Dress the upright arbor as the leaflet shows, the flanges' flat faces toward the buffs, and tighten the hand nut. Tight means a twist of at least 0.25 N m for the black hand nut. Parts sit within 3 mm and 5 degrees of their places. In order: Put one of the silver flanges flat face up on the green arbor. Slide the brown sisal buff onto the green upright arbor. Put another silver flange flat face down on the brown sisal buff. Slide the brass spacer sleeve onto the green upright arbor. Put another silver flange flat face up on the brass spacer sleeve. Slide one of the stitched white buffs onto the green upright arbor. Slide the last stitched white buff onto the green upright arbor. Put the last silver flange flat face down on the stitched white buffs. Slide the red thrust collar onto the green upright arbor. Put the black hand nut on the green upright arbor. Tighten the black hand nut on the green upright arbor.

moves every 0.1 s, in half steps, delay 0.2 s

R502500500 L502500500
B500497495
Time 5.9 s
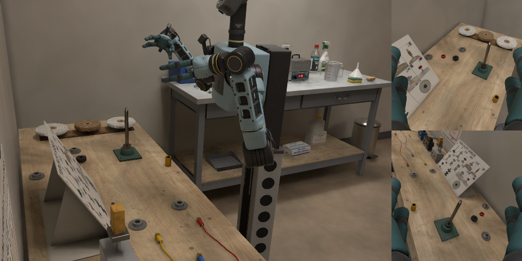C521 R460567691488518402406465505112t519434631i519566631m481566631r481434631e518613739 L490562541420528554556500583112t519566631i519434631m481434631r481566631e555619520

B500491483
B499481466
B499473450
B498466437
B498462430
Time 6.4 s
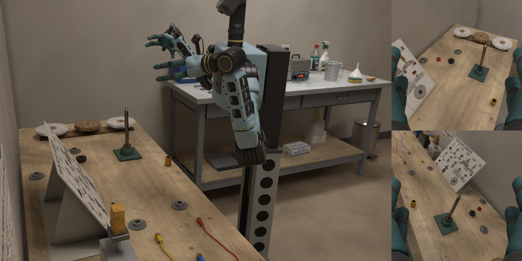C521 R464567704480518404407465513112t519434631i519566631m481566631r481434631e527613748 L482563552425527561563500578112t519566631i519434631m481434631r481566631e545619527

B497461429
B498464433
B498468441
B499475453
B499484469
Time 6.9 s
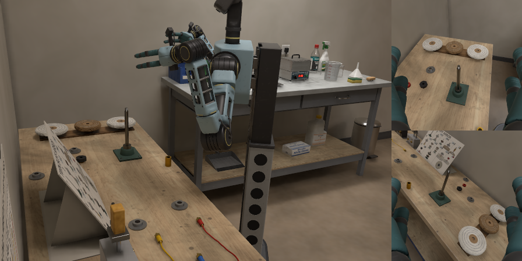C521 R484567744457517411413465535112t519434631i519566631m481566631r481434631e554613770 L464562592442528576579501561112t519566631i519434631m481434631r481566631e520619551

B500493485
R501496490 B504496488
B509493476
B516488458
L498498512 B521483444
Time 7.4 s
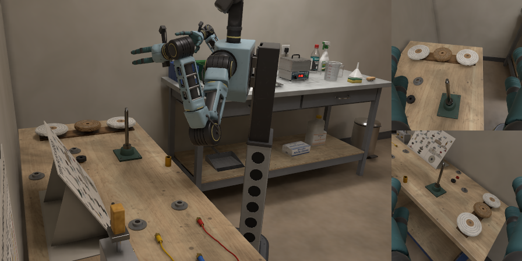C521 R491566753450518415416465542112t519434631i519566631m481566631r481434631e564613775 L459562603448527581584500554112t519566631i519434631m481434631r481566631e511619560

B525480434
B526478428
B526479428
B524480433
B520483442
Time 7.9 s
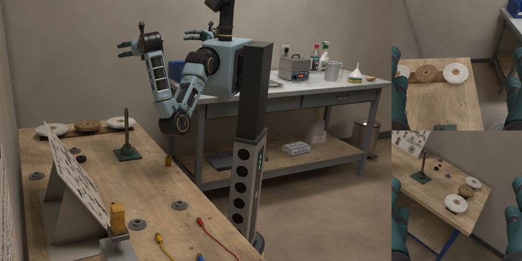C521 R505567780432518429428466560112t519434631i519566631m481566631r481434631e581613782 L439562641468528591594500533112t519566631i519434631m481434631r481566631e480619585

B516487455
B510492472
hold
hold
hold
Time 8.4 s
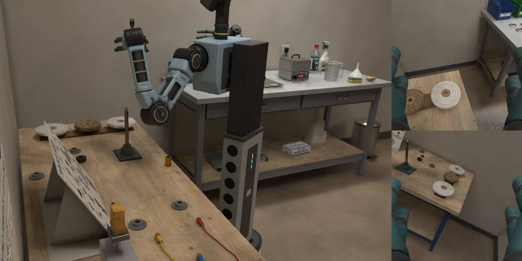C521 R517567793423517439437466570112t519434631i519566631m481566631r481434631e592613785 L433562665481528594598500520112t519566631i519434631m481434631r481566631e465619603

hold
hold
hold
hold
hold
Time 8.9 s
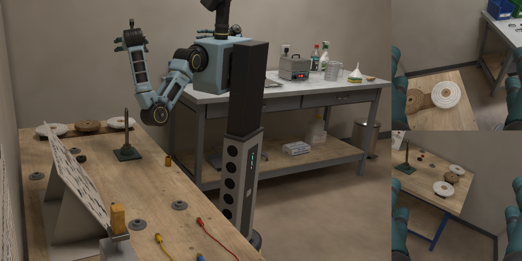C521 R516567792423518439437465569112t519434631i519566631m481566631r481434631e592613785 L433562663481528594598500520112t519566631i519434631m481434631r481566631e465619603

L485516478500494500500t500498500i500503500m500503500r500497500
L465534457500486500500t500488500i500512500m500512500r500488500
L442552436500478502500t500488500i500512500m500512500r500488500
L430562423498474502500t500489500i500511500m500511500r500489500
L425570416498470500500t500489500i500511500m500511500r500489500
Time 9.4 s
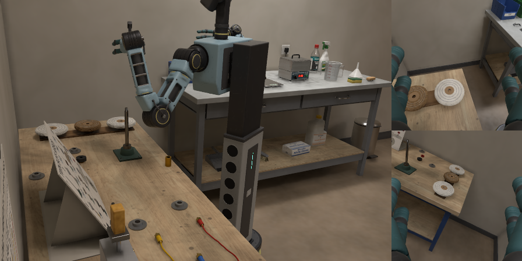C521 R516567792423518439437465569112t519434631i519566631m481566631r481434631e592613785 L428567658475527593597501526097t519556631i519443631m481443631r481557631e468623605

L425574414496466501500t500489500i500511500m500511500r500489500
L427576414498464500500t500489500i500511500m500511500r500489500
L427576414498462500500t500489500i500511500m500511500r500489500
L427578414498460498500t500489500i500511500m500511500r500489500
L427578414497458496500t500489500i500511500m500511500r500489500
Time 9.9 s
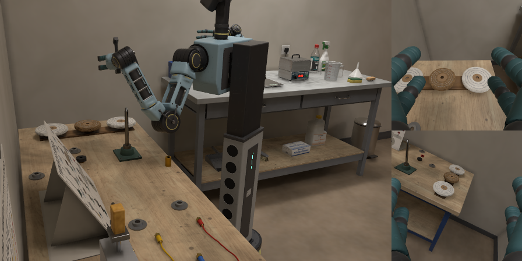C521 R516567792423518439437465569112t519434631i519566631m481566631r481434631e592613785 L411582640454527585588501547066t519540631i519458631m481458631r481542631e477629609

L429580413499456496500t500495500i500510500m500510500r500490500
L431580413499454496500t500495500i500505500m500505500r500495500
L433582415499452496500t500498499i500502499m500502499r500498499
L433582417499450496500t500493498i500508498m500508498r500492498
L436582418499448496500t500499500i500501500m500501500r500499500
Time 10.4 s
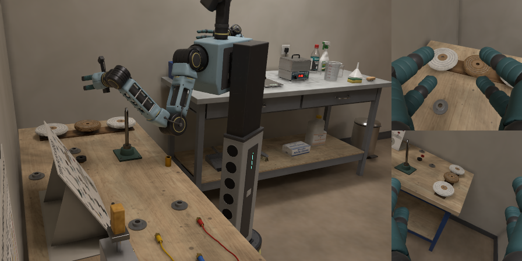C521 R516567792423518439437465569112t519434631i519566631m481566631r481434631e592613785 L395599622432529567570499571044t519529631i519469631m481469631r481531631e483633613

L436584418499448496500t500496500i500507499m500507499r500493499
L436586418499450496500t500502501i500499501m500499501r500501501e501512532
L436586418499452496500e492510531
L436588418499452496500e484510531
L436588418497452496500e480506527
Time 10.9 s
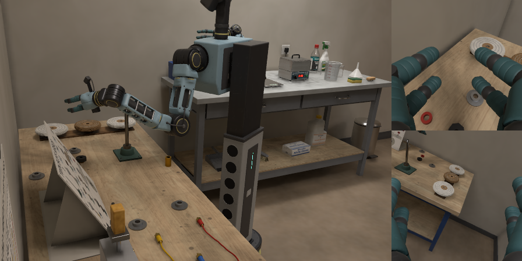C521 R516567792423518439437465569112t519434631i519566631m481566631r481434631e592613785 L381617604414531540541497591038t519527631i519473631m481473631r481527631e485635619

L436590420497454494500i500499500m500499500r500501500e473504526
L436592422497454494500
L436592424497456494500
L438594424495456497500
L438592424495458495500e448490516
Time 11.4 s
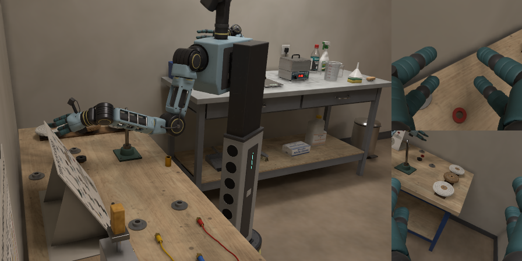C521 R516567792423518439437465569112t519434631i519566631m481566631r481434631e592613785 L367636587407534511511496599040t519528631i519472631m481472631r481528631e479635623

L443588427495458495500e441486515
L453570440495466497500e445484510
L465552457495474497500
L480528475498484498500
hold
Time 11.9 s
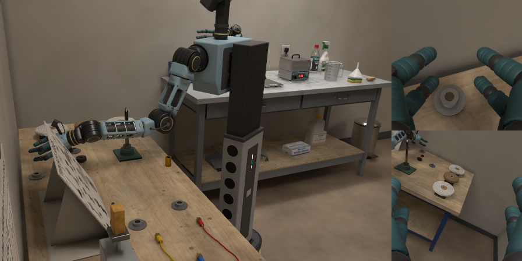C521 R516567792423518439437465569112t519434631i519566631m481566631r481434631e592613785 L355654573408537487485499599041t519528631i519471631m481471631r481529631e468633625

hold
hold
hold
hold
hold
L504498497
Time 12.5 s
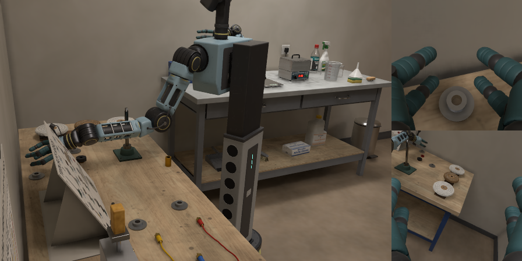C521 R516567792423518439437465569112t519434631i519566631m481566631r481434631e592613785 L354655571409538483482500598041t519528631i519471631m481471631r481529631e466632625

hold
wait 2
L502518500
L502538500
L502554500
L504558499
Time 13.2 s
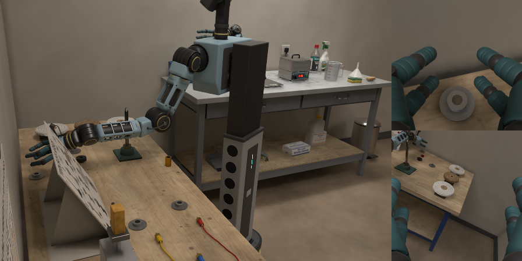C521 R516567792423518439437465569112t519434631i519566631m481566631r481434631e592613785 L354657571409538483482500598041t519528631i519471631m481471631r481529631e467632624

L504554499
L504546499
L504530499
hold
hold
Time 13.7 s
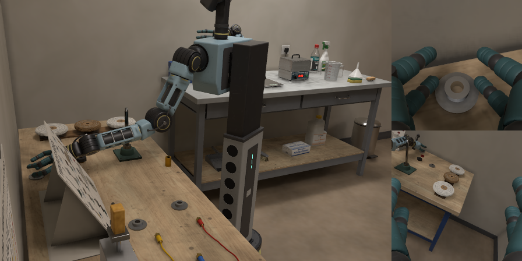C521 R516567792423518439437465569112t519434631i519566631m481566631r481434631e592613785 L354668571409537483481500598041t519528631i519471631m481471631r481529631e467631622

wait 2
Rt500512500i500488500m500488500r500512500 L500502500t500489500i500511500m500511500r500489500
Lt500493499i500510498m500510498r500490498
Rt500511500i500489500m500489500r500511500 L500502502t500496500i500504500m500504500r500496500
Rt500510499i500490499m500490499r500510499 Lt500496500i500505500m500505500
Rt500502500i500500499m500500499r500500499 L500502500t500491497i500513496m500514495r500486495
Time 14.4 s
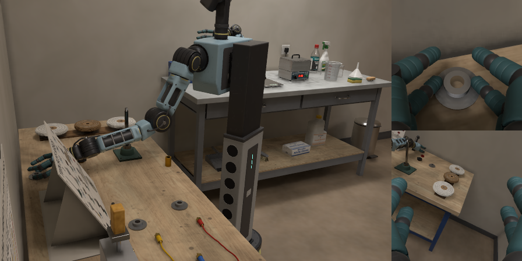C521 R516567792423518439437465569095t519445631i519556632m481556632r481444632e592613785 L355669571409537483481500598025t519521631i519479631m481478631r481522631e467631622

Rt500507501i500489501m500489501r500511501 Lt500482492i500526488m500528488r500472488
Rt500504500i500496500m500496500r500504500 Lt500480490i500530483m500535482r500465482
Lt500488495i500518490m500531485r500469485
Rt500501500i500497500m500497500r500503500 L502502500t500496499i500508497m500527488r500473488
Rt500511500i500481499m500481499r500519499 Lt500498500i500505498m500524490r500476490
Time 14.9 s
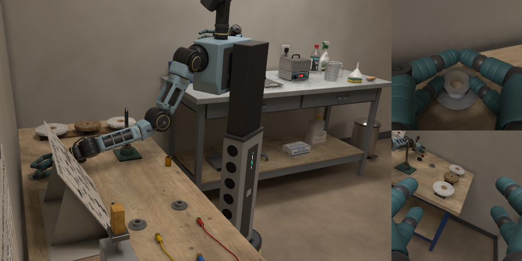C521 R516567792423518439437465569076t519454632i519546632m481546632r481454632e592613785 L354669571409537483481500598000t519508626i519497624m481480631r481520630e466631622

Rt500500499i500500499m500500499r500500499 Lt500499500i500503499m500522491r500478492
Rt500498499i500503499m500503499r500497499 L502500500t500500501i500501500m500519493r500481493
L502488500t500501500i500499500m500517494r500483494e499502510
Rt500498500i500504500m500504500r500496500 L502472500t500502501i500497501m500515495r500485495
L502438498t500508503i500487505m500504500r500496500
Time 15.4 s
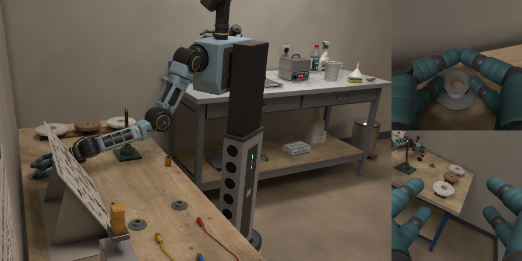C521 R516567792423518439437465569071t519456631i519543631m481543631r481457631e592613785 L354669572409537483482500598000t519509628i519496626m481479631r481521631e467631622

L504410499502500502500m500505500r500495500
L510382501509504505500r500494500e507506509
L518368499518508510500t500502501m500507499r500492500e506502499
L522360499524514513500m500508499e503498490
L524358499526516514500m500509499r500491499e499492478
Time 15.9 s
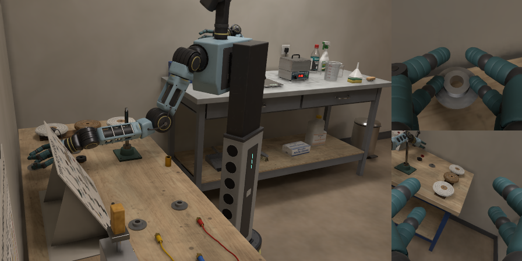C521 R516567792423518439437465569074t519455631i519545631m481545631r481455631e592613785 L355654572408537485483497598017t519517630i519484630m481478632r481522632e468632624

L524358501526516514500m500510498r500490497e494488473
L526356500528516514500e489484469
L526356500529516516500m500511496r500489496e483480466
L524354501529518516500m500512496r500488496e477474465
L525356504528518514500m500513496r500488496e471470466
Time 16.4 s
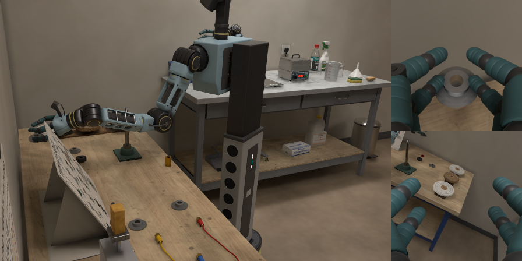C521 R516567792423518439437465569074t519455631i519545631m481545631r481455631e592613785 L360624572405530501494477597018t519517631i519483631m481478633r481521633e467630619

L526356510530518512500m500514495r500487495e467466464
L528360524533518505500e467464466
L528364540536520499500m500515495r500486495e465460467
L527372563539522490500m500516494e463456471
L528384579542524484500r500485494
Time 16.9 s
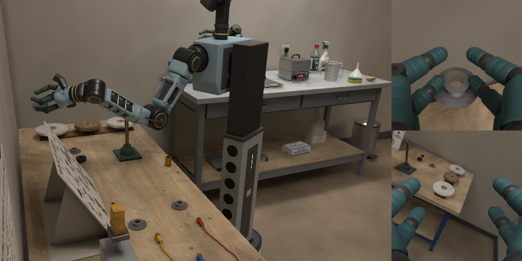C521 R516567792423518439437465569074t519455631i519545631m481545631r481455631e592613785 L365594575404520518507456590018t519517631i519483631m481479632r481521632e461623612

L526398597543524476500m500517494r500484494
L524412612544526467500
L522428622543526461500m500518493r500483494
L521440628542528457500m500519493e460456492
L521448630540528456500r500482493e461458496
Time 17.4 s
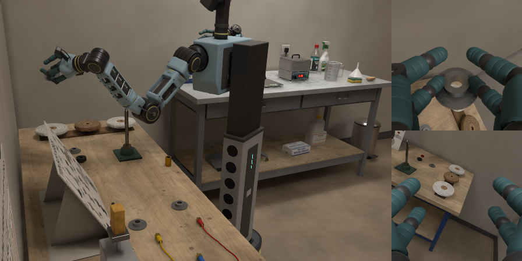C521 R516567792423518439437465569074t519455631i519545631m481545631r481455631e592613785 L370573594412527540511430570018t519517631i519483631m481479632r481521632e454614607

L521448632540528456500m500520492r500481493e472456486
L521450632540528456500m500521492e477456483
L521452632542528454500r500480493e475458492
L521454632542528454500m500522491
L520454635542528454500m500523491r500479492
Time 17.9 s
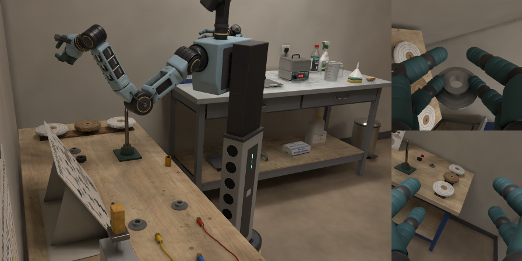C521 R516567792423518439437465569074t519455631i519545631m481545631r481455631e592613785 L374562622432537564495411546018t519517631i519483631m481479632r481520632e447606605

L520454635542526456500
R498500498498500500500 L519452633542526456500m500524491r500478492
R474498488490502497500 L519454633542526456500m500524490e464480542
R442494474479502493500 L519454633542528456500m500525490r500477491e463484552
R407492461468504488500 L520454635542528456500r500476491e463492564
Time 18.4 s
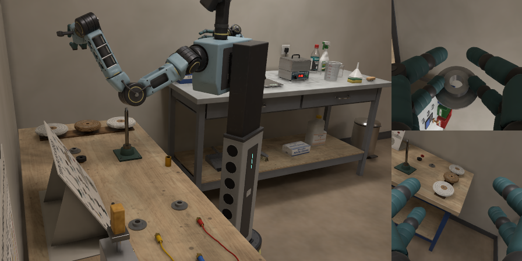C521 R516567792423517439437466570074t519455631i519545631m481545631r481455631e591613785 L378553651458534584470407522018t519517631i519483631m481479632r481520632e440599609

R386490454460506488500 L520456635542528456500m500526489e466496570
R377490447460506486500 L520456635544526455500r500475490e469502577
R375488445461506483500 L520454635544526455500m500527488e474506585
R376490441465506481500 L521454634544526453500m500528488r500474489e479508590
R376490439471506480500 L521456634542526454500e485510595
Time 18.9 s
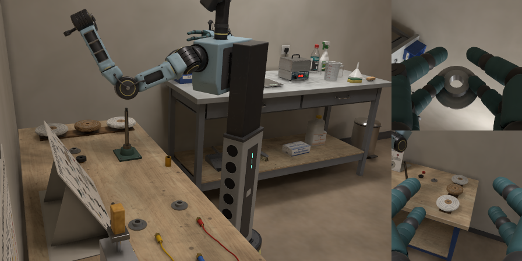C521 R494565783423510437436489576074t519455631i519545631m481545631r481455631e589607791 L382544680484517597443418505018t519517631i519483631m481479632r481520632e433598624

R378490437476504477500 L522462636542526454500m500529487r500473489e492514600
R380490439482504474500e409438556 L522472636541526452500e503524603
R382490438488502471500 L524496636541526448500m500530486r500472488e517538603
R381490432494500471500 L527522631539526446500
R379490429500502470500 L529558617533524447500m500531486r500471488
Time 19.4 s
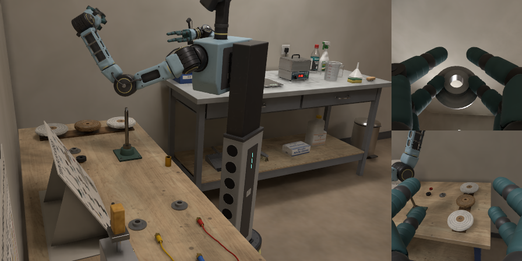C521 R468563770424511436438515577074t519455631i519545631m481545631r481455631e574593804 L386536709504490599419442497018t519517631i519483631m481479632r481520632e432601644

R378490427506504471500 L528590597527522452500r500471487
R376492427510506474500 L526614567518518457500m500532485r500470487
R377494429515510478500 L525628545511514464500e569574526
R375496431522514483500 L522636529504512469500r500469486e566566513
R375498435528518484500 L524638523502510473500m500533484e564558507
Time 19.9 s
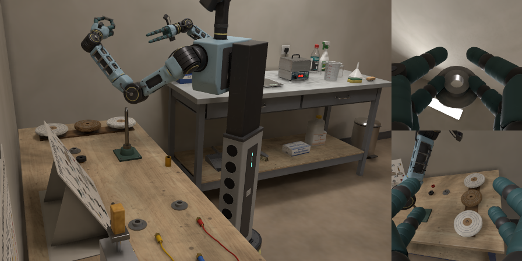C521 R441562756428527436442527577074t519455631i519545631m481545631r481455631e542586805 L392551731511467594403475503018t519517631i519483631m481480632r481521632e444617656

R374500437533520487500 L523638521500510474500r500468485e559548504
R372502440537522489500 L521632519501510476500r500467485e553538502
R374502441539524492500 L516610516499510480500m500534483r500467484e539526504
R381502447540524494500 L514580510500508486500r500466484
R403502456532520495500 L509544505499504492500r500466483
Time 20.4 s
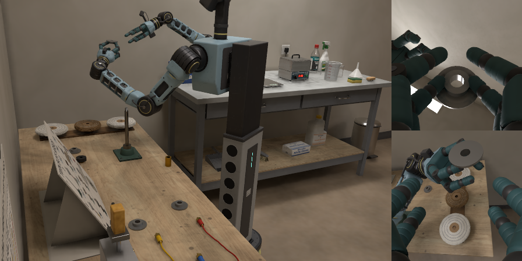C521 R414563743426547452454516587074t519455631i519545631m481545631r481455631e515571792 L396580736511463592401495510018t519517631i519483631m481480632r481521632e457628657

R428500466524516497500 Lm500535482
R461500481514510500500 Lr500465482
R485498492508506501500
Lm500536481r500464481
hold
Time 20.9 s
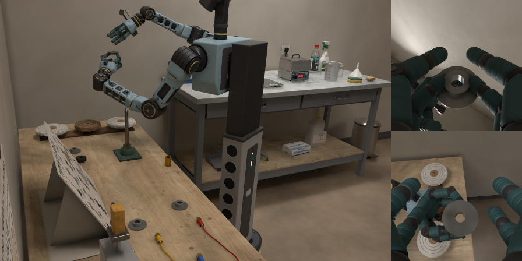C521 R396564736424558470464501593074t519455631i519545631m481545631r481455631e504562779 L397588737511462592401500512018t519517631i519483631m481480632r481521632e459629657

L504498501m500537481r500463481
Lm500537480r500463480
Lr500462480
R506498499 Lm500538479r500462479
L506498501r500461479
Lr500461478
hold
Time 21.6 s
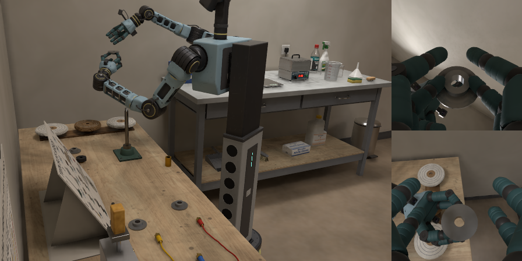C521 R396564736423558472465500594074t519455631i519545631m481545631r481455631e504562778 L397588737511462592401500512018t519517631i519483631m481480632r481521632e459629657

hold
hold
R507516503498500502500
R507536507497500505500
R505552509 Lm500538478
R505554507
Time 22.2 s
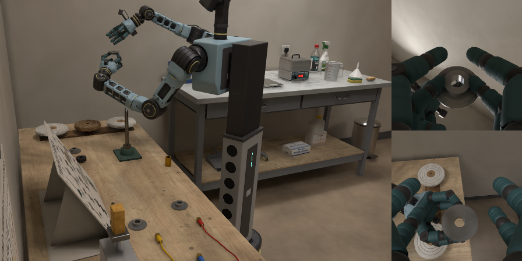C521 R396565736423557472465500594074t519455631i519545631m481545631r481455631e504563780 L397588737511462592401500512018t519517631i519483631m481480632r481521632e459629657

R503546504498500502500
R504536499
R504520499
R504510499
hold
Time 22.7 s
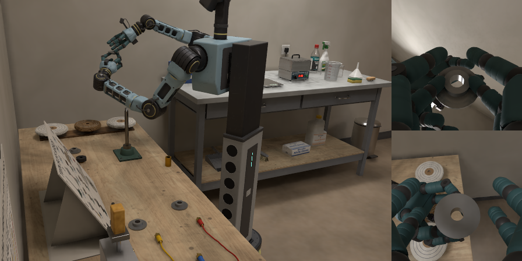C521 R396575737422555471465501594074t519455631i519545631m481545631r481455631e506569783 L397588738511462592401500512018t519517631i519483631m481480632r481521632e459629657

hold
hold
Rt500512500i500488500m500488500r500512500
R504498501t500513500
Rt500512500i500488500m500488500r500512500
R504498501502500500500t500510500i500488500m500488500r500512500
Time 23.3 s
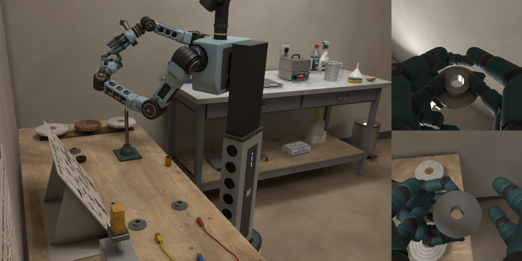C521 R396576737422555471465501594063t519461631i519540631m481540631r481460631e506569783 L397588738511462592401500512018t519517631i519483631m481480632r481521632e459629657

Rt500505499i500492499m500492499r500509499
Rt500511497i500481495m500479495r500521495
Rt500518494i500471489m500466488r500534488
Rt500518494i500472488m500463486r500538486
Rt500509497i500485494m500466488r500535488
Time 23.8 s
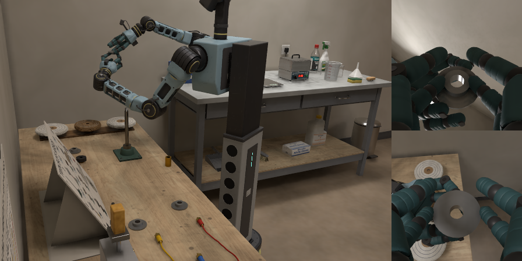C521 R396576737422555471465500594029t519476629i519521629m481533631r481466631e506569783 L397588738511462592401500512018t519517631i519483631m481480632r481521632e459629657

Rt500487505i500520508m500493500r500508500
Rm500492500r500509500
Rm500490500r500511500
Rm500488499r500513499
Rm500486498r500515498
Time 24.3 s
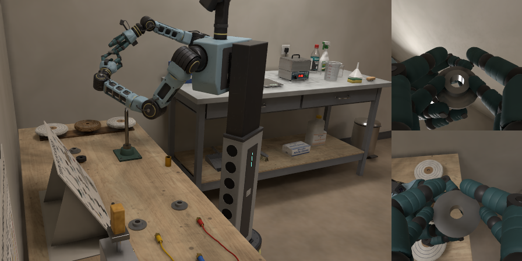C521 R396576737422555471465500594027t519476630i519520630m481534632r481466632e506569783 L397588738511462592401500512018t519517631i519483631m481480632r481521632e459629657

Rm500485498r500516497
Rm500484497r500517497 Lt500507500i500493500m500533481r500467481
Rm500482497r500519496 Lt500519500i500481500m500521487r500478487
Rm500481496r500520496 Lt500519500i500480500m500516489r500483489
Rm500480496r500522495 Lm500513491r500485491
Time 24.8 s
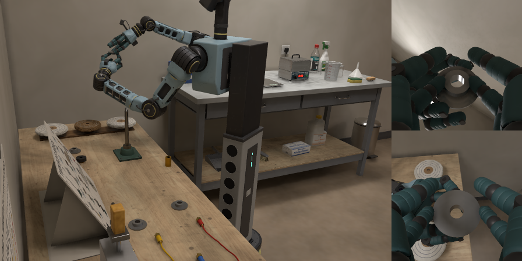C521 R396576737422555471465500594035t519474631i519526631m481533632r481466632e506569783 L397588738511462592401500512032t519525631i519477631m481480631r481521631e459629657

Rm500479495r500523495 Lm500510494r500488493
R504498501500500500500m500478495r500525494 Li500497500m500507496r500491495
Rm500477495r500526494 Lm500504498r500494497
Rm500476494r500528493 Lm500501499r500497498
Rm500475493r500529492 Lm500498501r500499500
Rm500474493r500530491 Lm500495501r500502501
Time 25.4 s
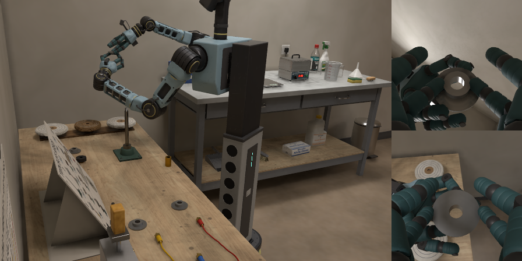C521 R396576737422556471465501594035t519474631i519526631m481532632r481466632e506569783 L397588738511462592401500512059t519538631i519462631m481479628r481522628e459629657

Rm500472492r500532491 Lm500493502r500505502
Rm500471492r500533490 Lm500489502r500508502
Rm500470491r500534489 Lm500488502r500511502
Rm500469490r500535488 Lr500511501
Rm500468490r500536488 Lm500494501r500508501
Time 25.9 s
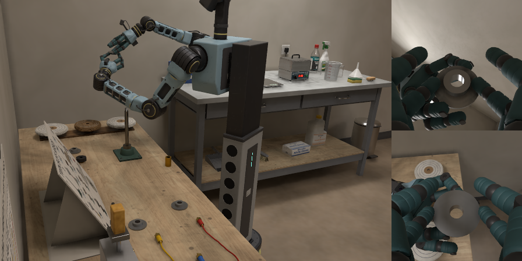C521 R396576737422556471465500594035t519474631i519526631m481532632r481467632e506569783 L397588738511462592401500512059t519538631i519462631m481470630r481528630e459629657

Rm500467489r500537487
Rm500466488r500538486 L504502499
Rm500465488r500539486 L504524497r500502500
Rm500464487r500540485 L500546488
Rm500463486r500541484 L495552454498500502500
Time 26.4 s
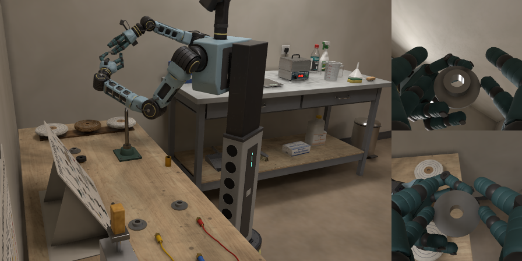C521 R396576737422556471465500594035t519474631i519526631m481533632r481467632e506569783 L397588738511462592401500512059t519538631i519462631m481462631r481537631e459629657

R506498501m500462485r500542483 L487542421497500508500
R525496504498496498500m500461485r500543483 L473518423495496533500
R550498509497492496500m500460484r500543482 L460498449492492558500
R578512519495486495500r500544482 L452482489491490576500
R599530526495484495500m500459483 L451476513490490584500
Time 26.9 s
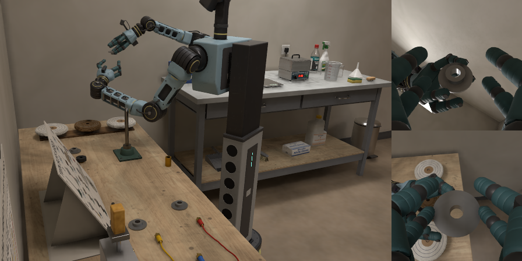C521 R398576738423556470464501593035t519474631i519526631m481533632r481467632e508570785 L394597726514465593401490511059t519538631i519462631m481462631r481538631e457629651

R612544530495484495500m500458483 L453472525488488587500
R615548528497488496500 L455470525488488587500e434430520
R615548524502492500500m500457482 L458468518488488585500e444432516
R608546521506496501500 L459466510488488585500e449434511
R589538517506500501500m500456482 L466462501486490585500e456440500
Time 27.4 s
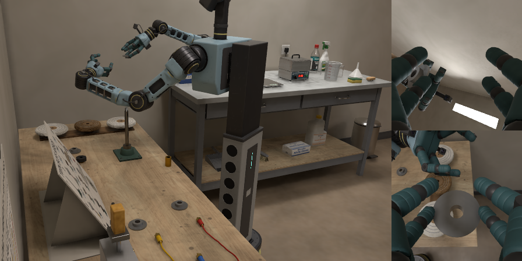C521 R418583743427557462456504590036t519474631i519526631m481532632r481467632e525577799 L383593729523483596424436507059t519538631i519462631m481462631r481538631e442615653

R565528513506500499500 L470456490486492587500
R537516507 L480450475486496587500
L486444460486498585500
L495436440484502585500
L505430424484504583500
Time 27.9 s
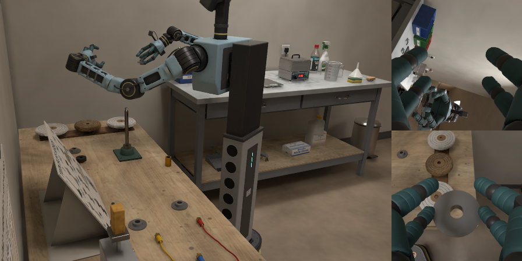C521 R433589746426557464456500590036t519474631i519526631m481532632r481467632e536580804 L376585728521507598476404512059t519538631i519462631m481462631r481538631e434604651

R504498497500500500500 L517426409481508581500
L524426400481510580500
L524440400479514580500e486466447
L521460406477516580500
L517484419475520580500
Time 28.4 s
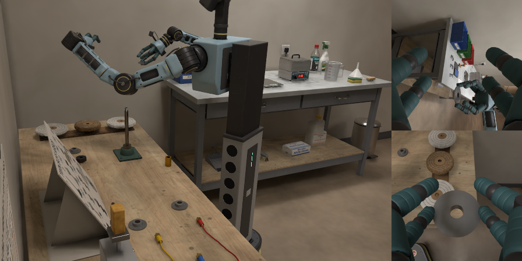C521 R433590746427558464456500590036t519474631i519526631m481532632r481467632e536580804 L378571711513530595536410524059t519538631i519462631m481462631r481538631e430598638

L512506432473522579500
L506530445473524579500
L502550455471526577500
L499568468470526575500
L497578476470524571500e523530464
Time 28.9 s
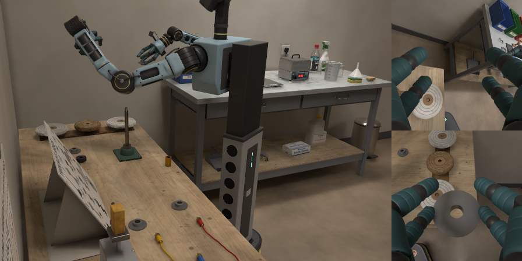C521 R433590746427558464456500590036t519474631i519526631m481532632r481467632e536580804 L379571695501551586583452528059t519538631i519462631m481462631r481538631e431596628

L496572484476522558500
L497556490482516543500
L499534496489510524500
hold
hold
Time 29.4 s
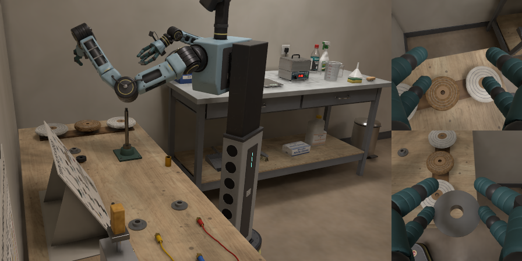C521 R433590746427558464456500590036t519474631i519526631m481532632r481467632e536580804 L378586690488564576598497518059t519538631i519462631m481462631r481538631e436601621

hold
hold
B500500503
B498501510
B496501522
B494502534
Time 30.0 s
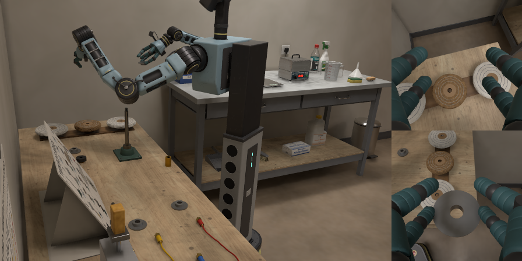C521 R433590746427558463455500589036t519474631i519526631m481532632r481467632e535580804 L378587689487564575598500518059t519538631i519462631m481462631r481538631e437601620

B493502546
B491503556
B489502565
B488503572
B488503578
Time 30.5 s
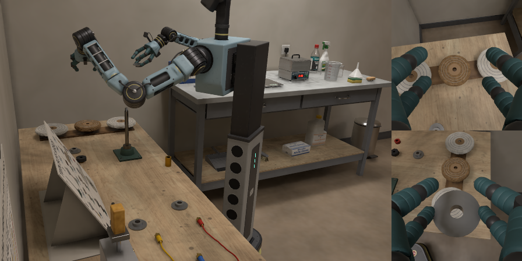C521 R427590726433558453442500582036t519474631i519526631m481532632r481467632e517580798 L381587662476564572595500532059t519538631i519462631m481462631r481538631e451601600

B487504582
B486503583
B486503583
B487503581
B487503578
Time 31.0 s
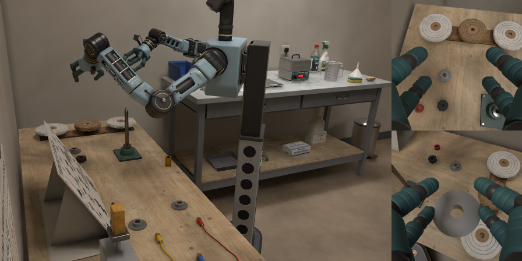C521 R424590687449558436422500562036t519474631i519526631m481532632r481467632e490580782 L397587613456564563582499557059t519538631i519462631m481462631r481538631e483601573

B488503572
B490503565
B491503556
B493502545
B494501534
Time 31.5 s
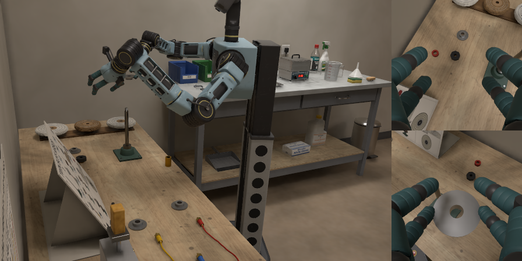C521 R431589653467558425408500540036t519474631i519526631m481532632r481467632e471580762 L424587574442564550564499577059t519538631i519462631m481462631r481538631e516601558

B497501522
B498501511
hold
hold
hold
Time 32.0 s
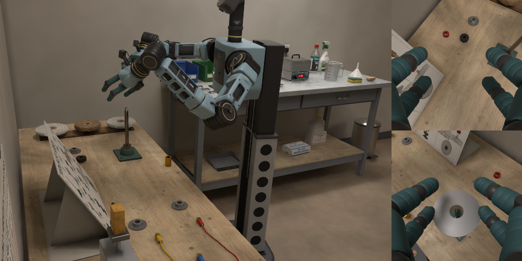C521 R436590641474558423405500532036t519474631i519526631m481532632r481467632e467580755 L436587562437564544557500582059t519538631i519462631m481462631r481538631e526601555

hold
L504498501
hold
hold
hold
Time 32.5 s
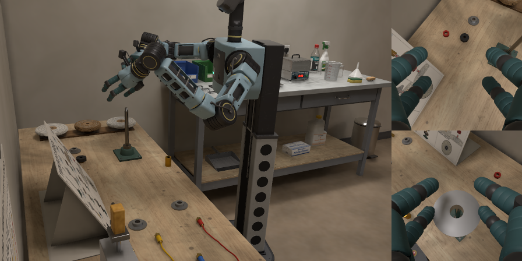C521 R436590641474558423405500532036t519474631i519526631m481532632r481467632e467580755 L436587562437564544557500582059t519538631i519462631m481462631r481538631e526601555

R503526506 L518518497497492507500t500495500i500505500m500505500r500495500
R503554508500502500500 L535538493495482511500
R504584512 L555564486494472515500t500495500i500505500m500505500r500495500e597574514
R506594511 L566576480494466517500t500495500i500505500m500505500r500495500e610588535
R504586512498502500500 L571588476495460519500t500496500i500505500m500505500r500495500e613594556
R503566510 L573590471496458517500t500499500i500501500m500501500r500499500e612592573
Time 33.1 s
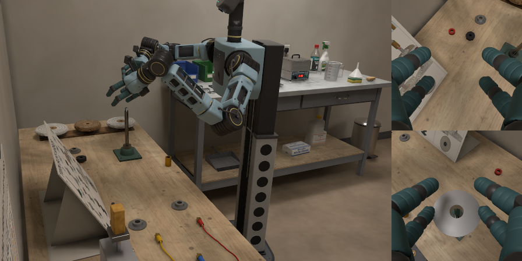C521 R436599642474558423405500533036t519474631i519526631m481532632r481467632e469585758 L441594560429561535548505588050t519533631i519467631m481467631r481534631e540612557

R503538508500502502500 L572592467500456512500t500494499i500509499m500510499r500491499e605582586
L571590463501456510500t500499500i500501500m500501500r500499500e594570593
L571592461505454507500t500494499i500509499m500509498r500491499
L569592460505454507500t500502500i500498500m500498500r500501500
L567590460507454507500
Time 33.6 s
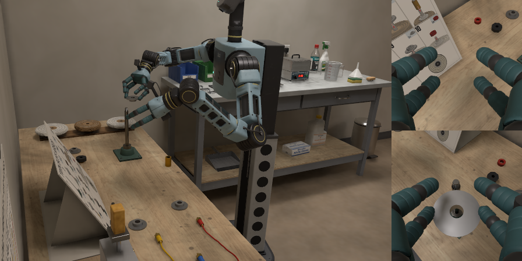C521 R436610643472557423406500534036t519474631i519526631m481532632r481467632e471589759 L456613553415552510518510598038t519527631i519473631m481473631r481527631e562629575

L567590460505454509500t500503501
L571592457505454509500r500502501e551522616
L577594457505454509500e541514617
L580594454503456510500
L584592453504456512500
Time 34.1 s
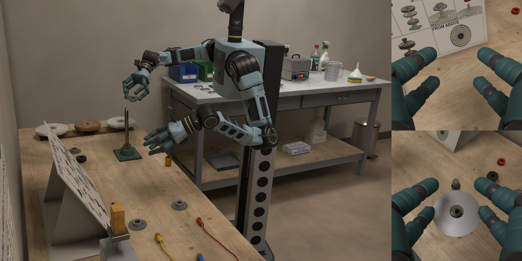C521 R436610644472557423406500534036t519474631i519526631m481532632r481467632e471589759 L470632543413547484484505599041t519529631i519471631m481472631r481528631e575635598

L586590453502460512500
L584586453500462512500
L571570461499470510500
L555552472499478508500
L534530485
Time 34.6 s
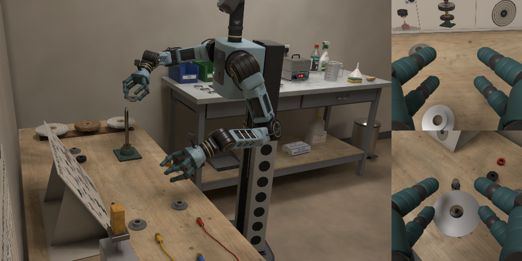C521 R436610644472557423406500534036t519474631i519526631m481532632r481467632e471589759 L488650532418540460456501590041t519529631i519471631m481472631r481528631e582633614

hold
L506504497500496500500
L502500500500498500500
hold
R500498498
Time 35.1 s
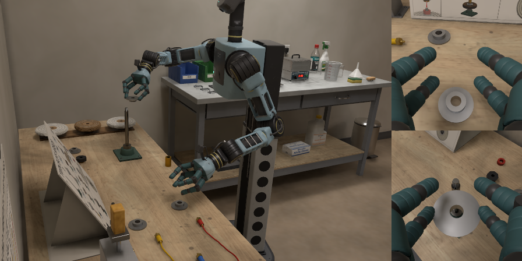C521 R436610644472557423406500534036t519474631i519526631m481532632r481467632e471589759 L493655529420537453450500586041t519529631i519471631m481472631r481528631e583632616

R495500480498500500500
R488504461
R483506442496500501500
R480508434
R483506442496500503500
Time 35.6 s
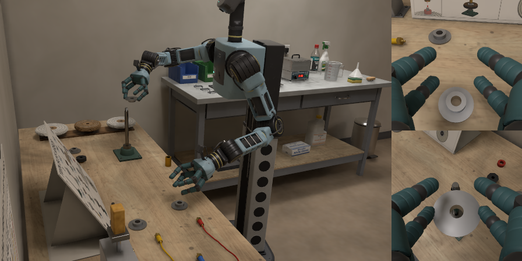C521 R434611640472557423406500534036t519474631i519526631m481532632r481467632e469590754 L493655529420537453450500586041t519529631i519471631m481472631r481528631e583632616

R487504455
R495504477
R499508490498502500500
R500520500
R502534502
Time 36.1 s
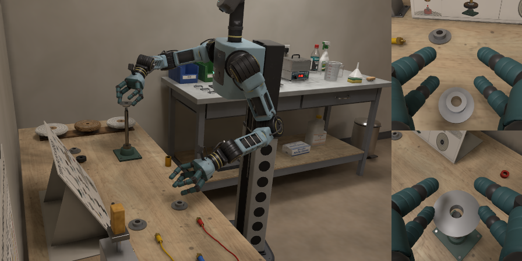C521 R431612629472555422406500533036t519474631i519526631m481532632r481467632e466592746 L493655529420538453450500586041t519529631i519471631m481472631r481528631e583632616

R502552502
R502564502
R502582502
R502596502
R502608500
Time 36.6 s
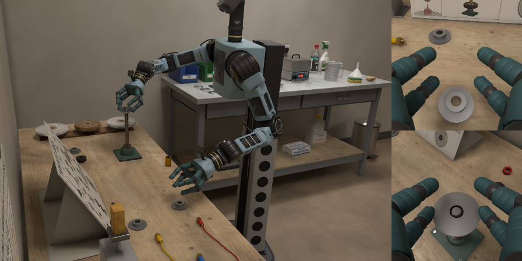C521 R431622629472555421406500534036t519474631i519526631m481532632r481467632e468597746 L493655529420537453450500586041t519529631i519471631m481472631r481528631e583632616

R502608500
R502610500
R502606500
R502594500
R502572500
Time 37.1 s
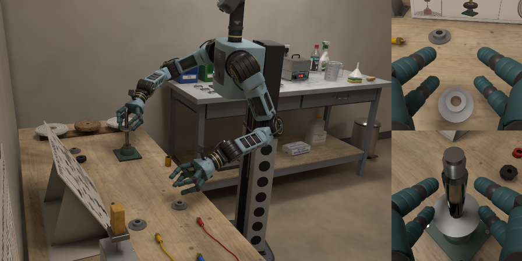C521 R431644629472555421406500534036t519474631i519526631m481532632r481467632e472606744 L493655529420537453450500586041t519529631i519471631m481472631r481528631e583632616

R502542500
R502520500
hold
hold
R502500502t500492500i500508500m500462485r500538485
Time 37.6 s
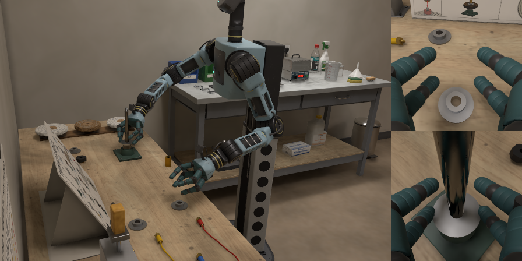C521 R431656629472555421406500534036t519474631i519526631m481532632r481467632e474609742 L493655529420537453450500586041t519529631i519471631m481472631r481528631e583632616

R503502504t500480501i500520500m500473492r500527492
Rt500471500i500531499m500486499r500514499
R503500508t500471500i500530500m500496504r500505504
R513490531i500523500m500502506r500499506
R517482558t500488499i500514499m500507504r500494504
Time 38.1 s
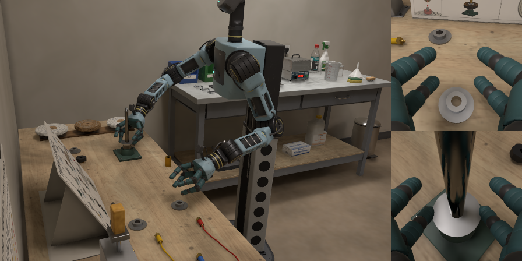C521 R431657630472555421406500534090t519446632i519552632m481534633r481466633e474609742 L493655529420537453450500586041t519529631i519471631m481472631r481528631e583632616

R504474586500506502500m500516501r500485502
R482472600499512506500m500523497r500477498
R448480601499522508500m500524495r500476495
R420488592499528510500m500518494r500482494
R399494585499532510500r500489495
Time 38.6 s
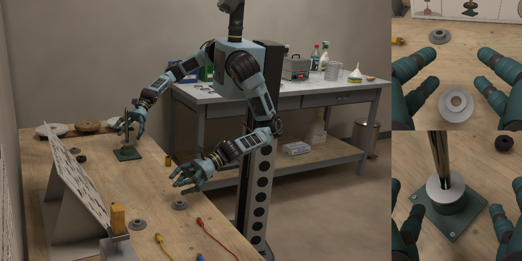C521 R429652646465554423408498540112t519434631i519566631m481555635r481445636e478607757 L493655529420537453450500586041t519529631i519471631m481472631r481528631e583632616

R393496584499534510500
R391496585501534508500e504496512
R393496586501534504500e501494506
R393496584500536500500r500499500e494492499 Le493502505
R393496584500536498500
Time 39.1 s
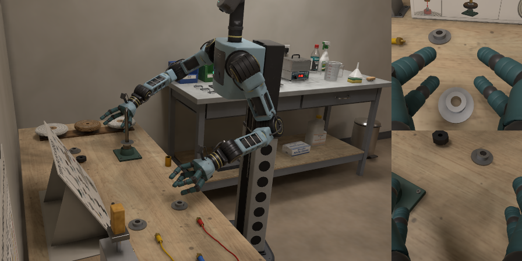C521 R407652664446552434420493560112t519434631i519566631m481566631r481435631e480606761 L493655529420537453450500586041t519529631i519471631m481472631r481528631e583632616

R391496585499536496500
R391494583499536492500
R393494582499536490500
R398494577498534488500
R416494565499528490500
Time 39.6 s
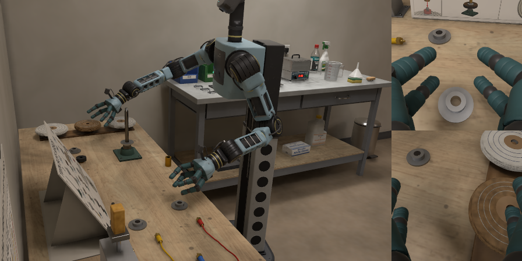C521 R383651682433554449438497578112t519434631i519566631m481566631r481434631e477603758 L493655529420538453450500586041t519529631i519471631m481472631r481528631e582632617

R438494547499520492500
R466496527499512496500
hold
hold
hold
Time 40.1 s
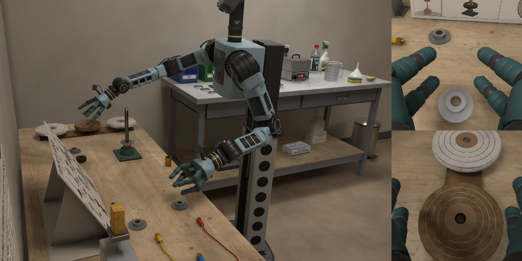C521 R370651692430557458449501586112t519434631i519566631m481566631r481434631e473601753 L493655529420537453450500586041t519529631i519471631m481472631r481528631e582632617

R502498500
hold
hold
hold
R502498498
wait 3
Rm500501500
Rt500495498i500505498m500505498r500495498
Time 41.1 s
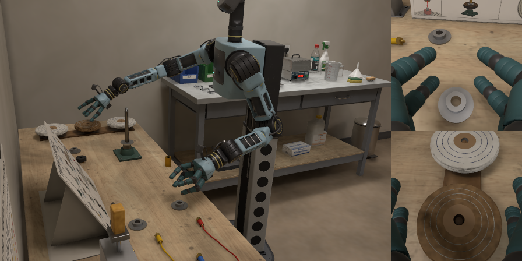C521 R370651692429557458449501586112t519434631i519566631m481566631r481434631e473601753 L493655529420537453450500586041t519529631i519471631m481472631r481528631e582632617

Rt500486493i500515493m500515493r500486493
Rt500477486i500523486m500523486r500477486
Rt500477485i500524484m500523484r500477484
Rt500485488m500516487r500483487
hold
hold
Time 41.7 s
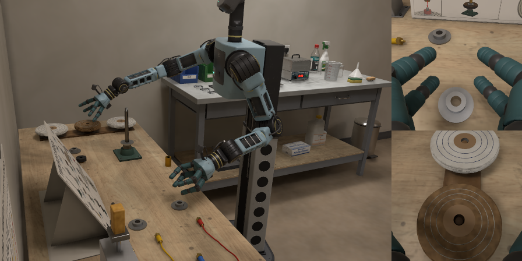C521 R370651692429557458449501586112t519408615i519591616m481590616r481409616e473601753 L493655529420537453450500586041t519529631i519471631m481472631r481528631e582632617

hold
R502516502t500506504i500495504m500495503r500505504
R503534504
R503552504
R503556506502502500500i500498501r500503502
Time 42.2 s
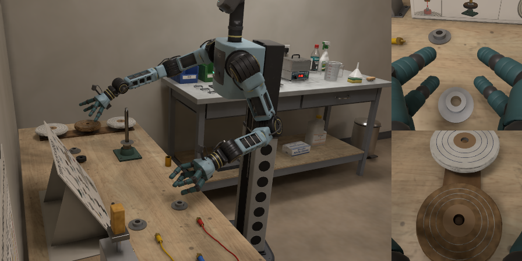C521 R370653692429557458449501586112t519413618i519591616m481587618r481409616e473602752 L493655529420537453450500586041t519529631i519471631m481472631r481528631e582632617

R503552504i500498501r500503502
R503542504i500497501r500503501
R502526502t500502501i500499500m500498502r500501500
Rt500499500i500498500m500501499r500501500
R502502502t500499499i500499500
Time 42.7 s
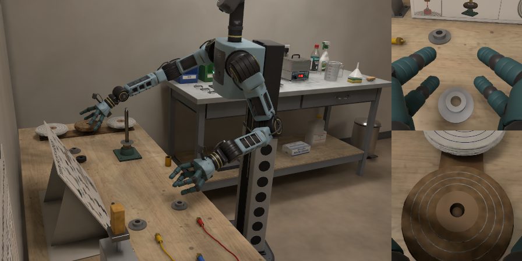C521 R370663692429558459450500587112t519415619i519587618m481585619r481414619e473605748 L493655529420537453450500586041t519529631i519471631m481472631r481528631e582632617

Rt500499499
hold
Rt500506504i500494504m500494504r500506504
R502500500498500502500t500512508i500488508m500488508r500512508
R502502500499498504500t500512508i500488508m500488508r500512508
R504502501500498502500t500511507i500487508m500488507r500509506
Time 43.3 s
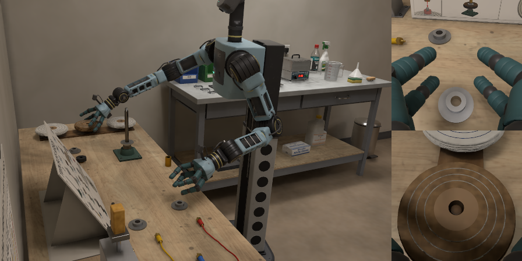C521 R370664693429558459450500587112t519420623i519580623m481580622r481419622e473605748 L493655529420537453450500586041t519529631i519471631m481472631r481528631e582632617

R504502501t500514505i500487505m500499500r500502500
Rt500513504i500487504
Rt500511502i500489502r500501500
hold
Rt500501500i500499500
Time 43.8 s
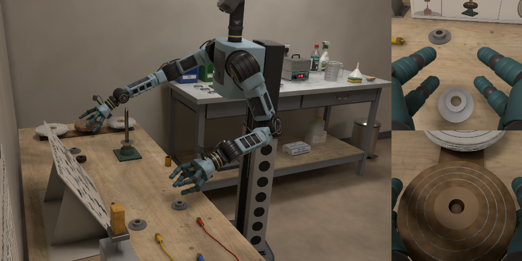C521 R370664693429557459449500586106t519439631i519561631m481576625r481423624e473605748 L493655529420538453450500586041t519529631i519471631m481472631r481528631e582632617

Rt500506502i500490503m500489505r500510505
Rt500515502i500476503m500475508r500524508
Rt500526502i500460500m500461509r500538509
R500496500t500523501i500464498m500460508r500539508
R500486500t500514500i500476497m500461507r500538508
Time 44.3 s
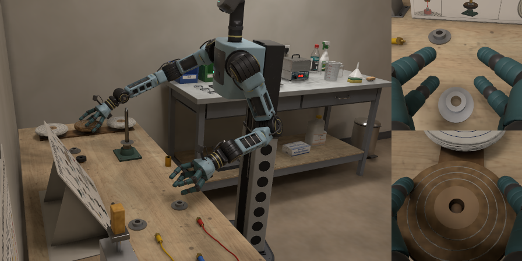C521 R370664693429557459449500586067t519456634i519539635m481571627r481428626e473605748 L493655529420537453450500586041t519529631i519471631m481472631r481528631e582632617

R500470500t500478497i500531497m500485504r500516504
R504440499m500483504r500519505
R512416496500498498500t500479497i500534498m500480505r500523506
R536406481497490496500m500476506r500526507
R562412465497480492500m500473507r500528507
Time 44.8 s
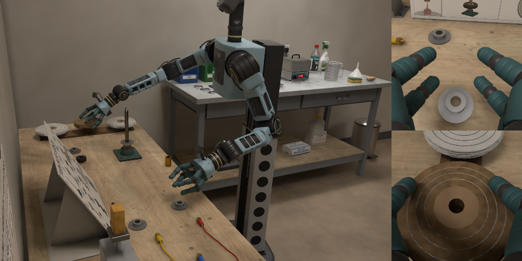C521 R370657693429557459449500586090t519445631i519551632m481571626r481428626e473603752 L493655529420537453450500586041t519529631i519471631m481472631r481528631e582632617

R588422451496470488500m500470507r500531507
R599430445496464488500m500468507r500534507
R607434440494462489500m500465507r500537507
R608438440495460491500m500462506r500539506
R608438438495458493500m500459506r500542506
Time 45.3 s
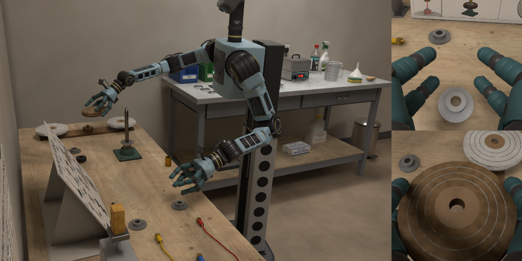C521 R387640683442560445434505575097t519443631i519557631m481571626r481430626e476596763 L493655529420537453450500586041t519529631i519471631m481472631r481528631e582632617

R608438440497456496500m500457506r500544506
R608438438498456498500m500454505r500546505
R608438438496454501500m500452505r500549505
R608438438497454505500m500449504r500552504
R607436440497454507500m500447504r500554504
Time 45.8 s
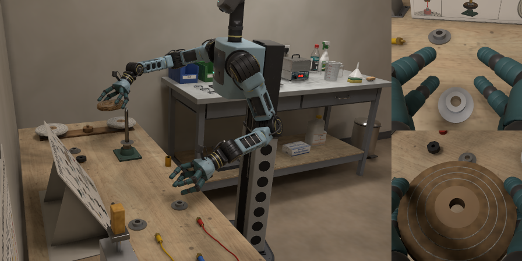C521 R410628670462560430415508552098t519443631i519557631m481570626r481430626e478592768 L493655529420537453450500586041t519529631i519471631m481472631r481528631e582632617

R607438440499454510500m500445504r500556503e494484501
R601440443499456510500m500443503r500557503e489484495
R586452451499464510500
R564464465499472506500
R537478478499484504500
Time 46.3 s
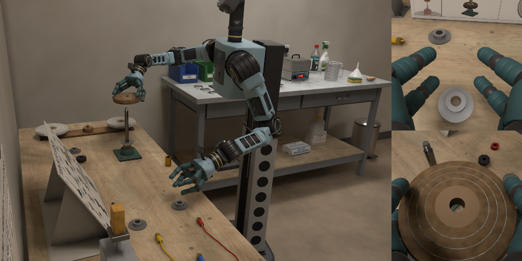C521 R431615658481558421403501524098t519443631i519557631m481570626r481431627e477589769 L493655529420537453450500586041t519529631i519471631m481472631r481528631e582633617

hold
hold
hold
hold
R501500476
R495502452498500500500
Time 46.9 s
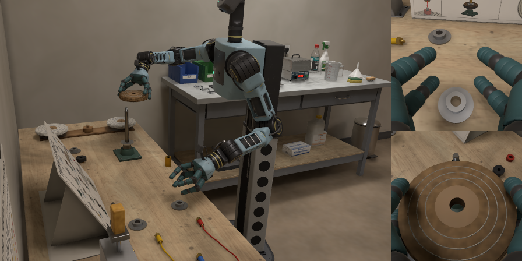C521 R435613655486558419401500517098t519443631i519557631m481570626r481431627e477589768 L493655529420537453450500586041t519529631i519471631m481472631r481528631e582633617

R491504424
R487504413
R489504409498500500500
R489504411
R491504426496500503500
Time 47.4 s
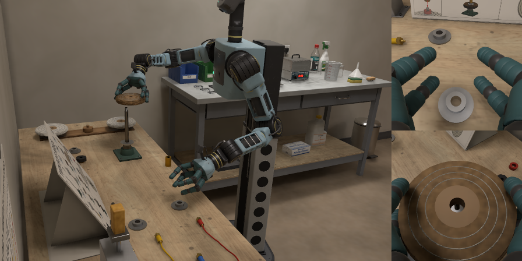C521 R433614641487557419401500517098t519443631i519557631m481570626r481431627e470591756 L493655529420538453449500586041t519529631i519471631m481472631r481528631e582633617

R494502444
R498504470
R500508488
R502520500
R502532502
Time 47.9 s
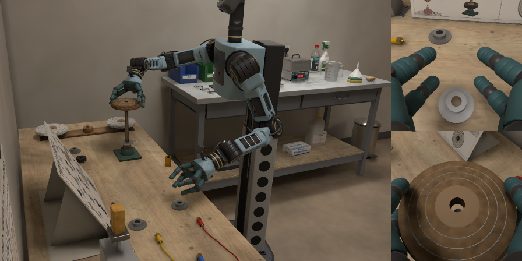C521 R432615629486556418401500516098t519443631i519557631m481570626r481431627e466593746 L493655529420538453450500586041t519529631i519471631m481472631r481528631e582633617

R502544502
R502554502
R502570502
R502596498
R502602498 L500500500
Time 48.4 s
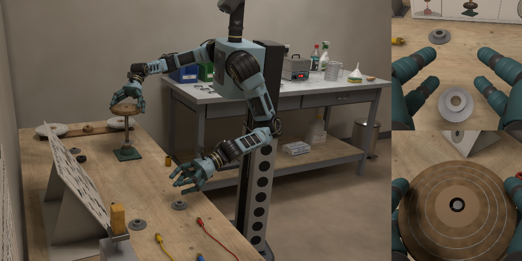C521 R432625630486556418401500517098t519443631i519557631m481570626r481431627e468597746 L493655529420537453450500586041t519529631i519471631m481472631r481528631e582633617

R502604500
R504604497
R504600497
R504586497
R502568498
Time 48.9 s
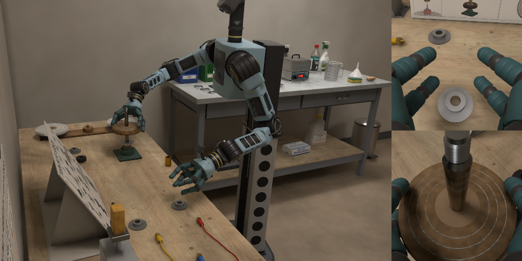C521 R432647630486555418401500516098t519443631i519557631m481570626r481431627e472606743 L493655529420537453450500586041t519529631i519471631m481472631r481528631e582633617

R502540498
hold
hold
hold
L502518500
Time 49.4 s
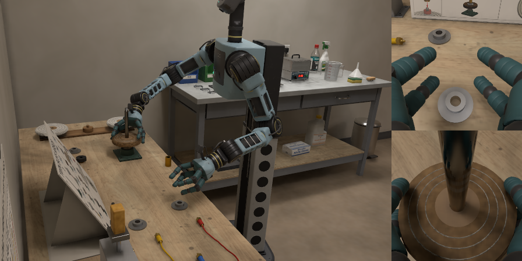C521 R432656630486556418401500517098t519443631i519557631m481570626r481431627e473609742 L493655529420537453450500586041t519529631i519471631m481472631r481528631e582633617

L504538501
L504554501
L507558503
L506556501
L504548501
L504530501
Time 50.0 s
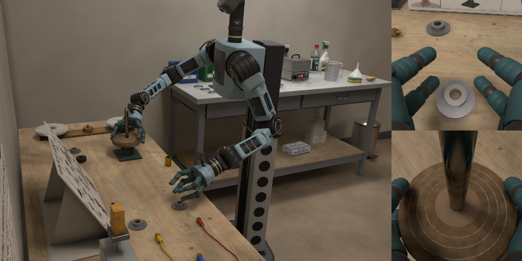C521 R432656630486556418401500517098t519443631i519557631m481570626r481431627e473609741 L494664530420537453450500586041t519529631i519471631m481472631r481528631e584632615

L502514502
hold
hold
hold
hold
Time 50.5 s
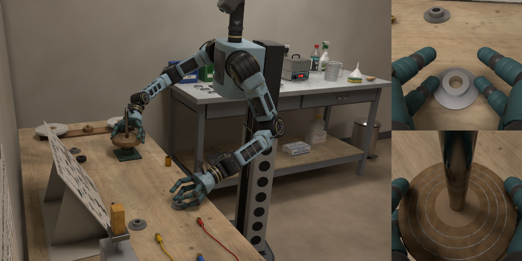C521 R432656630486556418401500517098t519443631i519557631m481570626r481431627e473609741 L494669530420537453450500586041t519529631i519471631m481472631r481528631e584632614

hold
L500500498
hold
hold
L502500498
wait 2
R502500500t500493500i500507500m500448508r500551507 L502502500t500494500i500505501m500506501r500494500
R502500502t500482495i500519495m500462510r500536509 L502504502t500489500i500511501m500511501r500489500
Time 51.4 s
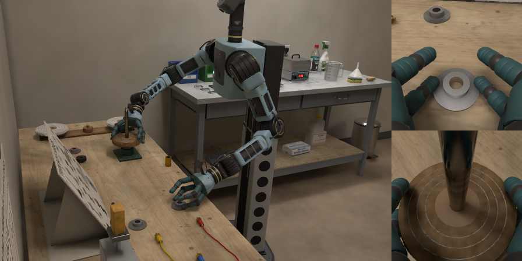C521 R432656630486556418401500517098t519443631i519557631m481570626r481431627e473609741 L494669529420537453450500586041t519529631i519471631m481472631r481528631e584632614

Rt500471486i500530486m500479508r500519508 Lt500497500i500503501m500502500r500498500
R505500503t500471484i500531482m500492506r500507506 Lt500492498i500511497m500512497r500487497
R507486521t500480487m500497504r500502504 Lt500486494i500521491m500523490r500476490
R511470545m500501501r500499501 Lt500478490i500532484m500534483r500465483
R508452572500504500500t500497497m500504498r500495497 L504502499t500483492i500526486m500535482r500465482
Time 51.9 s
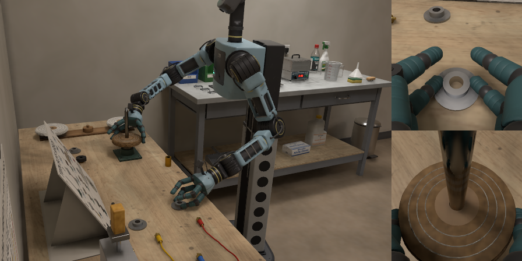C521 R432655631486556418401499517112t519411617i519587619m481573628r481427628e473609743 L494669529420537453450500586022t519519630i519481630m481478631r481522631e584632614

R505442590500510500500m500510494r500489493 Lt500493497i500512494m500532484r500468484
R493444602502520498500m500518487r500482486 Lt500497499i500506497m500528487r500472487
R481450606504530497500m500517487r500484487 Lt500499500i500503499m500524490r500475490
R469456606503538495500m500513489r500488489 Lt500500501i500501500m500522491r500478491
R462460602505544495500 L502500500t500500501i500500501m500520492r500479492
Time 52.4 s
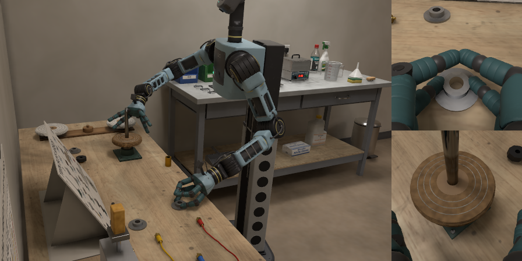C521 R432646647480556420403500524112t519405613i519594613m481585621r481415621e478602760 L494669529420537453450500586000t519508626i519497624m481479631r481521631e584632614

R460462603503546495500r500497497 L502490500t500501501i500499501m500519493r500481493
R460462603506546497500 L502472500t500501500i500498500m500518493r500482493
R460462603506544497500 L498440502500502500500t500502500i500497500m500516494r500484494
R460462603506544497500 L494416511500506500500t500502500i500496501m500514495r500485495e498498512
R460462603506546497500 L474408528498518498500i500498501m500515495r500484494
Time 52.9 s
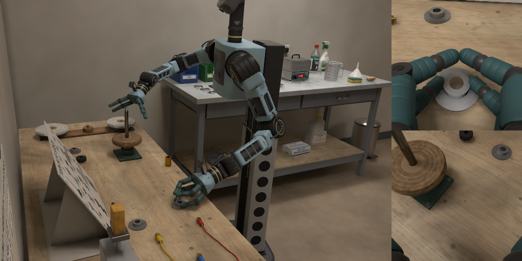C521 R423638669458560432415501553112t519405613i519594613m481594613r481407614e485597774 L494667529420538453450500586000t519510627i519494626m481479631r481521631e584632615

R460462603504546497500 L452414547498532498500t500499500i500502500m500519494r500481493
R462464600504544497500 L436426562498544498500t500496498i500506497m500522491r500477491
R463466592504542497500 L431434571500548498500t500495498i500507497m500523491r500476490
R470470575504534499500 L430438577500550500500t500497499i500504498m500522491r500477491
R479478553504524499500 L433438580500552500500t500499500i500501500m500520492r500479492
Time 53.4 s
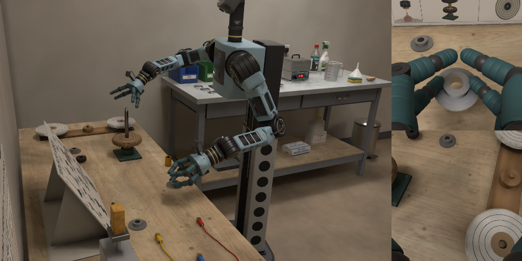C521 R414630691440563450437502577112t519405613i519594613m481594613r481406613e492591781 L485650538413538468466501594000t519509627i519495625m481479631r481521631e585631610

R488488532504514499500 L436440586500552500500t500501501i500499501m500519493r500480493e488498433
Re498490502 L440440590500552500500i500499501m500518494r500481493e481500436
L443442595502552502500t500501501i500498501m500517494r500482494
L446444601502552502500t500501500m500516494r500483494
R502498500 L449446606503552504500t500502501i500497501m500515495r500484495
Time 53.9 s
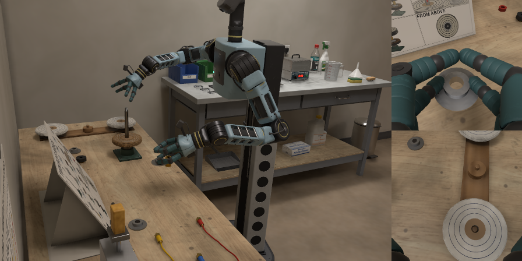C521 R410627700435564460448500585112t519405613i519594613m481594613r481406613e493588783 L471637556408539501502502600000t519510627i519495626m481479631r481521631e583631596

L453446608503550504500t500502500i500497501m500514495r500485495
L453446610505550503500
L453446610505550503500i500499500m500515495r500484494e433500443
L453446610505552503500t500498499i500503498m500518493r500481493e421500445
L453448610505552503500t500496498i500506497m500521492r500478491e410498448
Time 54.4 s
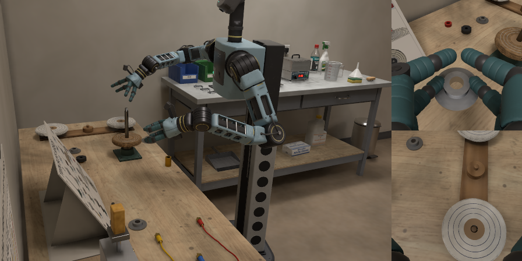C521 R410627700434564460448500586112t519405613i519594613m481594613r481406613e493588783 L460626579414537534537500593004t519512628i519492627m481479631r481521631e574630584

L453446610505552503500t500495498i500507497m500523491r500476490e400494450
L453446608502550502500e393490457
L461450597498542500500t500499500i500502499m500522491r500478491
L473458579494534499500i500501500m500520492r500479492
L487472550496522499500t500500501i500499501m500519493r500480493
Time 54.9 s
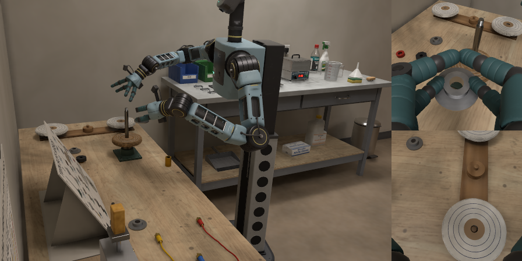C521 R410627700434564460448500586112t519405613i519594613m481594613r481406613e493588783 L450615603432535564568499573000t519509626i519496625m481479631r481521631e554629574

Lt500501501m500518494r500481493
L501494508500504500500i500498501m500517494r500482494
Lt500501500m500516494r500483494
L502498500t500502501i500497501m500515495r500484495
L498498502i500497501m500514495r500485495
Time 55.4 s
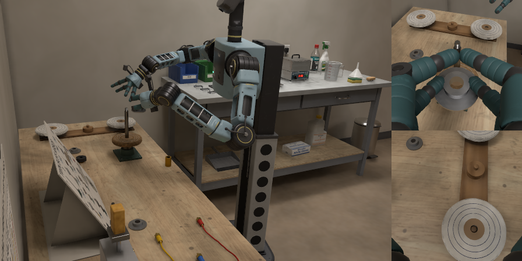C521 R410627700435564460448500586112t519405613i519594613m481594613r481406613e493588783 L447611611440538571576500564000t519510628i519494626m481479631r481521631e547627572

L486500518
L471502539i500499500m500515495
L455502555t500500499
L447502566498500500500
L444502571i500501500r500484495
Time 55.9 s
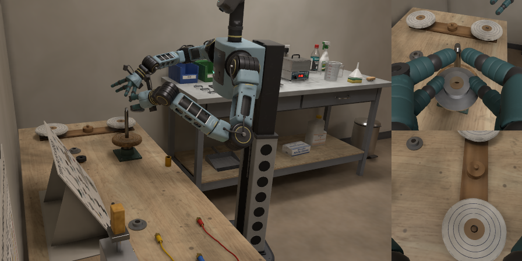C521 R410627700434564460448500586112t519405613i519594613m481594613r481406613e493588783 L444611615440538571577500564004t519512629i519492627m481479631r481521631e542628573

L448502570t500498500i500503499m500518494r500481493e436504534
L456502557500498498500t500496499i500506497m500521492r500478491
L468502543i500506497m500522491r500477490
L483504525t500499499i500503499m500520492r500479492
L495508511t500501500i500499500m500518493r500481493
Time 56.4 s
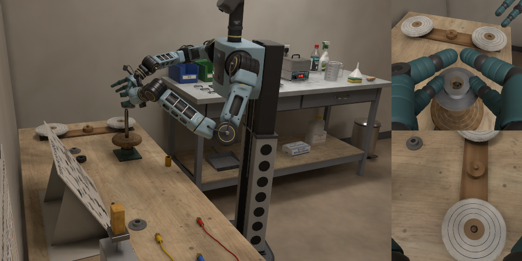C521 R410627700435564460448500586112t519405613i519594613m481594613r481406613e493588783 L432612629441539571577500564000t519509627i519495625m481479631r481521631e530628578

L502518502t500502500i500497501m500516494r500483494
L502530500i500497501
L502538500
L502546500t500499500i500502500m500519493r500480493
L502560500t500496499i500505498m500522491r500477491
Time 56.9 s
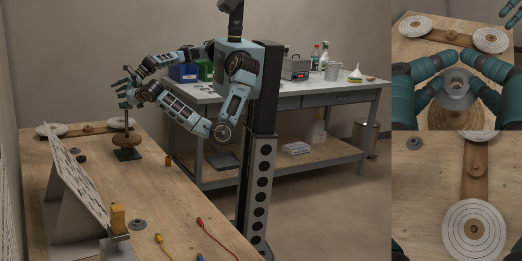C521 R410627700435564460448500586112t519405613i519594613m481594613r481406613e493588783 L431616631441539570576500565001t519511627i519493626m481479631r481521631e531629579

L502576500i500506497m500523490r500476490e525516517
L502588500i500504498m500522491r500477490e527518520
L502592500t500499500i500501500m500520493r500479492e525516521
L502592500t500501500i500500501m500518493r500480492e523514519
L504592499t500504501i500498500m500513496r500485495e519512517
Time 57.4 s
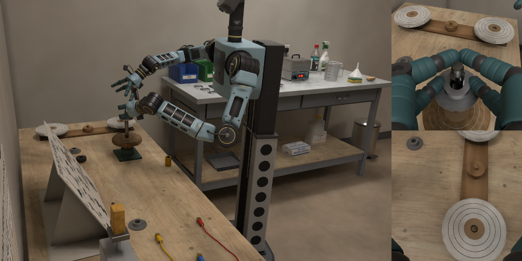C521 R410627700435564460448500586112t519405613i519594613m481594613r481406613e493588783 L431630631440539570576499565000t519509627i519494626m481480630r481521631e536632582

L504578499t500505502i500496501m500510497r500488496e512510516
L502558500t500505502i500495502r500489497e508508513
L502532500t500501500i500500499m500514495r500484495
Lt500495498i500506497m500520493r500479492
Lt500492497i500511495m500524491r500475490
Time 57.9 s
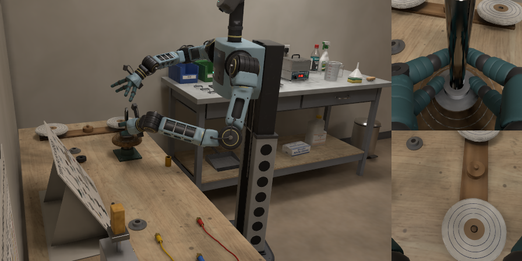C521 R410627700435564460448500586112t519405613i519594613m481594613r481406613e493588783 L431647631441539570576499565008t519514629i519490628m481479630r481521631e540634585

Lt500493497i500511495m500525489r500474488
Lt500497498i500508496m500524490r500475489
Lt500503501i500499501m500515495r500483494
Lt500505502i500497501m500513496r500485495
Lt500504502
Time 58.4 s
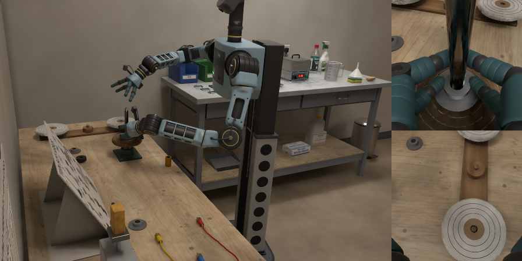C521 R410627700435564460448500586112t519405613i519594613m481594613r481406613e493588783 L431648631441539570576499565000t519509626i519493626m481480630r481521631e540634585

L504498497t500502501
Lt500498499i500503498m500517493r500481493
Lt500495498i500506497m500521492r500478492
Lt500495498i500508497m500522491r500477491
Li500507497
L504498499t500503501i500499501m500514495r500484495
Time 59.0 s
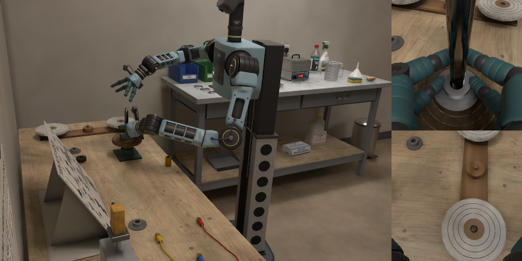C521 R410627701435564460448500586112t519405613i519594613m481594613r481406613e493588783 L431648631441539570576499565000t519509627i519493626m481480631r481521631e540634585

R512500486500494500500t500513509i500487509m500487509r500513509 Lt500502501i500499500m500507498r500492498
R531502461500486500500 L506500497t500499500m500501500r500499500
R551504432500476500500t500513508i500488507m500487508r500513508 Lt500501500i500499500m500498500r500502500
R570506409500466500500t500511507i500489507m500489507r500511507 Lt500503500i500497500m500496500r500504500
R578508396500460500500t500511507i500490506m500490506r500510506 L514494484t500513502i500486502m500490500r500510500
R583508389498458500500t500513508i500488507m500487508r500513508 L533484463t500523503i500471503m500479500r500517500
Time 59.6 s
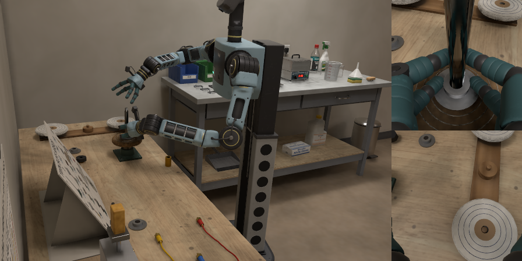C521 R417628691440564453439500579112t519421623i519581622m481580623r481420623e491590781 L431648631441539570576500565006t519512628i519490627m481477631r481523631e540634585

R583510389498458500500t500513505i500487507m500487506r500513506 L547470435500498502500t500521503i500474503r500513500
R585514389498458500500t500512503i500488505m500488504r500512504 L554462409500490502500t500514502i500483502m500492500
R585520391500458500500t500511501i500489503m500489502r500512502 L547456390500482502500t500507501r500502500e563482463
R588528394500458500500t500513500i500488501m500486501r500514501 L533454378500472502500t500503500m500503500e560484469
R586534399500460500500t500512500i500487500m500487500r500512500 L522454372500464502500e553484476
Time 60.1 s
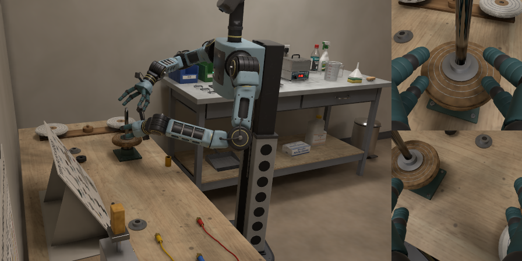C521 R435631667456564437418500557107t519440631i519564631m481563631r481438631e485596774 L439643617437539567573500569057t519536631i519463631m481460631r481538631e550632578

R587540401500460500500t500512500i500488500m500488500r500511500 L515456368500460502500e549484479
R584540399500462500500t500512500i500489500m500488500r500511500 L513456367500458502500e544484484
R582540397500462500500t500512500i500488500m500488500r500511500 L515456366500458502500e538486486
R580538393498460500500t500512500i500488500m500488500r500511500 L515460364500456502500
R575536392498460500500t500512500i500488500m500488500r500511500 L517468364500456502500
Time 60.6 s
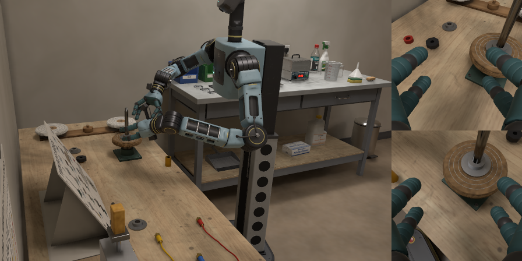C521 R453639645476564427405500531071t519460631i519546631m481544631r481455631e479605760 L443633589421538547551501586059t519538631i519462631m481462631r481538631e561628574

R573532390500458500500t500505500i500488500m500488500r500511500 L518480362502454502500
R571530389500460500500t500505500i500489500m500495500r500511500 L522490361502452502500
R571530389500460500500i500495500m500495500r500505500 L525502363502450502500e520504513
R569530389500460500500t500501500m500499500r500501500 L527512365502448500500e515508518
R561526402500464500500t500505499i500493499m500491499r500507499 L529522366502448500500e509510519
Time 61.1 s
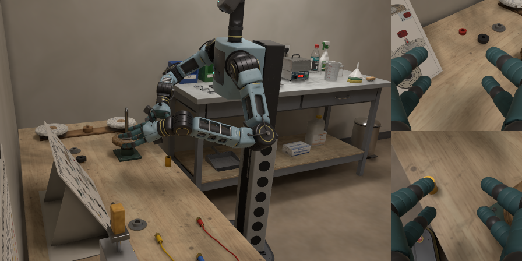C521 R469647621498564423400500502044t519471631i519531631m481532631r481470632e474610740 L446629559409537520521500598059t519538631i519462631m481462631r481538631e567626573

R548518424498472500500t500501500i500497500m500497500r500502500 L531532368502450500500e505510518
R531510451498482500500t500505499i500493499m500494499r500507499 L534544372500452500500e499512518
R515504478t500499500i500501500m500501500r500499500 L535552378500452500500
L535560382498454498500
L536566384498456498500
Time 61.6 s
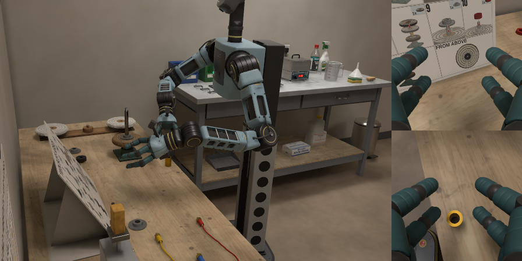C521 R478651605513564424402499482035t519475631i519526631m481526631r481474631e472610724 L452637530408537488487498599059t519538631i519462631m481462631r481538631e568628576

L538570385498456498500
L538570387498456498500e466516513
Re495492497 L534564400498462498500e463514511
L527550423498470498500
L517534451498478498500
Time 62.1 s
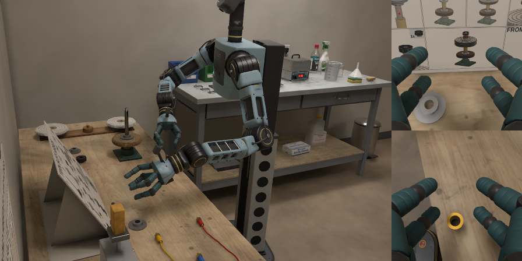C521 R478651605513564424402499482039t519473631i519528631m481527631r481472631e472610723 L460651505416537461458499591059t519538631i519462631m481462631r481538631e563631578

L511516476
L505506491500494500500
hold
hold
hold
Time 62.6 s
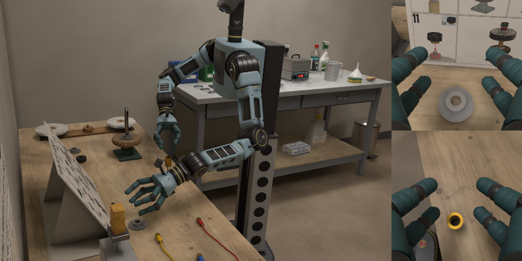C521 R478651605513564424402499482039t519473631i519528631m481527631r481472631e472609723 L462655498420537454450500586059t519538631i519462631m481462631r481538631e560631579

hold
hold
L501496504
R503500504 L501496506
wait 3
R503518504
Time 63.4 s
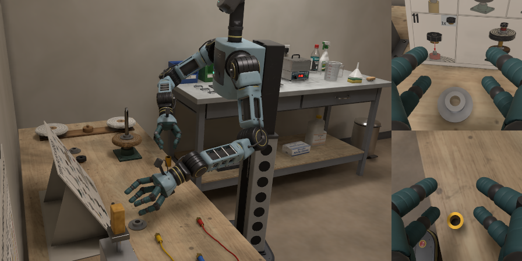C521 R478651605513564424402499482039t519473631i519528631m481527631r481472631e472609724 L462655499420537453450500586059t519538631i519462631m481462631r481538631e560632579

R503536506
R503554506502498498500
R503558506
R503554506
R503544506
R503528506
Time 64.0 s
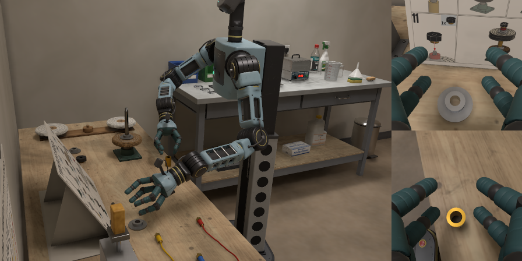C521 R479660606515564425402501481039t519473631i519528631m481527631r481472631e474612723 L462655499420538453450500586059t519538631i519462631m481462631r481538631e560632579

R503514504
hold
hold
hold
R502500502t500511500i500488500m500489500r500512500
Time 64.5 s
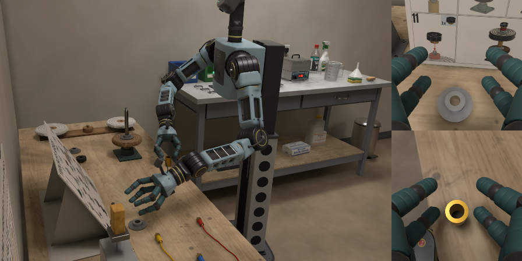C521 R479665606515564425402501482039t519473631i519528631m481527631r481472631e475614723 L462655499420538453450500586059t519538631i519462631m481462631r481538631e560632579

R502502502500502502500
Rt500505500i500494500m500495500r500506500
Rt500506498i500490497m500490497r500511497
Rt500513495i500480491m500479491r500522491
Rt500520491i500470484m500468484r500532483
Rt500517491i500475485m500467482r500533481
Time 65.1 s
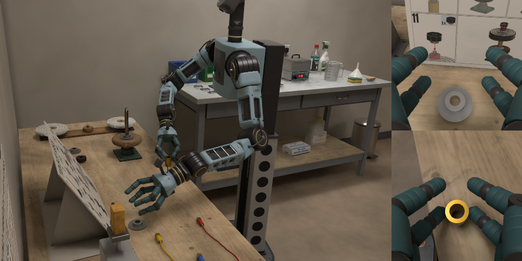C521 R479665606513565425402500482016t519484630i519515630m481519631r481482631e475614723 L462655499420537453450500586059t519538631i519462631m481462631r481538631e560632579

Rt500508496i500487493m500470485r500529484
Rt500505498i500491496m500474488r500526487
Rt500504499i500493497m500476490r500523489
Rt500503499i500495498m500478491r500522490
R502496502t500502499i500496498m500480491r500520491
R502486502t500501499i500498499m500481492r500518492
R500470502i500499499m500483493r500517493
R499440504498502500500t500501500m500483494r500516494
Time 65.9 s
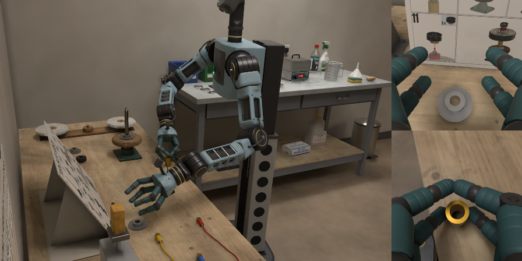C521 R479665606513565425402500482000t519491627i519504625m481518630r481483631e475614723 L462655499420538453450500586059t519538631i519462631m481462631r481538631e560632579

R492416511496504501500i500498499m500482493r500518493
R475408534492516499500t500503499i500496498m500480492r500519491
R454410557490526499500i500497499m500481493r500519492
R438414572492534497500t500502499m500482493r500518492
R432410577500534498500t500501499i500498499r500517493
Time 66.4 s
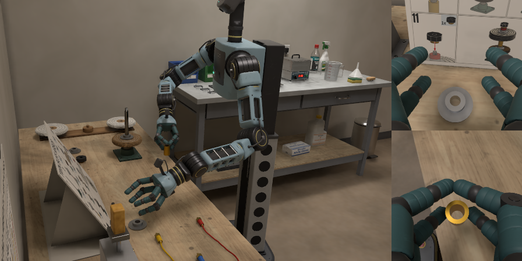C521 R475650610508562422401499490000t519491627i519504625m481518630r481482631e472610730 L462655499420537454450500586059t519538631i519462631m481462631r481538631e560632579

R430406573508532497500i500499499m500483493
R429404571514530496500t500501500
R429404569514528496500t500502500i500498499m500482493r500518493
R429404571512526498500t500503499i500495498m500480491r500520491
R430406575508524499500i500496499m500480492
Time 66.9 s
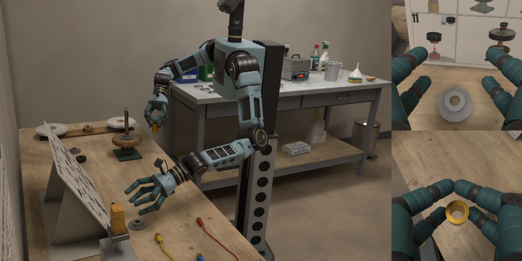C521 R459630626491565425401501513000t519491628i519504625m481518630r481482631e470602743 L462655499420538454450500586059t519538631i519462631m481462631r481538631e560632579

R429410579504522501500t500502499i500497499m500481492r500518492
R429416581498522502500t500501499i500499499m500483493r500517493
R431424581494520503500t500500499i500499500m500484494r500516494
R441438569492516503500t500500499i500499500
R457454553494510503500t500501500i500498499m500482493r500517493
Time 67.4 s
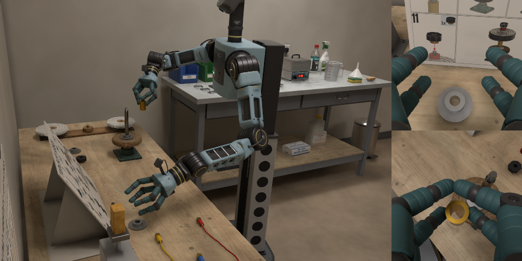C521 R444612642478567429404500530000t519491627i519504626m481518630r481482631e470592755 L462655499420537454450500586059t519538631i519462631m481462631r481538631e560632579

R476474530t500504499i500495497m500479491r500521491
Ri500494497m500478491
Rt500504498r500521490
Rt500503499i500496498m500480492r500520491
Rt500502499i500497499m500481492r500519492
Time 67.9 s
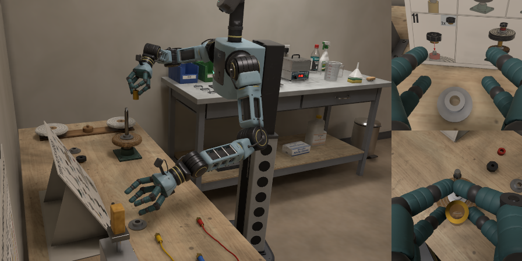C521 R438606648474565428406500534000t519491627i519503625m481518630r481482631e471589759 L462655499420538453450500586059t519538631i519462631m481462631r481538631e560632579

R502498498i500498499m500482492r500518492
R493502477t500501499i500499499m500482493
R482504448m500483494r500517493
R472508421m500483493r500518493
R469508410t500503499i500496498m500480492r500520491
R472506419498502502500t500504498i500494497m500478490r500522490
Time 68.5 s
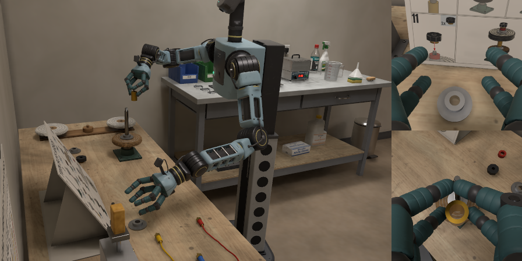C521 R435607641475565428406500533000t519491627i519504625m481518630r481482631e468590752 L462655499420538453450500586059t519538631i519462631m481462631r481538631e560632579

R479504438t500505498m500477490r500523490
R489504465m500478490r500522490
R496508486498500502500
R500520498t500503499i500495498m500478491
R500534502m500479491r500521491
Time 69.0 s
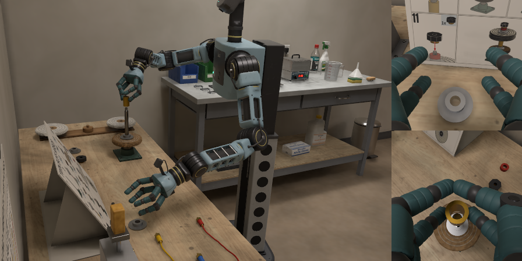C521 R431609628474564428406500534000t519492627i519503625m481518630r481482631e464591740 L462655499420537453450500586059t519538631i519462631m481462631r481538631e560632579

R500546502i500496498
R502556502t500503499m500480491
R503572504i500497498m500480492r500520491
R503588504t500502499i500497499m500481492r500520492
R503600504r500519492
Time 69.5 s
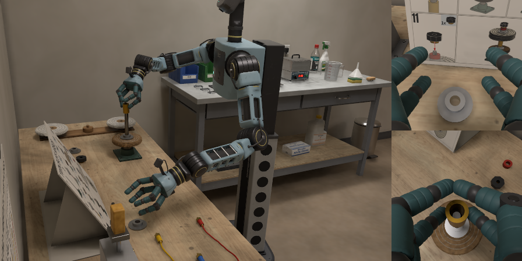C521 R431619628474564428406500534000t519491627i519504625m481518630r481482631e466595741 L462655499420538453450500586059t519538631i519462631m481462631r481538631e560632579

R500602502i500497499
R500588502
R502568502r500519492
R502540502m500482493
hold
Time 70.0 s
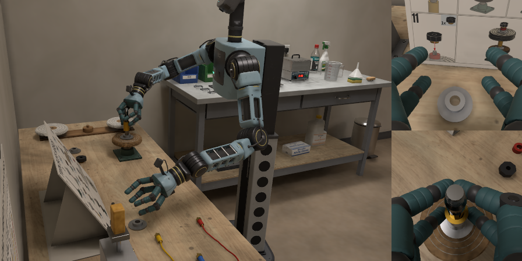C521 R431638628474564428406500534000t519491627i519504626m481518630r481482631e470603741 L462655499420538453450500586059t519538631i519462631m481462631r481538631e560632579

hold
hold
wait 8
L502518502t500495500i500505500m500505500r500495500
L504536501
L504552501t500495500i500505500m500505500
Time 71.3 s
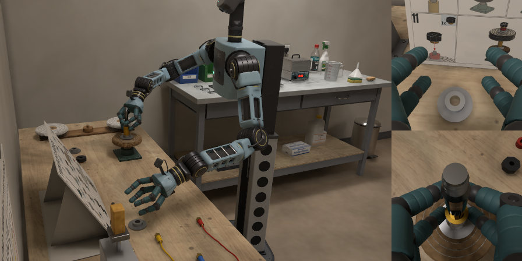C521 R431641628474564428406500534000t519491627i519504626m481518630r481482631e470604741 L462655499420537453450500586059t519538631i519462631m481462631r481538631e560632579

L504556501t500495500i500505500m500505500r500495500
L506552501t500496500i500505500m500505500r500495500
L507546503i500505499m500505499r500494499
L505528503t500490497i500516496m500516496r500484496
L502514502t500496499i500505499m500506499r500494499
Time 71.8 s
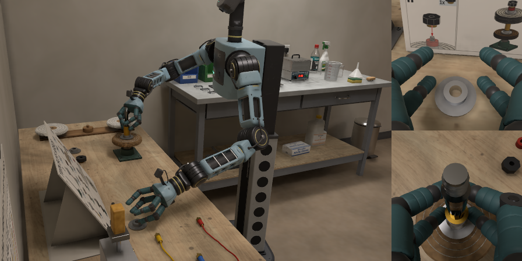C521 R431641628474564428406500534000t519491627i519504626m481518630r481482631e470604741 L462666499420537453450500586044t519530631i519470631m481469631r481531632e560630577

Lt500501501i500498501m500498501r500502501
Lr500507502
Lt500503501m500495501
hold
Lt500497500i500502500m500502500r500497500
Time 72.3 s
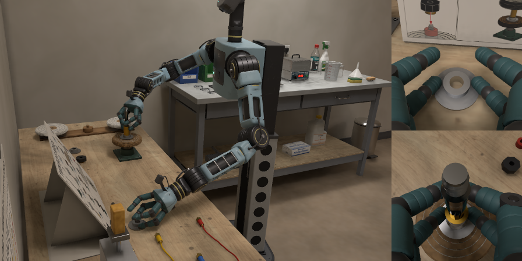C521 R431641628474564428406500534000t519491627i519504626m481518630r481482631e470604741 L462669499420537453450500586038t519528631i519473631m481473631r481527631e560630576

Rt500497501i500503501m500487495r500513495 L502498502t500494500i500505500m500506500r500494499
Rt500482504i500520505m500505500r500495500 L503500504498500500500t500492498i500512498m500512498r500487497
Rt500473505i500537506m500523501r500477501 L503502504t500494500i500505500m500505500r500494500
Rt500469502i500537504m500527501r500473500 Lt500495500i500504500m500501500r500501500
Rm500523500r500477500 Li500503501m500499501
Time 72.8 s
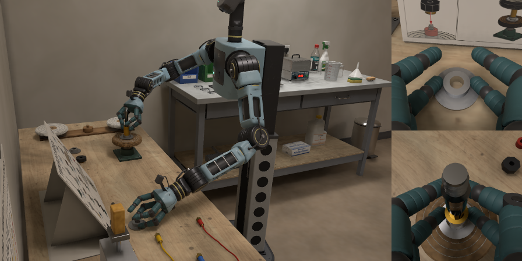C521 R431641628474564428406500534027t519476631i519519630m481523631r481477631e470604740 L462669499420537453450500586024t519521630i519480630m481477631r481522631e560630576

Rm500512499r500488499 Lt500494498i500511497m500513497r500488497
Rr500496500 Lt500487494i500523490m500526490r500474490
Rt500499500m500501500r500499500 Lt500482491i500528484m500534483r500466484
Lt500489494i500518490m500530486r500470486
Lt500497499i500506497m500525489r500474489
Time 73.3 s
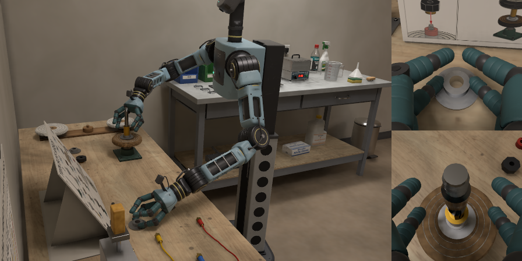C521 R431641628474564428406500534073t519455631i519544631m481545631r481455631e470604740 L463669499420537453450500586000t519508626i519497624m481479631r481521631e560630576

Lt500499500i500503499m500522491r500478491
Lt500499500i500501500m500520492r500480492
L502492502t500500501i500500501m500519493r500481493
L502478502i500499500m500518493r500482493
L501450504502500500500t500501500i500499500m500517494r500483494
L499420510507500503500t500510503i500485505m500501500r500499500e501510518
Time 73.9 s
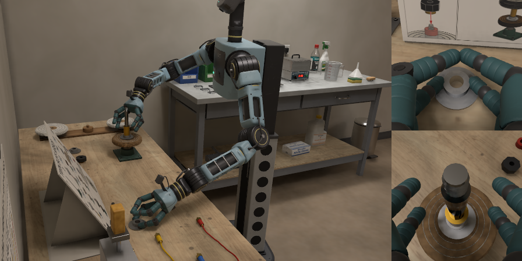C521 R431641628474564428406500534073t519455631i519544631m481545631r481455631e470604740 L463669499420537453450500586000t519510628i519496626m481479631r481521631e561630576

L499414533524504511500t500507503i500487505m500505500r500495500e509508519
L498428559548510521500i500490505m500506500e516506516
L495450579567514531500i500496502m500508500r500493500e520504513
L495464592578516535500m500509499r500492499e515506518
L492468596580518537500m500510498r500491499
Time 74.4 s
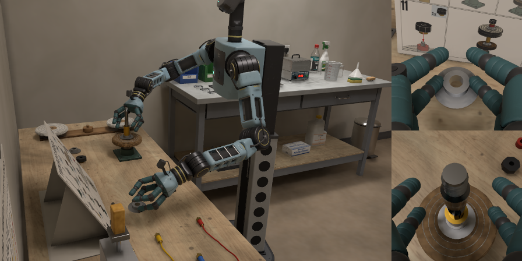C521 R431641628474564428406500534073t519455631i519544631m481545631r481455631e470604741 L462655507415539465454476586018t519517631i519483631m481478632r481522632e563632580

L490468598582518535500m500511497r500490498
L488468599584518532500m500512497r500490498
L484466599585518528500m500513496r500489497
R503500504 L478462602586518524500
R503500506 L472458603586518520500m500514495r500488496
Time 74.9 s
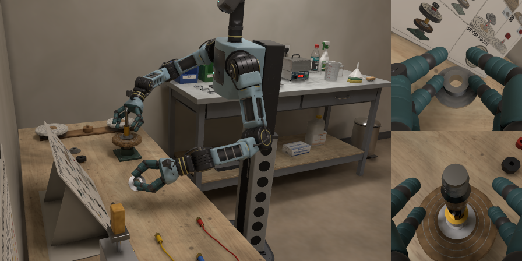C521 R431641628474564428406500534073t519455631i519544631m481545631r481455631e470604740 L459648527404528496475423558018t519517631i519483631m481478633r481521633e565634585

L467456604587518512500m500515495r500487496e484510516
L463452604588518505500m500516494r500487495
R509492521 L459450605589520499500r500486495
R519482546 L455448606588522495500m500517494
R524460569 L451446606588524493500m500518493r500485494
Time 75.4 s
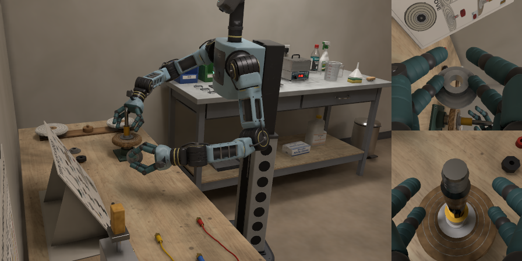C521 R431641629474564428406500534073t519455631i519545631m481545631r481455631e470604741 L452639549403515521485401503018t519517631i519483631m481478632r481521632e563635589

R522436580498500498500 L449446608588524491500m500519493
R512410567495502497500 L447450609587526489500r500484494e453508509
R502388542493504495500 L443456609585526488500m500520492
R497378507490508497500 L439460610585528488500m500521492r500483494
R494374475488514504500 L435464610585530488500r500482494
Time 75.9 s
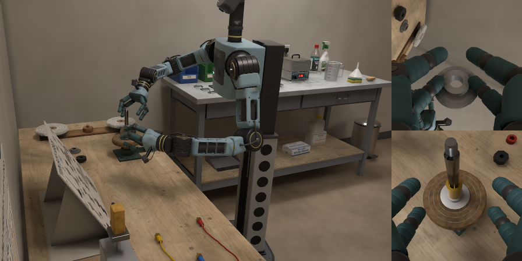C521 R434627643473563427406501535073t519455631i519545631m481545631r481455631e472598755 L441629572410500543475419447018t519517631i519483631m481479632r481521632e555637590

R488384445489518508500 L433466611583530486500m500522491r500481493
R481396424489520510500 L429470611583532486500
R465416410493518507500 L428474614581534484500m500523491r500480493e418498546
R451434402497514505500 L427476612579534485500
R443448397500508502500 L437480598567528486500m500524490r500479492
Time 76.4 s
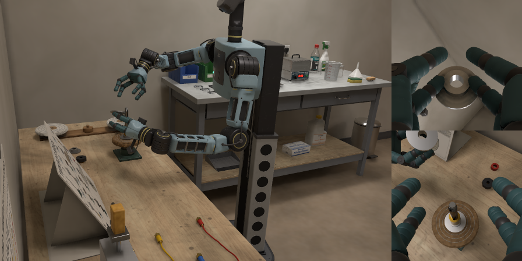C521 R430604631463556426411501546073t519455631i519545631m481545631r481455631e466593744 L427622595420478555453466418018t519517631i519483631m481479632r481521632e541638596

R441456397502506502500 L453484578553522490500r500478492
R451462412502504502500 L473490548533514493500m500525489
R464470432502504502500 L488494526r500477491
R478480461500504502500 Lm500526489r500476491
Lm500526489
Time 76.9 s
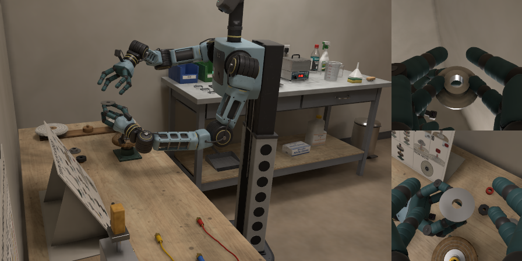C521 R418595611460558429413500550073t519455631i519545631m481545631r481455631e462584721 L417618610427463557439500421018t519517631i519483631m481480631r481521632e530636604

L502498502m500527489r500475490
R500500502 Lr500474489
R502500502 Lm500528488
Lr500473489
Lm500529487r500472488
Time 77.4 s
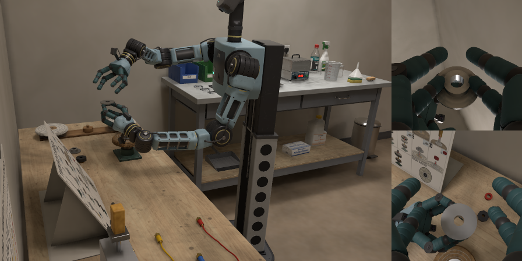C521 R417594609458557429414500551073t519455631i519545631m481545631r481455631e462583718 L417618611427463557439500421018t519517631i519483631m481480632r481521632e530636604

hold
R502498502 Lm500530487r500471488
L502498502
Lr500470487
Lm500531486
R504498501 Lr500469486
Lm500532485r500468486
R502508502 Lr500468485
R499534504496500499500 Lm500533485r500467485
R497558507 Lm500533484
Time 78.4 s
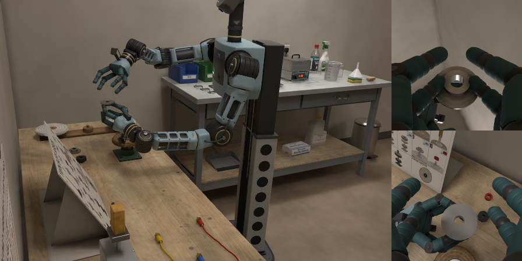C521 R417593609458557429414500551073t519455631i519545631m481545631r481455631e462583718 L417618610427463557439500421018t519517631i519483631m481480632r481521632e530636604

R497568507496500499500 L502498502r500466484
R499558506 Lm500534483
R501536504 Lr500465483
Lm500535482
R504504501 Lr500464482
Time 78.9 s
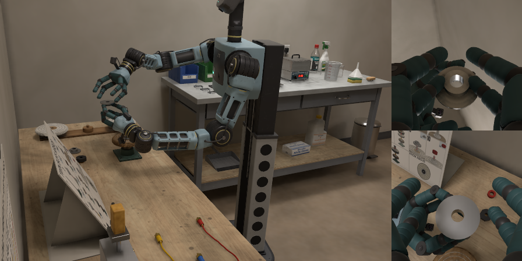C521 R416605609459556428414502551073t519455631i519545631m481545631r481455631e463590720 L417618610427463557439500421018t519517631i519483631m481480632r481521632e530636604

Lm500536482
Lm500536481
R502498502498500500500t500509500i500491500m500491500r500508500 Lr500463481
Rt500513500i500488500m500488500r500512500 L502498502m500537480
R503498504496498501500t500512500i500488500m500488500r500512500 Lr500462480
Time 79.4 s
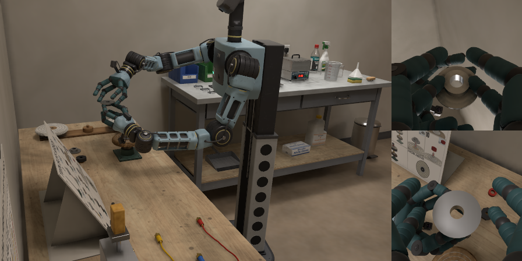C521 R416606609459556428414502551070t519457631i519543631m481544631r481456631e463590720 L417618610427463557439500421018t519517631i519483631m481480632r481520632e530636604

R503498504498498500500t500512500i500488500m500488500r500512500
R502500502500498500500t500505500i500495500m500501500r500502500 Lm500538479
R502498502502500500500t500505500i500495500m500501500r500499500
Ri500495499m500494499r500506499 Lm500539478r500462479
Rt500511497i500483495m500480496r500520496
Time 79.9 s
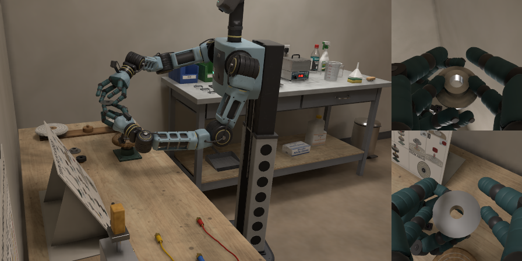C521 R416606609459555427413502550041t519472631i519530631m481536631r481464632e463590721 L417618610426463557439500421018t519517631i519483631m481480632r481520632e530636604

Rt500518493i500471489m500467490r500533490 Lr500461479
Rt500520492i500470487m500462487r500538487
Rt500491503i500512504m500497500r500503500
Rt500485506i500521508m500491500r500510500 Lr500461478
Rm500490500r500512500
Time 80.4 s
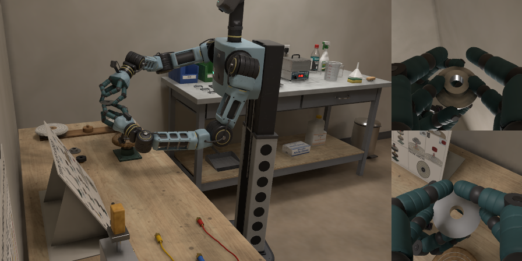C521 R416606609459556428414502550000t519488626i519505623m481534631r481466631e463590720 L417618610426463557439500421018t519517631i519483631m481480632r481520632e530636604

Rm500487499r500514499
Rm500485499r500516498
Rm500484498r500517498
Rm500482498r500519497 Lt500509500i500491500m500531482r500469482
Rm500481497r500520497 Lt500521500i500479500m500519488r500481488
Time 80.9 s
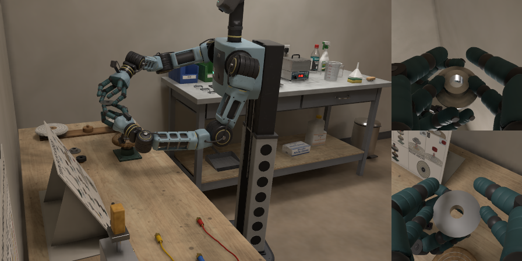C521 R416606610459556428414502550035t519474631i519525631m481534632r481466632e463590720 L417618610426463557439500421018t519517631i519483631m481480632r481520632e530636604

Rm500480497r500522496 Lm500516489r500484489
Rm500479496r500523495 Lm500513491r500487492
Rm500478495r500525494 Lm500510494r500490495
Rm500477495r500527494 Lm500507496r500492497
Rm500476494r500528493 Lm500504498r500495498
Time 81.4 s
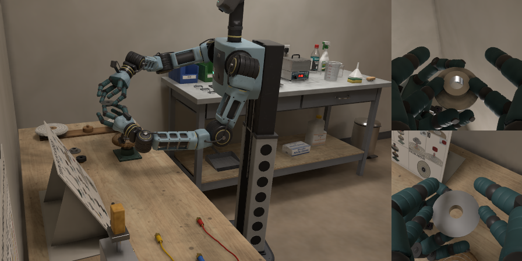C521 R416606609459556428414502550035t519474631i519525631m481533632r481465632e463590720 L417618610426463557439500421058t519537631i519463631m481479628r481521628e530636604

Rm500474493r500530492 Lm500501499r500498499
Rm500473493r500531491 Lm500499500r500501500
Rm500472492r500532490 Lm500496501r500504501
Rm500471491r500533490 Lm500493502r500506501
Rm500470491r500534489 Lm500489503r500509502
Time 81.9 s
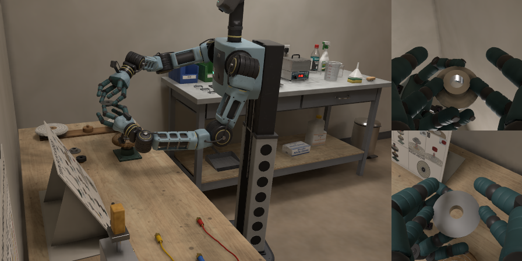C521 R416606609459556428414502550035t519474631i519525631m481533632r481466632e463590720 L417618610427463557439500421059t519538631i519462631m481477628r481523628e530636604

Rm500468490r500535488 Lm500488502r500512502
Rm500467489r500536488 Lm500490501
Rm500466488r500537487 Lm500494501r500507501
Rm500464487r500538486
Rm500463487r500539486 L504506501
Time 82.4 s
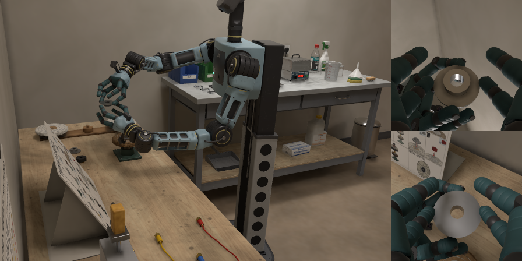C521 R416606609459556428414502550035t519474631i519525631m481534632r481467632e463590720 L417618610427463557439500421059t519538631i519462631m481463631r481536631e530636604

Rm500462486r500540485 L506532499
Rm500461485r500541484 L519552489
Rm500460484r500542483 L547554463496500503500
R509492505r500543483 L572540441487502506500
R530468510504496499500m500459483r500543482 L571520431462506516500
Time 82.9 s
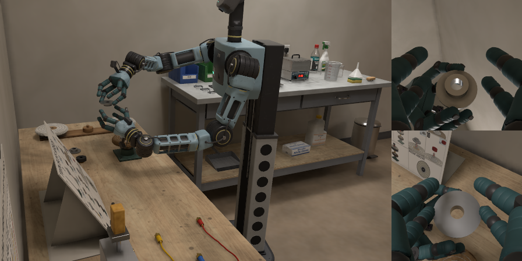C521 R416606610459556428414502550035t519474631i519526631m481533632r481467632e463590720 L419625608427463557439499421059t519538631i519462631m481462631r481538631e532637604

R546444528508490501500m500458483r500544482 L553506436439510527500
R552434563510480503500 L530498445424514533500e476474421
R547446600509472505500m500457482 L517494453418516536500
R544476623507470503500m500456482 L510492458418514534500
R546510625502474502500 L509492462416514534500
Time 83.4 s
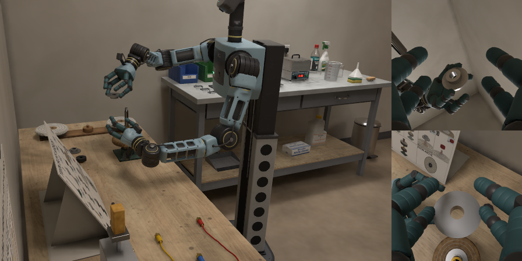C521 R424597618465558427409499542035t519474631i519526631m481533632r481467632e462586729 L430628595436477574438458434059t519538631i519462631m481462631r481538631e533634590

R552552608500484498500m500455482 L509492462416514534500
R551576586495494497500m500455481 L510492460416514536500
R541578561495500495500 L510492460418514536500
R530560540497502496500 L510492460418514534500
R517536522 L511492462418514534500e500470458
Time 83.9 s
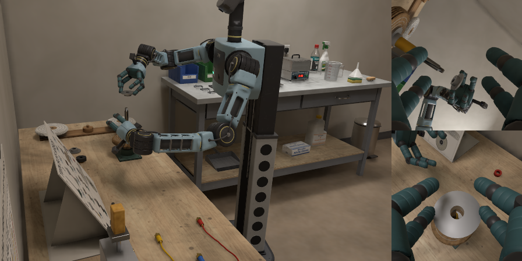C521 R433606639472557423406499533035t519474631i519526631m481533632r481467632e469593753 L432628587446511583451415480059t519538631i519462631m481462631r481538631e530626576

L511492464418514534500
L511492464418514536500
L511494464418514534500
L511494466418514534500
L511494466418514536500
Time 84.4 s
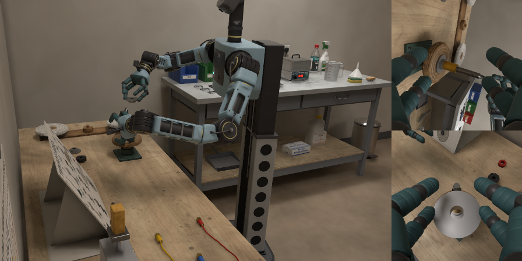C521 R435611641473557423406500533035t519474631i519526631m481533632r481467632e471595756 L434628578447546571475411538059t519538631i519462631m481462631r481538631e533621567

L512494468418514536500e535486477
L514496468418514536500e540490480
L513494466418514534500e542490482
L511496466418514534500
L512496468420514534500
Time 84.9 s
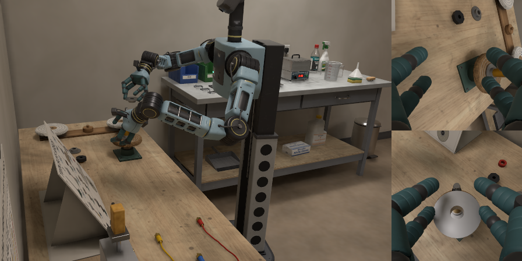C521 R435611641473558423406500533035t519474631i519526631m481533632r481467632e471595756 L436627570437566542501447585059t519538631i519462631m481462631r481538631e541618561

L512496472426512533500
L511496478441510527500
L508498485458508518500
L505498491477504509500
L502500498
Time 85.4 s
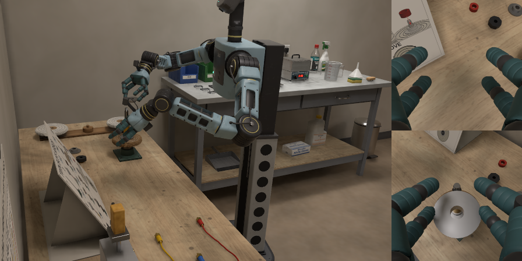C521 R435611641473558423406500533035t519474631i519526631m481533632r481467632e471595756 L437627563425565514515496599059t519538631i519462631m481462631r481538631e551616558

hold
hold
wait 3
R501498504
hold
hold
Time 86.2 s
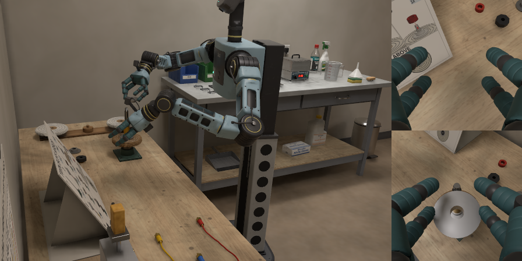C521 R435611641473558423406500533035t519474631i519526631m481533632r481467632e471595756 L437627563424564512516500599059t519538631i519462631m481462631r481538631e552615558

hold
R496500484
R491502467498500500500
R484504448
R483506442
R487504449
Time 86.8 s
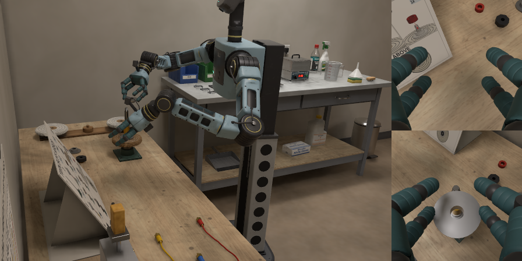C521 R434611638473557423406500533035t519474631i519526631m481533632r481467632e469595751 L437627563424564512515500599059t519538631i519462631m481462631r481538631e552615558

R491504463
R495504480
R499508494
R500520502
R503532504
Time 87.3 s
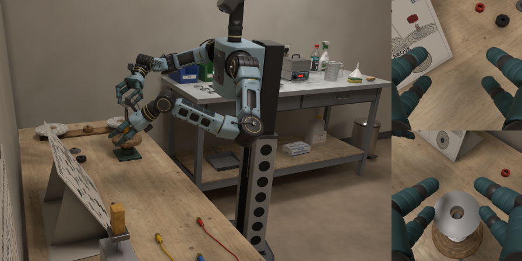C521 R431612629473557423406500533035t519474631i519526631m481533632r481467632e467596744 L437627563424564512515500599059t519538631i519462631m481462631r481538631e552615558

R502544502
R502554502
R502570502
R503582504
R502578502
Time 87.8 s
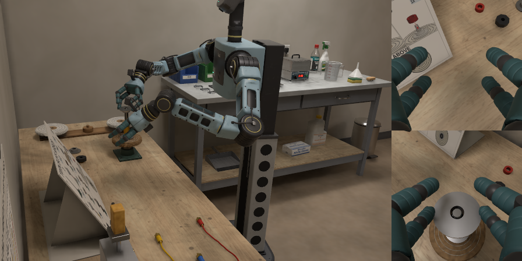C521 R431621629473557422406500533035t519474631i519526631m481533632r481467632e469600744 L437627563424564512516500599059t519538631i519462631m481462631r481538631e552615558

R502564502
R502538502
hold
hold
L502498502
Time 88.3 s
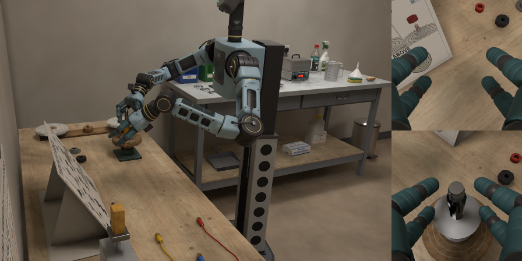C521 R431634629473557422406500533035t519474631i519526631m481533632r481467632e472605744 L437627563424564512516500599059t519538631i519462631m481462631r481538631e552615558

hold
Rt500492500i500508500m500461485r500538485
R503500504t500480500i500520500m500472491r500527492
R503502506t500470500i500530500m500485499r500514499
Rt500469499i500533499m500497504r500502504
R505500509t500465491i500539490m500520501r500480501
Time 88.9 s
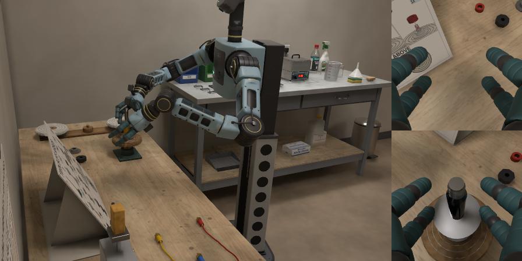C521 R431635629473557422406500533070t519456632i519542632m481534632r481467632e472605744 L437627563424564512516500599059t519538631i519462631m481462631r481538631e552615558

R513490531t500461481i500542481m500548490r500451490
R519480558m500554481r500446482
R517478590508502497500t500483488m500542479r500457479
R508488612515504492500m500522484
R489506621526506486500t500496497m500510491r500490491
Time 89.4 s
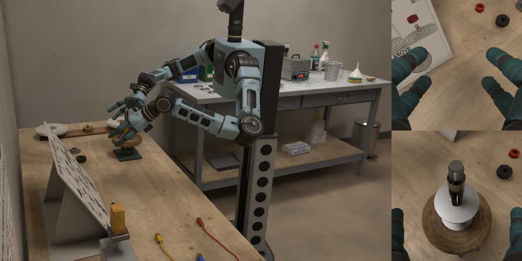C521 R433633637472558423406500534112t519410616i519592615m481584622r481416622e474603752 L437627563424564512516500599059t519538631i519462631m481462631r481538631e552615558

R471522619536506483500m500505496
R460534617542506480500i500501499r500498498
R456536615544506480500
R456538615545508479500
R456536615545508479500
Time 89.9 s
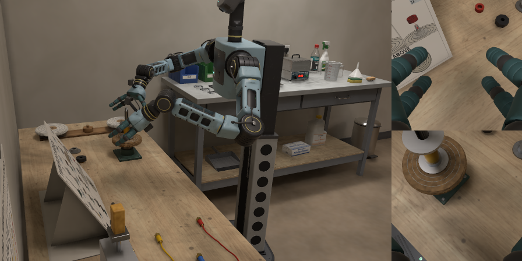C521 R428638662477577440408502538112t519406613i519594613m481595613r481406613e476595763 L437627563424564512516500599059t519538631i519462631m481462631r481538631e552615558

R454538618545508479500
R454538618545508479500
R454540616545508479500
R456538615545508479500
R456538614544508482500
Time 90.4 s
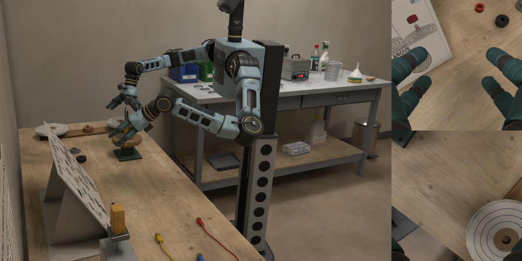C521 R418647687487594469410503544112t519406613i519594613m481595613r481405613e474591763 L437627563424564512515500599059t519538631i519462631m481462631r481538631e552615558

R457536609542508482500
R467530590536506485500
R475520566527504490500
R487510538518502495500
hold
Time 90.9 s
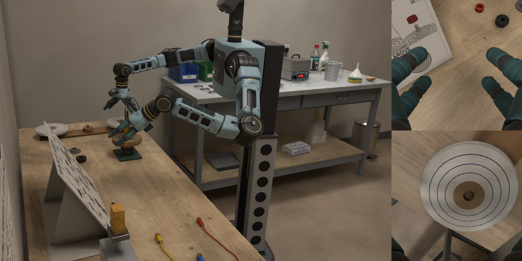C521 R410654708499600496413502549112t519406613i519594613m481595613r481406613e470589758 L437627563424565512515500599059t519538631i519462631m481462631r481538631e552615558

hold
hold
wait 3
R500500500
hold
hold
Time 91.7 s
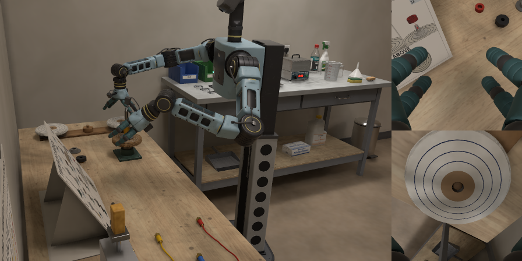C521 R409655710500600500413500549112t519406613i519594613m481595613r481405613e470589757 L437627563424564512516500599059t519538631i519462631m481462631r481538631e552615558

hold
R502518502
R503536504
R505552503
R505556503
R505552503500502500500
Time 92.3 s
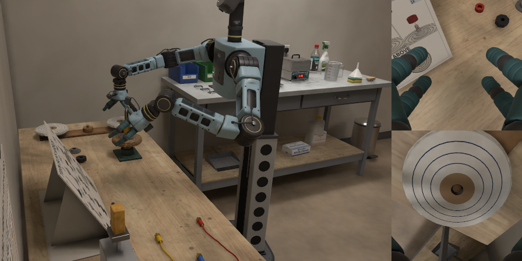C521 R409658711500600500413500549112t519406613i519594613m481595613r481405613e470591756 L437627563424564512516500599059t519538631i519462631m481462631r481538631e552615558

R503544504
R503528504
hold
hold
hold
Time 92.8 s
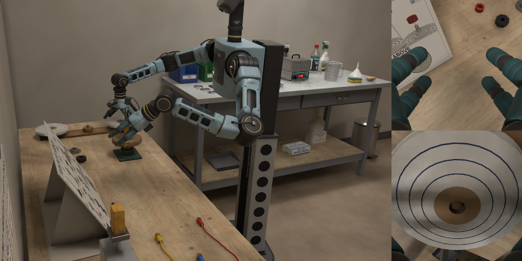C521 R409668711500600500414500550112t519406613i519594613m481595613r481405613e470594754 L437627563424564512515500599059t519538631i519462631m481462631r481538631e552615558

R502500502498498500500t500507505i500493505m500493505r500507505
R502502502498498502500t500513509i500487509m500486509r500513509
Ri500487508r500513508
R502500502502500500500t500512507i500487508m500489506r500513508
Rt500500499i500493504m500503498r500512507
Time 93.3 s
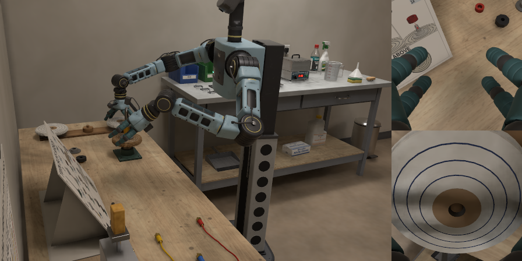C521 R409669711499600499413500549112t519416620i519584620m481585620r481415620e471594755 L437627563424564512516500599059t519538631i519462631m481462631r481538631e552615558

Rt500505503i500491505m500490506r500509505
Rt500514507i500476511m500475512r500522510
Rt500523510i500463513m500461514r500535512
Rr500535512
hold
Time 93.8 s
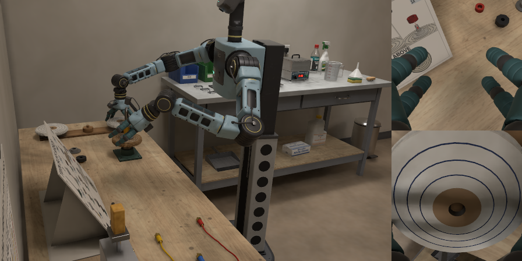C521 R409668711500600500413500550112t519419622i519581622m481582622r481419622e470594754 L437627563424564512516500599059t519538631i519462631m481462631r481538631e552615558

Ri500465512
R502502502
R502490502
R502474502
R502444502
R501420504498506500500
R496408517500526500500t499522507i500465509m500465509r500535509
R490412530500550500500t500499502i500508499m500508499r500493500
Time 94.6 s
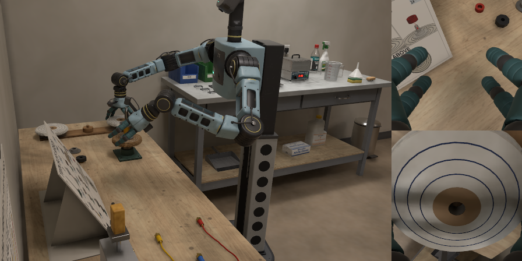C521 R409662711500600500413500550112t519432628i519565630m481565629r481434629e470591756 L437627563425565512516500599059t519538631i519462631m481462631r481538631e552615558

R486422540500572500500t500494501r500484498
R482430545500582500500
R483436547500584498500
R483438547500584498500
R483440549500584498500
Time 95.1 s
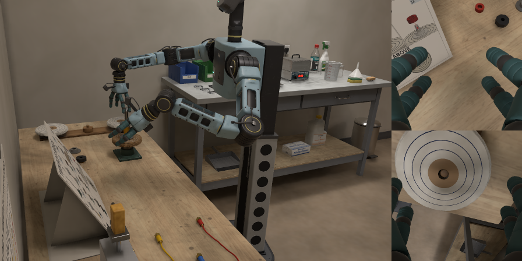C521 R407646718499600500441500581112t519434631i519563632m481563631r481436632e471585761 L437627563424564512516500599059t519538631i519462631m481462631r481538631e552615558

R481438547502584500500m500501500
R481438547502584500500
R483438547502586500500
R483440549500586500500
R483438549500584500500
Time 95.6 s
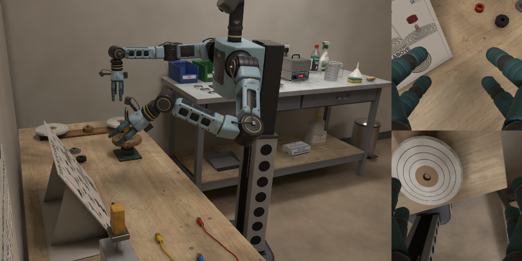C521 R402633728500600500500500600112t519434631i519565631m481566631r481435631e471581762 L437627563424564512516500599059t519538631i519462631m481462631r481538631e552615558

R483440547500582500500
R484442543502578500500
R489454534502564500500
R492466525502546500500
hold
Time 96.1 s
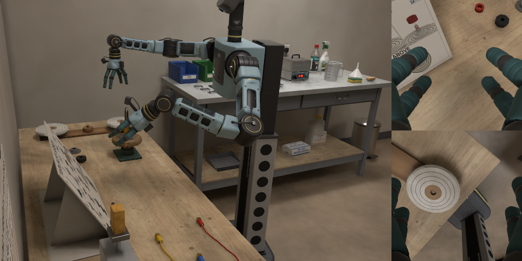C521 R398620738500600499557501582112t519434631i519565631m481566631r481435631e470576762 L437627563424564512516500599059t519538631i519462631m481462631r481538631e552615558

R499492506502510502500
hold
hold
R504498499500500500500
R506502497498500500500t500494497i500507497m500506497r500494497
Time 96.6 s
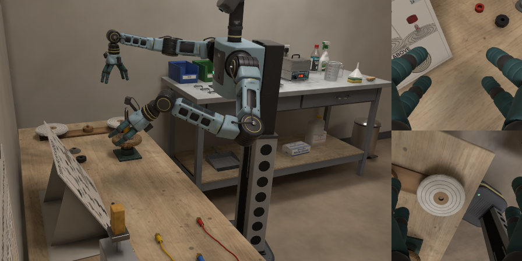C521 R397617740500600500569500572112t519434631i519565631m481566631r481435631e470575762 L437627563424564512516500599059t519538631i519462631m481462631r481538631e552615558

R518524483496500503500t500482489i500519489m500518489r500482489
R530550467492498503500t500472482i500528482m500528482r500472482
R545578449491498505500
R551594434491498505500
R549602420492496503500
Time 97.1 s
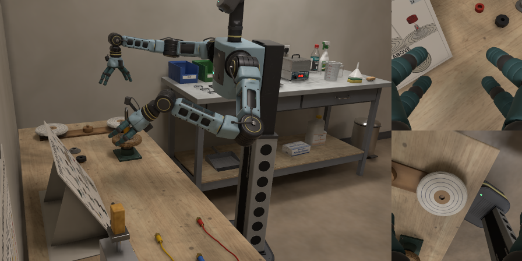C521 R401624736498600497569503572112t519409616i519589617m481589617r481411617e472579765 L437627563424564512516500599059t519538631i519462631m481462631r481538631e552615558

R542602411496492499500
R531604407501490496500
R524600412505490495500
R516586429507494495500
R513564450508496497500
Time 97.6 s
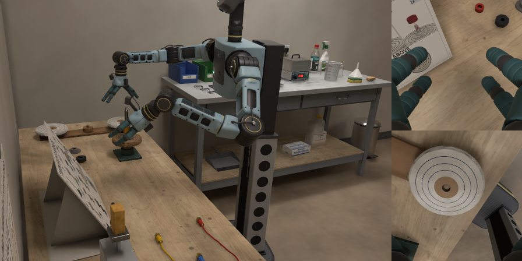C521 R408646717499600496565504576112t519405613i519592615m481594613r481406613e473588763 L437627563425565512515500599059t519538631i519462631m481462631r481538631e552615558

R508536473
hold
hold
hold
hold
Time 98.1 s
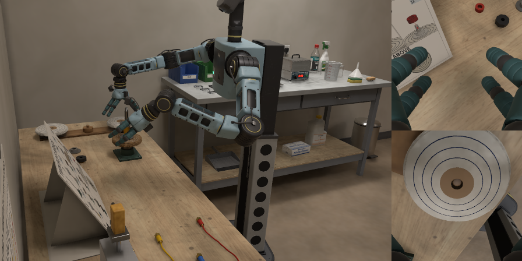C521 R410654711500600500564500577112t519405613i519592615m481594613r481406613e471591757 L437627563424564512516500599059t519538631i519462631m481462631r481538631e552615558

R502518502
R502538502
R502554502
R500556502
R500552502
R502544502500500502500
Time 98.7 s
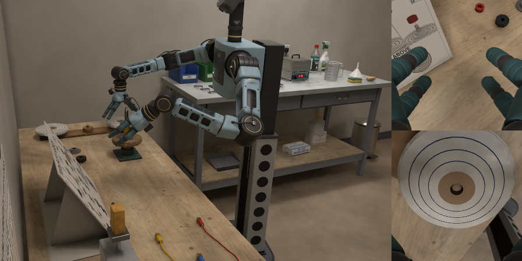C521 R410661711501600500564500577112t519405613i519592615m481594613r481406613e471594755 L437627563424564512515500599059t519538631i519462631m481462631r481538631e552615558

R502528502
hold
hold
hold
R502502500t500507505i500493505m500493505r500507505
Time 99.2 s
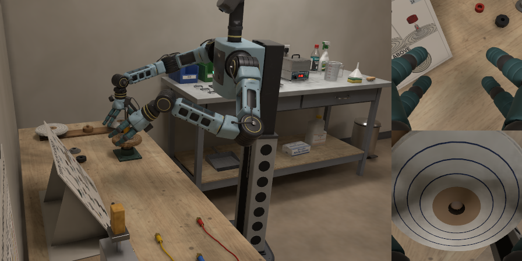C521 R410668711500600500564500577112t519405613i519592615m481594613r481406613e471596754 L437627563424564512516500599059t519538631i519462631m481462631r481538631e552615558

Rt500514509i500487509m500487509r500513509
R502502500i500487508m500487508r500513508
R500500502t500511507i500488507m500487508r500512508
Rt500508505i500503498m500489507r500511507
Rt500503501i500496502m500496502r500504502
Rt500512505i500481509m500482508r500517508
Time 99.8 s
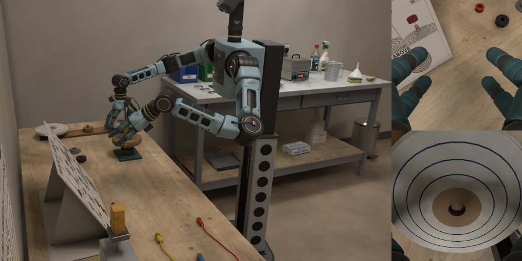C521 R410668711500600500564500577112t519419622i519582621m481582621r481418622e471596754 L437627563424564512516500599059t519538631i519462631m481462631r481538631e552615558

Rt500520508i500464513m500466512r500531511
Rt500523509i500461513m500462513r500536512
Rr500535511
hold
hold
hold
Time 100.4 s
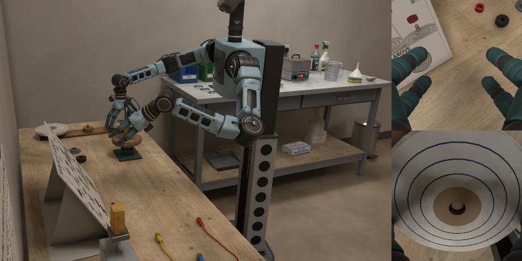C521 R410668711500600500564500577112t519421623i519580622m481580622r481421623e471596754 L437627563424564512516500599059t519538631i519462631m481462631r481538631e552615558

R502500502
R502498502
R502492502
R502486502
R502478502
R502472502
R502466500
R502462502
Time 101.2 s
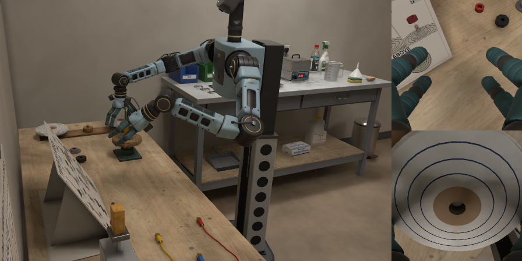C521 R410665711500600500564500577112t519421623i519580622m481580622r481421623e471595755 L437627563424564512516500599059t519538631i519462631m481462631r481538631e552615558

R502456502
R502452502
R502464500
R502480500
hold
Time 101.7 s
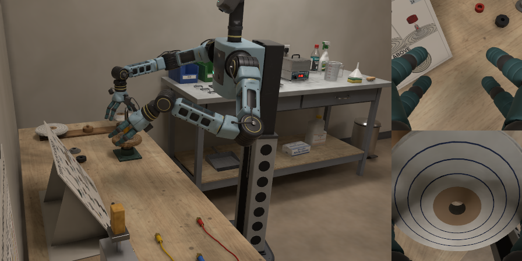C521 R410657711500600500564501577112t519421623i519580622m481580623r481421623e471592757 L437627563424564512516500599059t519538631i519462631m481462631r481538631e552615558

hold
hold
R511478494500492500500i500462512r500533511
R524460484500482500500
R538450472500468500500
R549456463500460500500m500465511
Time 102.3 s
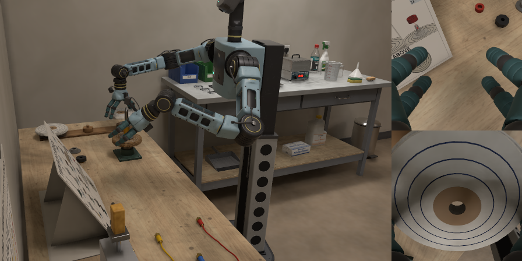C521 R410654711500600500562500578112t519421623i519580623m481580623r481421623e471591758 L437627563424564512516500599059t519538631i519462631m481462631r481538631e552615558

R554462456500454500500
R556464455500452498500
R556464455500452498500
R558464455500452498500
R558466455500452498500
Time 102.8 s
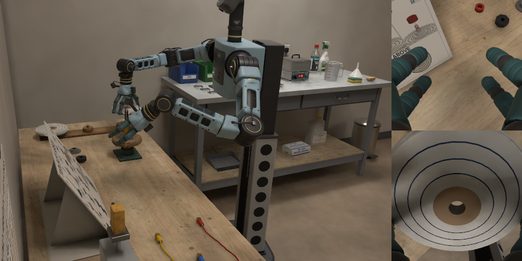C521 R420646702499600500536500593112t519421623i519580623m481579623r481421623e471589760 L437627563424564512516500599059t519538631i519462631m481462631r481538631e552615558

R558466455500452498500
R558466455500452498500
R556464455500452498500
R556464455500452498500
R556464455500452500500
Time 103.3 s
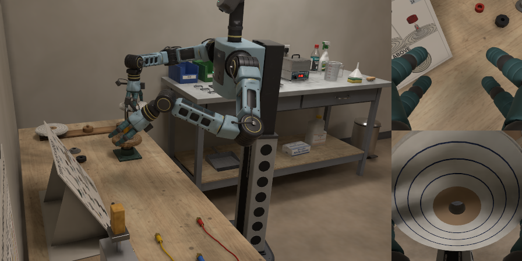C521 R432638693500600500502500600112t519421623i519580623m481579623r481421623e470587759 L437627563424564512516500599059t519538631i519462631m481462631r481538631e552615558

R556466455500452500500e485482478
R556466457500452500500e484482476
R555466460500454498500e487488478
R551468462500458498500t499522509i501461512m501466511r501532511e486490472
R540474470500468498500e488492475
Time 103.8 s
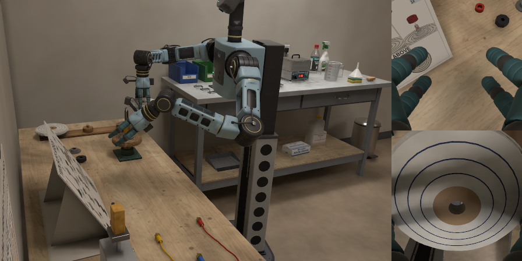C521 R444631683499600500467499594112t519421623i519579623m481579623r481421623e467584755 L437627563424564512515500599059t519538631i519462631m481462631r481538631e552616558

R527484480500478498500e491494481
R515492490500488498500e497502492
R508496497e500504498
Re500502498
hold
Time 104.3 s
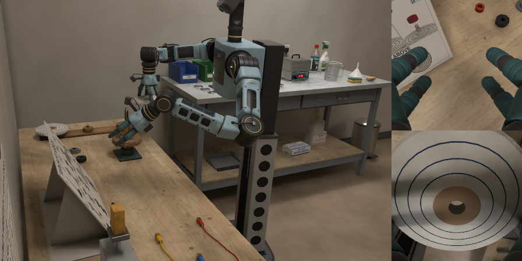C521 R450627678500600500449500586112t519422623i519579623m481579623r481421623e466583751 L437627563424564512516500599059t519538631i519462631m481462631r481538631e552615558

hold
hold
B499498504
B499494511
B498490520
B497486528
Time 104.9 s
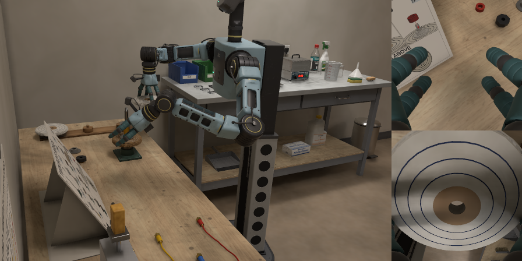C521 R450627677500600500448500585112t519422623i519579623m481579623r481421623e465583751 L439627562424564511514500599059t519538631i519462631m481462631r481538631e553615559

Ri501461512m501467511r501532511 B495481536
B495477543
B494473550
B494470557
B493467564
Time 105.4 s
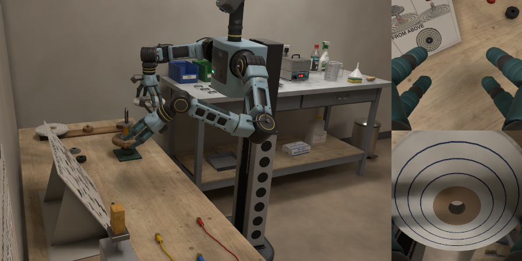C521 R451627673500600500437500577112t519422623i519579623m481579623r481421623e455583749 L454627558424564501501500600059t519538631i519462631m481462631r481538631e568615570

B493464570
B493461575
B493458579
Rt498523509i501461512m501467511r501532511 B492457582
Ri501461512m501467511r501532511 B492455585
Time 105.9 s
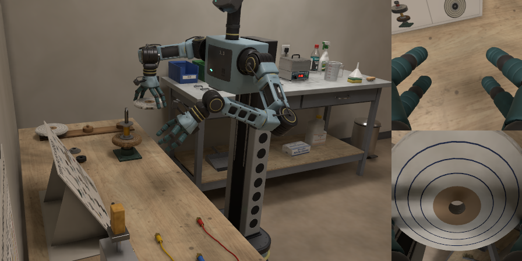C521 R453627665500600501419500559112t519422623i519579623m481579623r481421623e438583740 L485627555426564482476500597059t519538631i519462631m481462631r481538631e592615595

Ri501460512m501467511r501532511 B492454587
Ri501460512m501467511r501532511 B492454588
Ri501460512m501467511r501531511 B492454588
Ri501460512m501467511r501531511 B492454588
Ri501460512m501467511r501531511 B492454587
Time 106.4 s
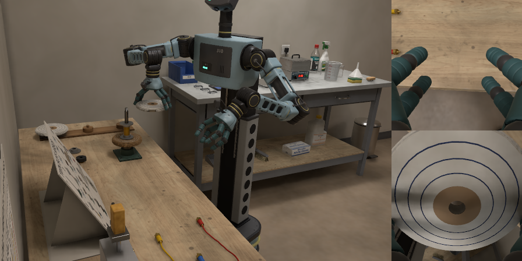C521 R457627657500600501405500532112t518422623i519579623m481579623r481421623e421583724 L522627562435564460448500585059t519538631i519462631m481462631r481538631e612615633

R498498502498500500500i501460512m501467511r501531511 B492455585
B493457582
B493459579
B493461574
B493463569
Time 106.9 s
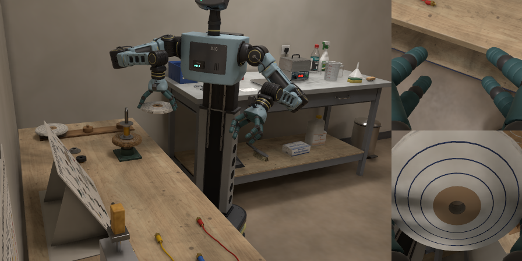C521 R464627651500600500400500502112t518422623i519579623m481579623r481421623e410583704 L554627579450564442425500566059t519538631i519462631m481462631r481538631e619615673

B493467564
B494470558
B495474550
B495477543
B496482536
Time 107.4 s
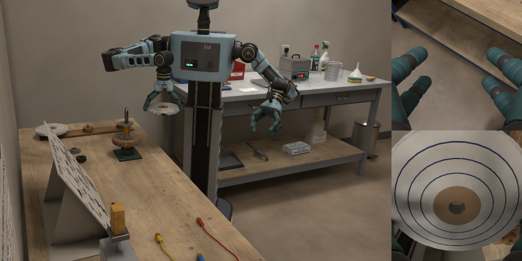C521 R470627648500600500402500480112t518422623i519579623m481579623r481421623e406583688 L574627597463564433412500548059t519538631i519462631m481462631r481538631e616615703

Ri501460512m501468511r501531511 B497486528
R501498504 B498490519
B498494511
hold
hold
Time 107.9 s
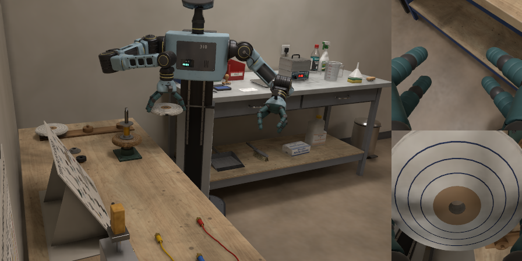C521 R473627647500600500404500472112t518422623i519579623m481579623r481421623e405583681 L580627606470564430408500540059t519538631i519462631m481462631r481538631e613615716

hold
hold
hold
hold
R489492477500490500500
R476484449500478500500
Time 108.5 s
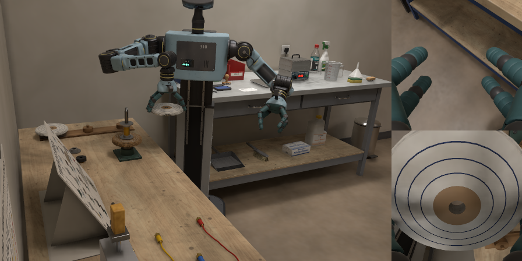C521 R473627647500600500404500472112t518422623i519579623m481579623r481421623e405583681 L581627606470564430408500540059t519538631i519462631m481462631r481538631e614615716

R466474416500464500500
R457470399500458500500
R454468391498454500500
R452466390498452500500
R452466392498452500500
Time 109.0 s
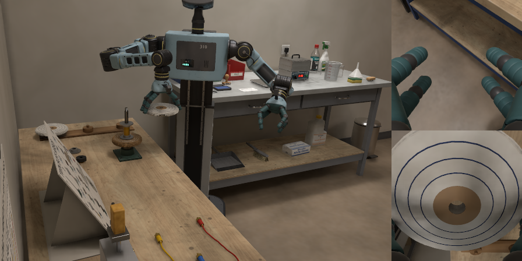C521 R466623630500600501414500450112t518422623i519579623m481579623r481421623e408580678 L581627606470564430408500539059t519538631i519462631m481462631r481538631e614615716

R455466395498454500500
R463472414498464500500
R473480437496472501500
R483488466
R492492485
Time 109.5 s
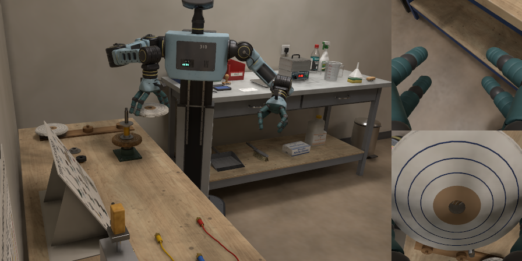C521 R458617610500600501432501426112t518422623i519579623m481579623r481421623e417574673 L581627606470565430408500539059t519538631i519462631m481462631r481538631e614615716

hold
hold
hold
R481502519
R461502536t500524508m500469510r500530510
R439504555
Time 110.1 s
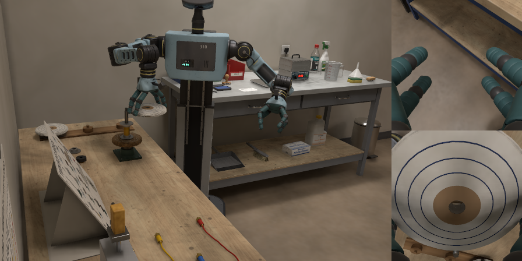C521 R457616608500600500435500424112t518422623i519579623m481579623r481421623e417574673 L581627606470564430408500540059t519538631i519462631m481462631r481538631e614615716

R430502563500500498500
R427504567
R427504567500500498500
R427504567
R429504565
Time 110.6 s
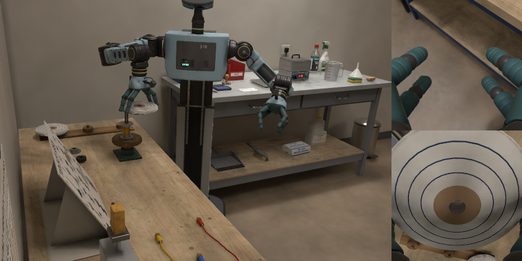C521 R445617619500600498435499424112t519422623i519579623m481579623r481421623e400576683 L581627606470564430408500540059t519538631i519462631m481462631r481538631e614615716

R439502555
R455502541
R475506526
R490510512
R497520505t499523509i500459511
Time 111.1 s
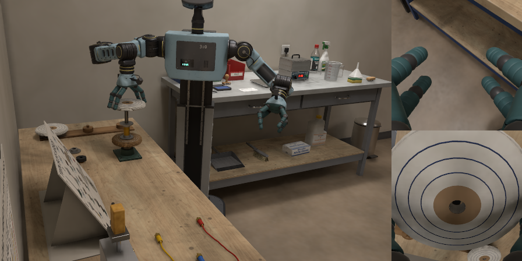C521 R432618630501600498435499424112t519422623i519579623m481579623r481421623e390576694 L581627606470564430408500540059t519538631i519462631m481462631r481538631e614615716

R498528502
R498536502
R499542504
R500556502
R499570504t499524509m501471510
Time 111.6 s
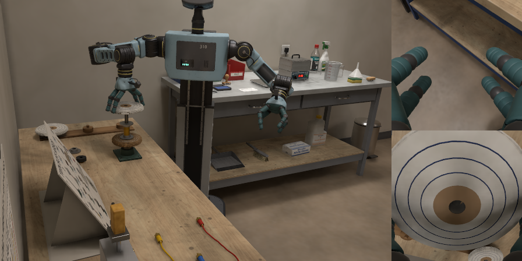C521 R431623630500600499435499424112t519422623i519579623m481579623r481421623e390578695 L581627606470564430408500540059t519538631i519462631m481462631r481538631e614615716

R498568502
R499554504
R499532504
R499514504
hold
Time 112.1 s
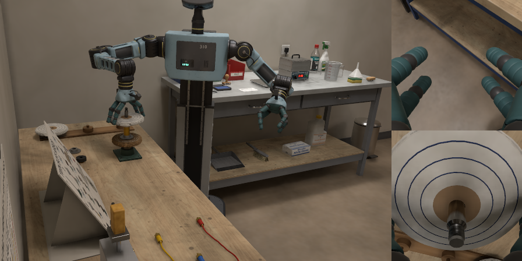C521 R431636630500600499435500424112t519422623i519579623m481579623r481421623e390582696 L581627606470564430408500540059t519538631i519462631m481462631r481538631e614615716

hold
R498504502t499518508i500470511m500478509r500522509
R498506502t500506503i500490505m500493504r500507504
Rt500499499i500501499m500501499r500499499
R498500502t500496498i500503498m500503498r500497498
R498476502t500494497i500505497m500505497r500495497
R493448505t500485491i500515490m500514490r500485490
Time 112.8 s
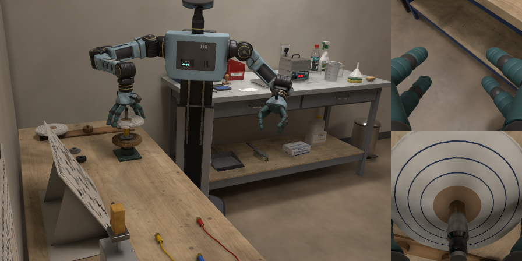C521 R431637631500600499435499424112t519420622i519582621m481582621r481419621e390583696 L581627606470564430408500540059t519538631i519462631m481462631r481538631e614615716

R466438517498504500500t500487491m500513491r500487491
R436446534498508500500t500492495i500508494m500509494r500492494
R404468548500512500500
R389484555500516500500
R381496558500516500500
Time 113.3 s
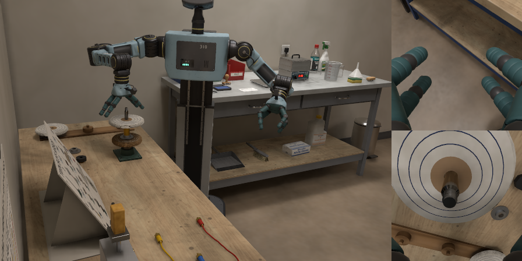C521 R423628635500600497432498427112t519405613i519595613m481595613r481406613e385579703 L581627606470564430408500540059t519538631i519462631m481462631r481538631e614615716

R379502558500518500500
R379504558500518500500
R379506556500522502500
R378512554502524502500
R378516552504526501500
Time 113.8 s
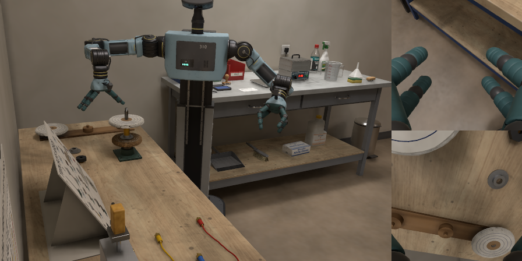C521 R397628646501600497423498436112t519406613i519594613m481595613r481406613e377575722 L581627606470564430408500540059t519538631i519462631m481462631r481538631e614615716

R378522550504528499500
R380524548506530499500
R379528546506534499500
R381532544506536499500
R381536544506536499500
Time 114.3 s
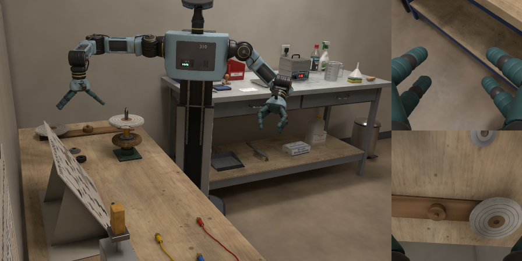C521 R371633656501600500411501454112t519406613i519594613m481595613r481406613e376572732 L580627606470564430408500540059t519538631i519462631m481462631r481538631e613615716

R383540543506536501500
R388548549504532501500
R395556554500528502500
R405566558497520505500
R420568558495514507500
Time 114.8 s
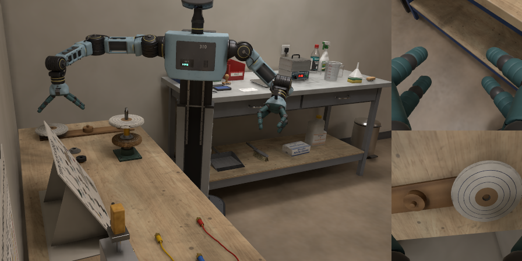C521 R346642666503600504403504477112t519406613i519594613m481595613r481406613e376573733 L580627606470564430408500540059t519538631i519462631m481462631r481538631e613615716

R441562551495508507500
R461548540495504505500
R479528525
hold
hold
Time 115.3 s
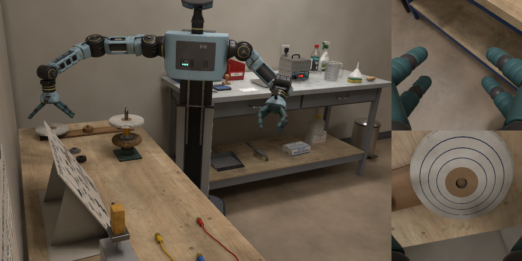C521 R333654676501600500401501484112t519406613i519594613m481595613r481406613e376574734 L580627606470564430408500540059t519538631i519462631m481462631r481538631e613615716

hold
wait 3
R504498499
hold
hold
hold
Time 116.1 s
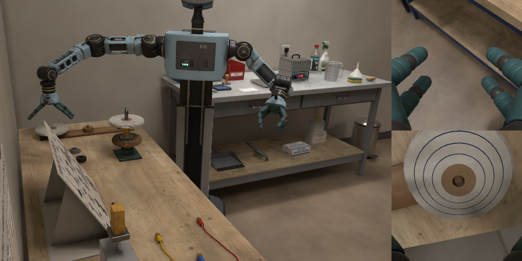C521 R333655676500600500401500484112t519406613i519594613m481595613r481406613e376574734 L580627606470565430408500540059t519538631i519462631m481462631r481538631e613615716

hold
R500518500
R499538496
R499556494500500502500
R499560494
R500552498
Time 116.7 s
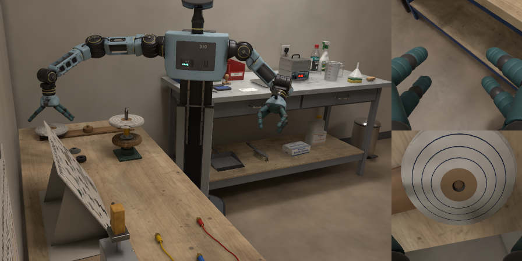C521 R333660675501600500401501484112t519406613i519594613m481595613r481406613e376576731 L580627606470564430408500540059t519538631i519462631m481462631r481538631e613615716

R500540500
R500522502
hold
hold
hold
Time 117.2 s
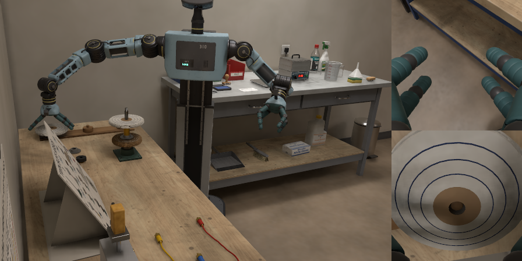C521 R333668674500600500401500484112t519406613i519594613m481595613r481406613e377580728 L580627606470564430408500540059t519538631i519462631m481462631r481538631e613615716

R501500504498500500500t500507505i500493505m500493505r500507505
R501502504t500513509i500487509m500486509r500513509
Ri500488508r500513509
R502500502t500511506i500488507m500489506r500513508
Rt500498499i500489507m500489507r500507505
Rt500501500i500496502m500496502r500504502
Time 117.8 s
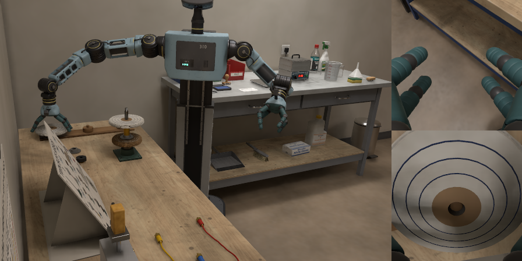C521 R333668675500600499401500484112t519418621i519583621m481582621r481417621e377579728 L580627606470564430408500540059t519538631i519462631m481462631r481538631e614615716

Rt500502501i500495503m500495503r500504503
Ri500497501m500497501
Ri500497502r500506503
Rm500496502
hold
Ri500496503r500505503
R500496500
R500492500
R500486500
R502480502
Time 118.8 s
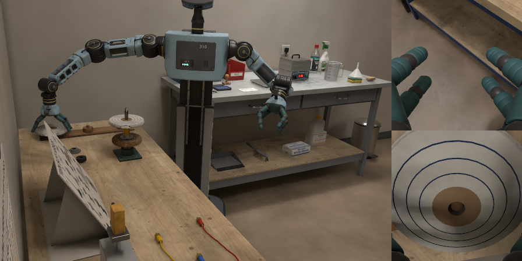C521 R333668674500600499401500484112t519418621i519583621m481581621r481418621e377579728 L580627606470564430408500540059t519538631i519462631m481462631r481538631e613615716

R503474504i500496502
R503470504
R500462502
R502454502
R502446502i500497502
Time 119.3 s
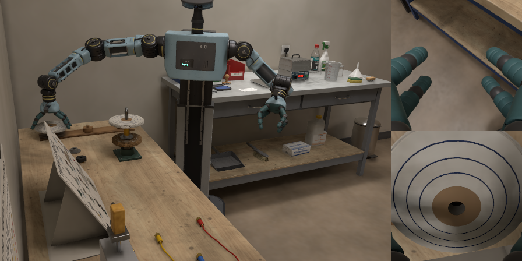C521 R333663675500600499401499484112t519418621i519582621m481581621r481418621e376577730 L580627606470564430408500540059t519538631i519462631m481462631r481538631e613615716

R502442502
R502454502
hold
hold
hold
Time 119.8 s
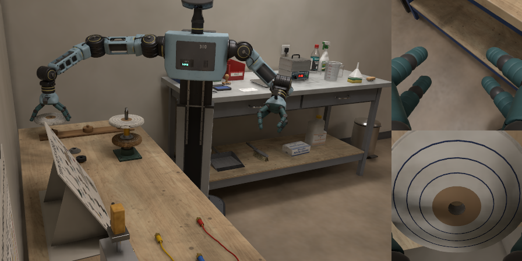C521 R333653674500600499401499484112t519418621i519583621m481581621r481418621e376574733 L580627606470564430408500540059t519538631i519462631m481462631r481538631e613615716

hold
R504472483503512495500
R508446460505526491500t499502502
R521426432506546487500
R539424420510560484500
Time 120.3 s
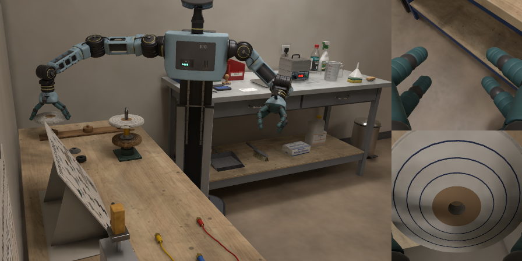C521 R333650672502600501401502489112t519418621i519583621m481581621r481418621e376575731 L580627606470564430408500539059t519538631i519462631m481462631r481538631e613615716

R567438420512574488500
R593454430513580492500t500502501
R613466441514582498500
R620472448514582500500
R624474450512582500500m500496503
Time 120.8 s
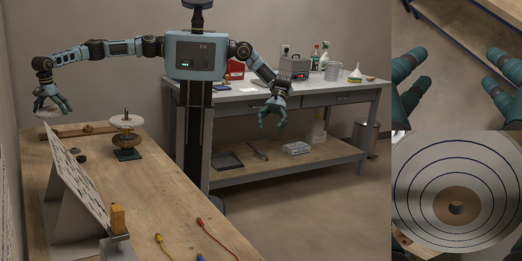C521 R347638656511599505409508541112t518418622i519582621m481581621r481418621e378577721 L580627606470565430408500539059t519538631i519462631m481462631r481538631e614615716

R624474448512582500500
R622468448510580501500
R620460446507578503500
R618452447503574508500
R614446447502570512500e512494460
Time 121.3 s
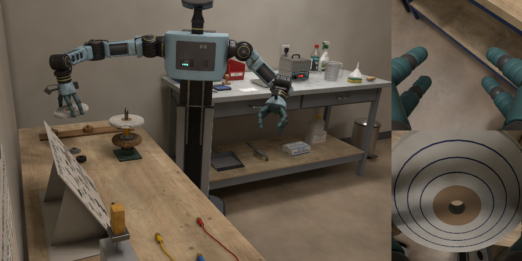C521 R372632645513599506448502585112t519418622i519582621m481581622r481418621e379577717 L580627606470565430408500539059t519538631i519462631m481462631r481538631e614615716

R607438446500566514500t501502501
R599436447498560516500
R579442456496546515500
R558454469496532513500
R532472483497518507500
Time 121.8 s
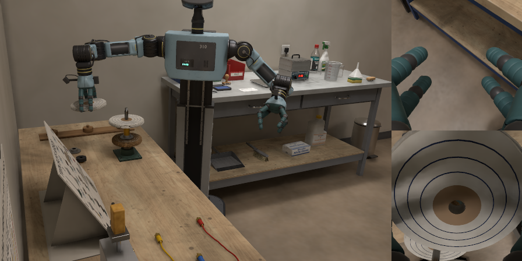C521 R394620633503600501493499600112t519419622i519582621m481581622r481418621e382576708 L581627606470565430408500539059t519538631i519462631m481462631r481538631e614615716

hold
R504496501500502500500t499501501
hold
hold
R500498502t500502501
hold
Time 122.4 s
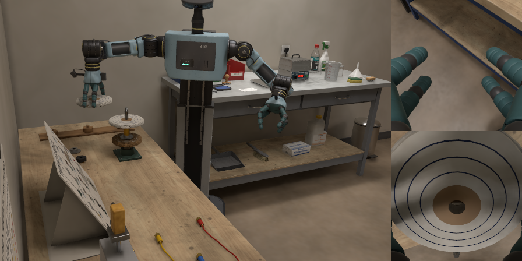C521 R398616631500600500500500600112t519418622i519582621m481581622r481418621e383576705 L581627606470565430408500540059t519538631i519462631m481462631r481538631e614615716

R512500502
R537500503500500502500
R563502501
R583502500
R591502501500500502500
R595502502500500502500
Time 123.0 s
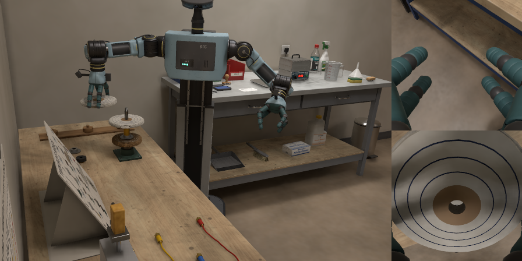C521 R406617631499600500501500600112t519419622i519582621m481581622r481418621e385577702 L580627606470565430408500539059t519538631i519462631m481462631r481538631e614615716

R595502502500500502500
R595504500500500502500
R585504500
R567502500498500502500
R545502502
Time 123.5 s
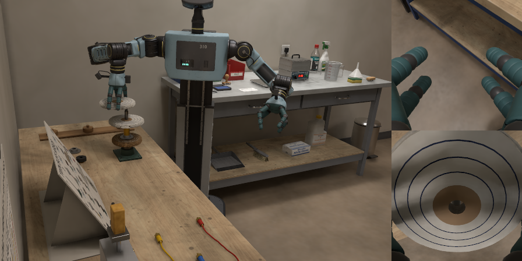C521 R426618630497600501501499600112t519419622i519582621m481581622r481418621e390578695 L581627606470565430408500539059t519538631i519462631m481462631r481538631e614615716

R523504503
R507514503
R501528504
R498542502
R498552502
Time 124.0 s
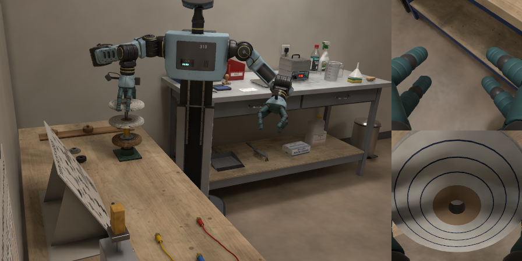C521 R432620630496600500501500600112t519419622i519582621m481581622r481418621e392580693 L581627606470564430408500540059t519538631i519462631m481462631r481538631e614615716

R498556502
R501556504t500503501i500496502m500495502r500506503
R501546504t500508504i500488506m500489505r500511505
R501528504t500508504i500488506m500488505r500511505
Rt500502501i500496502m500497502r500504502
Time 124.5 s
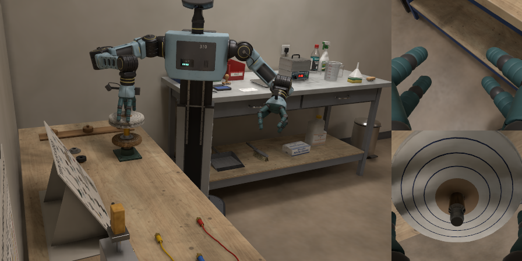C521 R432631630497600500501500600112t519422623i519578623m481578624r481422623e391583694 L581627606470564430408500540059t519538631i519462631m481462631r481538631e614615716

Rt500511505i500481508m500483507r500519508
Rt500521508i500466510m500467510r500535511
Rt499526509i500459511m500459510r500542511
R496514503
R496520503t499525509i500459510
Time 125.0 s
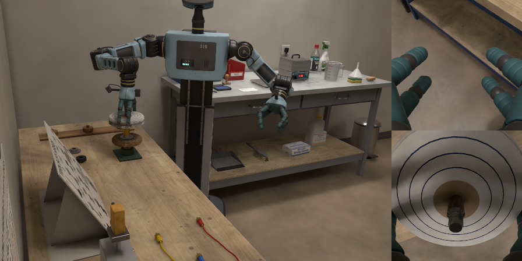C521 R432631630497600499501501600112t519423624i519577624m481576624r481423624e391583694 L581627606470564430408500540059t519538631i519462631m481462631r481538631e613615716

hold
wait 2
R498516502t500519507i500469509m500470509r500530509
R498510502t500506503i500490505m500490505r500510505
Rt500499499i500501499m500501499r500499499
R496504503t500497498i500503498m500503498r500497498
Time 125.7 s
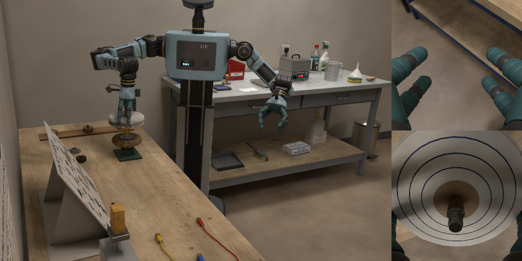C521 R432632630497600499501501600112t519422623i519577624m481576624r481422624e392584694 L581627606470564430408500540059t519538631i519462631m481462631r481538631e613615716

R496478503t500494497i500505497m500505497r500495497
R490450499498496498500t499486491i500516489m500516489r500484489
R462444485485480492500t499487492m500516490
R425464468469460484500i500510493m500511493r500490493
R394492455458446478500t500495496
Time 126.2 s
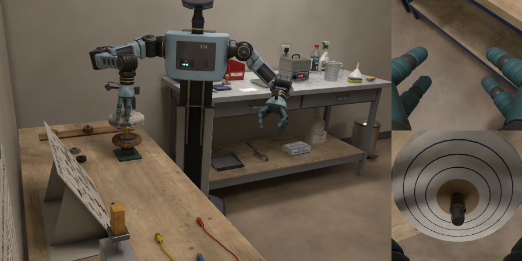C521 R430626629498600498498502600112t519410616i519591615m481590616r481410616e390582695 L581627606470565430408500540059t519538631i519462631m481462631r481538631e614615716

R377510447452438477500
R373518444448436475500
R371520444446436477500
R371520444441438486500
R371520446437442497500
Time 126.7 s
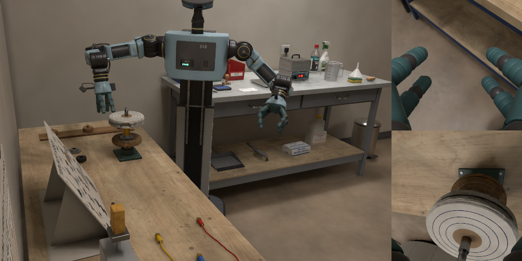C521 R407627618523593471459536584112t519406613i519595613m481595613r481406613e382581709 L580627606470564430408500540059t519538631i519462631m481462631r481538631e614615716

R376522451431450512500
R383522458428458522500
R394522465426468535500
R405522473425478543500e493516533
R417526486429486551500e490514542
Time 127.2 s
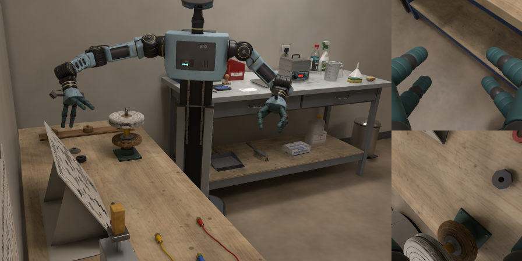C521 R382631606533574441431562538112t519406613i519595613m481595613r481406613e381585713 L580627606470564430408500540059t519538631i519462631m481462631r481538631e614615716

R427532500431490554500e491516548
R447540524441496555500
R464546544453502551500
R481550561464506548500
R498550573478510542500
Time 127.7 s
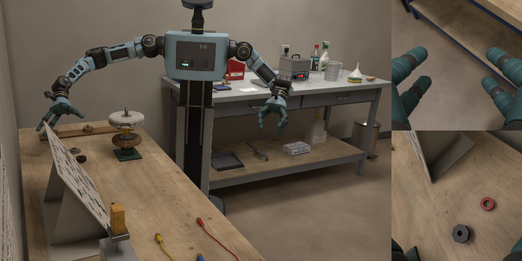C521 R368637606516549414409541506112t519406613i519595613m481595613r481406613e379588724 L580627606470565430408500540059t519538631i519462631m481462631r481538631e614615716

R511552579487512538500
R521554586493514535500
R524558598495516535500e520544594
R523556602495518535500e523538590
R519544588496516529500
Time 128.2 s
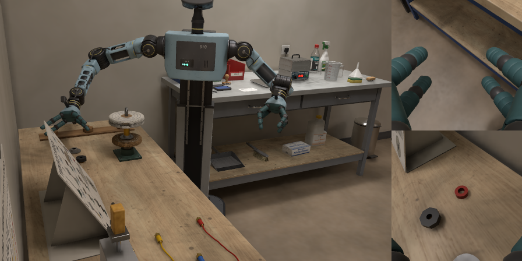C521 R369649622496541409402514510112t519406613i519595613m481594613r481406613e379592741 L581627606470564430408500540059t519538631i519462631m481462631r481538631e614615716

R515528562495512521500
R509514533
R504506514
hold
R502500502500500500500
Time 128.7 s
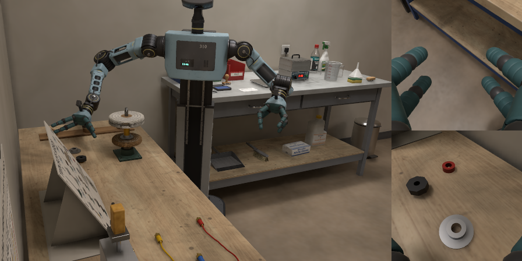C521 R371655634483537409402500518112t519406613i519595613m481594613r481406613e383596751 L581627606470564430408500540059t519538631i519462631m481462631r481538631e613615716

hold
hold
hold
R500508502t500511507i500489507m500489507r500511507e497498494
R500516502t500513509i500486509m500487509r500513509
R500524500t500513509i500487508r500513509
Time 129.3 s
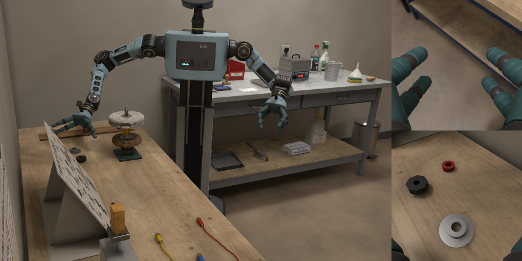C521 R372655634483538409402500518112t519406613i519594613m481594613r481407614e383596751 L580627606470564430408500540059t519538631i519462631m481462631r481538631e613615716

R500526500t500512508i500487508m500490506r500512508
R502526500t500510507i500488508m500490506r500510506
R502526502t500514507i500488508m500491505r500511506
R502526502t500514505i500488506m500486507r500514506
R500524500t500514503i500488504m500487506r500512505
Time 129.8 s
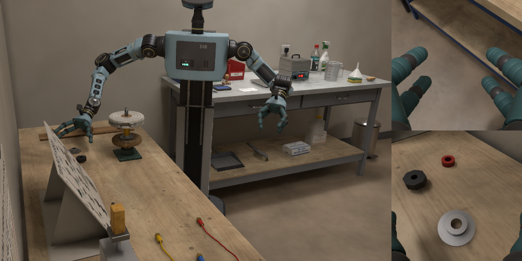C521 R371660634483537409402500518112t519426627i519575626m481577625r481425626e385602750 L580627606470564430408500540059t519538631i519462631m481462631r481538631e613615716

R500526500t500512501i500488502m500489504r500510503e511522494
R500524500t500512500i500487501m500490502r500514501
R502524502t500512500i500488500m500487501r500512500
R502524502t500512500i500488500m500488500r500511500e514522496
R502516502t500512500i500489500m500489500r500511500
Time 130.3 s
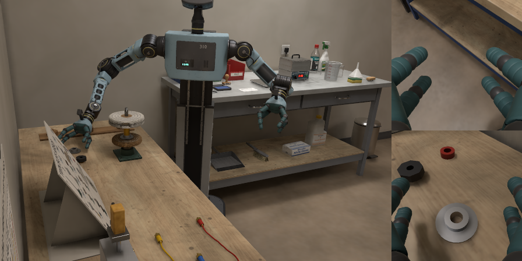C521 R372666634483537409402500518093t519447631i519557631m481561631r481443632e388607750 L581627606470565430408500540059t519538631i519462631m481462631r481538631e613615716

Rt500512500i500488500m500489500r500511500
R500502502t500512500i500489500m500489500r500511500
Rt500511500i500489500m500489500r500511500
Rt500505500i500488500m500489500r500511500
Rt500504500i500490500m500489500r500511500
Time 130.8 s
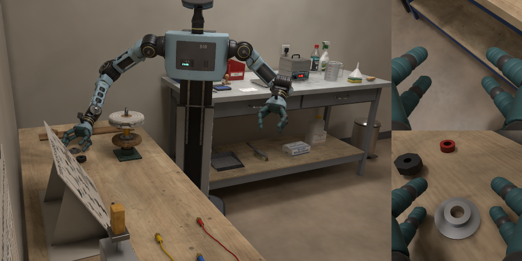C521 R372669634483538409402500518058t519466631i519540631m481544631r481459631e389609750 L581627606470564430408500540059t519538631i519462631m481462631r481538631e613615716

Ri500495500m500490500r500505500
Ri500496500m500495500r500505500
Rm500498499r500502499
Rm500497500r500503500
hold
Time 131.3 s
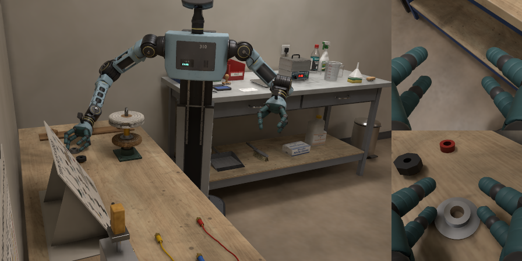C521 R372669634483538409402500518041t519471631i519529631m481530631r481471631e389609750 L581627606470564430408500540059t519538631i519462631m481462631r481538631e613615716

R498500502m500498500r500501500
hold
hold
R500500502t500511500i500489500m500489500r500511500
R500502502t500506499i500490498m500491498r500509498
Rt500504500i500496500m500496500r500504500
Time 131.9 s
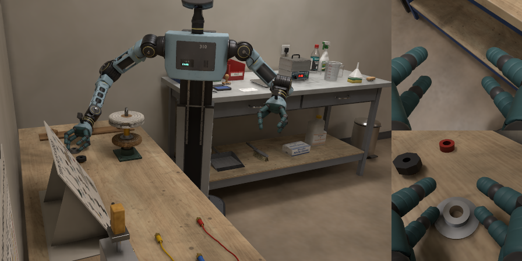C521 R371669634483538409402500518037t519474631i519527632m481527631r481473631e390610750 L581627606470564430408500540059t519538631i519462631m481462631r481538631e613615716

Rt500504500i500495500m500495500
Rt500509498i500488497m500487497r500513497
Rt500517493i500475489m500474489r500526489
Rt500521490i500469482m500466482r500536482
Rt500511495i500481490m500471486r500530486
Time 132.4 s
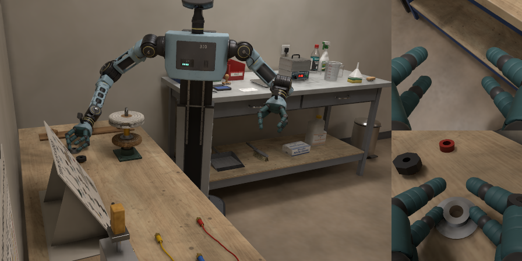C521 R371669634483537409402500518007t519487629i519510628m481520631r481478631e390610750 L581627606470564430408500540059t519538631i519462631m481462631r481538631e613615716

Rt500503499i500494497m500476489r500526489
Rt500501500i500498499m500479491r500522491
Rt500499500i500499500m500482493r500519493
R500500502t500499501i500501501m500484494r500517494
R500490502t500498501i500502501m500486495r500516495
R498476502i500502501r500515495
R498448502t500499500i500502501m500486495r500514495
R502424502500496500500i500502501m500487496
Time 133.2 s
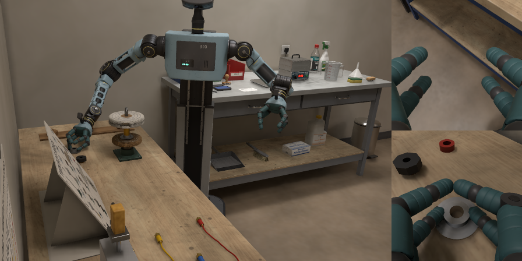C521 R371668634483538409402500518000t519489628i519505626m481521631r481479631e388608750 L580627606470565430408500540059t519538631i519462631m481462631r481538631e613615716

R514400498498478498500t500499500
R523388495495460497500m500486495
R532382499498444498500t500501500i500499500m500485495r500515495e541548557
R536380511500434500500i500498499m500484494r500516495e536548539
R545380520505428503500t500502500i500497499m500483494r500517494e512514512
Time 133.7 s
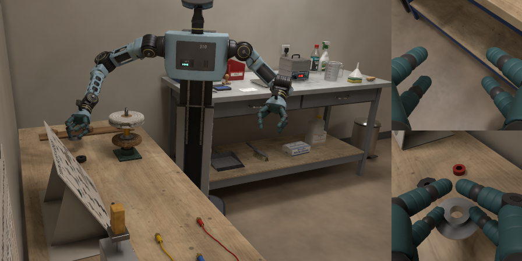C521 R375649633500537407400502500002t519488628i519507627m481521631r481479631e385600755 L581627606470564430408500540059t519538631i519462631m481462631r481538631e614615716

R555382520507426505500i500498499e489484492
R566388523507428507500t500499500i500501500m500485495r500516495
R575398528505432505500t500493503i500513505m500496500r500504500
R585410532502440502500r500505500
R596422537500448498500i500510504m500494500r500506500
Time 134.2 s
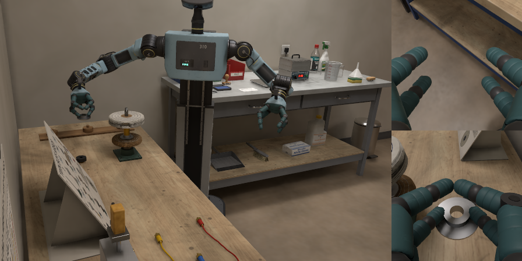C521 R388625637544542420412500452003t519488629i519507627m481521631r481479631e384599755 L580627606470565430408500540059t519538631i519462631m481462631r481538631e613615716

R603434540495456497500r500507500
R601446540493462493500m500492498r500508499
R584460534493472493500m500491498r500509498e505506505
R562472525495480495500m500490498e501498504
R537484517497488496500m500490497r500510497e500498502
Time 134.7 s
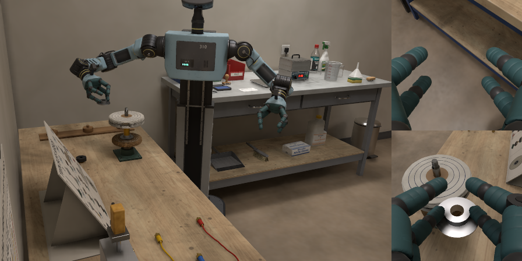C521 R408612645567539437431500427018t519483631i519517631m481522632r481479633e384599755 L581627606470565430408500540059t519538631i519462631m481462631r481538631e613615716

Rm500489497r500511497
Rm500488496r500512496
hold
Rm500487496r500513496
R504498499r500514495
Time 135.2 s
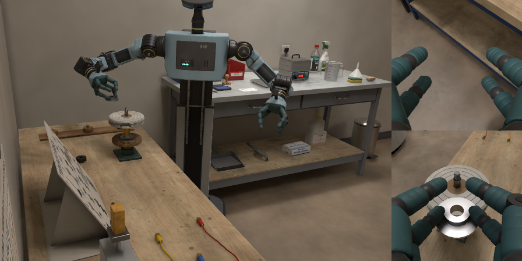C521 R413610647570538440435500424018t519483631i519517631m481521632r481479632e384598755 L580627606470565430408500540059t519538631i519462631m481462631r481538631e613615716

R516500488498500498500m500486495
R534502473497500496500m500485495r500515495
R553504458497500496500m500484494
R563502448495500495500r500516494
R567504446495500495500m500483494
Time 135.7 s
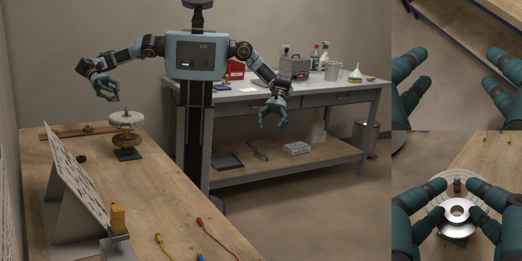C521 R417611642571536440435500424018t519483631i519517631m481521632r481479632e383597752 L580627606470565430408500539059t519538631i519462631m481462631r481538631e613615716

R565504448495500495500m500482493r500517493e478466447
R553502458495502497500r500518493e483470452
R540502470m500481493e489478463
R522504485498502498500r500519493e495490479
R511508494m500480492r500520493
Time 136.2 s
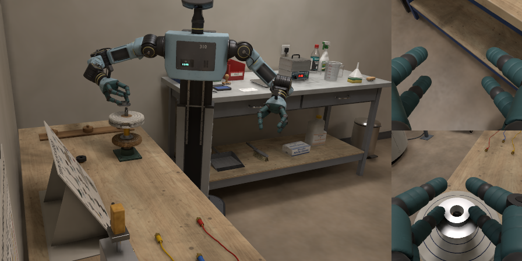C521 R430612632572532439435500424018t519483631i519517631m481521632r481479632e379592741 L581627606470565430408500539059t519538631i519462631m481462631r481538631e613615716

R504518501e506516497
R500526502m500479492r500521492e510532501
R500534502
R500538502m500478491r500522491
R500540502r500523491e514534500
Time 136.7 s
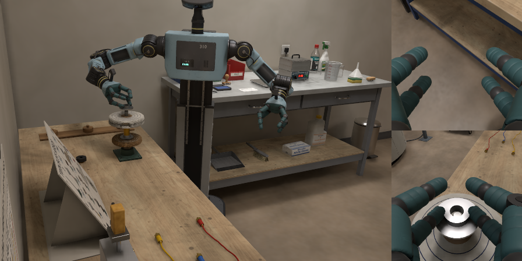C521 R431616631572531438435500424018t519483631i519517631m481521632r481479632e380595740 L581627606470565430408500540059t519538631i519462631m481462631r481538631e614616716

R503536504m500477491e518540501
R501524504m500476490r500524491
Rr500524490
R500502502m500475490r500525490
hold
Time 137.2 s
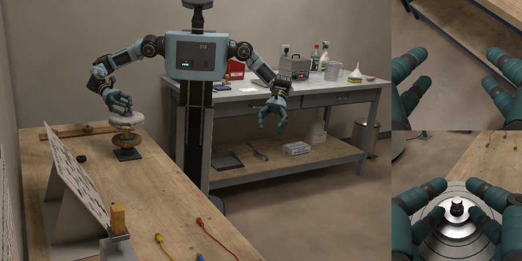C521 R431623631572531438435500424018t519483631i519517631m481521632r481479632e383602741 L581627606470565430408500540059t519538631i519462631m481462631r481538631e614615716

Rm500474489r500526489
Rr500527489
Rt500493500i500507500m500480490r500521491
R499500504t500481500i500519500m500492494r500508494
Rt500480500i500520500m500498495r500503495
R497500507m500500497r500500497
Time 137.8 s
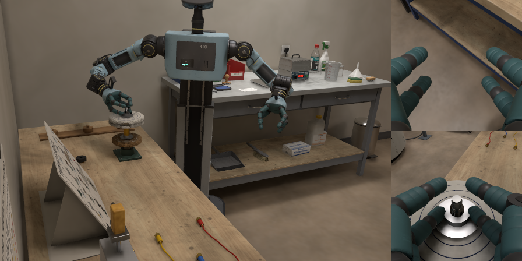C521 R431623631572531438435500424025t519479631i519520631m481521631r481479632e383602741 L581627606470564430408500540059t519538631i519462631m481462631r481538631e614615716

R493498509m500503498r500497498
R475488524m500505500r500494500
R455476537m500508501r500490501
R429458539500502498500m500512502r500487502
R411444527500506498500m500511502r500489502
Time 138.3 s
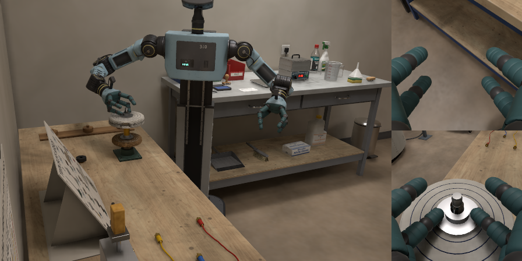C521 R429622633572531438435500424060t519462631i519537631m481525628r481475628e383601744 L581627606470564430408500540059t519538631i519462631m481462631r481538631e614615716

R400436494499510496500m500508502
R400440464500516498500r500496501
R404468435504526499500e476458457
R411500418509536505500e475450451
R420534411513542506500e476446447
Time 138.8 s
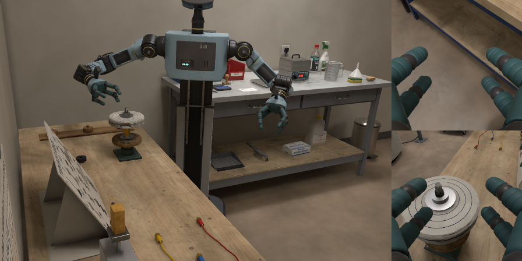C521 R410611633569530434430502428060t519462631i519538631m481537631r481463631e382598744 L581627606470564430408500540059t519538631i519462631m481462631r481538631e613615716

R429552411516546510500e481452442
R431564413518546512500e491470439
R431568415518548512500
R433570415518548512500
R435570414516548512500
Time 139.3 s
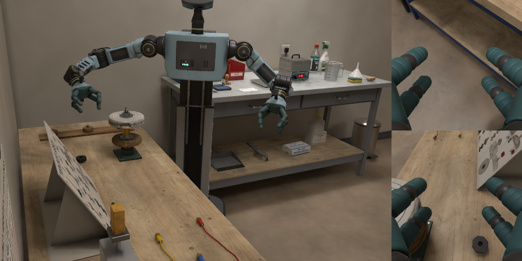C521 R393620614546541421413504452060t519462631i519538631m481538631r481462631e379591731 L581627606470564430408500539059t519538631i519462631m481462631r481538631e613615716

R438570420518546512500
R441572430518546512500
R446578447518548510500
R450582463517548508500
R452586479517546506500
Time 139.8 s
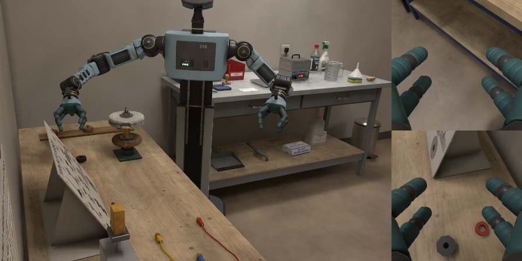C521 R379636596516554417402502483060t519462631i519538631m481538631r481462631e384597716 L580627606470565430408500539059t519538631i519462631m481462631r481538631e613615716

R456584490517544504500
R465572499512536502500
R476552503510528501500
R487530506
hold
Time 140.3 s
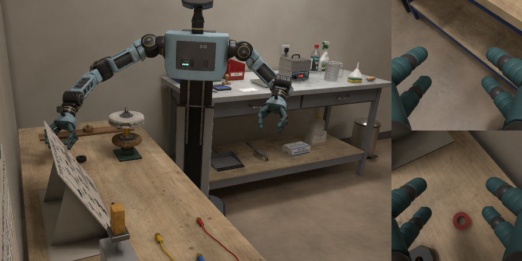C521 R369653592491563423401501513060t519462631i519538631m481538631r481462631e389601708 L581627606470565430408500539059t519538631i519462631m481462631r481538631e614615716

hold
R500500502500502502500
hold
hold
hold
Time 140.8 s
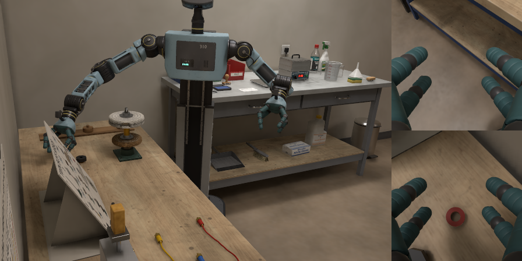C521 R368656593486564425402500518060t519462631i519538631m481538631r481462631e390602708 L581627606470564430408500540059t519538631i519462631m481462631r481538631e614615716

R502518502t500505500i500495500m500495500r500505500
R504538499
R506556497t500505500i500495500m500495500r500505500
R503560495i500496500m500496500r500504500
R504554497t500510498i500485497m500485497r500515497
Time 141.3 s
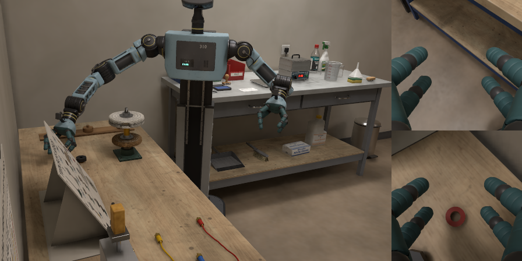C521 R368660593486564425402500518053t519466631i519534631m481534631r481466631e392604706 L581627606470564430408500540059t519538631i519462631m481462631r481538631e614615716

R502542500t500504499i500494499m500494499r500506499
R500524502t500500501i500501500m500501500r500499500
hold
Rm500505501
Rt500499500
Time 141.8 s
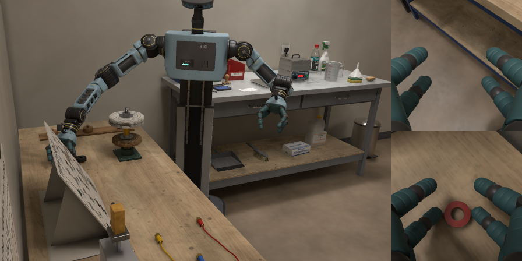C521 R369670592486564425402500518041t519470631i519528630m481527630r481472630e396607702 L581627606470564430408500540059t519538631i519462631m481462631r481538631e613615716

hold
R503498504t500507499i500494500m500494500r500505500
R503500504t500512500i500488500m500488500r500511500
R503502504t500512500m500488500r500511500
Rt500502500i500497500m500496500r500503500
Rt500508497i500487496m500486495r500514496
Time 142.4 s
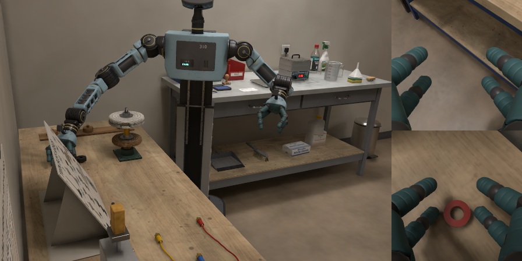C521 R369670592486564425402500518030t519477631i519524631m481524631r481476631e396607702 L581627606470564430408500540059t519538631i519462631m481462631r481538631e614615716

Rt500516493i500476489m500474488r500526489
Rt500522490i500468483m500465481r500535482
Rt500515493i500477487m500467482
Rt500506497i500490494m500470485r500531485
Rt500504499i500493497m500473488r500527488
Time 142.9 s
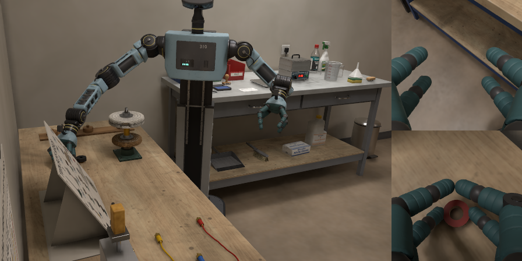C521 R369670592486564425402500518000t519492626i519503624m481520630r481479630e397607702 L581627606470564430408500540059t519538631i519462631m481462631r481538631e613615716

Rt500502499i500496498m500475489r500525489
Ri500497499m500477491r500523491
R500496502t500501499i500498499m500478491r500522491
R500486502t500501500m500479492r500521492
R500470502t500501500i500499500m500480492
R501440504500498498500t500501500
R499418504502494498500r500520492
R497412507509484495500
R499420508515472490500t500501500m500481493r500520493
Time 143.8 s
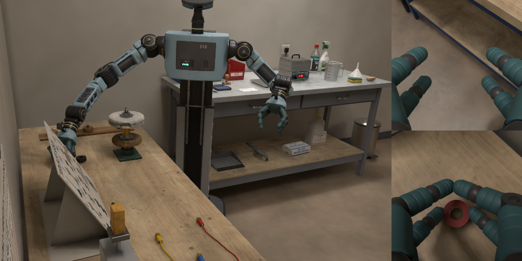C521 R369664592486565425402500518000t519490627i519504625m481520630r481479630e393604705 L580627606470565430408500540059t519538631i519462631m481462631r481538631e614615716

R504430512516462488500i500499500r500519493
R511434519514456486500
R528432536508452489500t500500499
R540428555503452490500t500499500i500500499m500482494r500518494
R555426571499452490500i500501500m500483494r500517494
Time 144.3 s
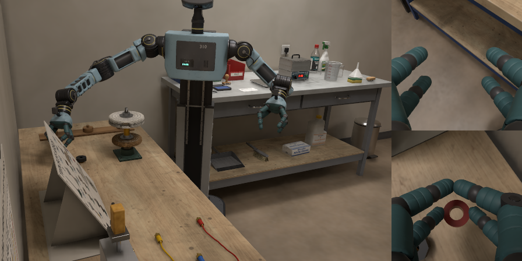C521 R369649594507572431400506496000t519490627i519504625m481520630r481479630e389597705 L581627606470565430408500540059t519538631i519462631m481462631r481538631e613615716

R560424578499452490500t500501500i500500499m500482493r500518494
R564426578497452492500t500502499i500498499m500480492r500520492
R565430573497450492500
R567434569495450493500
R568438565493450495500t500501500r500520493
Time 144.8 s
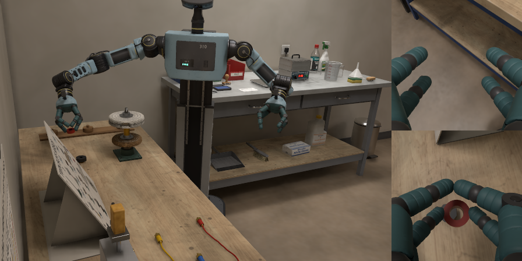C521 R381634609533571437407511464000t519490627i519504625m481520630r481479630e381590719 L580627606470564430408500540059t519538631i519462631m481462631r481538631e613615716

R568444563493450497500
R569448559492450497500
R569452555492452497500i500499500
R570454552490452499500r500519493
R570458550490452499500m500481493
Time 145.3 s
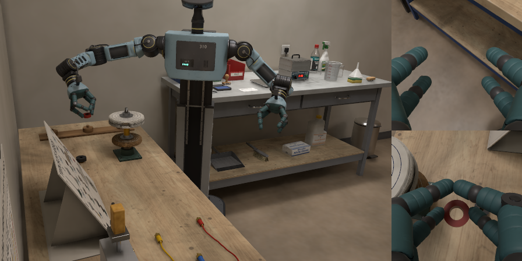C521 R396622622554567450426509434000t519490627i519504625m481520630r481479630e378583726 L580627606470564430408500540059t519538631i519462631m481462631r481538631e613615716

R570460549490452499500t500500499i500499500
R567462545490454499500t500500499r500518493
R563464541490456501500t499500500i500500499
R551472533492464501500t500501500i500499499m500480492r500520493
R536480525494474501500t500503499i500496498m500477491r500522491
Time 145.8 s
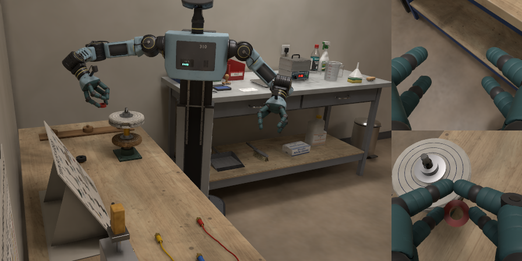C521 R410614632568565465452503413000t519490627i519504625m481520631r481479630e377580728 L580627606470564430408500540059t519538631i519462631m481462631r481538631e613615716

R522488515
R509494509498494498500i500497499m500478491
Rt500502500i500498500m500479492r500521492
Rt500501500i500499500m500480492
Rr500520492
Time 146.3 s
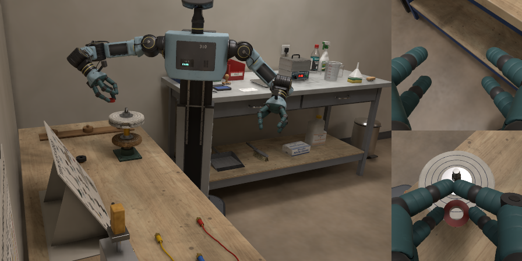C521 R416611636572564473465500406000t518491627i519504625m481520630r481479630e377580728 L581627606470564430408500540059t519538631i519462631m481462631r481538631e613615716

R504498501t500500499i500500499m500481493r500518493
R525500492t500499500i500501500m500482494r500518494
R548504483m500483494r500517494
R571508476t500501500i500499500m500481493r500519493
R581508470t500502499i500497499m500479492r500521492
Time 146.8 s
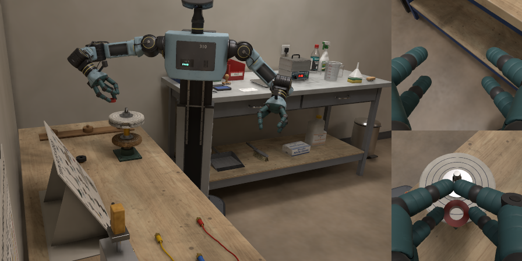C521 R420611635572564473465500406000t518489627i519505625m481520631r481479630e377582726 L580627606470564430408500539059t519538631i519462631m481462631r481538631e613615716

R573506475
R556504482i500498499r500520492
R531506491t500501500i500499499m500480492
R514510498r500520493
R504520501
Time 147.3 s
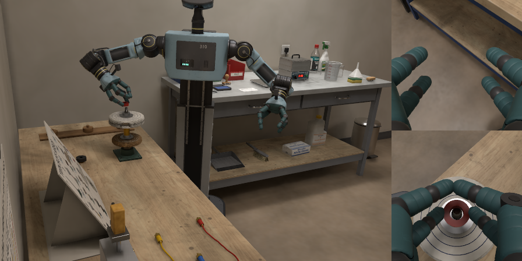C521 R433613630572564473465500406000t518490627i519504625m481520631r481479630e380589719 L581627606470565430408500539059t519538631i519462631m481462631r481538631e613615716

R500530502i500499500r500519493
R500534502m500481493
R500534502i500499500
R501524504t500500499i500500499r500518493
Rt501500500i500500499m500482493
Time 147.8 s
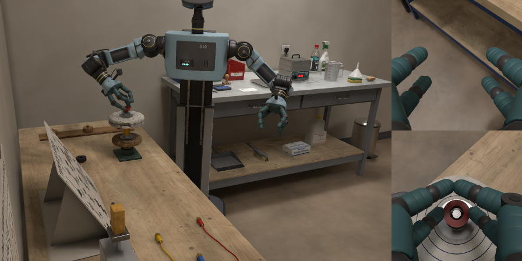C521 R434619629572564473465500406000t518490627i519504625m481520631r481479630e381591720 L581627606470565430408500540059t519538631i519462631m481462631r481538631e613615716

Rt500499500i500501500r500518494
Rt500501500i500498500m500480492r500520493
Rt500503499i500497499m500478491r500521492
hold
R498500502t500495501i500505502m500487495r500513495
Rt500481504i500521506m500504500r500496500
R496500503t500475505i500532506m500516501r500485501
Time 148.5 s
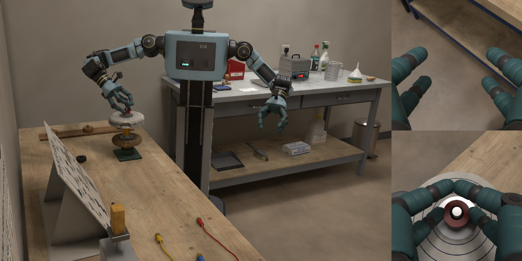C521 R433620630572564473465500406000t519491627i519504625m481520631r481479630e381591720 L581627606470564430408500540059t519538631i519462631m481462631r481538631e613615716

R495498505t500477503i500529504m500518501r500483501
R473490512m500515500r500485500
R448480520m500507500r500493500
R419474514502506500500
R401474500504512499500
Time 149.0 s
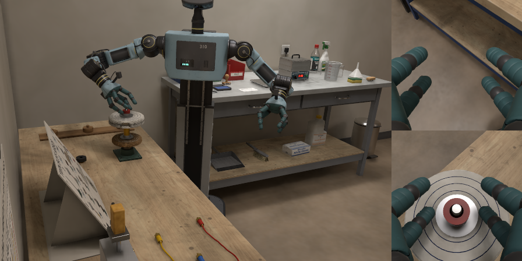C521 R431620630572564473465500406057t519463631i519536631m481537631r481463631e380589722 L581627606470565430408500540059t519538631i519462631m481462631r481538631e613615716

R395480471510522497500
R397490444512530496500
R402498425514534496500
R408506420512538498500
R415522431507540507500
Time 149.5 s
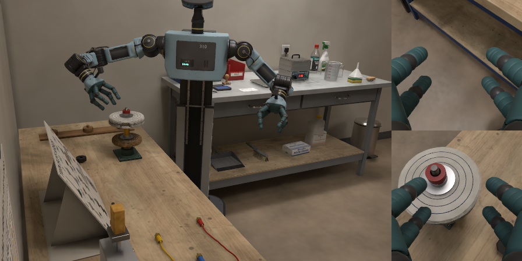C521 R410616626569564467453506412060t519462631i519538631m481538631r481461631e381589718 L580627606470564430408500540059t519538631i519462631m481462631r481538631e613615716

R428542448502540516500
R443562466497540523500
R454580476496540525500
R467598481497542519500
R479612479498542512500
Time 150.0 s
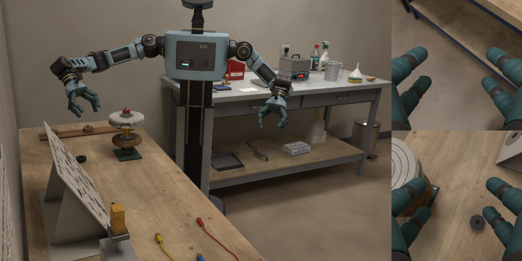C521 R393624613554570452430505428060t519462631i519538631m481538631r481461631e383591714 L580627606470564430408500540059t519538631i519462631m481462631r481538631e614615716

R487620480501542506500
R491618479503540504500
R494598485502534502500
R498572488500526500500
R501540494
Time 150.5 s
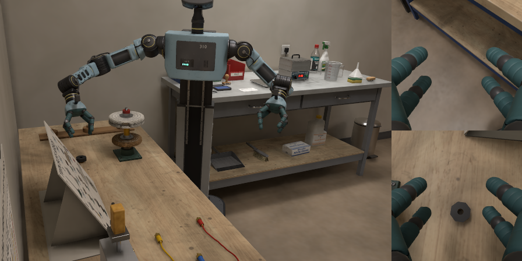C521 R388647608533573440413500451060t519462631i519538631m481538631r481461631e384598716 L581627606470565430408500540059t519538631i519462631m481462631r481538631e613615716

R502518498
hold
hold
hold
R502518502
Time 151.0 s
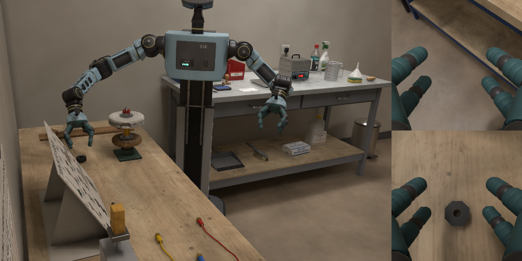C521 R388655606528573437409500459060t519462631i519538631m481538631r481461631e386600715 L581627606470564430408500540059t519538631i519462631m481462631r481538631e613615716

R502536500500502500500
R502554500
R502558500502502502500
R502554500500502502500
R502544500
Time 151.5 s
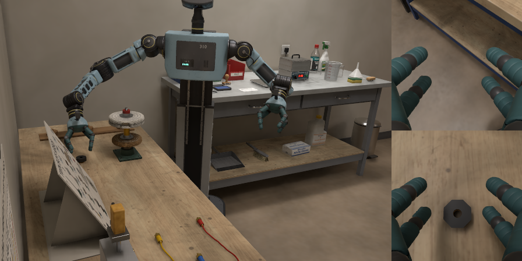C521 R388662606528573437408500460060t519462631i519538631m481538631r481461631e388603713 L581627606470565430408500540059t519538631i519462631m481462631r481538631e614615716

R500528502
hold
R500502502
hold
hold
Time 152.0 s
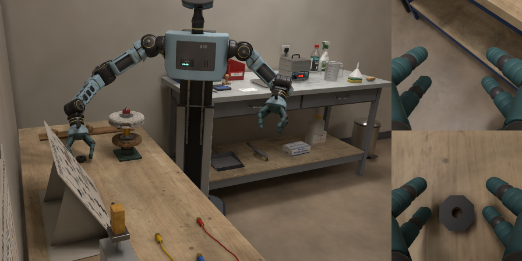C521 R388668606527573437408500460060t519462631i519538631m481538631r481461631e390606712 L581627606470564430408500540059t519538631i519462631m481462631r481538631e613615716

R502500502t500512500i500488500m500489500r500512500
R502502502498500498500
R502502502500500498500t500512500i500488500m500488500r500512500
Rt500503499i500496499m500496499r500504499
R500498500502500502500t500511497i500484496m500483496r500516496
Rt500519493i500473489m500471489r500528489
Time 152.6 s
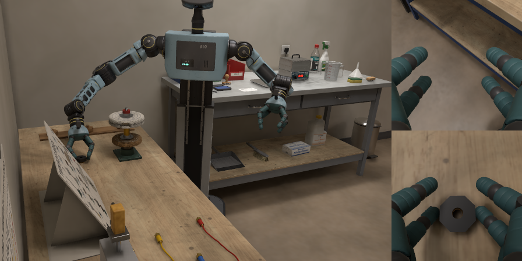C521 R388669606527573437408500460036t519474631i519526631m481528632r481473631e391606712 L581627606470564430408500540059t519538631i519462631m481462631r481538631e613615716

R500498502t500524491i500466484m500463483r500537483
Rt500515494i500478489m500466484r500534484
Rt500487506i500517508m500496500r500504501
Rm500495500r500505501
Rm500494500
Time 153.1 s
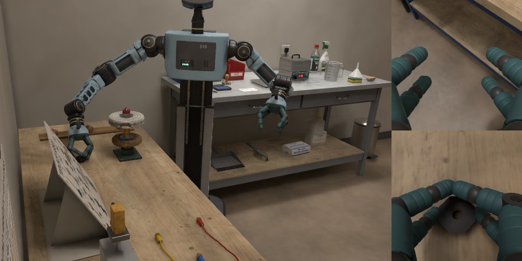C521 R388669606527574438408500460000t519490626i519504624m481526631r481474631e390606711 L581627606470564430408500540059t519538631i519462631m481462631r481538631e613615716

R500496502r500508499
R500486502m500491499r500509499
R500470502r500510498
R502442502m500490498r500510498
R503416506500498500500m500489498r500511497
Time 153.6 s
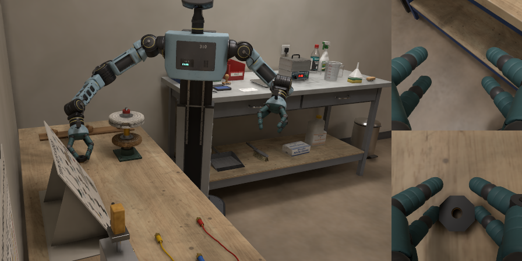C521 R388667606527574438408500461026t519478631i519521631m481526632r481474633e390605712 L580627606470565430408500540059t519538631i519462631m481462631r481538631e613615716

R512392512502492500500m500488497r500512497
R523380521504486501500m500487497
R532374528507482503500m500486497r500513496
R537372533507478503500m500485496r500514496
R544374536504476501500m500484496
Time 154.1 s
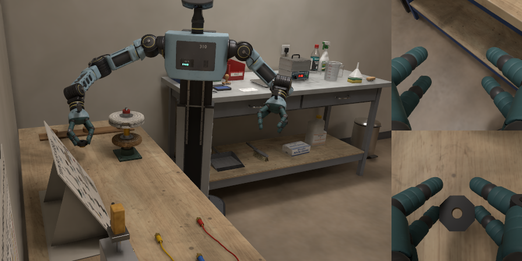C521 R391646608529575441410499455027t519478631i519521631m481526632r481474632e383595717 L580627606470564430408500540059t519538631i519462631m481462631r481538631e613615716

R548376539500472498500m500484495r500515495
R557384544495468495500m500483495r500516495
R564390549491464491500m500482495r500517495
R577404558488458490500m500482494r500518494
R586420564491456491500m500481494
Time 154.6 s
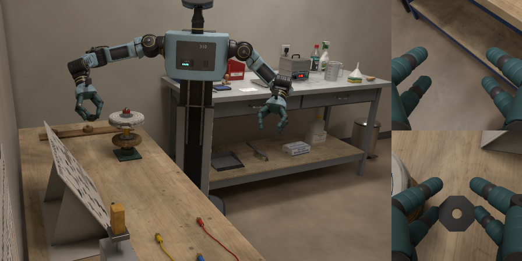C521 R402621617540574447421499439027t519478631i519521631m481526632r481474632e378585723 L581627606470564430408500540059t519538631i519462631m481462631r481538631e613615716

R595444569497454494500r500519494
R595464571502456500500m500480493r500520494
R582482561506462501500m500479493r500521493
R561492546505472503500
R536496527504482501500m500478492r500522493
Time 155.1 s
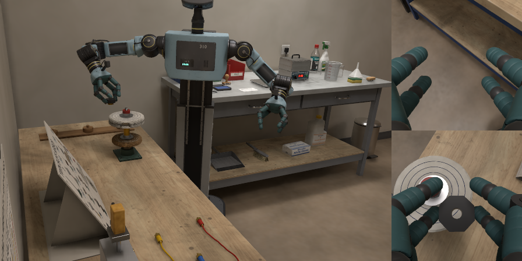C521 R421610630556572460443499418027t519478631i519521631m481525632r481474632e377578728 L581627606470564430408500540059t519538631i519462631m481462631r481538631e613615716

Rr500523492
Rm500477492r500524492
R501500504m500476491
Rr500525491
R504500501m500475491r500526491
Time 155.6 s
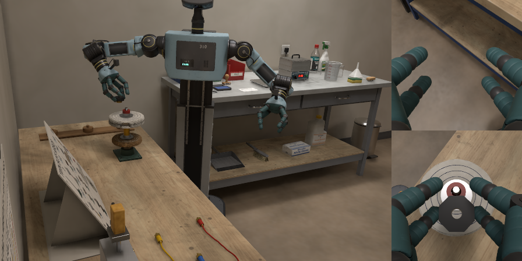C521 R425609634559573466449500414027t519478631i519521631m481525632r481474632e377579727 L580627606470564430408500540059t519538631i519462631m481462631r481538631e613615716

R521504491m500475490r500527490
R540508480m500474490
R549510475r500528490
R543510478m500473489r500529489
R528510486m500472489
R514510496r500530489
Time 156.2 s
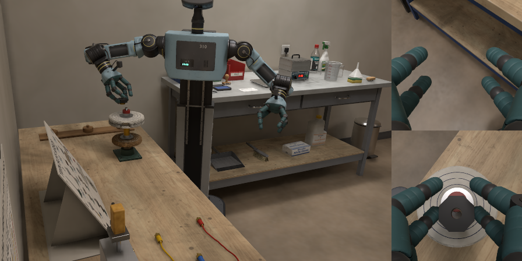C521 R431611630559573466449501414027t519478631i519521631m481525632r481474632e379585721 L581627606470565430408500539059t519538631i519462631m481462631r481538631e613615716

Rm500471488r500531488
hold
Rm500470488r500532487
Rm500470487
Rm500469487r500533486
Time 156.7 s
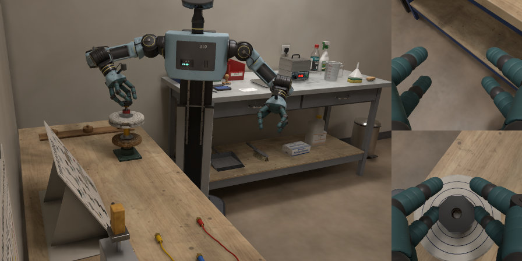C521 R434613629559573466449500414027t519478631i519521631m481525632r481474632e380587720 L581627606470564430408500540059t519538631i519462631m481462631r481538631e614615716

R500500502498500500500r500534486
R500506502m500468486r500534485
R500514502498504498500r500535485
R500514502498518498500m500467486
R498508502500534500500m500467485r500536484
R500500502500544500500m500466485
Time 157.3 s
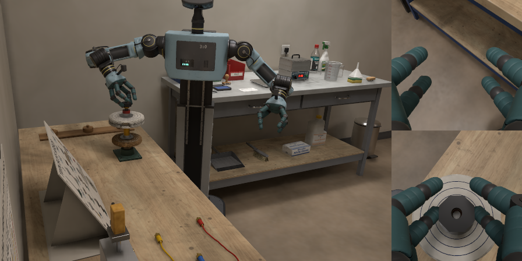C521 R434615629558573463447500415027t519478631i519521631m481525632r481475632e379586721 L581627606470564430408500540059t519538631i519462631m481462631r481538631e613615716

R500500500500546500500m500466484r500537483
R500500502500534500500m500465484r500538483
hold
Rm500464483r500539482
hold
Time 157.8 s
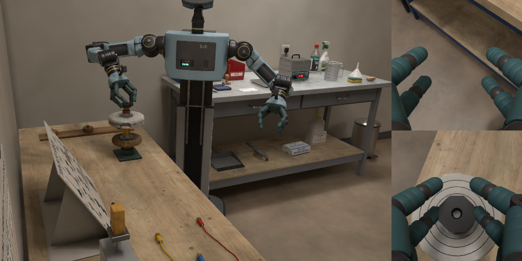C521 R433615628546573449426500433027t519478631i519521631m481525632r481475632e377581726 L581627606470564430408500540059t519538631i519462631m481462631r481538631e613615716

Rm500463482r500539481
Rt500494500i500507500m500468485r500534484
R500498502t500482500i500519500m500479490r500523489
R500496502t500482500i500519500m500483492r500519491
Rm500485493r500516493
R498490502m500488494r500514494
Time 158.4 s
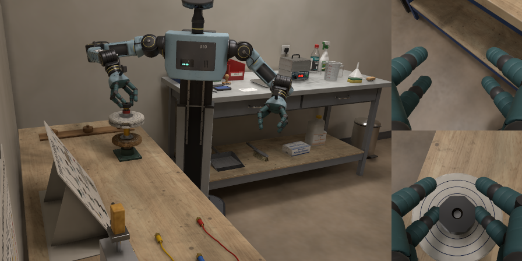C521 R433615628546573449426500433054t519464632i519534632m481526631r481475631e377581726 L581627606470564430408500539059t519538631i519462631m481462631r481538631e613615716

R501464504500500498500m500490496r500511496
R503430506501498496500m500493497r500508497
R510396513505492489500m500496499r500506498
R519382517508488483500m500510502r500490502
R525374519513486476500m500518504r500481504
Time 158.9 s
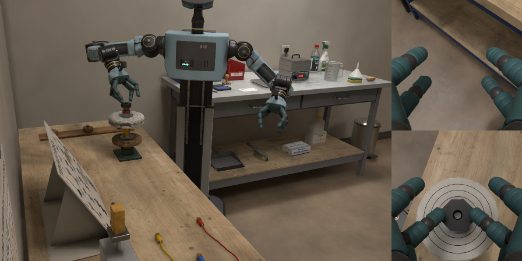C521 R434606629548572450427502432065t519459631i519541631m481521627r481481628e377580725 L581627606470564430408500540059t519538631i519462631m481462631r481538631e613615716

R527374516520492473500m500517503r500481503
R525390504536510471500m500512501r500487501
R521416493551528472500r500493500
R515450480559544477500m500503500
R510478472562552483500
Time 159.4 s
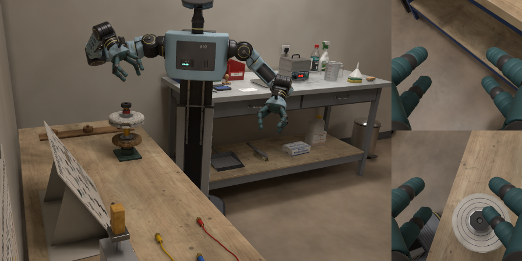C521 R439581631561570463429529436066t519459631i519541631m481539631r481461631e381583712 L580627606470564430408500539059t519538631i519462631m481462631r481538631e613615716

R504498469563558489500
R502508471561560491500
R498516474560562495500
R495524479557564500500
R494534487553566504500
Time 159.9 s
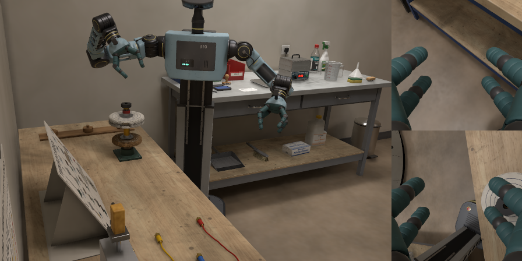C521 R440580625555579473417555489066t519459631i519541631m481541631r481460631e388580698 L581627606470564430408500539059t519538631i519462631m481462631r481538631e614615716

R491544495550568509500
R488556504547570515500
R485564510544572522500
R484572518541570528500
R481580523539570535500
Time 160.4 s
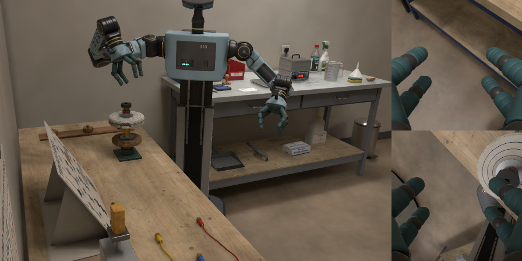C521 R437591623538591482424542549066t519459631i519541631m481541631r481459631e390579694 L581627606470564430408500539059t519538631i519462631m481462631r481538631e614615716

R482586529536566537500
R480586531532562540500e505496493
R484572529525550535500e503488493
R487552522518536526500e503486493
R492528515510520515500e503494495
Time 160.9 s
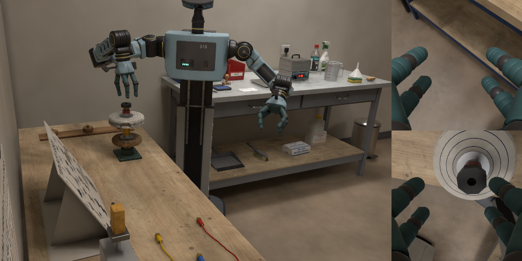C521 R433608629507600495451508587066t519459631i519541631m481541631r481459631e391579693 L581627606470565430408500539059t519538631i519462631m481462631r481538631e614615716

R497512508e503496495
hold
hold
R498498502500500500500
hold
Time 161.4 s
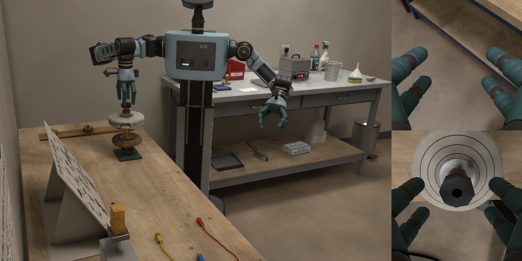C521 R432612630500600500459500591066t519459631i519541631m481541631r481459631e392578692 L581627606470564430408500540059t519538631i519462631m481462631r481538631e613615716

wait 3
R498500502
hold
hold
R501512504t500511500i500488500m500488500r500512500
R501522504
R499528504t500511500i500488500m500489500r500511500
R498524502t500506498i500490498m500490498r500510498
Rt500503500i500497500m500497500r500503500
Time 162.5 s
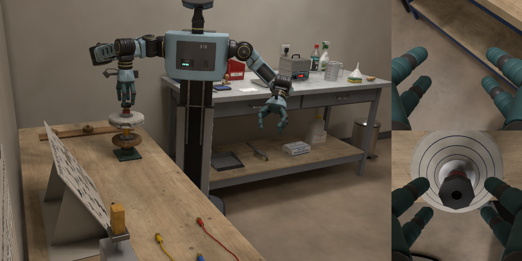C521 R432615630500600500459500591047t519468632i519532631m481532631r481468631e391579693 L581627606470564430408500540059t519538631i519462631m481462631r481538631e614615716

R500506502t500508498i500488497m500488497r500512497
Rt500500501i500501501m500501501r500499501
hold
Ri500506501r500495501
R498500502500498500500i500503500
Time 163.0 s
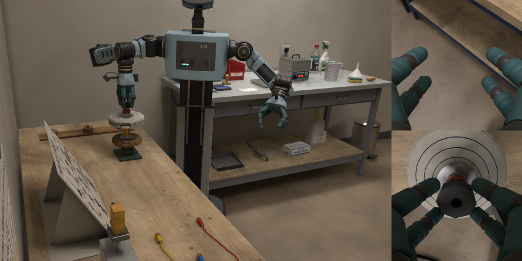C521 R431617630500600500459500591032t519475631i519523630m481523630r481476630e391580693 L581627606470564430408500540059t519538631i519462631m481462631r481538631e614615716

R498500502500482500500
R498500502500460500500
R500498502500422500500
R500498502500392500500
R500498502500372500500
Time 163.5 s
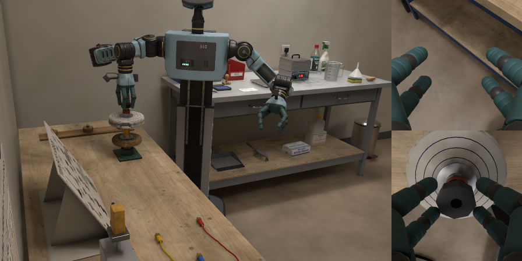C521 R431617630500600500447500585039t519473631i519528631m481527631r481472631e391579693 L581627606470564430408500540059t519538631i519462631m481462631r481538631e614615716

R500500502498364500500
R500498502498362498500
R498498502500362498500
R498498502500362500500
R498500502500362500500
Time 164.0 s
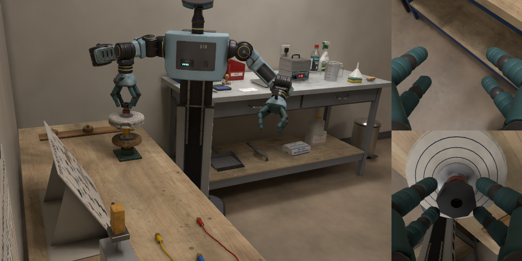C521 R432617630500600500400500507039t519473631i519528631m481527631r481472631e391579693 L581627606470564430408500540059t519538631i519462631m481462631r481538631e614615716

R500500502500362500500
R500500502500362500500
R500498502500362500500
R500498502500362500500
R500498502500362500500
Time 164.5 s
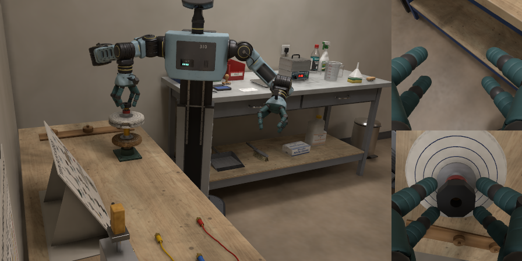C521 R431617630500600500442500419039t519473631i519528631m481527631r481472631e391578693 L581627606470564430408500540059t519538631i519462631m481462631r481538631e614615716

R500500502500368500500
R500500502500406500500
hold
hold
hold
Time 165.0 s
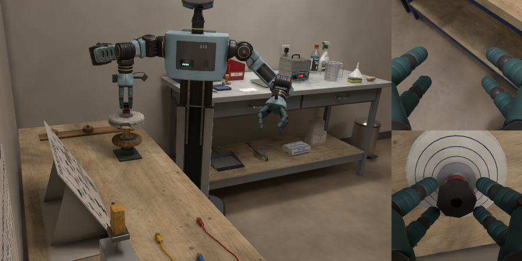C521 R431617630500600500527500404039t519473631i519528631m481527631r481472631e391578693 L581627606470564430408500540059t519538631i519462631m481462631r481538631e614615716

R499498504500500500500
hold
Rt500507500i500494500m500494500r500506500
R500502502t500513500i500488500m500488500r500512500
R500504502500508500500m500488500r500512500
R500504502500544500500t500501499i500495500m500498500r500505500
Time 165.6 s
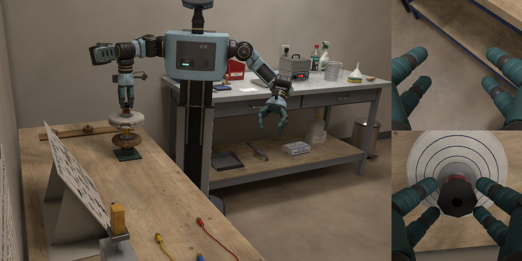C521 R431617630500600500530500405033t519476632i519525631m481525631r481475631e391578693 L581627606470564430408500540059t519538631i519462631m481462631r481538631e614615716

R500502502500588500500t500507497i500493498m500492497r500506498
R498502502500622500500t499516493i500480492m500477490r500519492
R498500502500634500500t500523490i500469484m500466483r500531484
R498498502498636500500t500524489i500466481m500465481r500534481e500498500
R498498502498636500500
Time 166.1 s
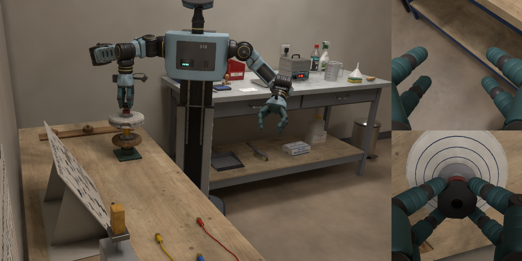C521 R432618630500600500480500402019t519483630i519518631m481518631r481482631e391579693 L581627606470565430408500540059t519538631i519462631m481462631r481538631e613615716

R498498502498638500500t499522490m500467481
R498498502500638500500r500533481
R498498502500638500500t498521490
R498498502500638500500
R498498502498636500500
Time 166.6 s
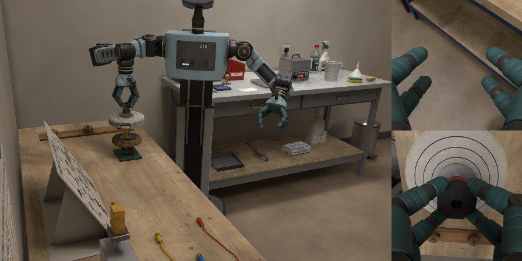C521 R431618630500600500407500464016t520485630i519517630m481517630r481483630e391579693 L581627606470564430408500540059t519538631i519462631m481462631r481538631e613615716

R498498502498636500500
R498496502498636500500
R498496502500638500500
R498496502500638500500
R498496502500638500500e502500498
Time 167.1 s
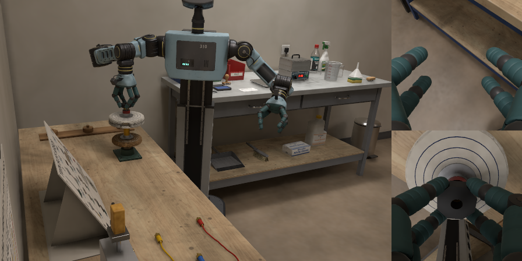C521 R432618630500600499420501560016t520485630i519517630m481517630r481483630e391580694 L581627606470564430408500540059t519538631i519462631m481462631r481538631e613615716

R498496502500638500500
R498496502500638500500
R498496502500638500500
R498496502500636500500
R498496502500636500500
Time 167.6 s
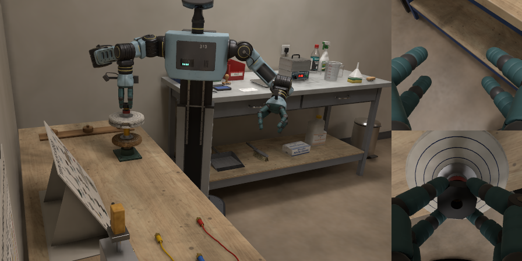C521 R432618630500600499508501600016t520485630i519517630m481517630r481483630e391581694 L581627606470564430408500540059t519538631i519462631m481462631r481538631e613615716

R498496502500636500500
R498496502500638500500
R498496502500638500500
R498496502502638500500e503500495
R498496502500638500500
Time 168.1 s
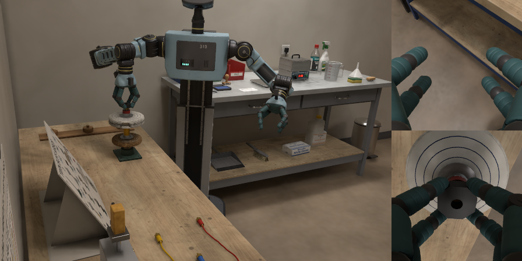C521 R431618630500600499589500546016t520485630i519517630m481517631r481483630e392582693 L581627606470564430408500540059t519538631i519462631m481462631r481538631e613615716

R498496502500638500500
R498496502500630500500
R498496502500592500500
R498496502500548500500t498520491i501468481m501467481r501533480
hold
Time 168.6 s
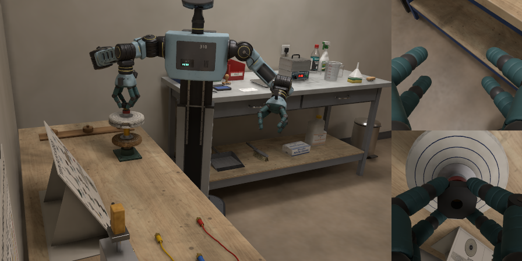C521 R431618630500600500587500451016t520485630i519517630m481517630r481483630e392583693 L581627606470564430408500540059t519538631i519462631m481462631r481538631e614615716

hold
hold
R498494502500496500500t499516494i501474487m501474487r501526487
R498494502500492500500t500505498i500491497m500491497r500509497
R498494502500478500500t500499500i500501500m500501500r500499500
R498494502500460500500t500497500i500503500m500503500r500497500
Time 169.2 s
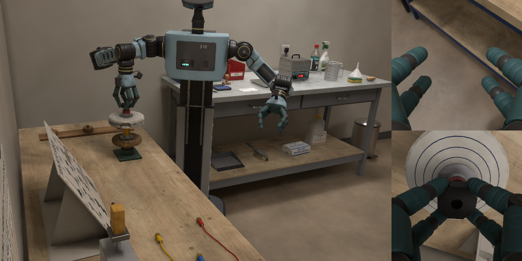C521 R431618630500600500581500441017t520484630i519517630m481517631r481483630e392583693 L581627606470564430408500540059t519538631i519462631m481462631r481538631e614615716

R498496502500428500500t499495500i500504500m500504500r500495500
R500496502500398500500t499490500i500508500m500509500r500491500
R500498502500378500500t499489500i500508500m500509500
R501500504500370500500t499491500i500506500m500508499r500495500
R501500504500368500500t499498501i500501500m500502500
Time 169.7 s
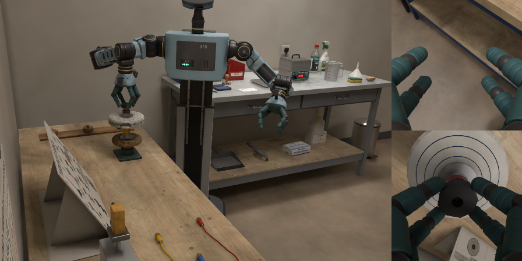C521 R431618630500600500598500482033t519476630i519525631m481525631r481476631e392582693 L581627606470564430408500540059t519538631i519462631m481462631r481538631e614615716

R501500504500368500500
R500498502500368500500m500498500
R498498502500368500500t500501500
R498498502500368500500m500499500
R498500502500368500500
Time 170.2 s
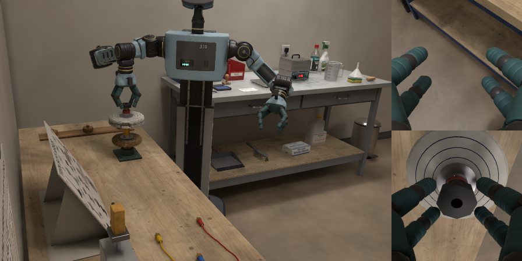C521 R431618630500600500570500571040t518472631i519528631m481528631r481472631e392581693 L581627606470564430408500540059t519538631i519462631m481462631r481538631e614615716

R500500502500368500500
R500500502500368500500
R500498502498368500500
R498498502498368500500
R498498502500368500500
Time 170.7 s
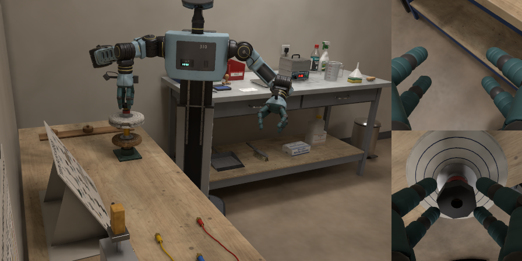C521 R431618630500600500481500598039t519472631i519528631m481528631r481472631e391581693 L581627606470564430408500540059t519538631i519462631m481462631r481538631e614615716

R499498504500368500500
R500500502500368500500
R500500502500370500500
R500500502500370500500
R500498502500368500500
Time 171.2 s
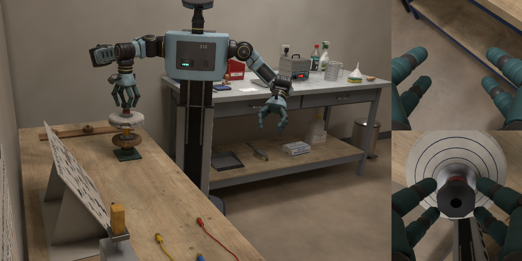C521 R431618630500600500408500539039t519472631i519528631m481527631r481472631e391580693 L581627606470564430408500540059t519538631i519462631m481462631r481538631e614615716

R499498504500368498500
R498498502500368498500e498490500
R498500502500368500500
R500498502500368500500
R500498502500368500500
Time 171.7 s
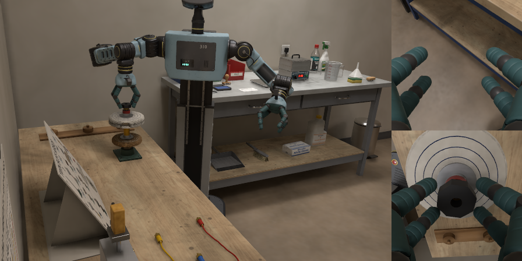C521 R431618630501600500416500446039t519472631i519528631m481527631r481472631e391578694 L581627606470564430408500540059t519538631i519462631m481462631r481538631e614615716

R500498502500368500500
R500500502500368500500
R500500502500376500500
R500500502500412500500
R500498502500454500500
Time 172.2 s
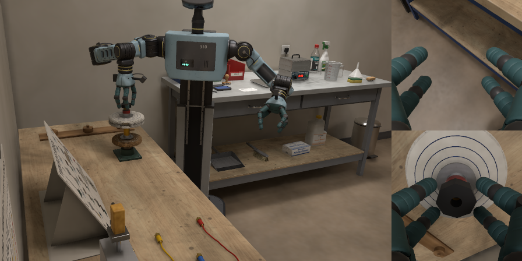C521 R431618630500600500497500400039t519472631i519528631m481527631r481472631e391578693 L581627606470564430408500540059t519538631i519462631m481462631r481538631e614615716

hold
hold
hold
R499502504500500500500t500506500i500494500m500494500r500506500
R499504504500506500500t500512500i500488500m500488500r500512500
R499504504500544500500t500512500i500488500m500488500
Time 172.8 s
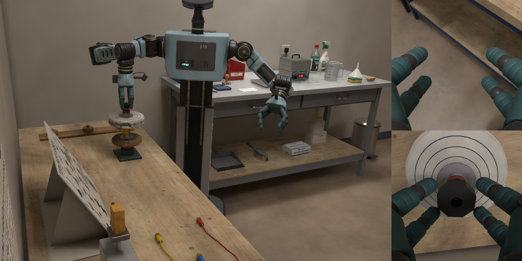C521 R431618630500600500526500403039t519472631i519527631m481527631r481472631e391578693 L581627606470564430408500540059t519538631i519462631m481462631r481538631e614615716

R500500502500588500500t500503499i500496499m500496499r500504499
R500500502500620500500t500509496i500485494m500486494r500513495
R498500502500632500500t500517492i500473487m500474487r500525488
R498498502500636500500t500523489i500467482m500467482r500532482
R498498502500636500500t500521490
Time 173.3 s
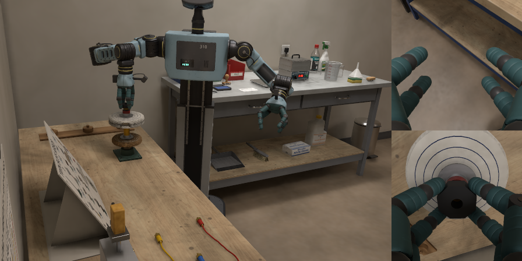C521 R432618630500600500477500403020t519482630i519518630m481518630r481482630e391579693 L581627606470564430408500540059t519538631i519462631m481462631r481538631e614615716

R499496504498636500500
R499496504498636500500
R500496502500636500500
R500496502500638500500e502498498
R500496502500636500500
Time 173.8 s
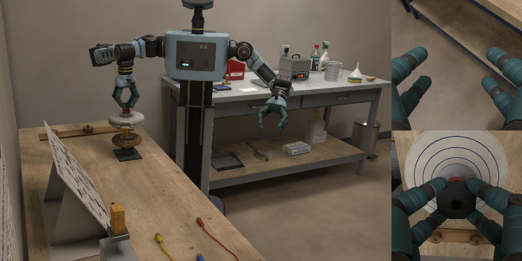C521 R431619630500600500406500467017t520483630i519517630m481516630r481483630e391580694 L581627606470565430408500540059t519538631i519462631m481462631r481538631e614615716

R498496502500636500500
R498496502500636500500
R498496502500636500500
R498496502500636502500
R498496502500636500500
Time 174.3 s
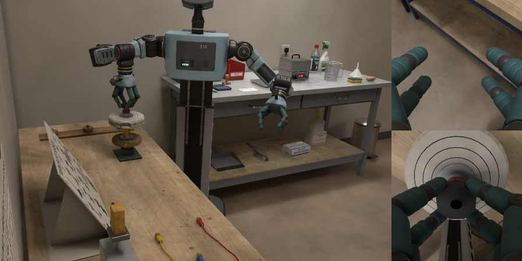C521 R431619630501600500421500562017t520483629i519517630m481516630r481483630e391580694 L581627606470564430408500540059t519538631i519462631m481462631r481538631e614615716

R498496502500636500500
R498496502500638500500
R498496502500638500500
R498496502500636500500
R498494502500636500500
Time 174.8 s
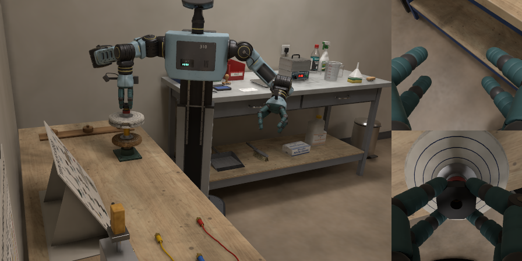C521 R432619630501600500510500600017t520483629i519517630m481516630r481483630e391581694 L581627606470564430408500540059t519538631i519462631m481462631r481538631e614615716

R498494502502636500500
R498494502502636500500e503500495
R498494502500636500500
R498494502500636502500
R498494502500636500500
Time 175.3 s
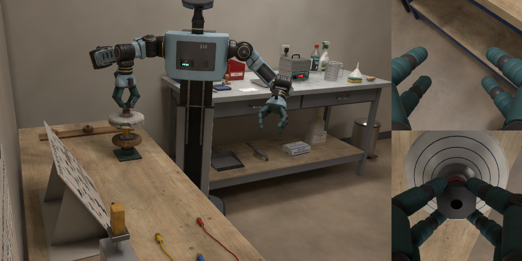C521 R432619630501600500589500546017t520484629i519517630m481516630r481483630e391582693 L581627606470565430408500540059t519538631i519462631m481462631r481538631e614615716

R498494502500636500500
R499494504500630500500
R499494504500592500500
R499494504500550500500t498519492i501469482m501470483r501531483
hold
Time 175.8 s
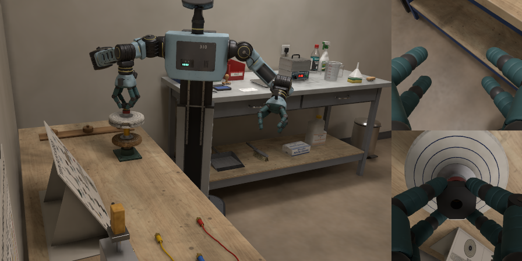C521 R432619630500600500588500452017t520484629i519517630m481516630r481483630e392583693 L581627606470565430408500540059t519538631i519462631m481462631r481538631e614615716

hold
Ri501469482m501470483r501531483
Rt499515494i501476488m501476488r501524488
R499494504500496500500t500505498i500491497m500491497r500509497
R499494504500490500500t500499500i500501500m500501500r500499500
R498494502500478500500t500497500i500503500m500503500r500497500
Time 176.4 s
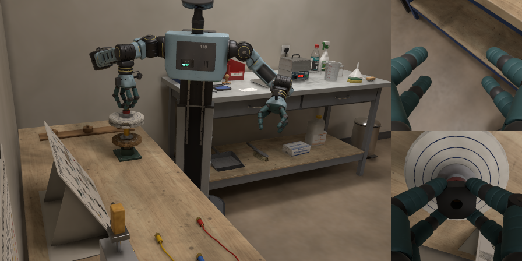C521 R432619630500600500581500441018t519483630i519518630m481517630r481483630e392583693 L581627606470565430408500540059t519538631i519462631m481462631r481538631e614615716

R498494502500462500500t500495500i500504500m500504500r500495500
R500496502500430500500t499491501i500507500m500508500r500492500
R501498504500400500500t499491501i500508500m500508500
R500500502500378500500t499495501i500505500m500508500r500495501
R500500502500370500500i500502500m500503500
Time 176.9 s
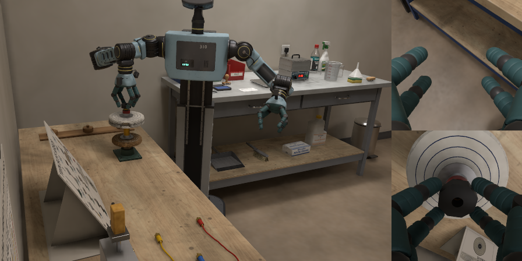C521 R431618630500600500596500473036t519474631i519526631m481525631r481475630e392583693 L581627606470564430408500540059t519538631i519462631m481462631r481538631e614615716

R500500502500368500500
R501500504500368500500m500499500
R499498504500368500500
R498498502500368500500
R498498502500368500500
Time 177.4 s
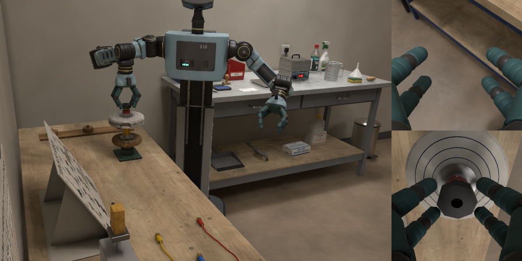C521 R431618630500600500577500564039t518472631i519528631m481528631r481472631e392582693 L581627606470564430408500540059t519538631i519462631m481462631r481538631e614615716

R500498502500368500500
R500498502500368498500
R500500502500368498500
R498500502498370498500e498490500
R498500502498370500500
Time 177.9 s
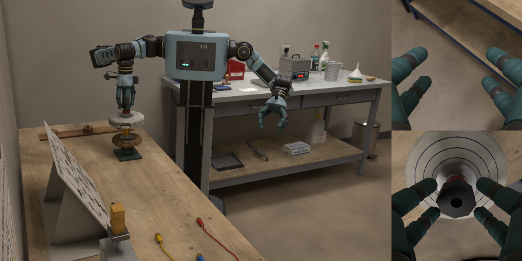C521 R431618630501600500490500600039t518472631i519528631m481528631r481472631e391581693 L581627606470564430408500540059t519538631i519462631m481462631r481538631e614615716

R498498502498368500500
R501498504500368500500
R500498502500368500500
R500498502500368500500
R500498502500368498500
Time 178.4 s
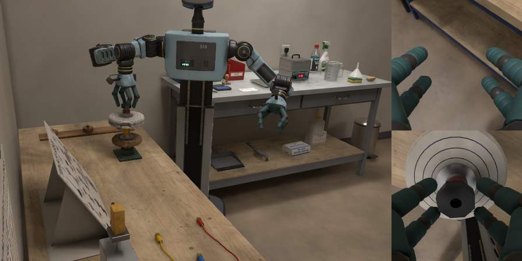C521 R431618630500600500413500548039t518472631i519528631m481528631r481472631e391579693 L581627606470564430408500540059t519538631i519462631m481462631r481538631e614615716

R500500502500368498500
R498500502500370498500
R498500502498370500500
R498498502498368500500
R500498502500368500500
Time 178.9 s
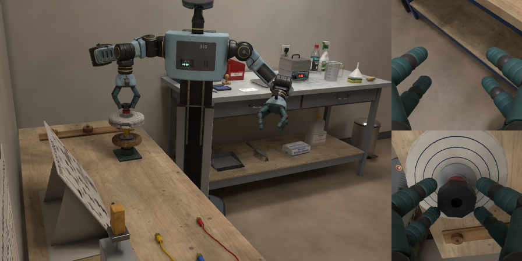C521 R431618630500600500410500456039t518472631i519528631m481528631r481472631e391579693 L581627606470564430408500540059t519538631i519462631m481462631r481538631e614615716

R500498502500368500500
R500498502500368500500
R500498502500368500500
R499500504500376500500
R501500504500412500500
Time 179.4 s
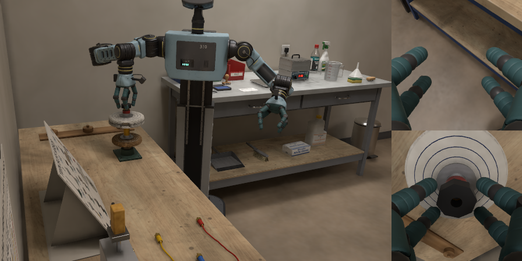C521 R431618630500600500487500401039t518472631i519528631m481528631r481472631e391578693 L581627606470564430408500540059t519538631i519462631m481462631r481538631e614615716

hold
hold
hold
R498498502500500500500
hold
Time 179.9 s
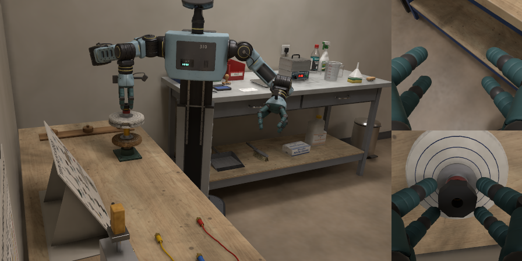C521 R431618630500600500525500403039t518472631i519528631m481528631r481472631e391578694 L581627606470564430408500540059t519538631i519462631m481462631r481538631e614615716

hold
R500502502t500506500i500494500m500495501r500506500
R500504502500506500500t500512500i500488500m500489501r500512500
R500504502500544500500t500512500m500489500r500512500
R500502502500588500500t500502499i500497499m500496499r500504499
R498500502500620500500t500508497i500487495m500487495r500513495
R498500500500632500500t500516492i500474487m500474487r500525487e502500498
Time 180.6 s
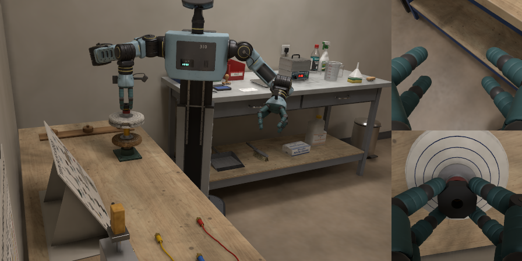C521 R432618630500600500505500400023t518481631i519520631m481520631r481481632e391579693 L581627606470564430408500540059t519538631i519462631m481462631r481538631e614615716

R498498502500634500500t500522489i500467482m500467482r500532482
R498496502500636500500t500521490i500469483m500470484
R498496502500636500500
R498496502500636500500t499519491
R498496502498636502500
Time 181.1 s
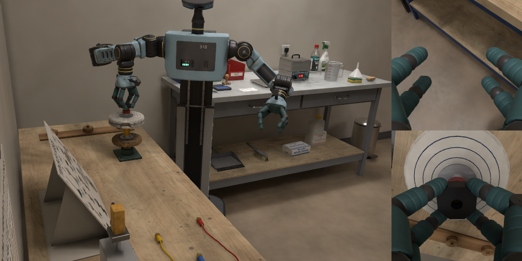C521 R431619630500600501420501441018t519483629i519517630m481517630r481483630e391579693 L581627606470564430408500540059t519538631i519462631m481462631r481538631e614615716

R498496502498636502500
R498496502500636502500
R498496502500636500500
R498496502500636500500
R498496502500636500500
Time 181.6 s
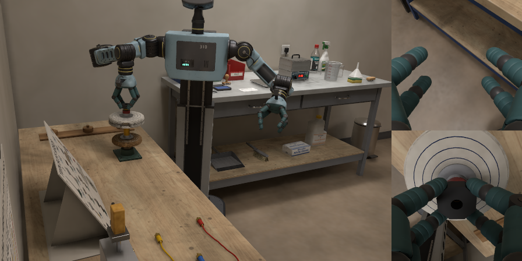C521 R432619630500600501407500536018t519483629i519517630m481517630r481483630e391580693 L581627606470564430408500540059t519538631i519462631m481462631r481538631e614615716

R498496502500636502500e502498498
R498496502500636502500
R498494502500636502500
R498494502500636500500
R498494502500636500500
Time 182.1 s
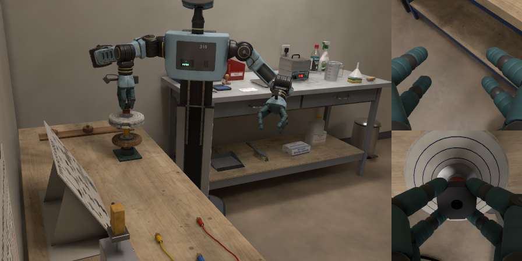C521 R432619630500600500479500598018t519483629i519517630m481517630r481483630e391581693 L581627606470564430408500540059t519538631i519462631m481462631r481538631e614615716

R498494502500636500500
R498494502500636502500
R498494502500636502500
R498494502500636502500
R498494502500636500500
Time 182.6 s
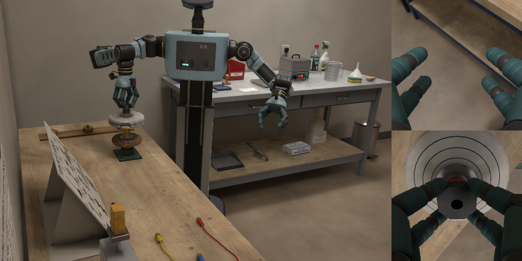C521 R432619630500600500571500570018t519484629i519517630m481517630r481483630e391582693 L581627606470564430408500540059t519538631i519462631m481462631r481538631e614615716

R498494502500636500500
R498494502500636500500
R498494502500636500500
R498494502500630500500e502498498
R498494502500592500500
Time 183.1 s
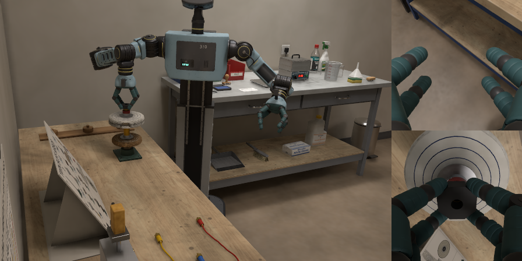C521 R431619630500600500598500478018t519484629i519517630m481517630r481483630e392583693 L581627606470565430408500540059t519538631i519462631m481462631r481538631e614615716

R498494502500550500500
hold
hold
hold
R498494502500496500500t499514494i501476489m501477490r501524488
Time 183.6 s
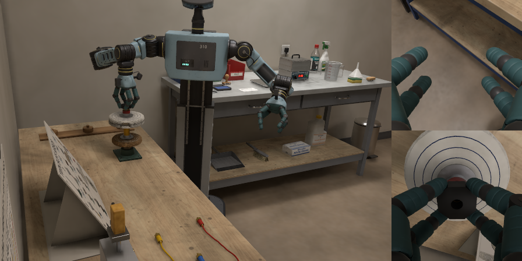C521 R431619630500600500580500440018t519484629i519517630m481517630r481483630e392583693 L581627606470564430408500540059t519538631i519462631m481462631r481538631e614615716

R500492502500490500500t500505498i500491497m500492497r500509497
R500492502500478500500t500499500i500501500m500501500r500499500
R500494502500460500500t500497500i500503500m500503500r500497500
R498494502500426500500t500495500i500504500m500505500r500496500
R500496502500394500500t499492501i500507500m500508500r500492500
R500498502500370498500t499491501i500508500m500508500r500492500
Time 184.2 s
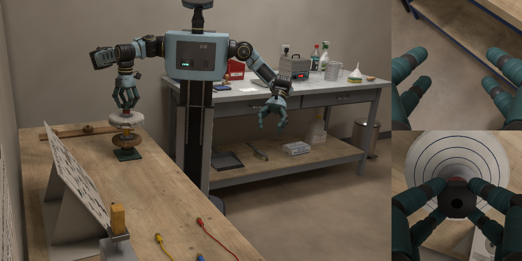C521 R431619630500600500588500453024t519481630i519521630m481520630r481480631e392582693 L581627606470564430408500540059t519538631i519462631m481462631r481538631e614615716

R501500504500362498500t499493501i500506500m500507500r500494500
R499500504500360500500t500498501i500502501m500503501
R499500504500362500500m500500501
R500498502500362500500
R500498502500362500500i500499500
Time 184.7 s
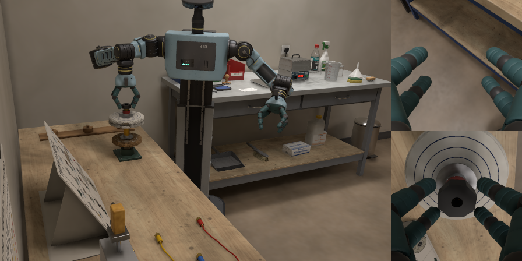C521 R431618630501600500590500544041t519471631i519528631m481529631r481472631e391582693 L581627606470564430408500540059t519538631i519462631m481462631r481538631e613615716

R500498502498360500500
R498500502498360500500
R498500502500360500500
R498500502500362500500
R500498502500362500500
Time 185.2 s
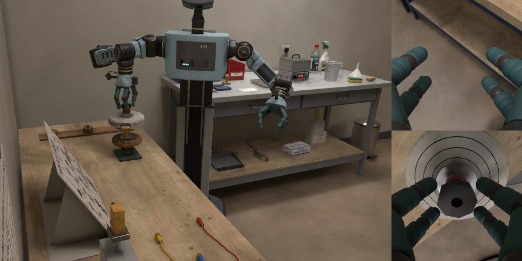C521 R431618630500600500509500600039t519472631i519528631m481528631r481472631e391581693 L581627606470564430408500540059t519538631i519462631m481462631r481538631e613615716

R500498502500362498500
R501498504500362498500
R499498504500360498500
R498498502500360500500
R498500502498360500500
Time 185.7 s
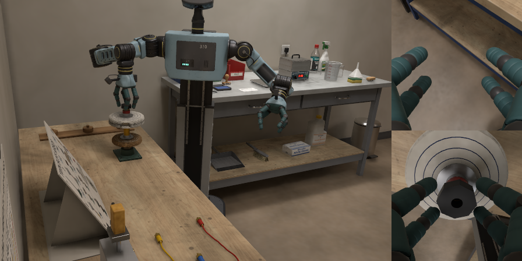C521 R431618630500600501420500560039t519472631i519528631m481528631r481472631e391580693 L581627606470564430408500540059t519538631i519462631m481462631r481538631e613615716

R500500502500362500500
R500500502500362498500
R500498502500362498500
R500498502500362498500
R500498502500360500500
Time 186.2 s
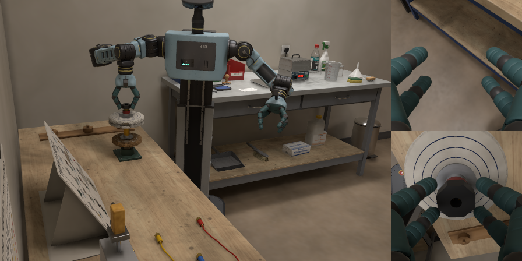C521 R431618630500600501407500463039t519472631i519528631m481528631r481472631e391579693 L581627606470564430408500540059t519538631i519462631m481462631r481538631e613615716

R500500502500360500500
R498500502500360500500
R498498502500370498500
R498498502500408498500
R500498502500450500500
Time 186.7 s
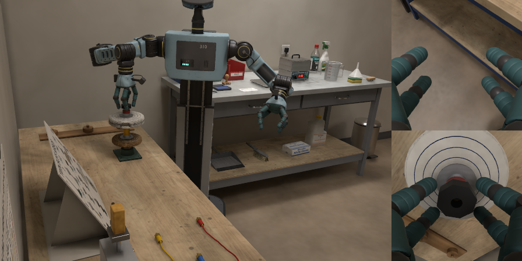C521 R431619630500600500484500401039t519472631i519528631m481528631r481472631e391579693 L581627606470564430408500540059t519538631i519462631m481462631r481538631e613615716

hold
hold
hold
R499502504t500506500i500494500m500494500r500505501
R499502504500508500500t500513500i500488500m500488500r500511501
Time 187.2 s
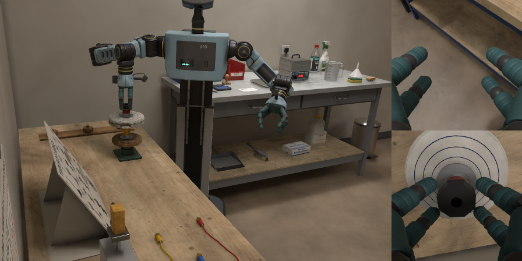C521 R431618630500600500515500401039t519472631i519528631m481528631r481472631e391579693 L581627606470564430408500540059t519538631i519462631m481462631r481538631e613615716

R499502504500544500500t500513500i500488500m500488500r500511500e498498502
R500500502500586500500t500506500i500495500m500494500r500507500
R500500502500618500500t500500499i500501499m500500499
R500502502500630500500t500511495i500485494m500485494r500513495
R498500502500634500500t500519492i500473488m500473488r500525489
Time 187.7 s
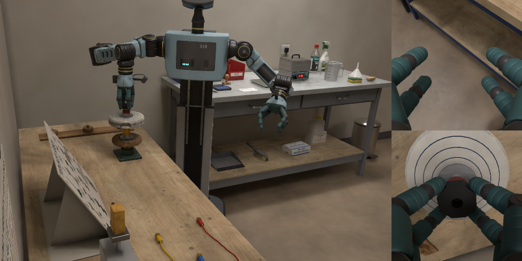C521 R432619630500600500476500403024t519481632i519521632m481520632r481481632e391579693 L581627606470564430408500540059t519538631i519462631m481462631r481538631e613615716

R498500502500634500500t500525488i500464481m500464480r500534481
R498498502498634500500t499525488i500465481m500465480r500533481
R500498502498634500500r500533481
R500498502500634500500
R500498502500634500500
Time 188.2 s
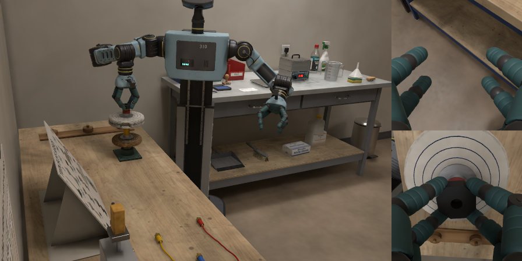C521 R431619630500600500406500466018t520484630i519517631m481517631r481483631e391580694 L581627606470564430408500540059t519538631i519462631m481462631r481538631e613615716

R498498502500634500500e502500498
R498498502500634500500
R498498502500634500500
R498496502500634500500
R498496502500634500500
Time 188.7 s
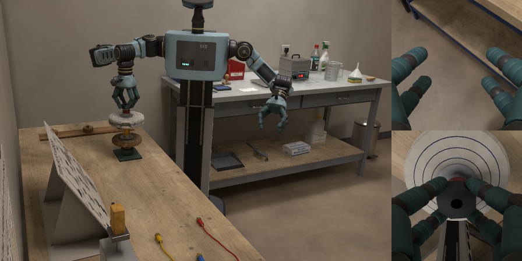C521 R432619630501600500420501559017t520484630i519517631m481517631r481483631e391580694 L581627606470564430408500540059t519538631i519462631m481462631r481538631e613615716

R498496502500632500500
R498496502500632500500
R498496502500634502500
R498496502500634500500
R498496502500634500500e502500498
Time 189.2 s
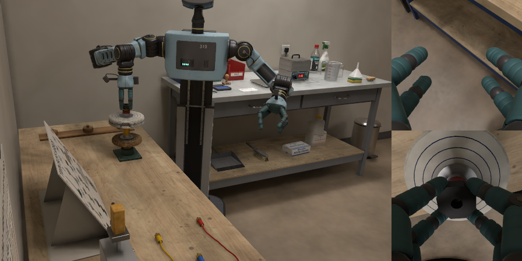C521 R432619630501600500504500600017t520484630i519517631m481517631r481484631e391581694 L581627606470564430408500540059t519538631i519462631m481462631r481538631e614615716

R498496502500634500500
R498496502502634500500
R499496504502634500500
R499496504500634500500
R499496504500634500500
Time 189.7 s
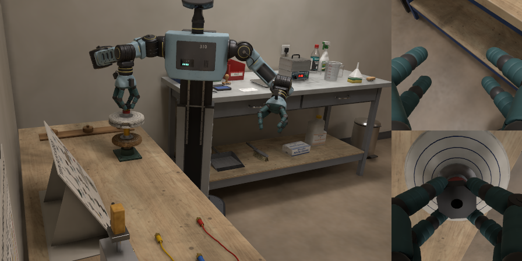C521 R432619630500600500586500552017t520484630i519517631m481517631r481484630e391582693 L581627606470565430408500540059t519538631i519462631m481462631r481538631e614615716

R499496504500634500500
R499496504500634500500
R501496504500626500500
R501496504500590500500
hold
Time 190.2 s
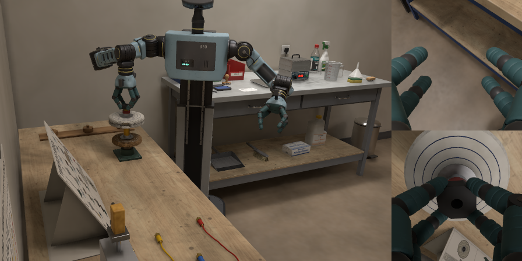C521 R431619630500600500591500458017t520484630i519517631m481517631r481484630e392583693 L581627606470565430408500540059t519538631i519462631m481462631r481538631e614615716

hold
Rt498518492i501473487m501473486r501526487
Rt498518493i501474488m501473487r501525488
Rt499515494i501478490m501478490r501521490
R501494504500498500500t500505498i500492497m500492497r500507497
R501494504500492500500t500499500i500501500m500501500r500499500
R501494504500478500500t500497500i500503500m500503500r500497500
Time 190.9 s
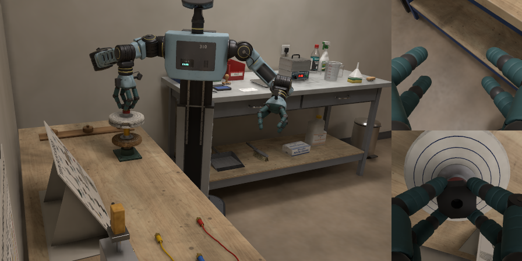C521 R431619630500600500580500440019t520483631i519518631m481518631r481483631e392584693 L581627606470565430408500540059t519538631i519462631m481462631r481538631e614615716

R501496504500460500500t500495500i500504500m500505500r500496500
R500496502500428500500t499490500i500509500m500509500r500491500
R498500502500396500500m500509500r500491500
R498500502500374500500t499495500i500504500r500494500
R498500502500366500500m500502500r500498500
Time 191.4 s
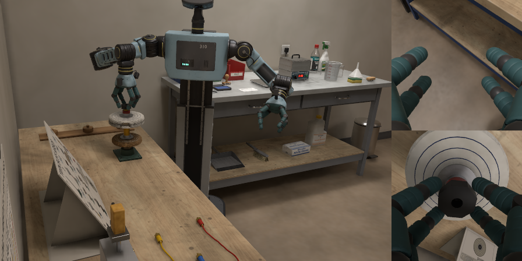C521 R432619630500600500596500474037t519474631i519527631m481526631r481474631e392583693 L581627606470564430408500540059t519538631i519462631m481462631r481538631e613615716

R500498502500364500500m500499500
R500498502500364500500
R500498502500364500500
R500500502500364500500
R500500502500364498500
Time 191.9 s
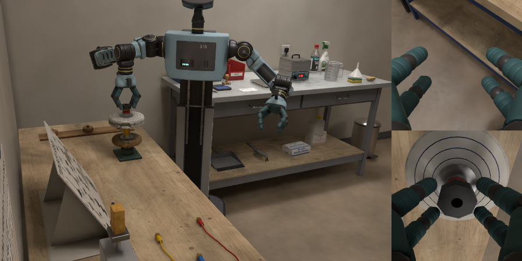C521 R431619630500600500575500567039t519472631i519528631m481528631r481472631e392582693 L581627606470564430408500540059t519538631i519462631m481462631r481538631e613615716

R500500502500364498500e496490503
R498498502498364498500
R498498502498364500500
R499498504498364500500
R501498504500364500500
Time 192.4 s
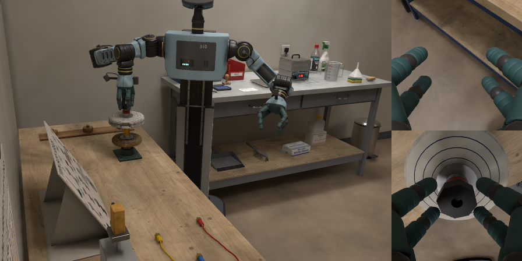C521 R431619630501600500484500599039t519472631i519528631m481528631r481472631e391580694 L581627606470564430408500540059t519538631i519462631m481462631r481538631e613615716

R500498502500364500500
R500498502500364500500
R500500502498364498500
R498500502500364498500
R498500502500364500500
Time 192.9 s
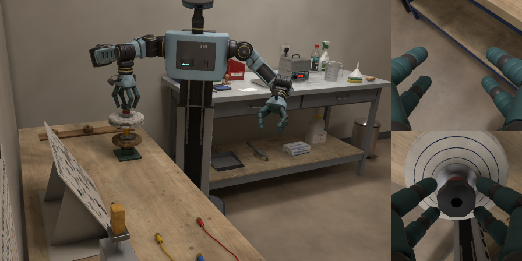C521 R432619630500600500408500540039t519472631i519528631m481528631r481472631e391580693 L581627606470564430408500540059t519538631i519462631m481462631r481538631e613615716

R498498502500364500500
R500498502498364500500
R500498502500364498500
R500500502500364500500
R498500502500364500500
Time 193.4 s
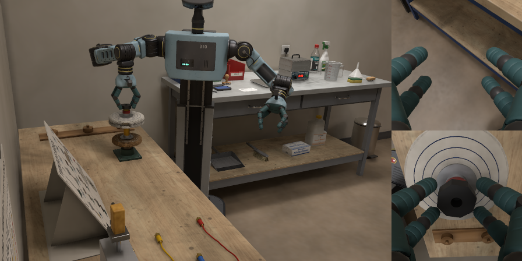C521 R432619630500600500417500444039t519472631i519528631m481528631r481472631e391579693 L581627606470564430408500540059t519538631i519462631m481462631r481538631e613615716

R498500502500364500500
R498498502500372498500
R500498502500408500500
hold
R500498502500484500500
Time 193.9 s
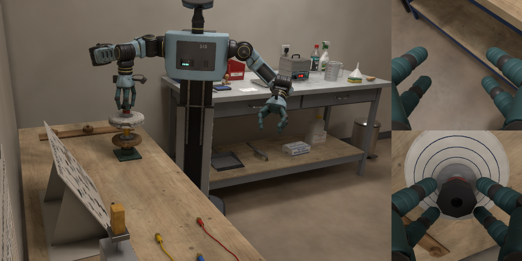C521 R431619630500600500496500400039t519472631i519528631m481528631r481472631e391579694 L581627606470564430408500540059t519538631i519462631m481462631r481538631e613615716

hold
hold
R499502504t500506500i500494500m500494500r500506500
R501504504500508500500t500512500i500488500m500488500r500512500
R501504504500544500500t500512500i500488500m500488500r500512500
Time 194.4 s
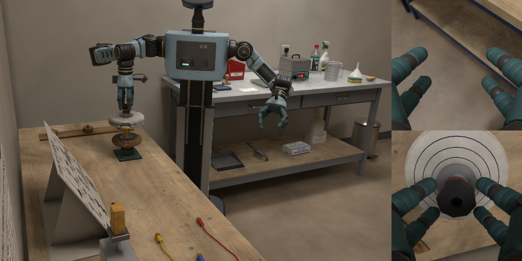C521 R431619630500600500503500400037t519473631i519527631m481527631r481473631e391579693 L581627606470564430408500540059t519538631i519462631m481462631r481538631e613615716

R500502502500586500500t500501500i500496499m500496499r500504499
R498500502500618500500t500505497i500487495m500487495r500512495
R498500502500632500500t500513494i500477489m500477489r500522490
R498500502500634500500t500519491i500470484m500470484r500529485e500500500
R501498504500636500500t499520490i500469483m500469483r500530483
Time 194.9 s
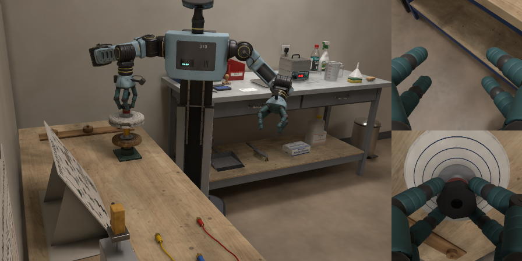C521 R431619630500600500447501415021t519481630i519519630m481518630r481482630e391580694 L581627606470565430408500540059t519538631i519462631m481462631r481538631e613615716

R501496504500634500500t499519491i500470484r500530484
R500496502498634502500m500471484
R500496502500634502500r500529485
R500496502500636500500
R500496502500636500500
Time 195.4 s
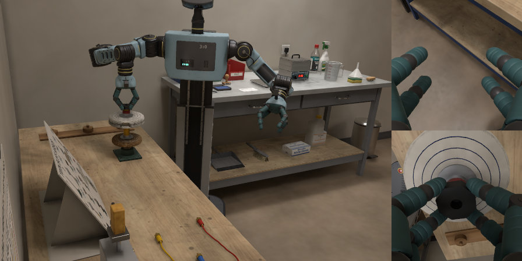C521 R431620630500600500400500497019t519483629i519517630m481517630r481483629e391580694 L581627606470564430408500540059t519538631i519462631m481462631r481538631e614615716

R500496502498634500500
R500496502500634500500
R498496502500634500500
R498496502500636500500
R498496502500628502500e502498498
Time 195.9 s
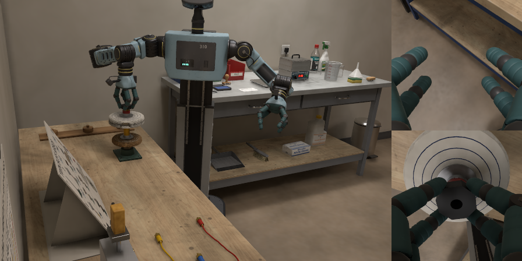C521 R432620630501600500443500582019t519483629i519517630m481517630r481483629e391581694 L581627606470564430408500540059t519538631i519462631m481462631r481538631e614615716

R498496502500590500500
R498496502500548500500
hold
hold
hold
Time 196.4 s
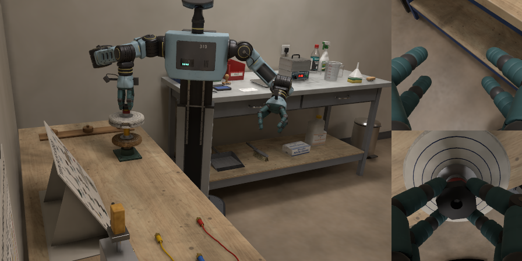C521 R432620630500600500499500600019t519483629i519517630m481517630r481483629e391581694 L581627606470564430408500540059t519538631i519462631m481462631r481538631e614615716

R498496502500542500500
R498496502500582500500
R498496502500616500500
R498494502500626500500
R498494502500628500500
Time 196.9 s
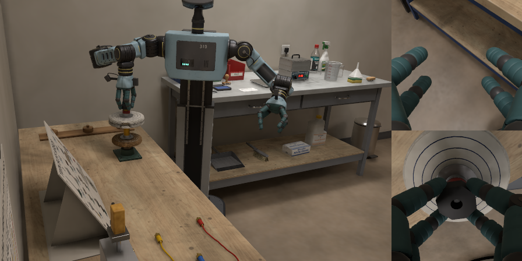C521 R432620630500600500535500594019t519483629i519517630m481517630r481483629e391581694 L581627606470564430408500540059t519538631i519462631m481462631r481538631e613615716

R498494502500628500500
R499494504500628500500
R499494504500622500500
R499494504500588500500
R499494504500548500500
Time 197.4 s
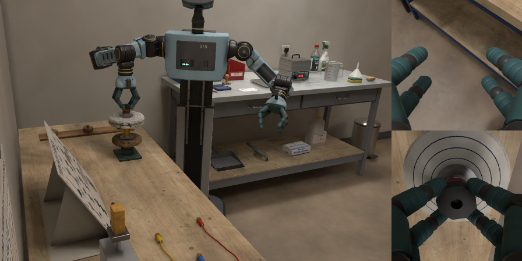C521 R432620630500600500596500528019t519483629i519517630m481517630r481483629e391583694 L581627606470565430408500540059t519538631i519462631m481462631r481538631e614615716

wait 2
Rt499518492i501471484m501470483r501528485
Rt499514495i501477490m501476489r501522490
R499492504t500505498i500492497m500492497r500508497
R499490504t500499500i500501500m500501500r500499500
Rt500497500i500503500m500503500r500497500
R501486504t500495500i500504500m500504500r500495500
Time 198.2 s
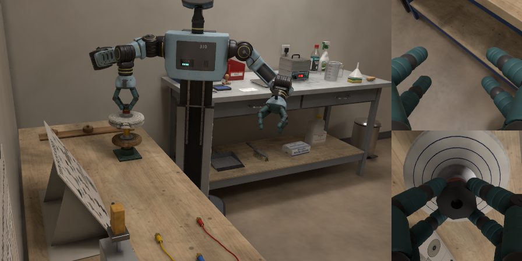C521 R431620630500600500600500509022t519481630i519519630m481519630r481482630e391583694 L581627606470565430408500540059t519538631i519462631m481462631r481538631e614615716

R501464504t500481501i500518500m500518500r500481500e501482494
R502440512498500500500t499483501i500521500m500521500r500478500e495462497
R505430546490498501500i500515500m500514500r500483500e473456526
R510438585480496503500i500506500m500505500r500494500e456470559
R514456621472494504500i500500501e444480589
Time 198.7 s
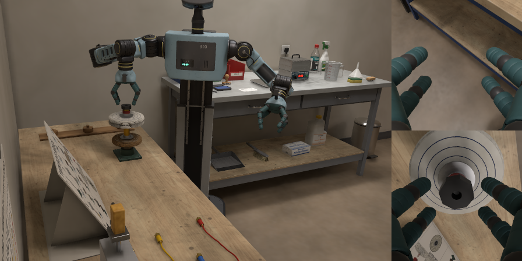C521 R432611632500600498600500508059t519463631i519538631m481538631r481462630e390578694 L581627606470565430408500540059t519538631i519462631m481462631r481538631e614616716

R515470633468494505500i500499500e441482608
R513484617474494504500i500499500
R511490587480496503500r500501501
R507496549
R503500524
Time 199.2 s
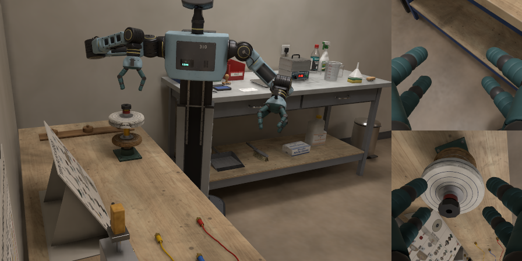C521 R434604655497597476599506511060t518462631i519538631m481538631r481461631e379574714 L581627606470564430408500540059t519538631i519462631m481462631r481538631e614616716

hold
hold
hold
hold
hold
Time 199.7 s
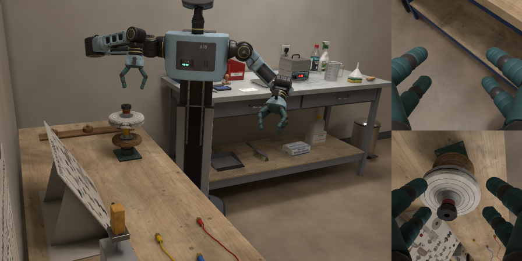C521 R435605658497597475599506511060t518462631i519538631m481538631r481462631e379573716 L581627606470564430408500540059t519538631i519462631m481462631r481538631e614616716

hold
hold
hold
hold
hold
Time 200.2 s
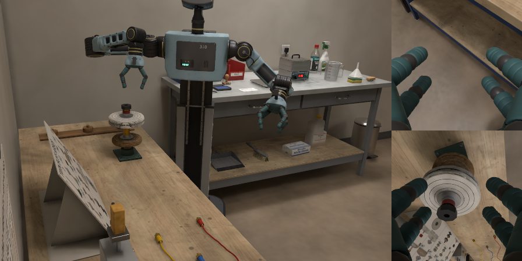C521 R435605658497597476599506511060t518462631i519538631m481538631r481462631e379573716 L581627606470564430408500540059t519538631i519462631m481462631r481538631e614616716

hold
hold
hold
hold
hold
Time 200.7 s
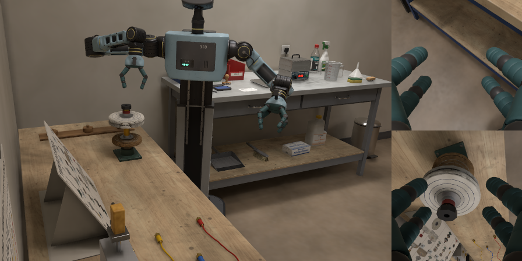C521 R435605658497597476599506511060t518462631i519538631m481538631r481462631e379573716 L581627606470564430408500540059t519538631i519462631m481462631r481538631e614616716

done
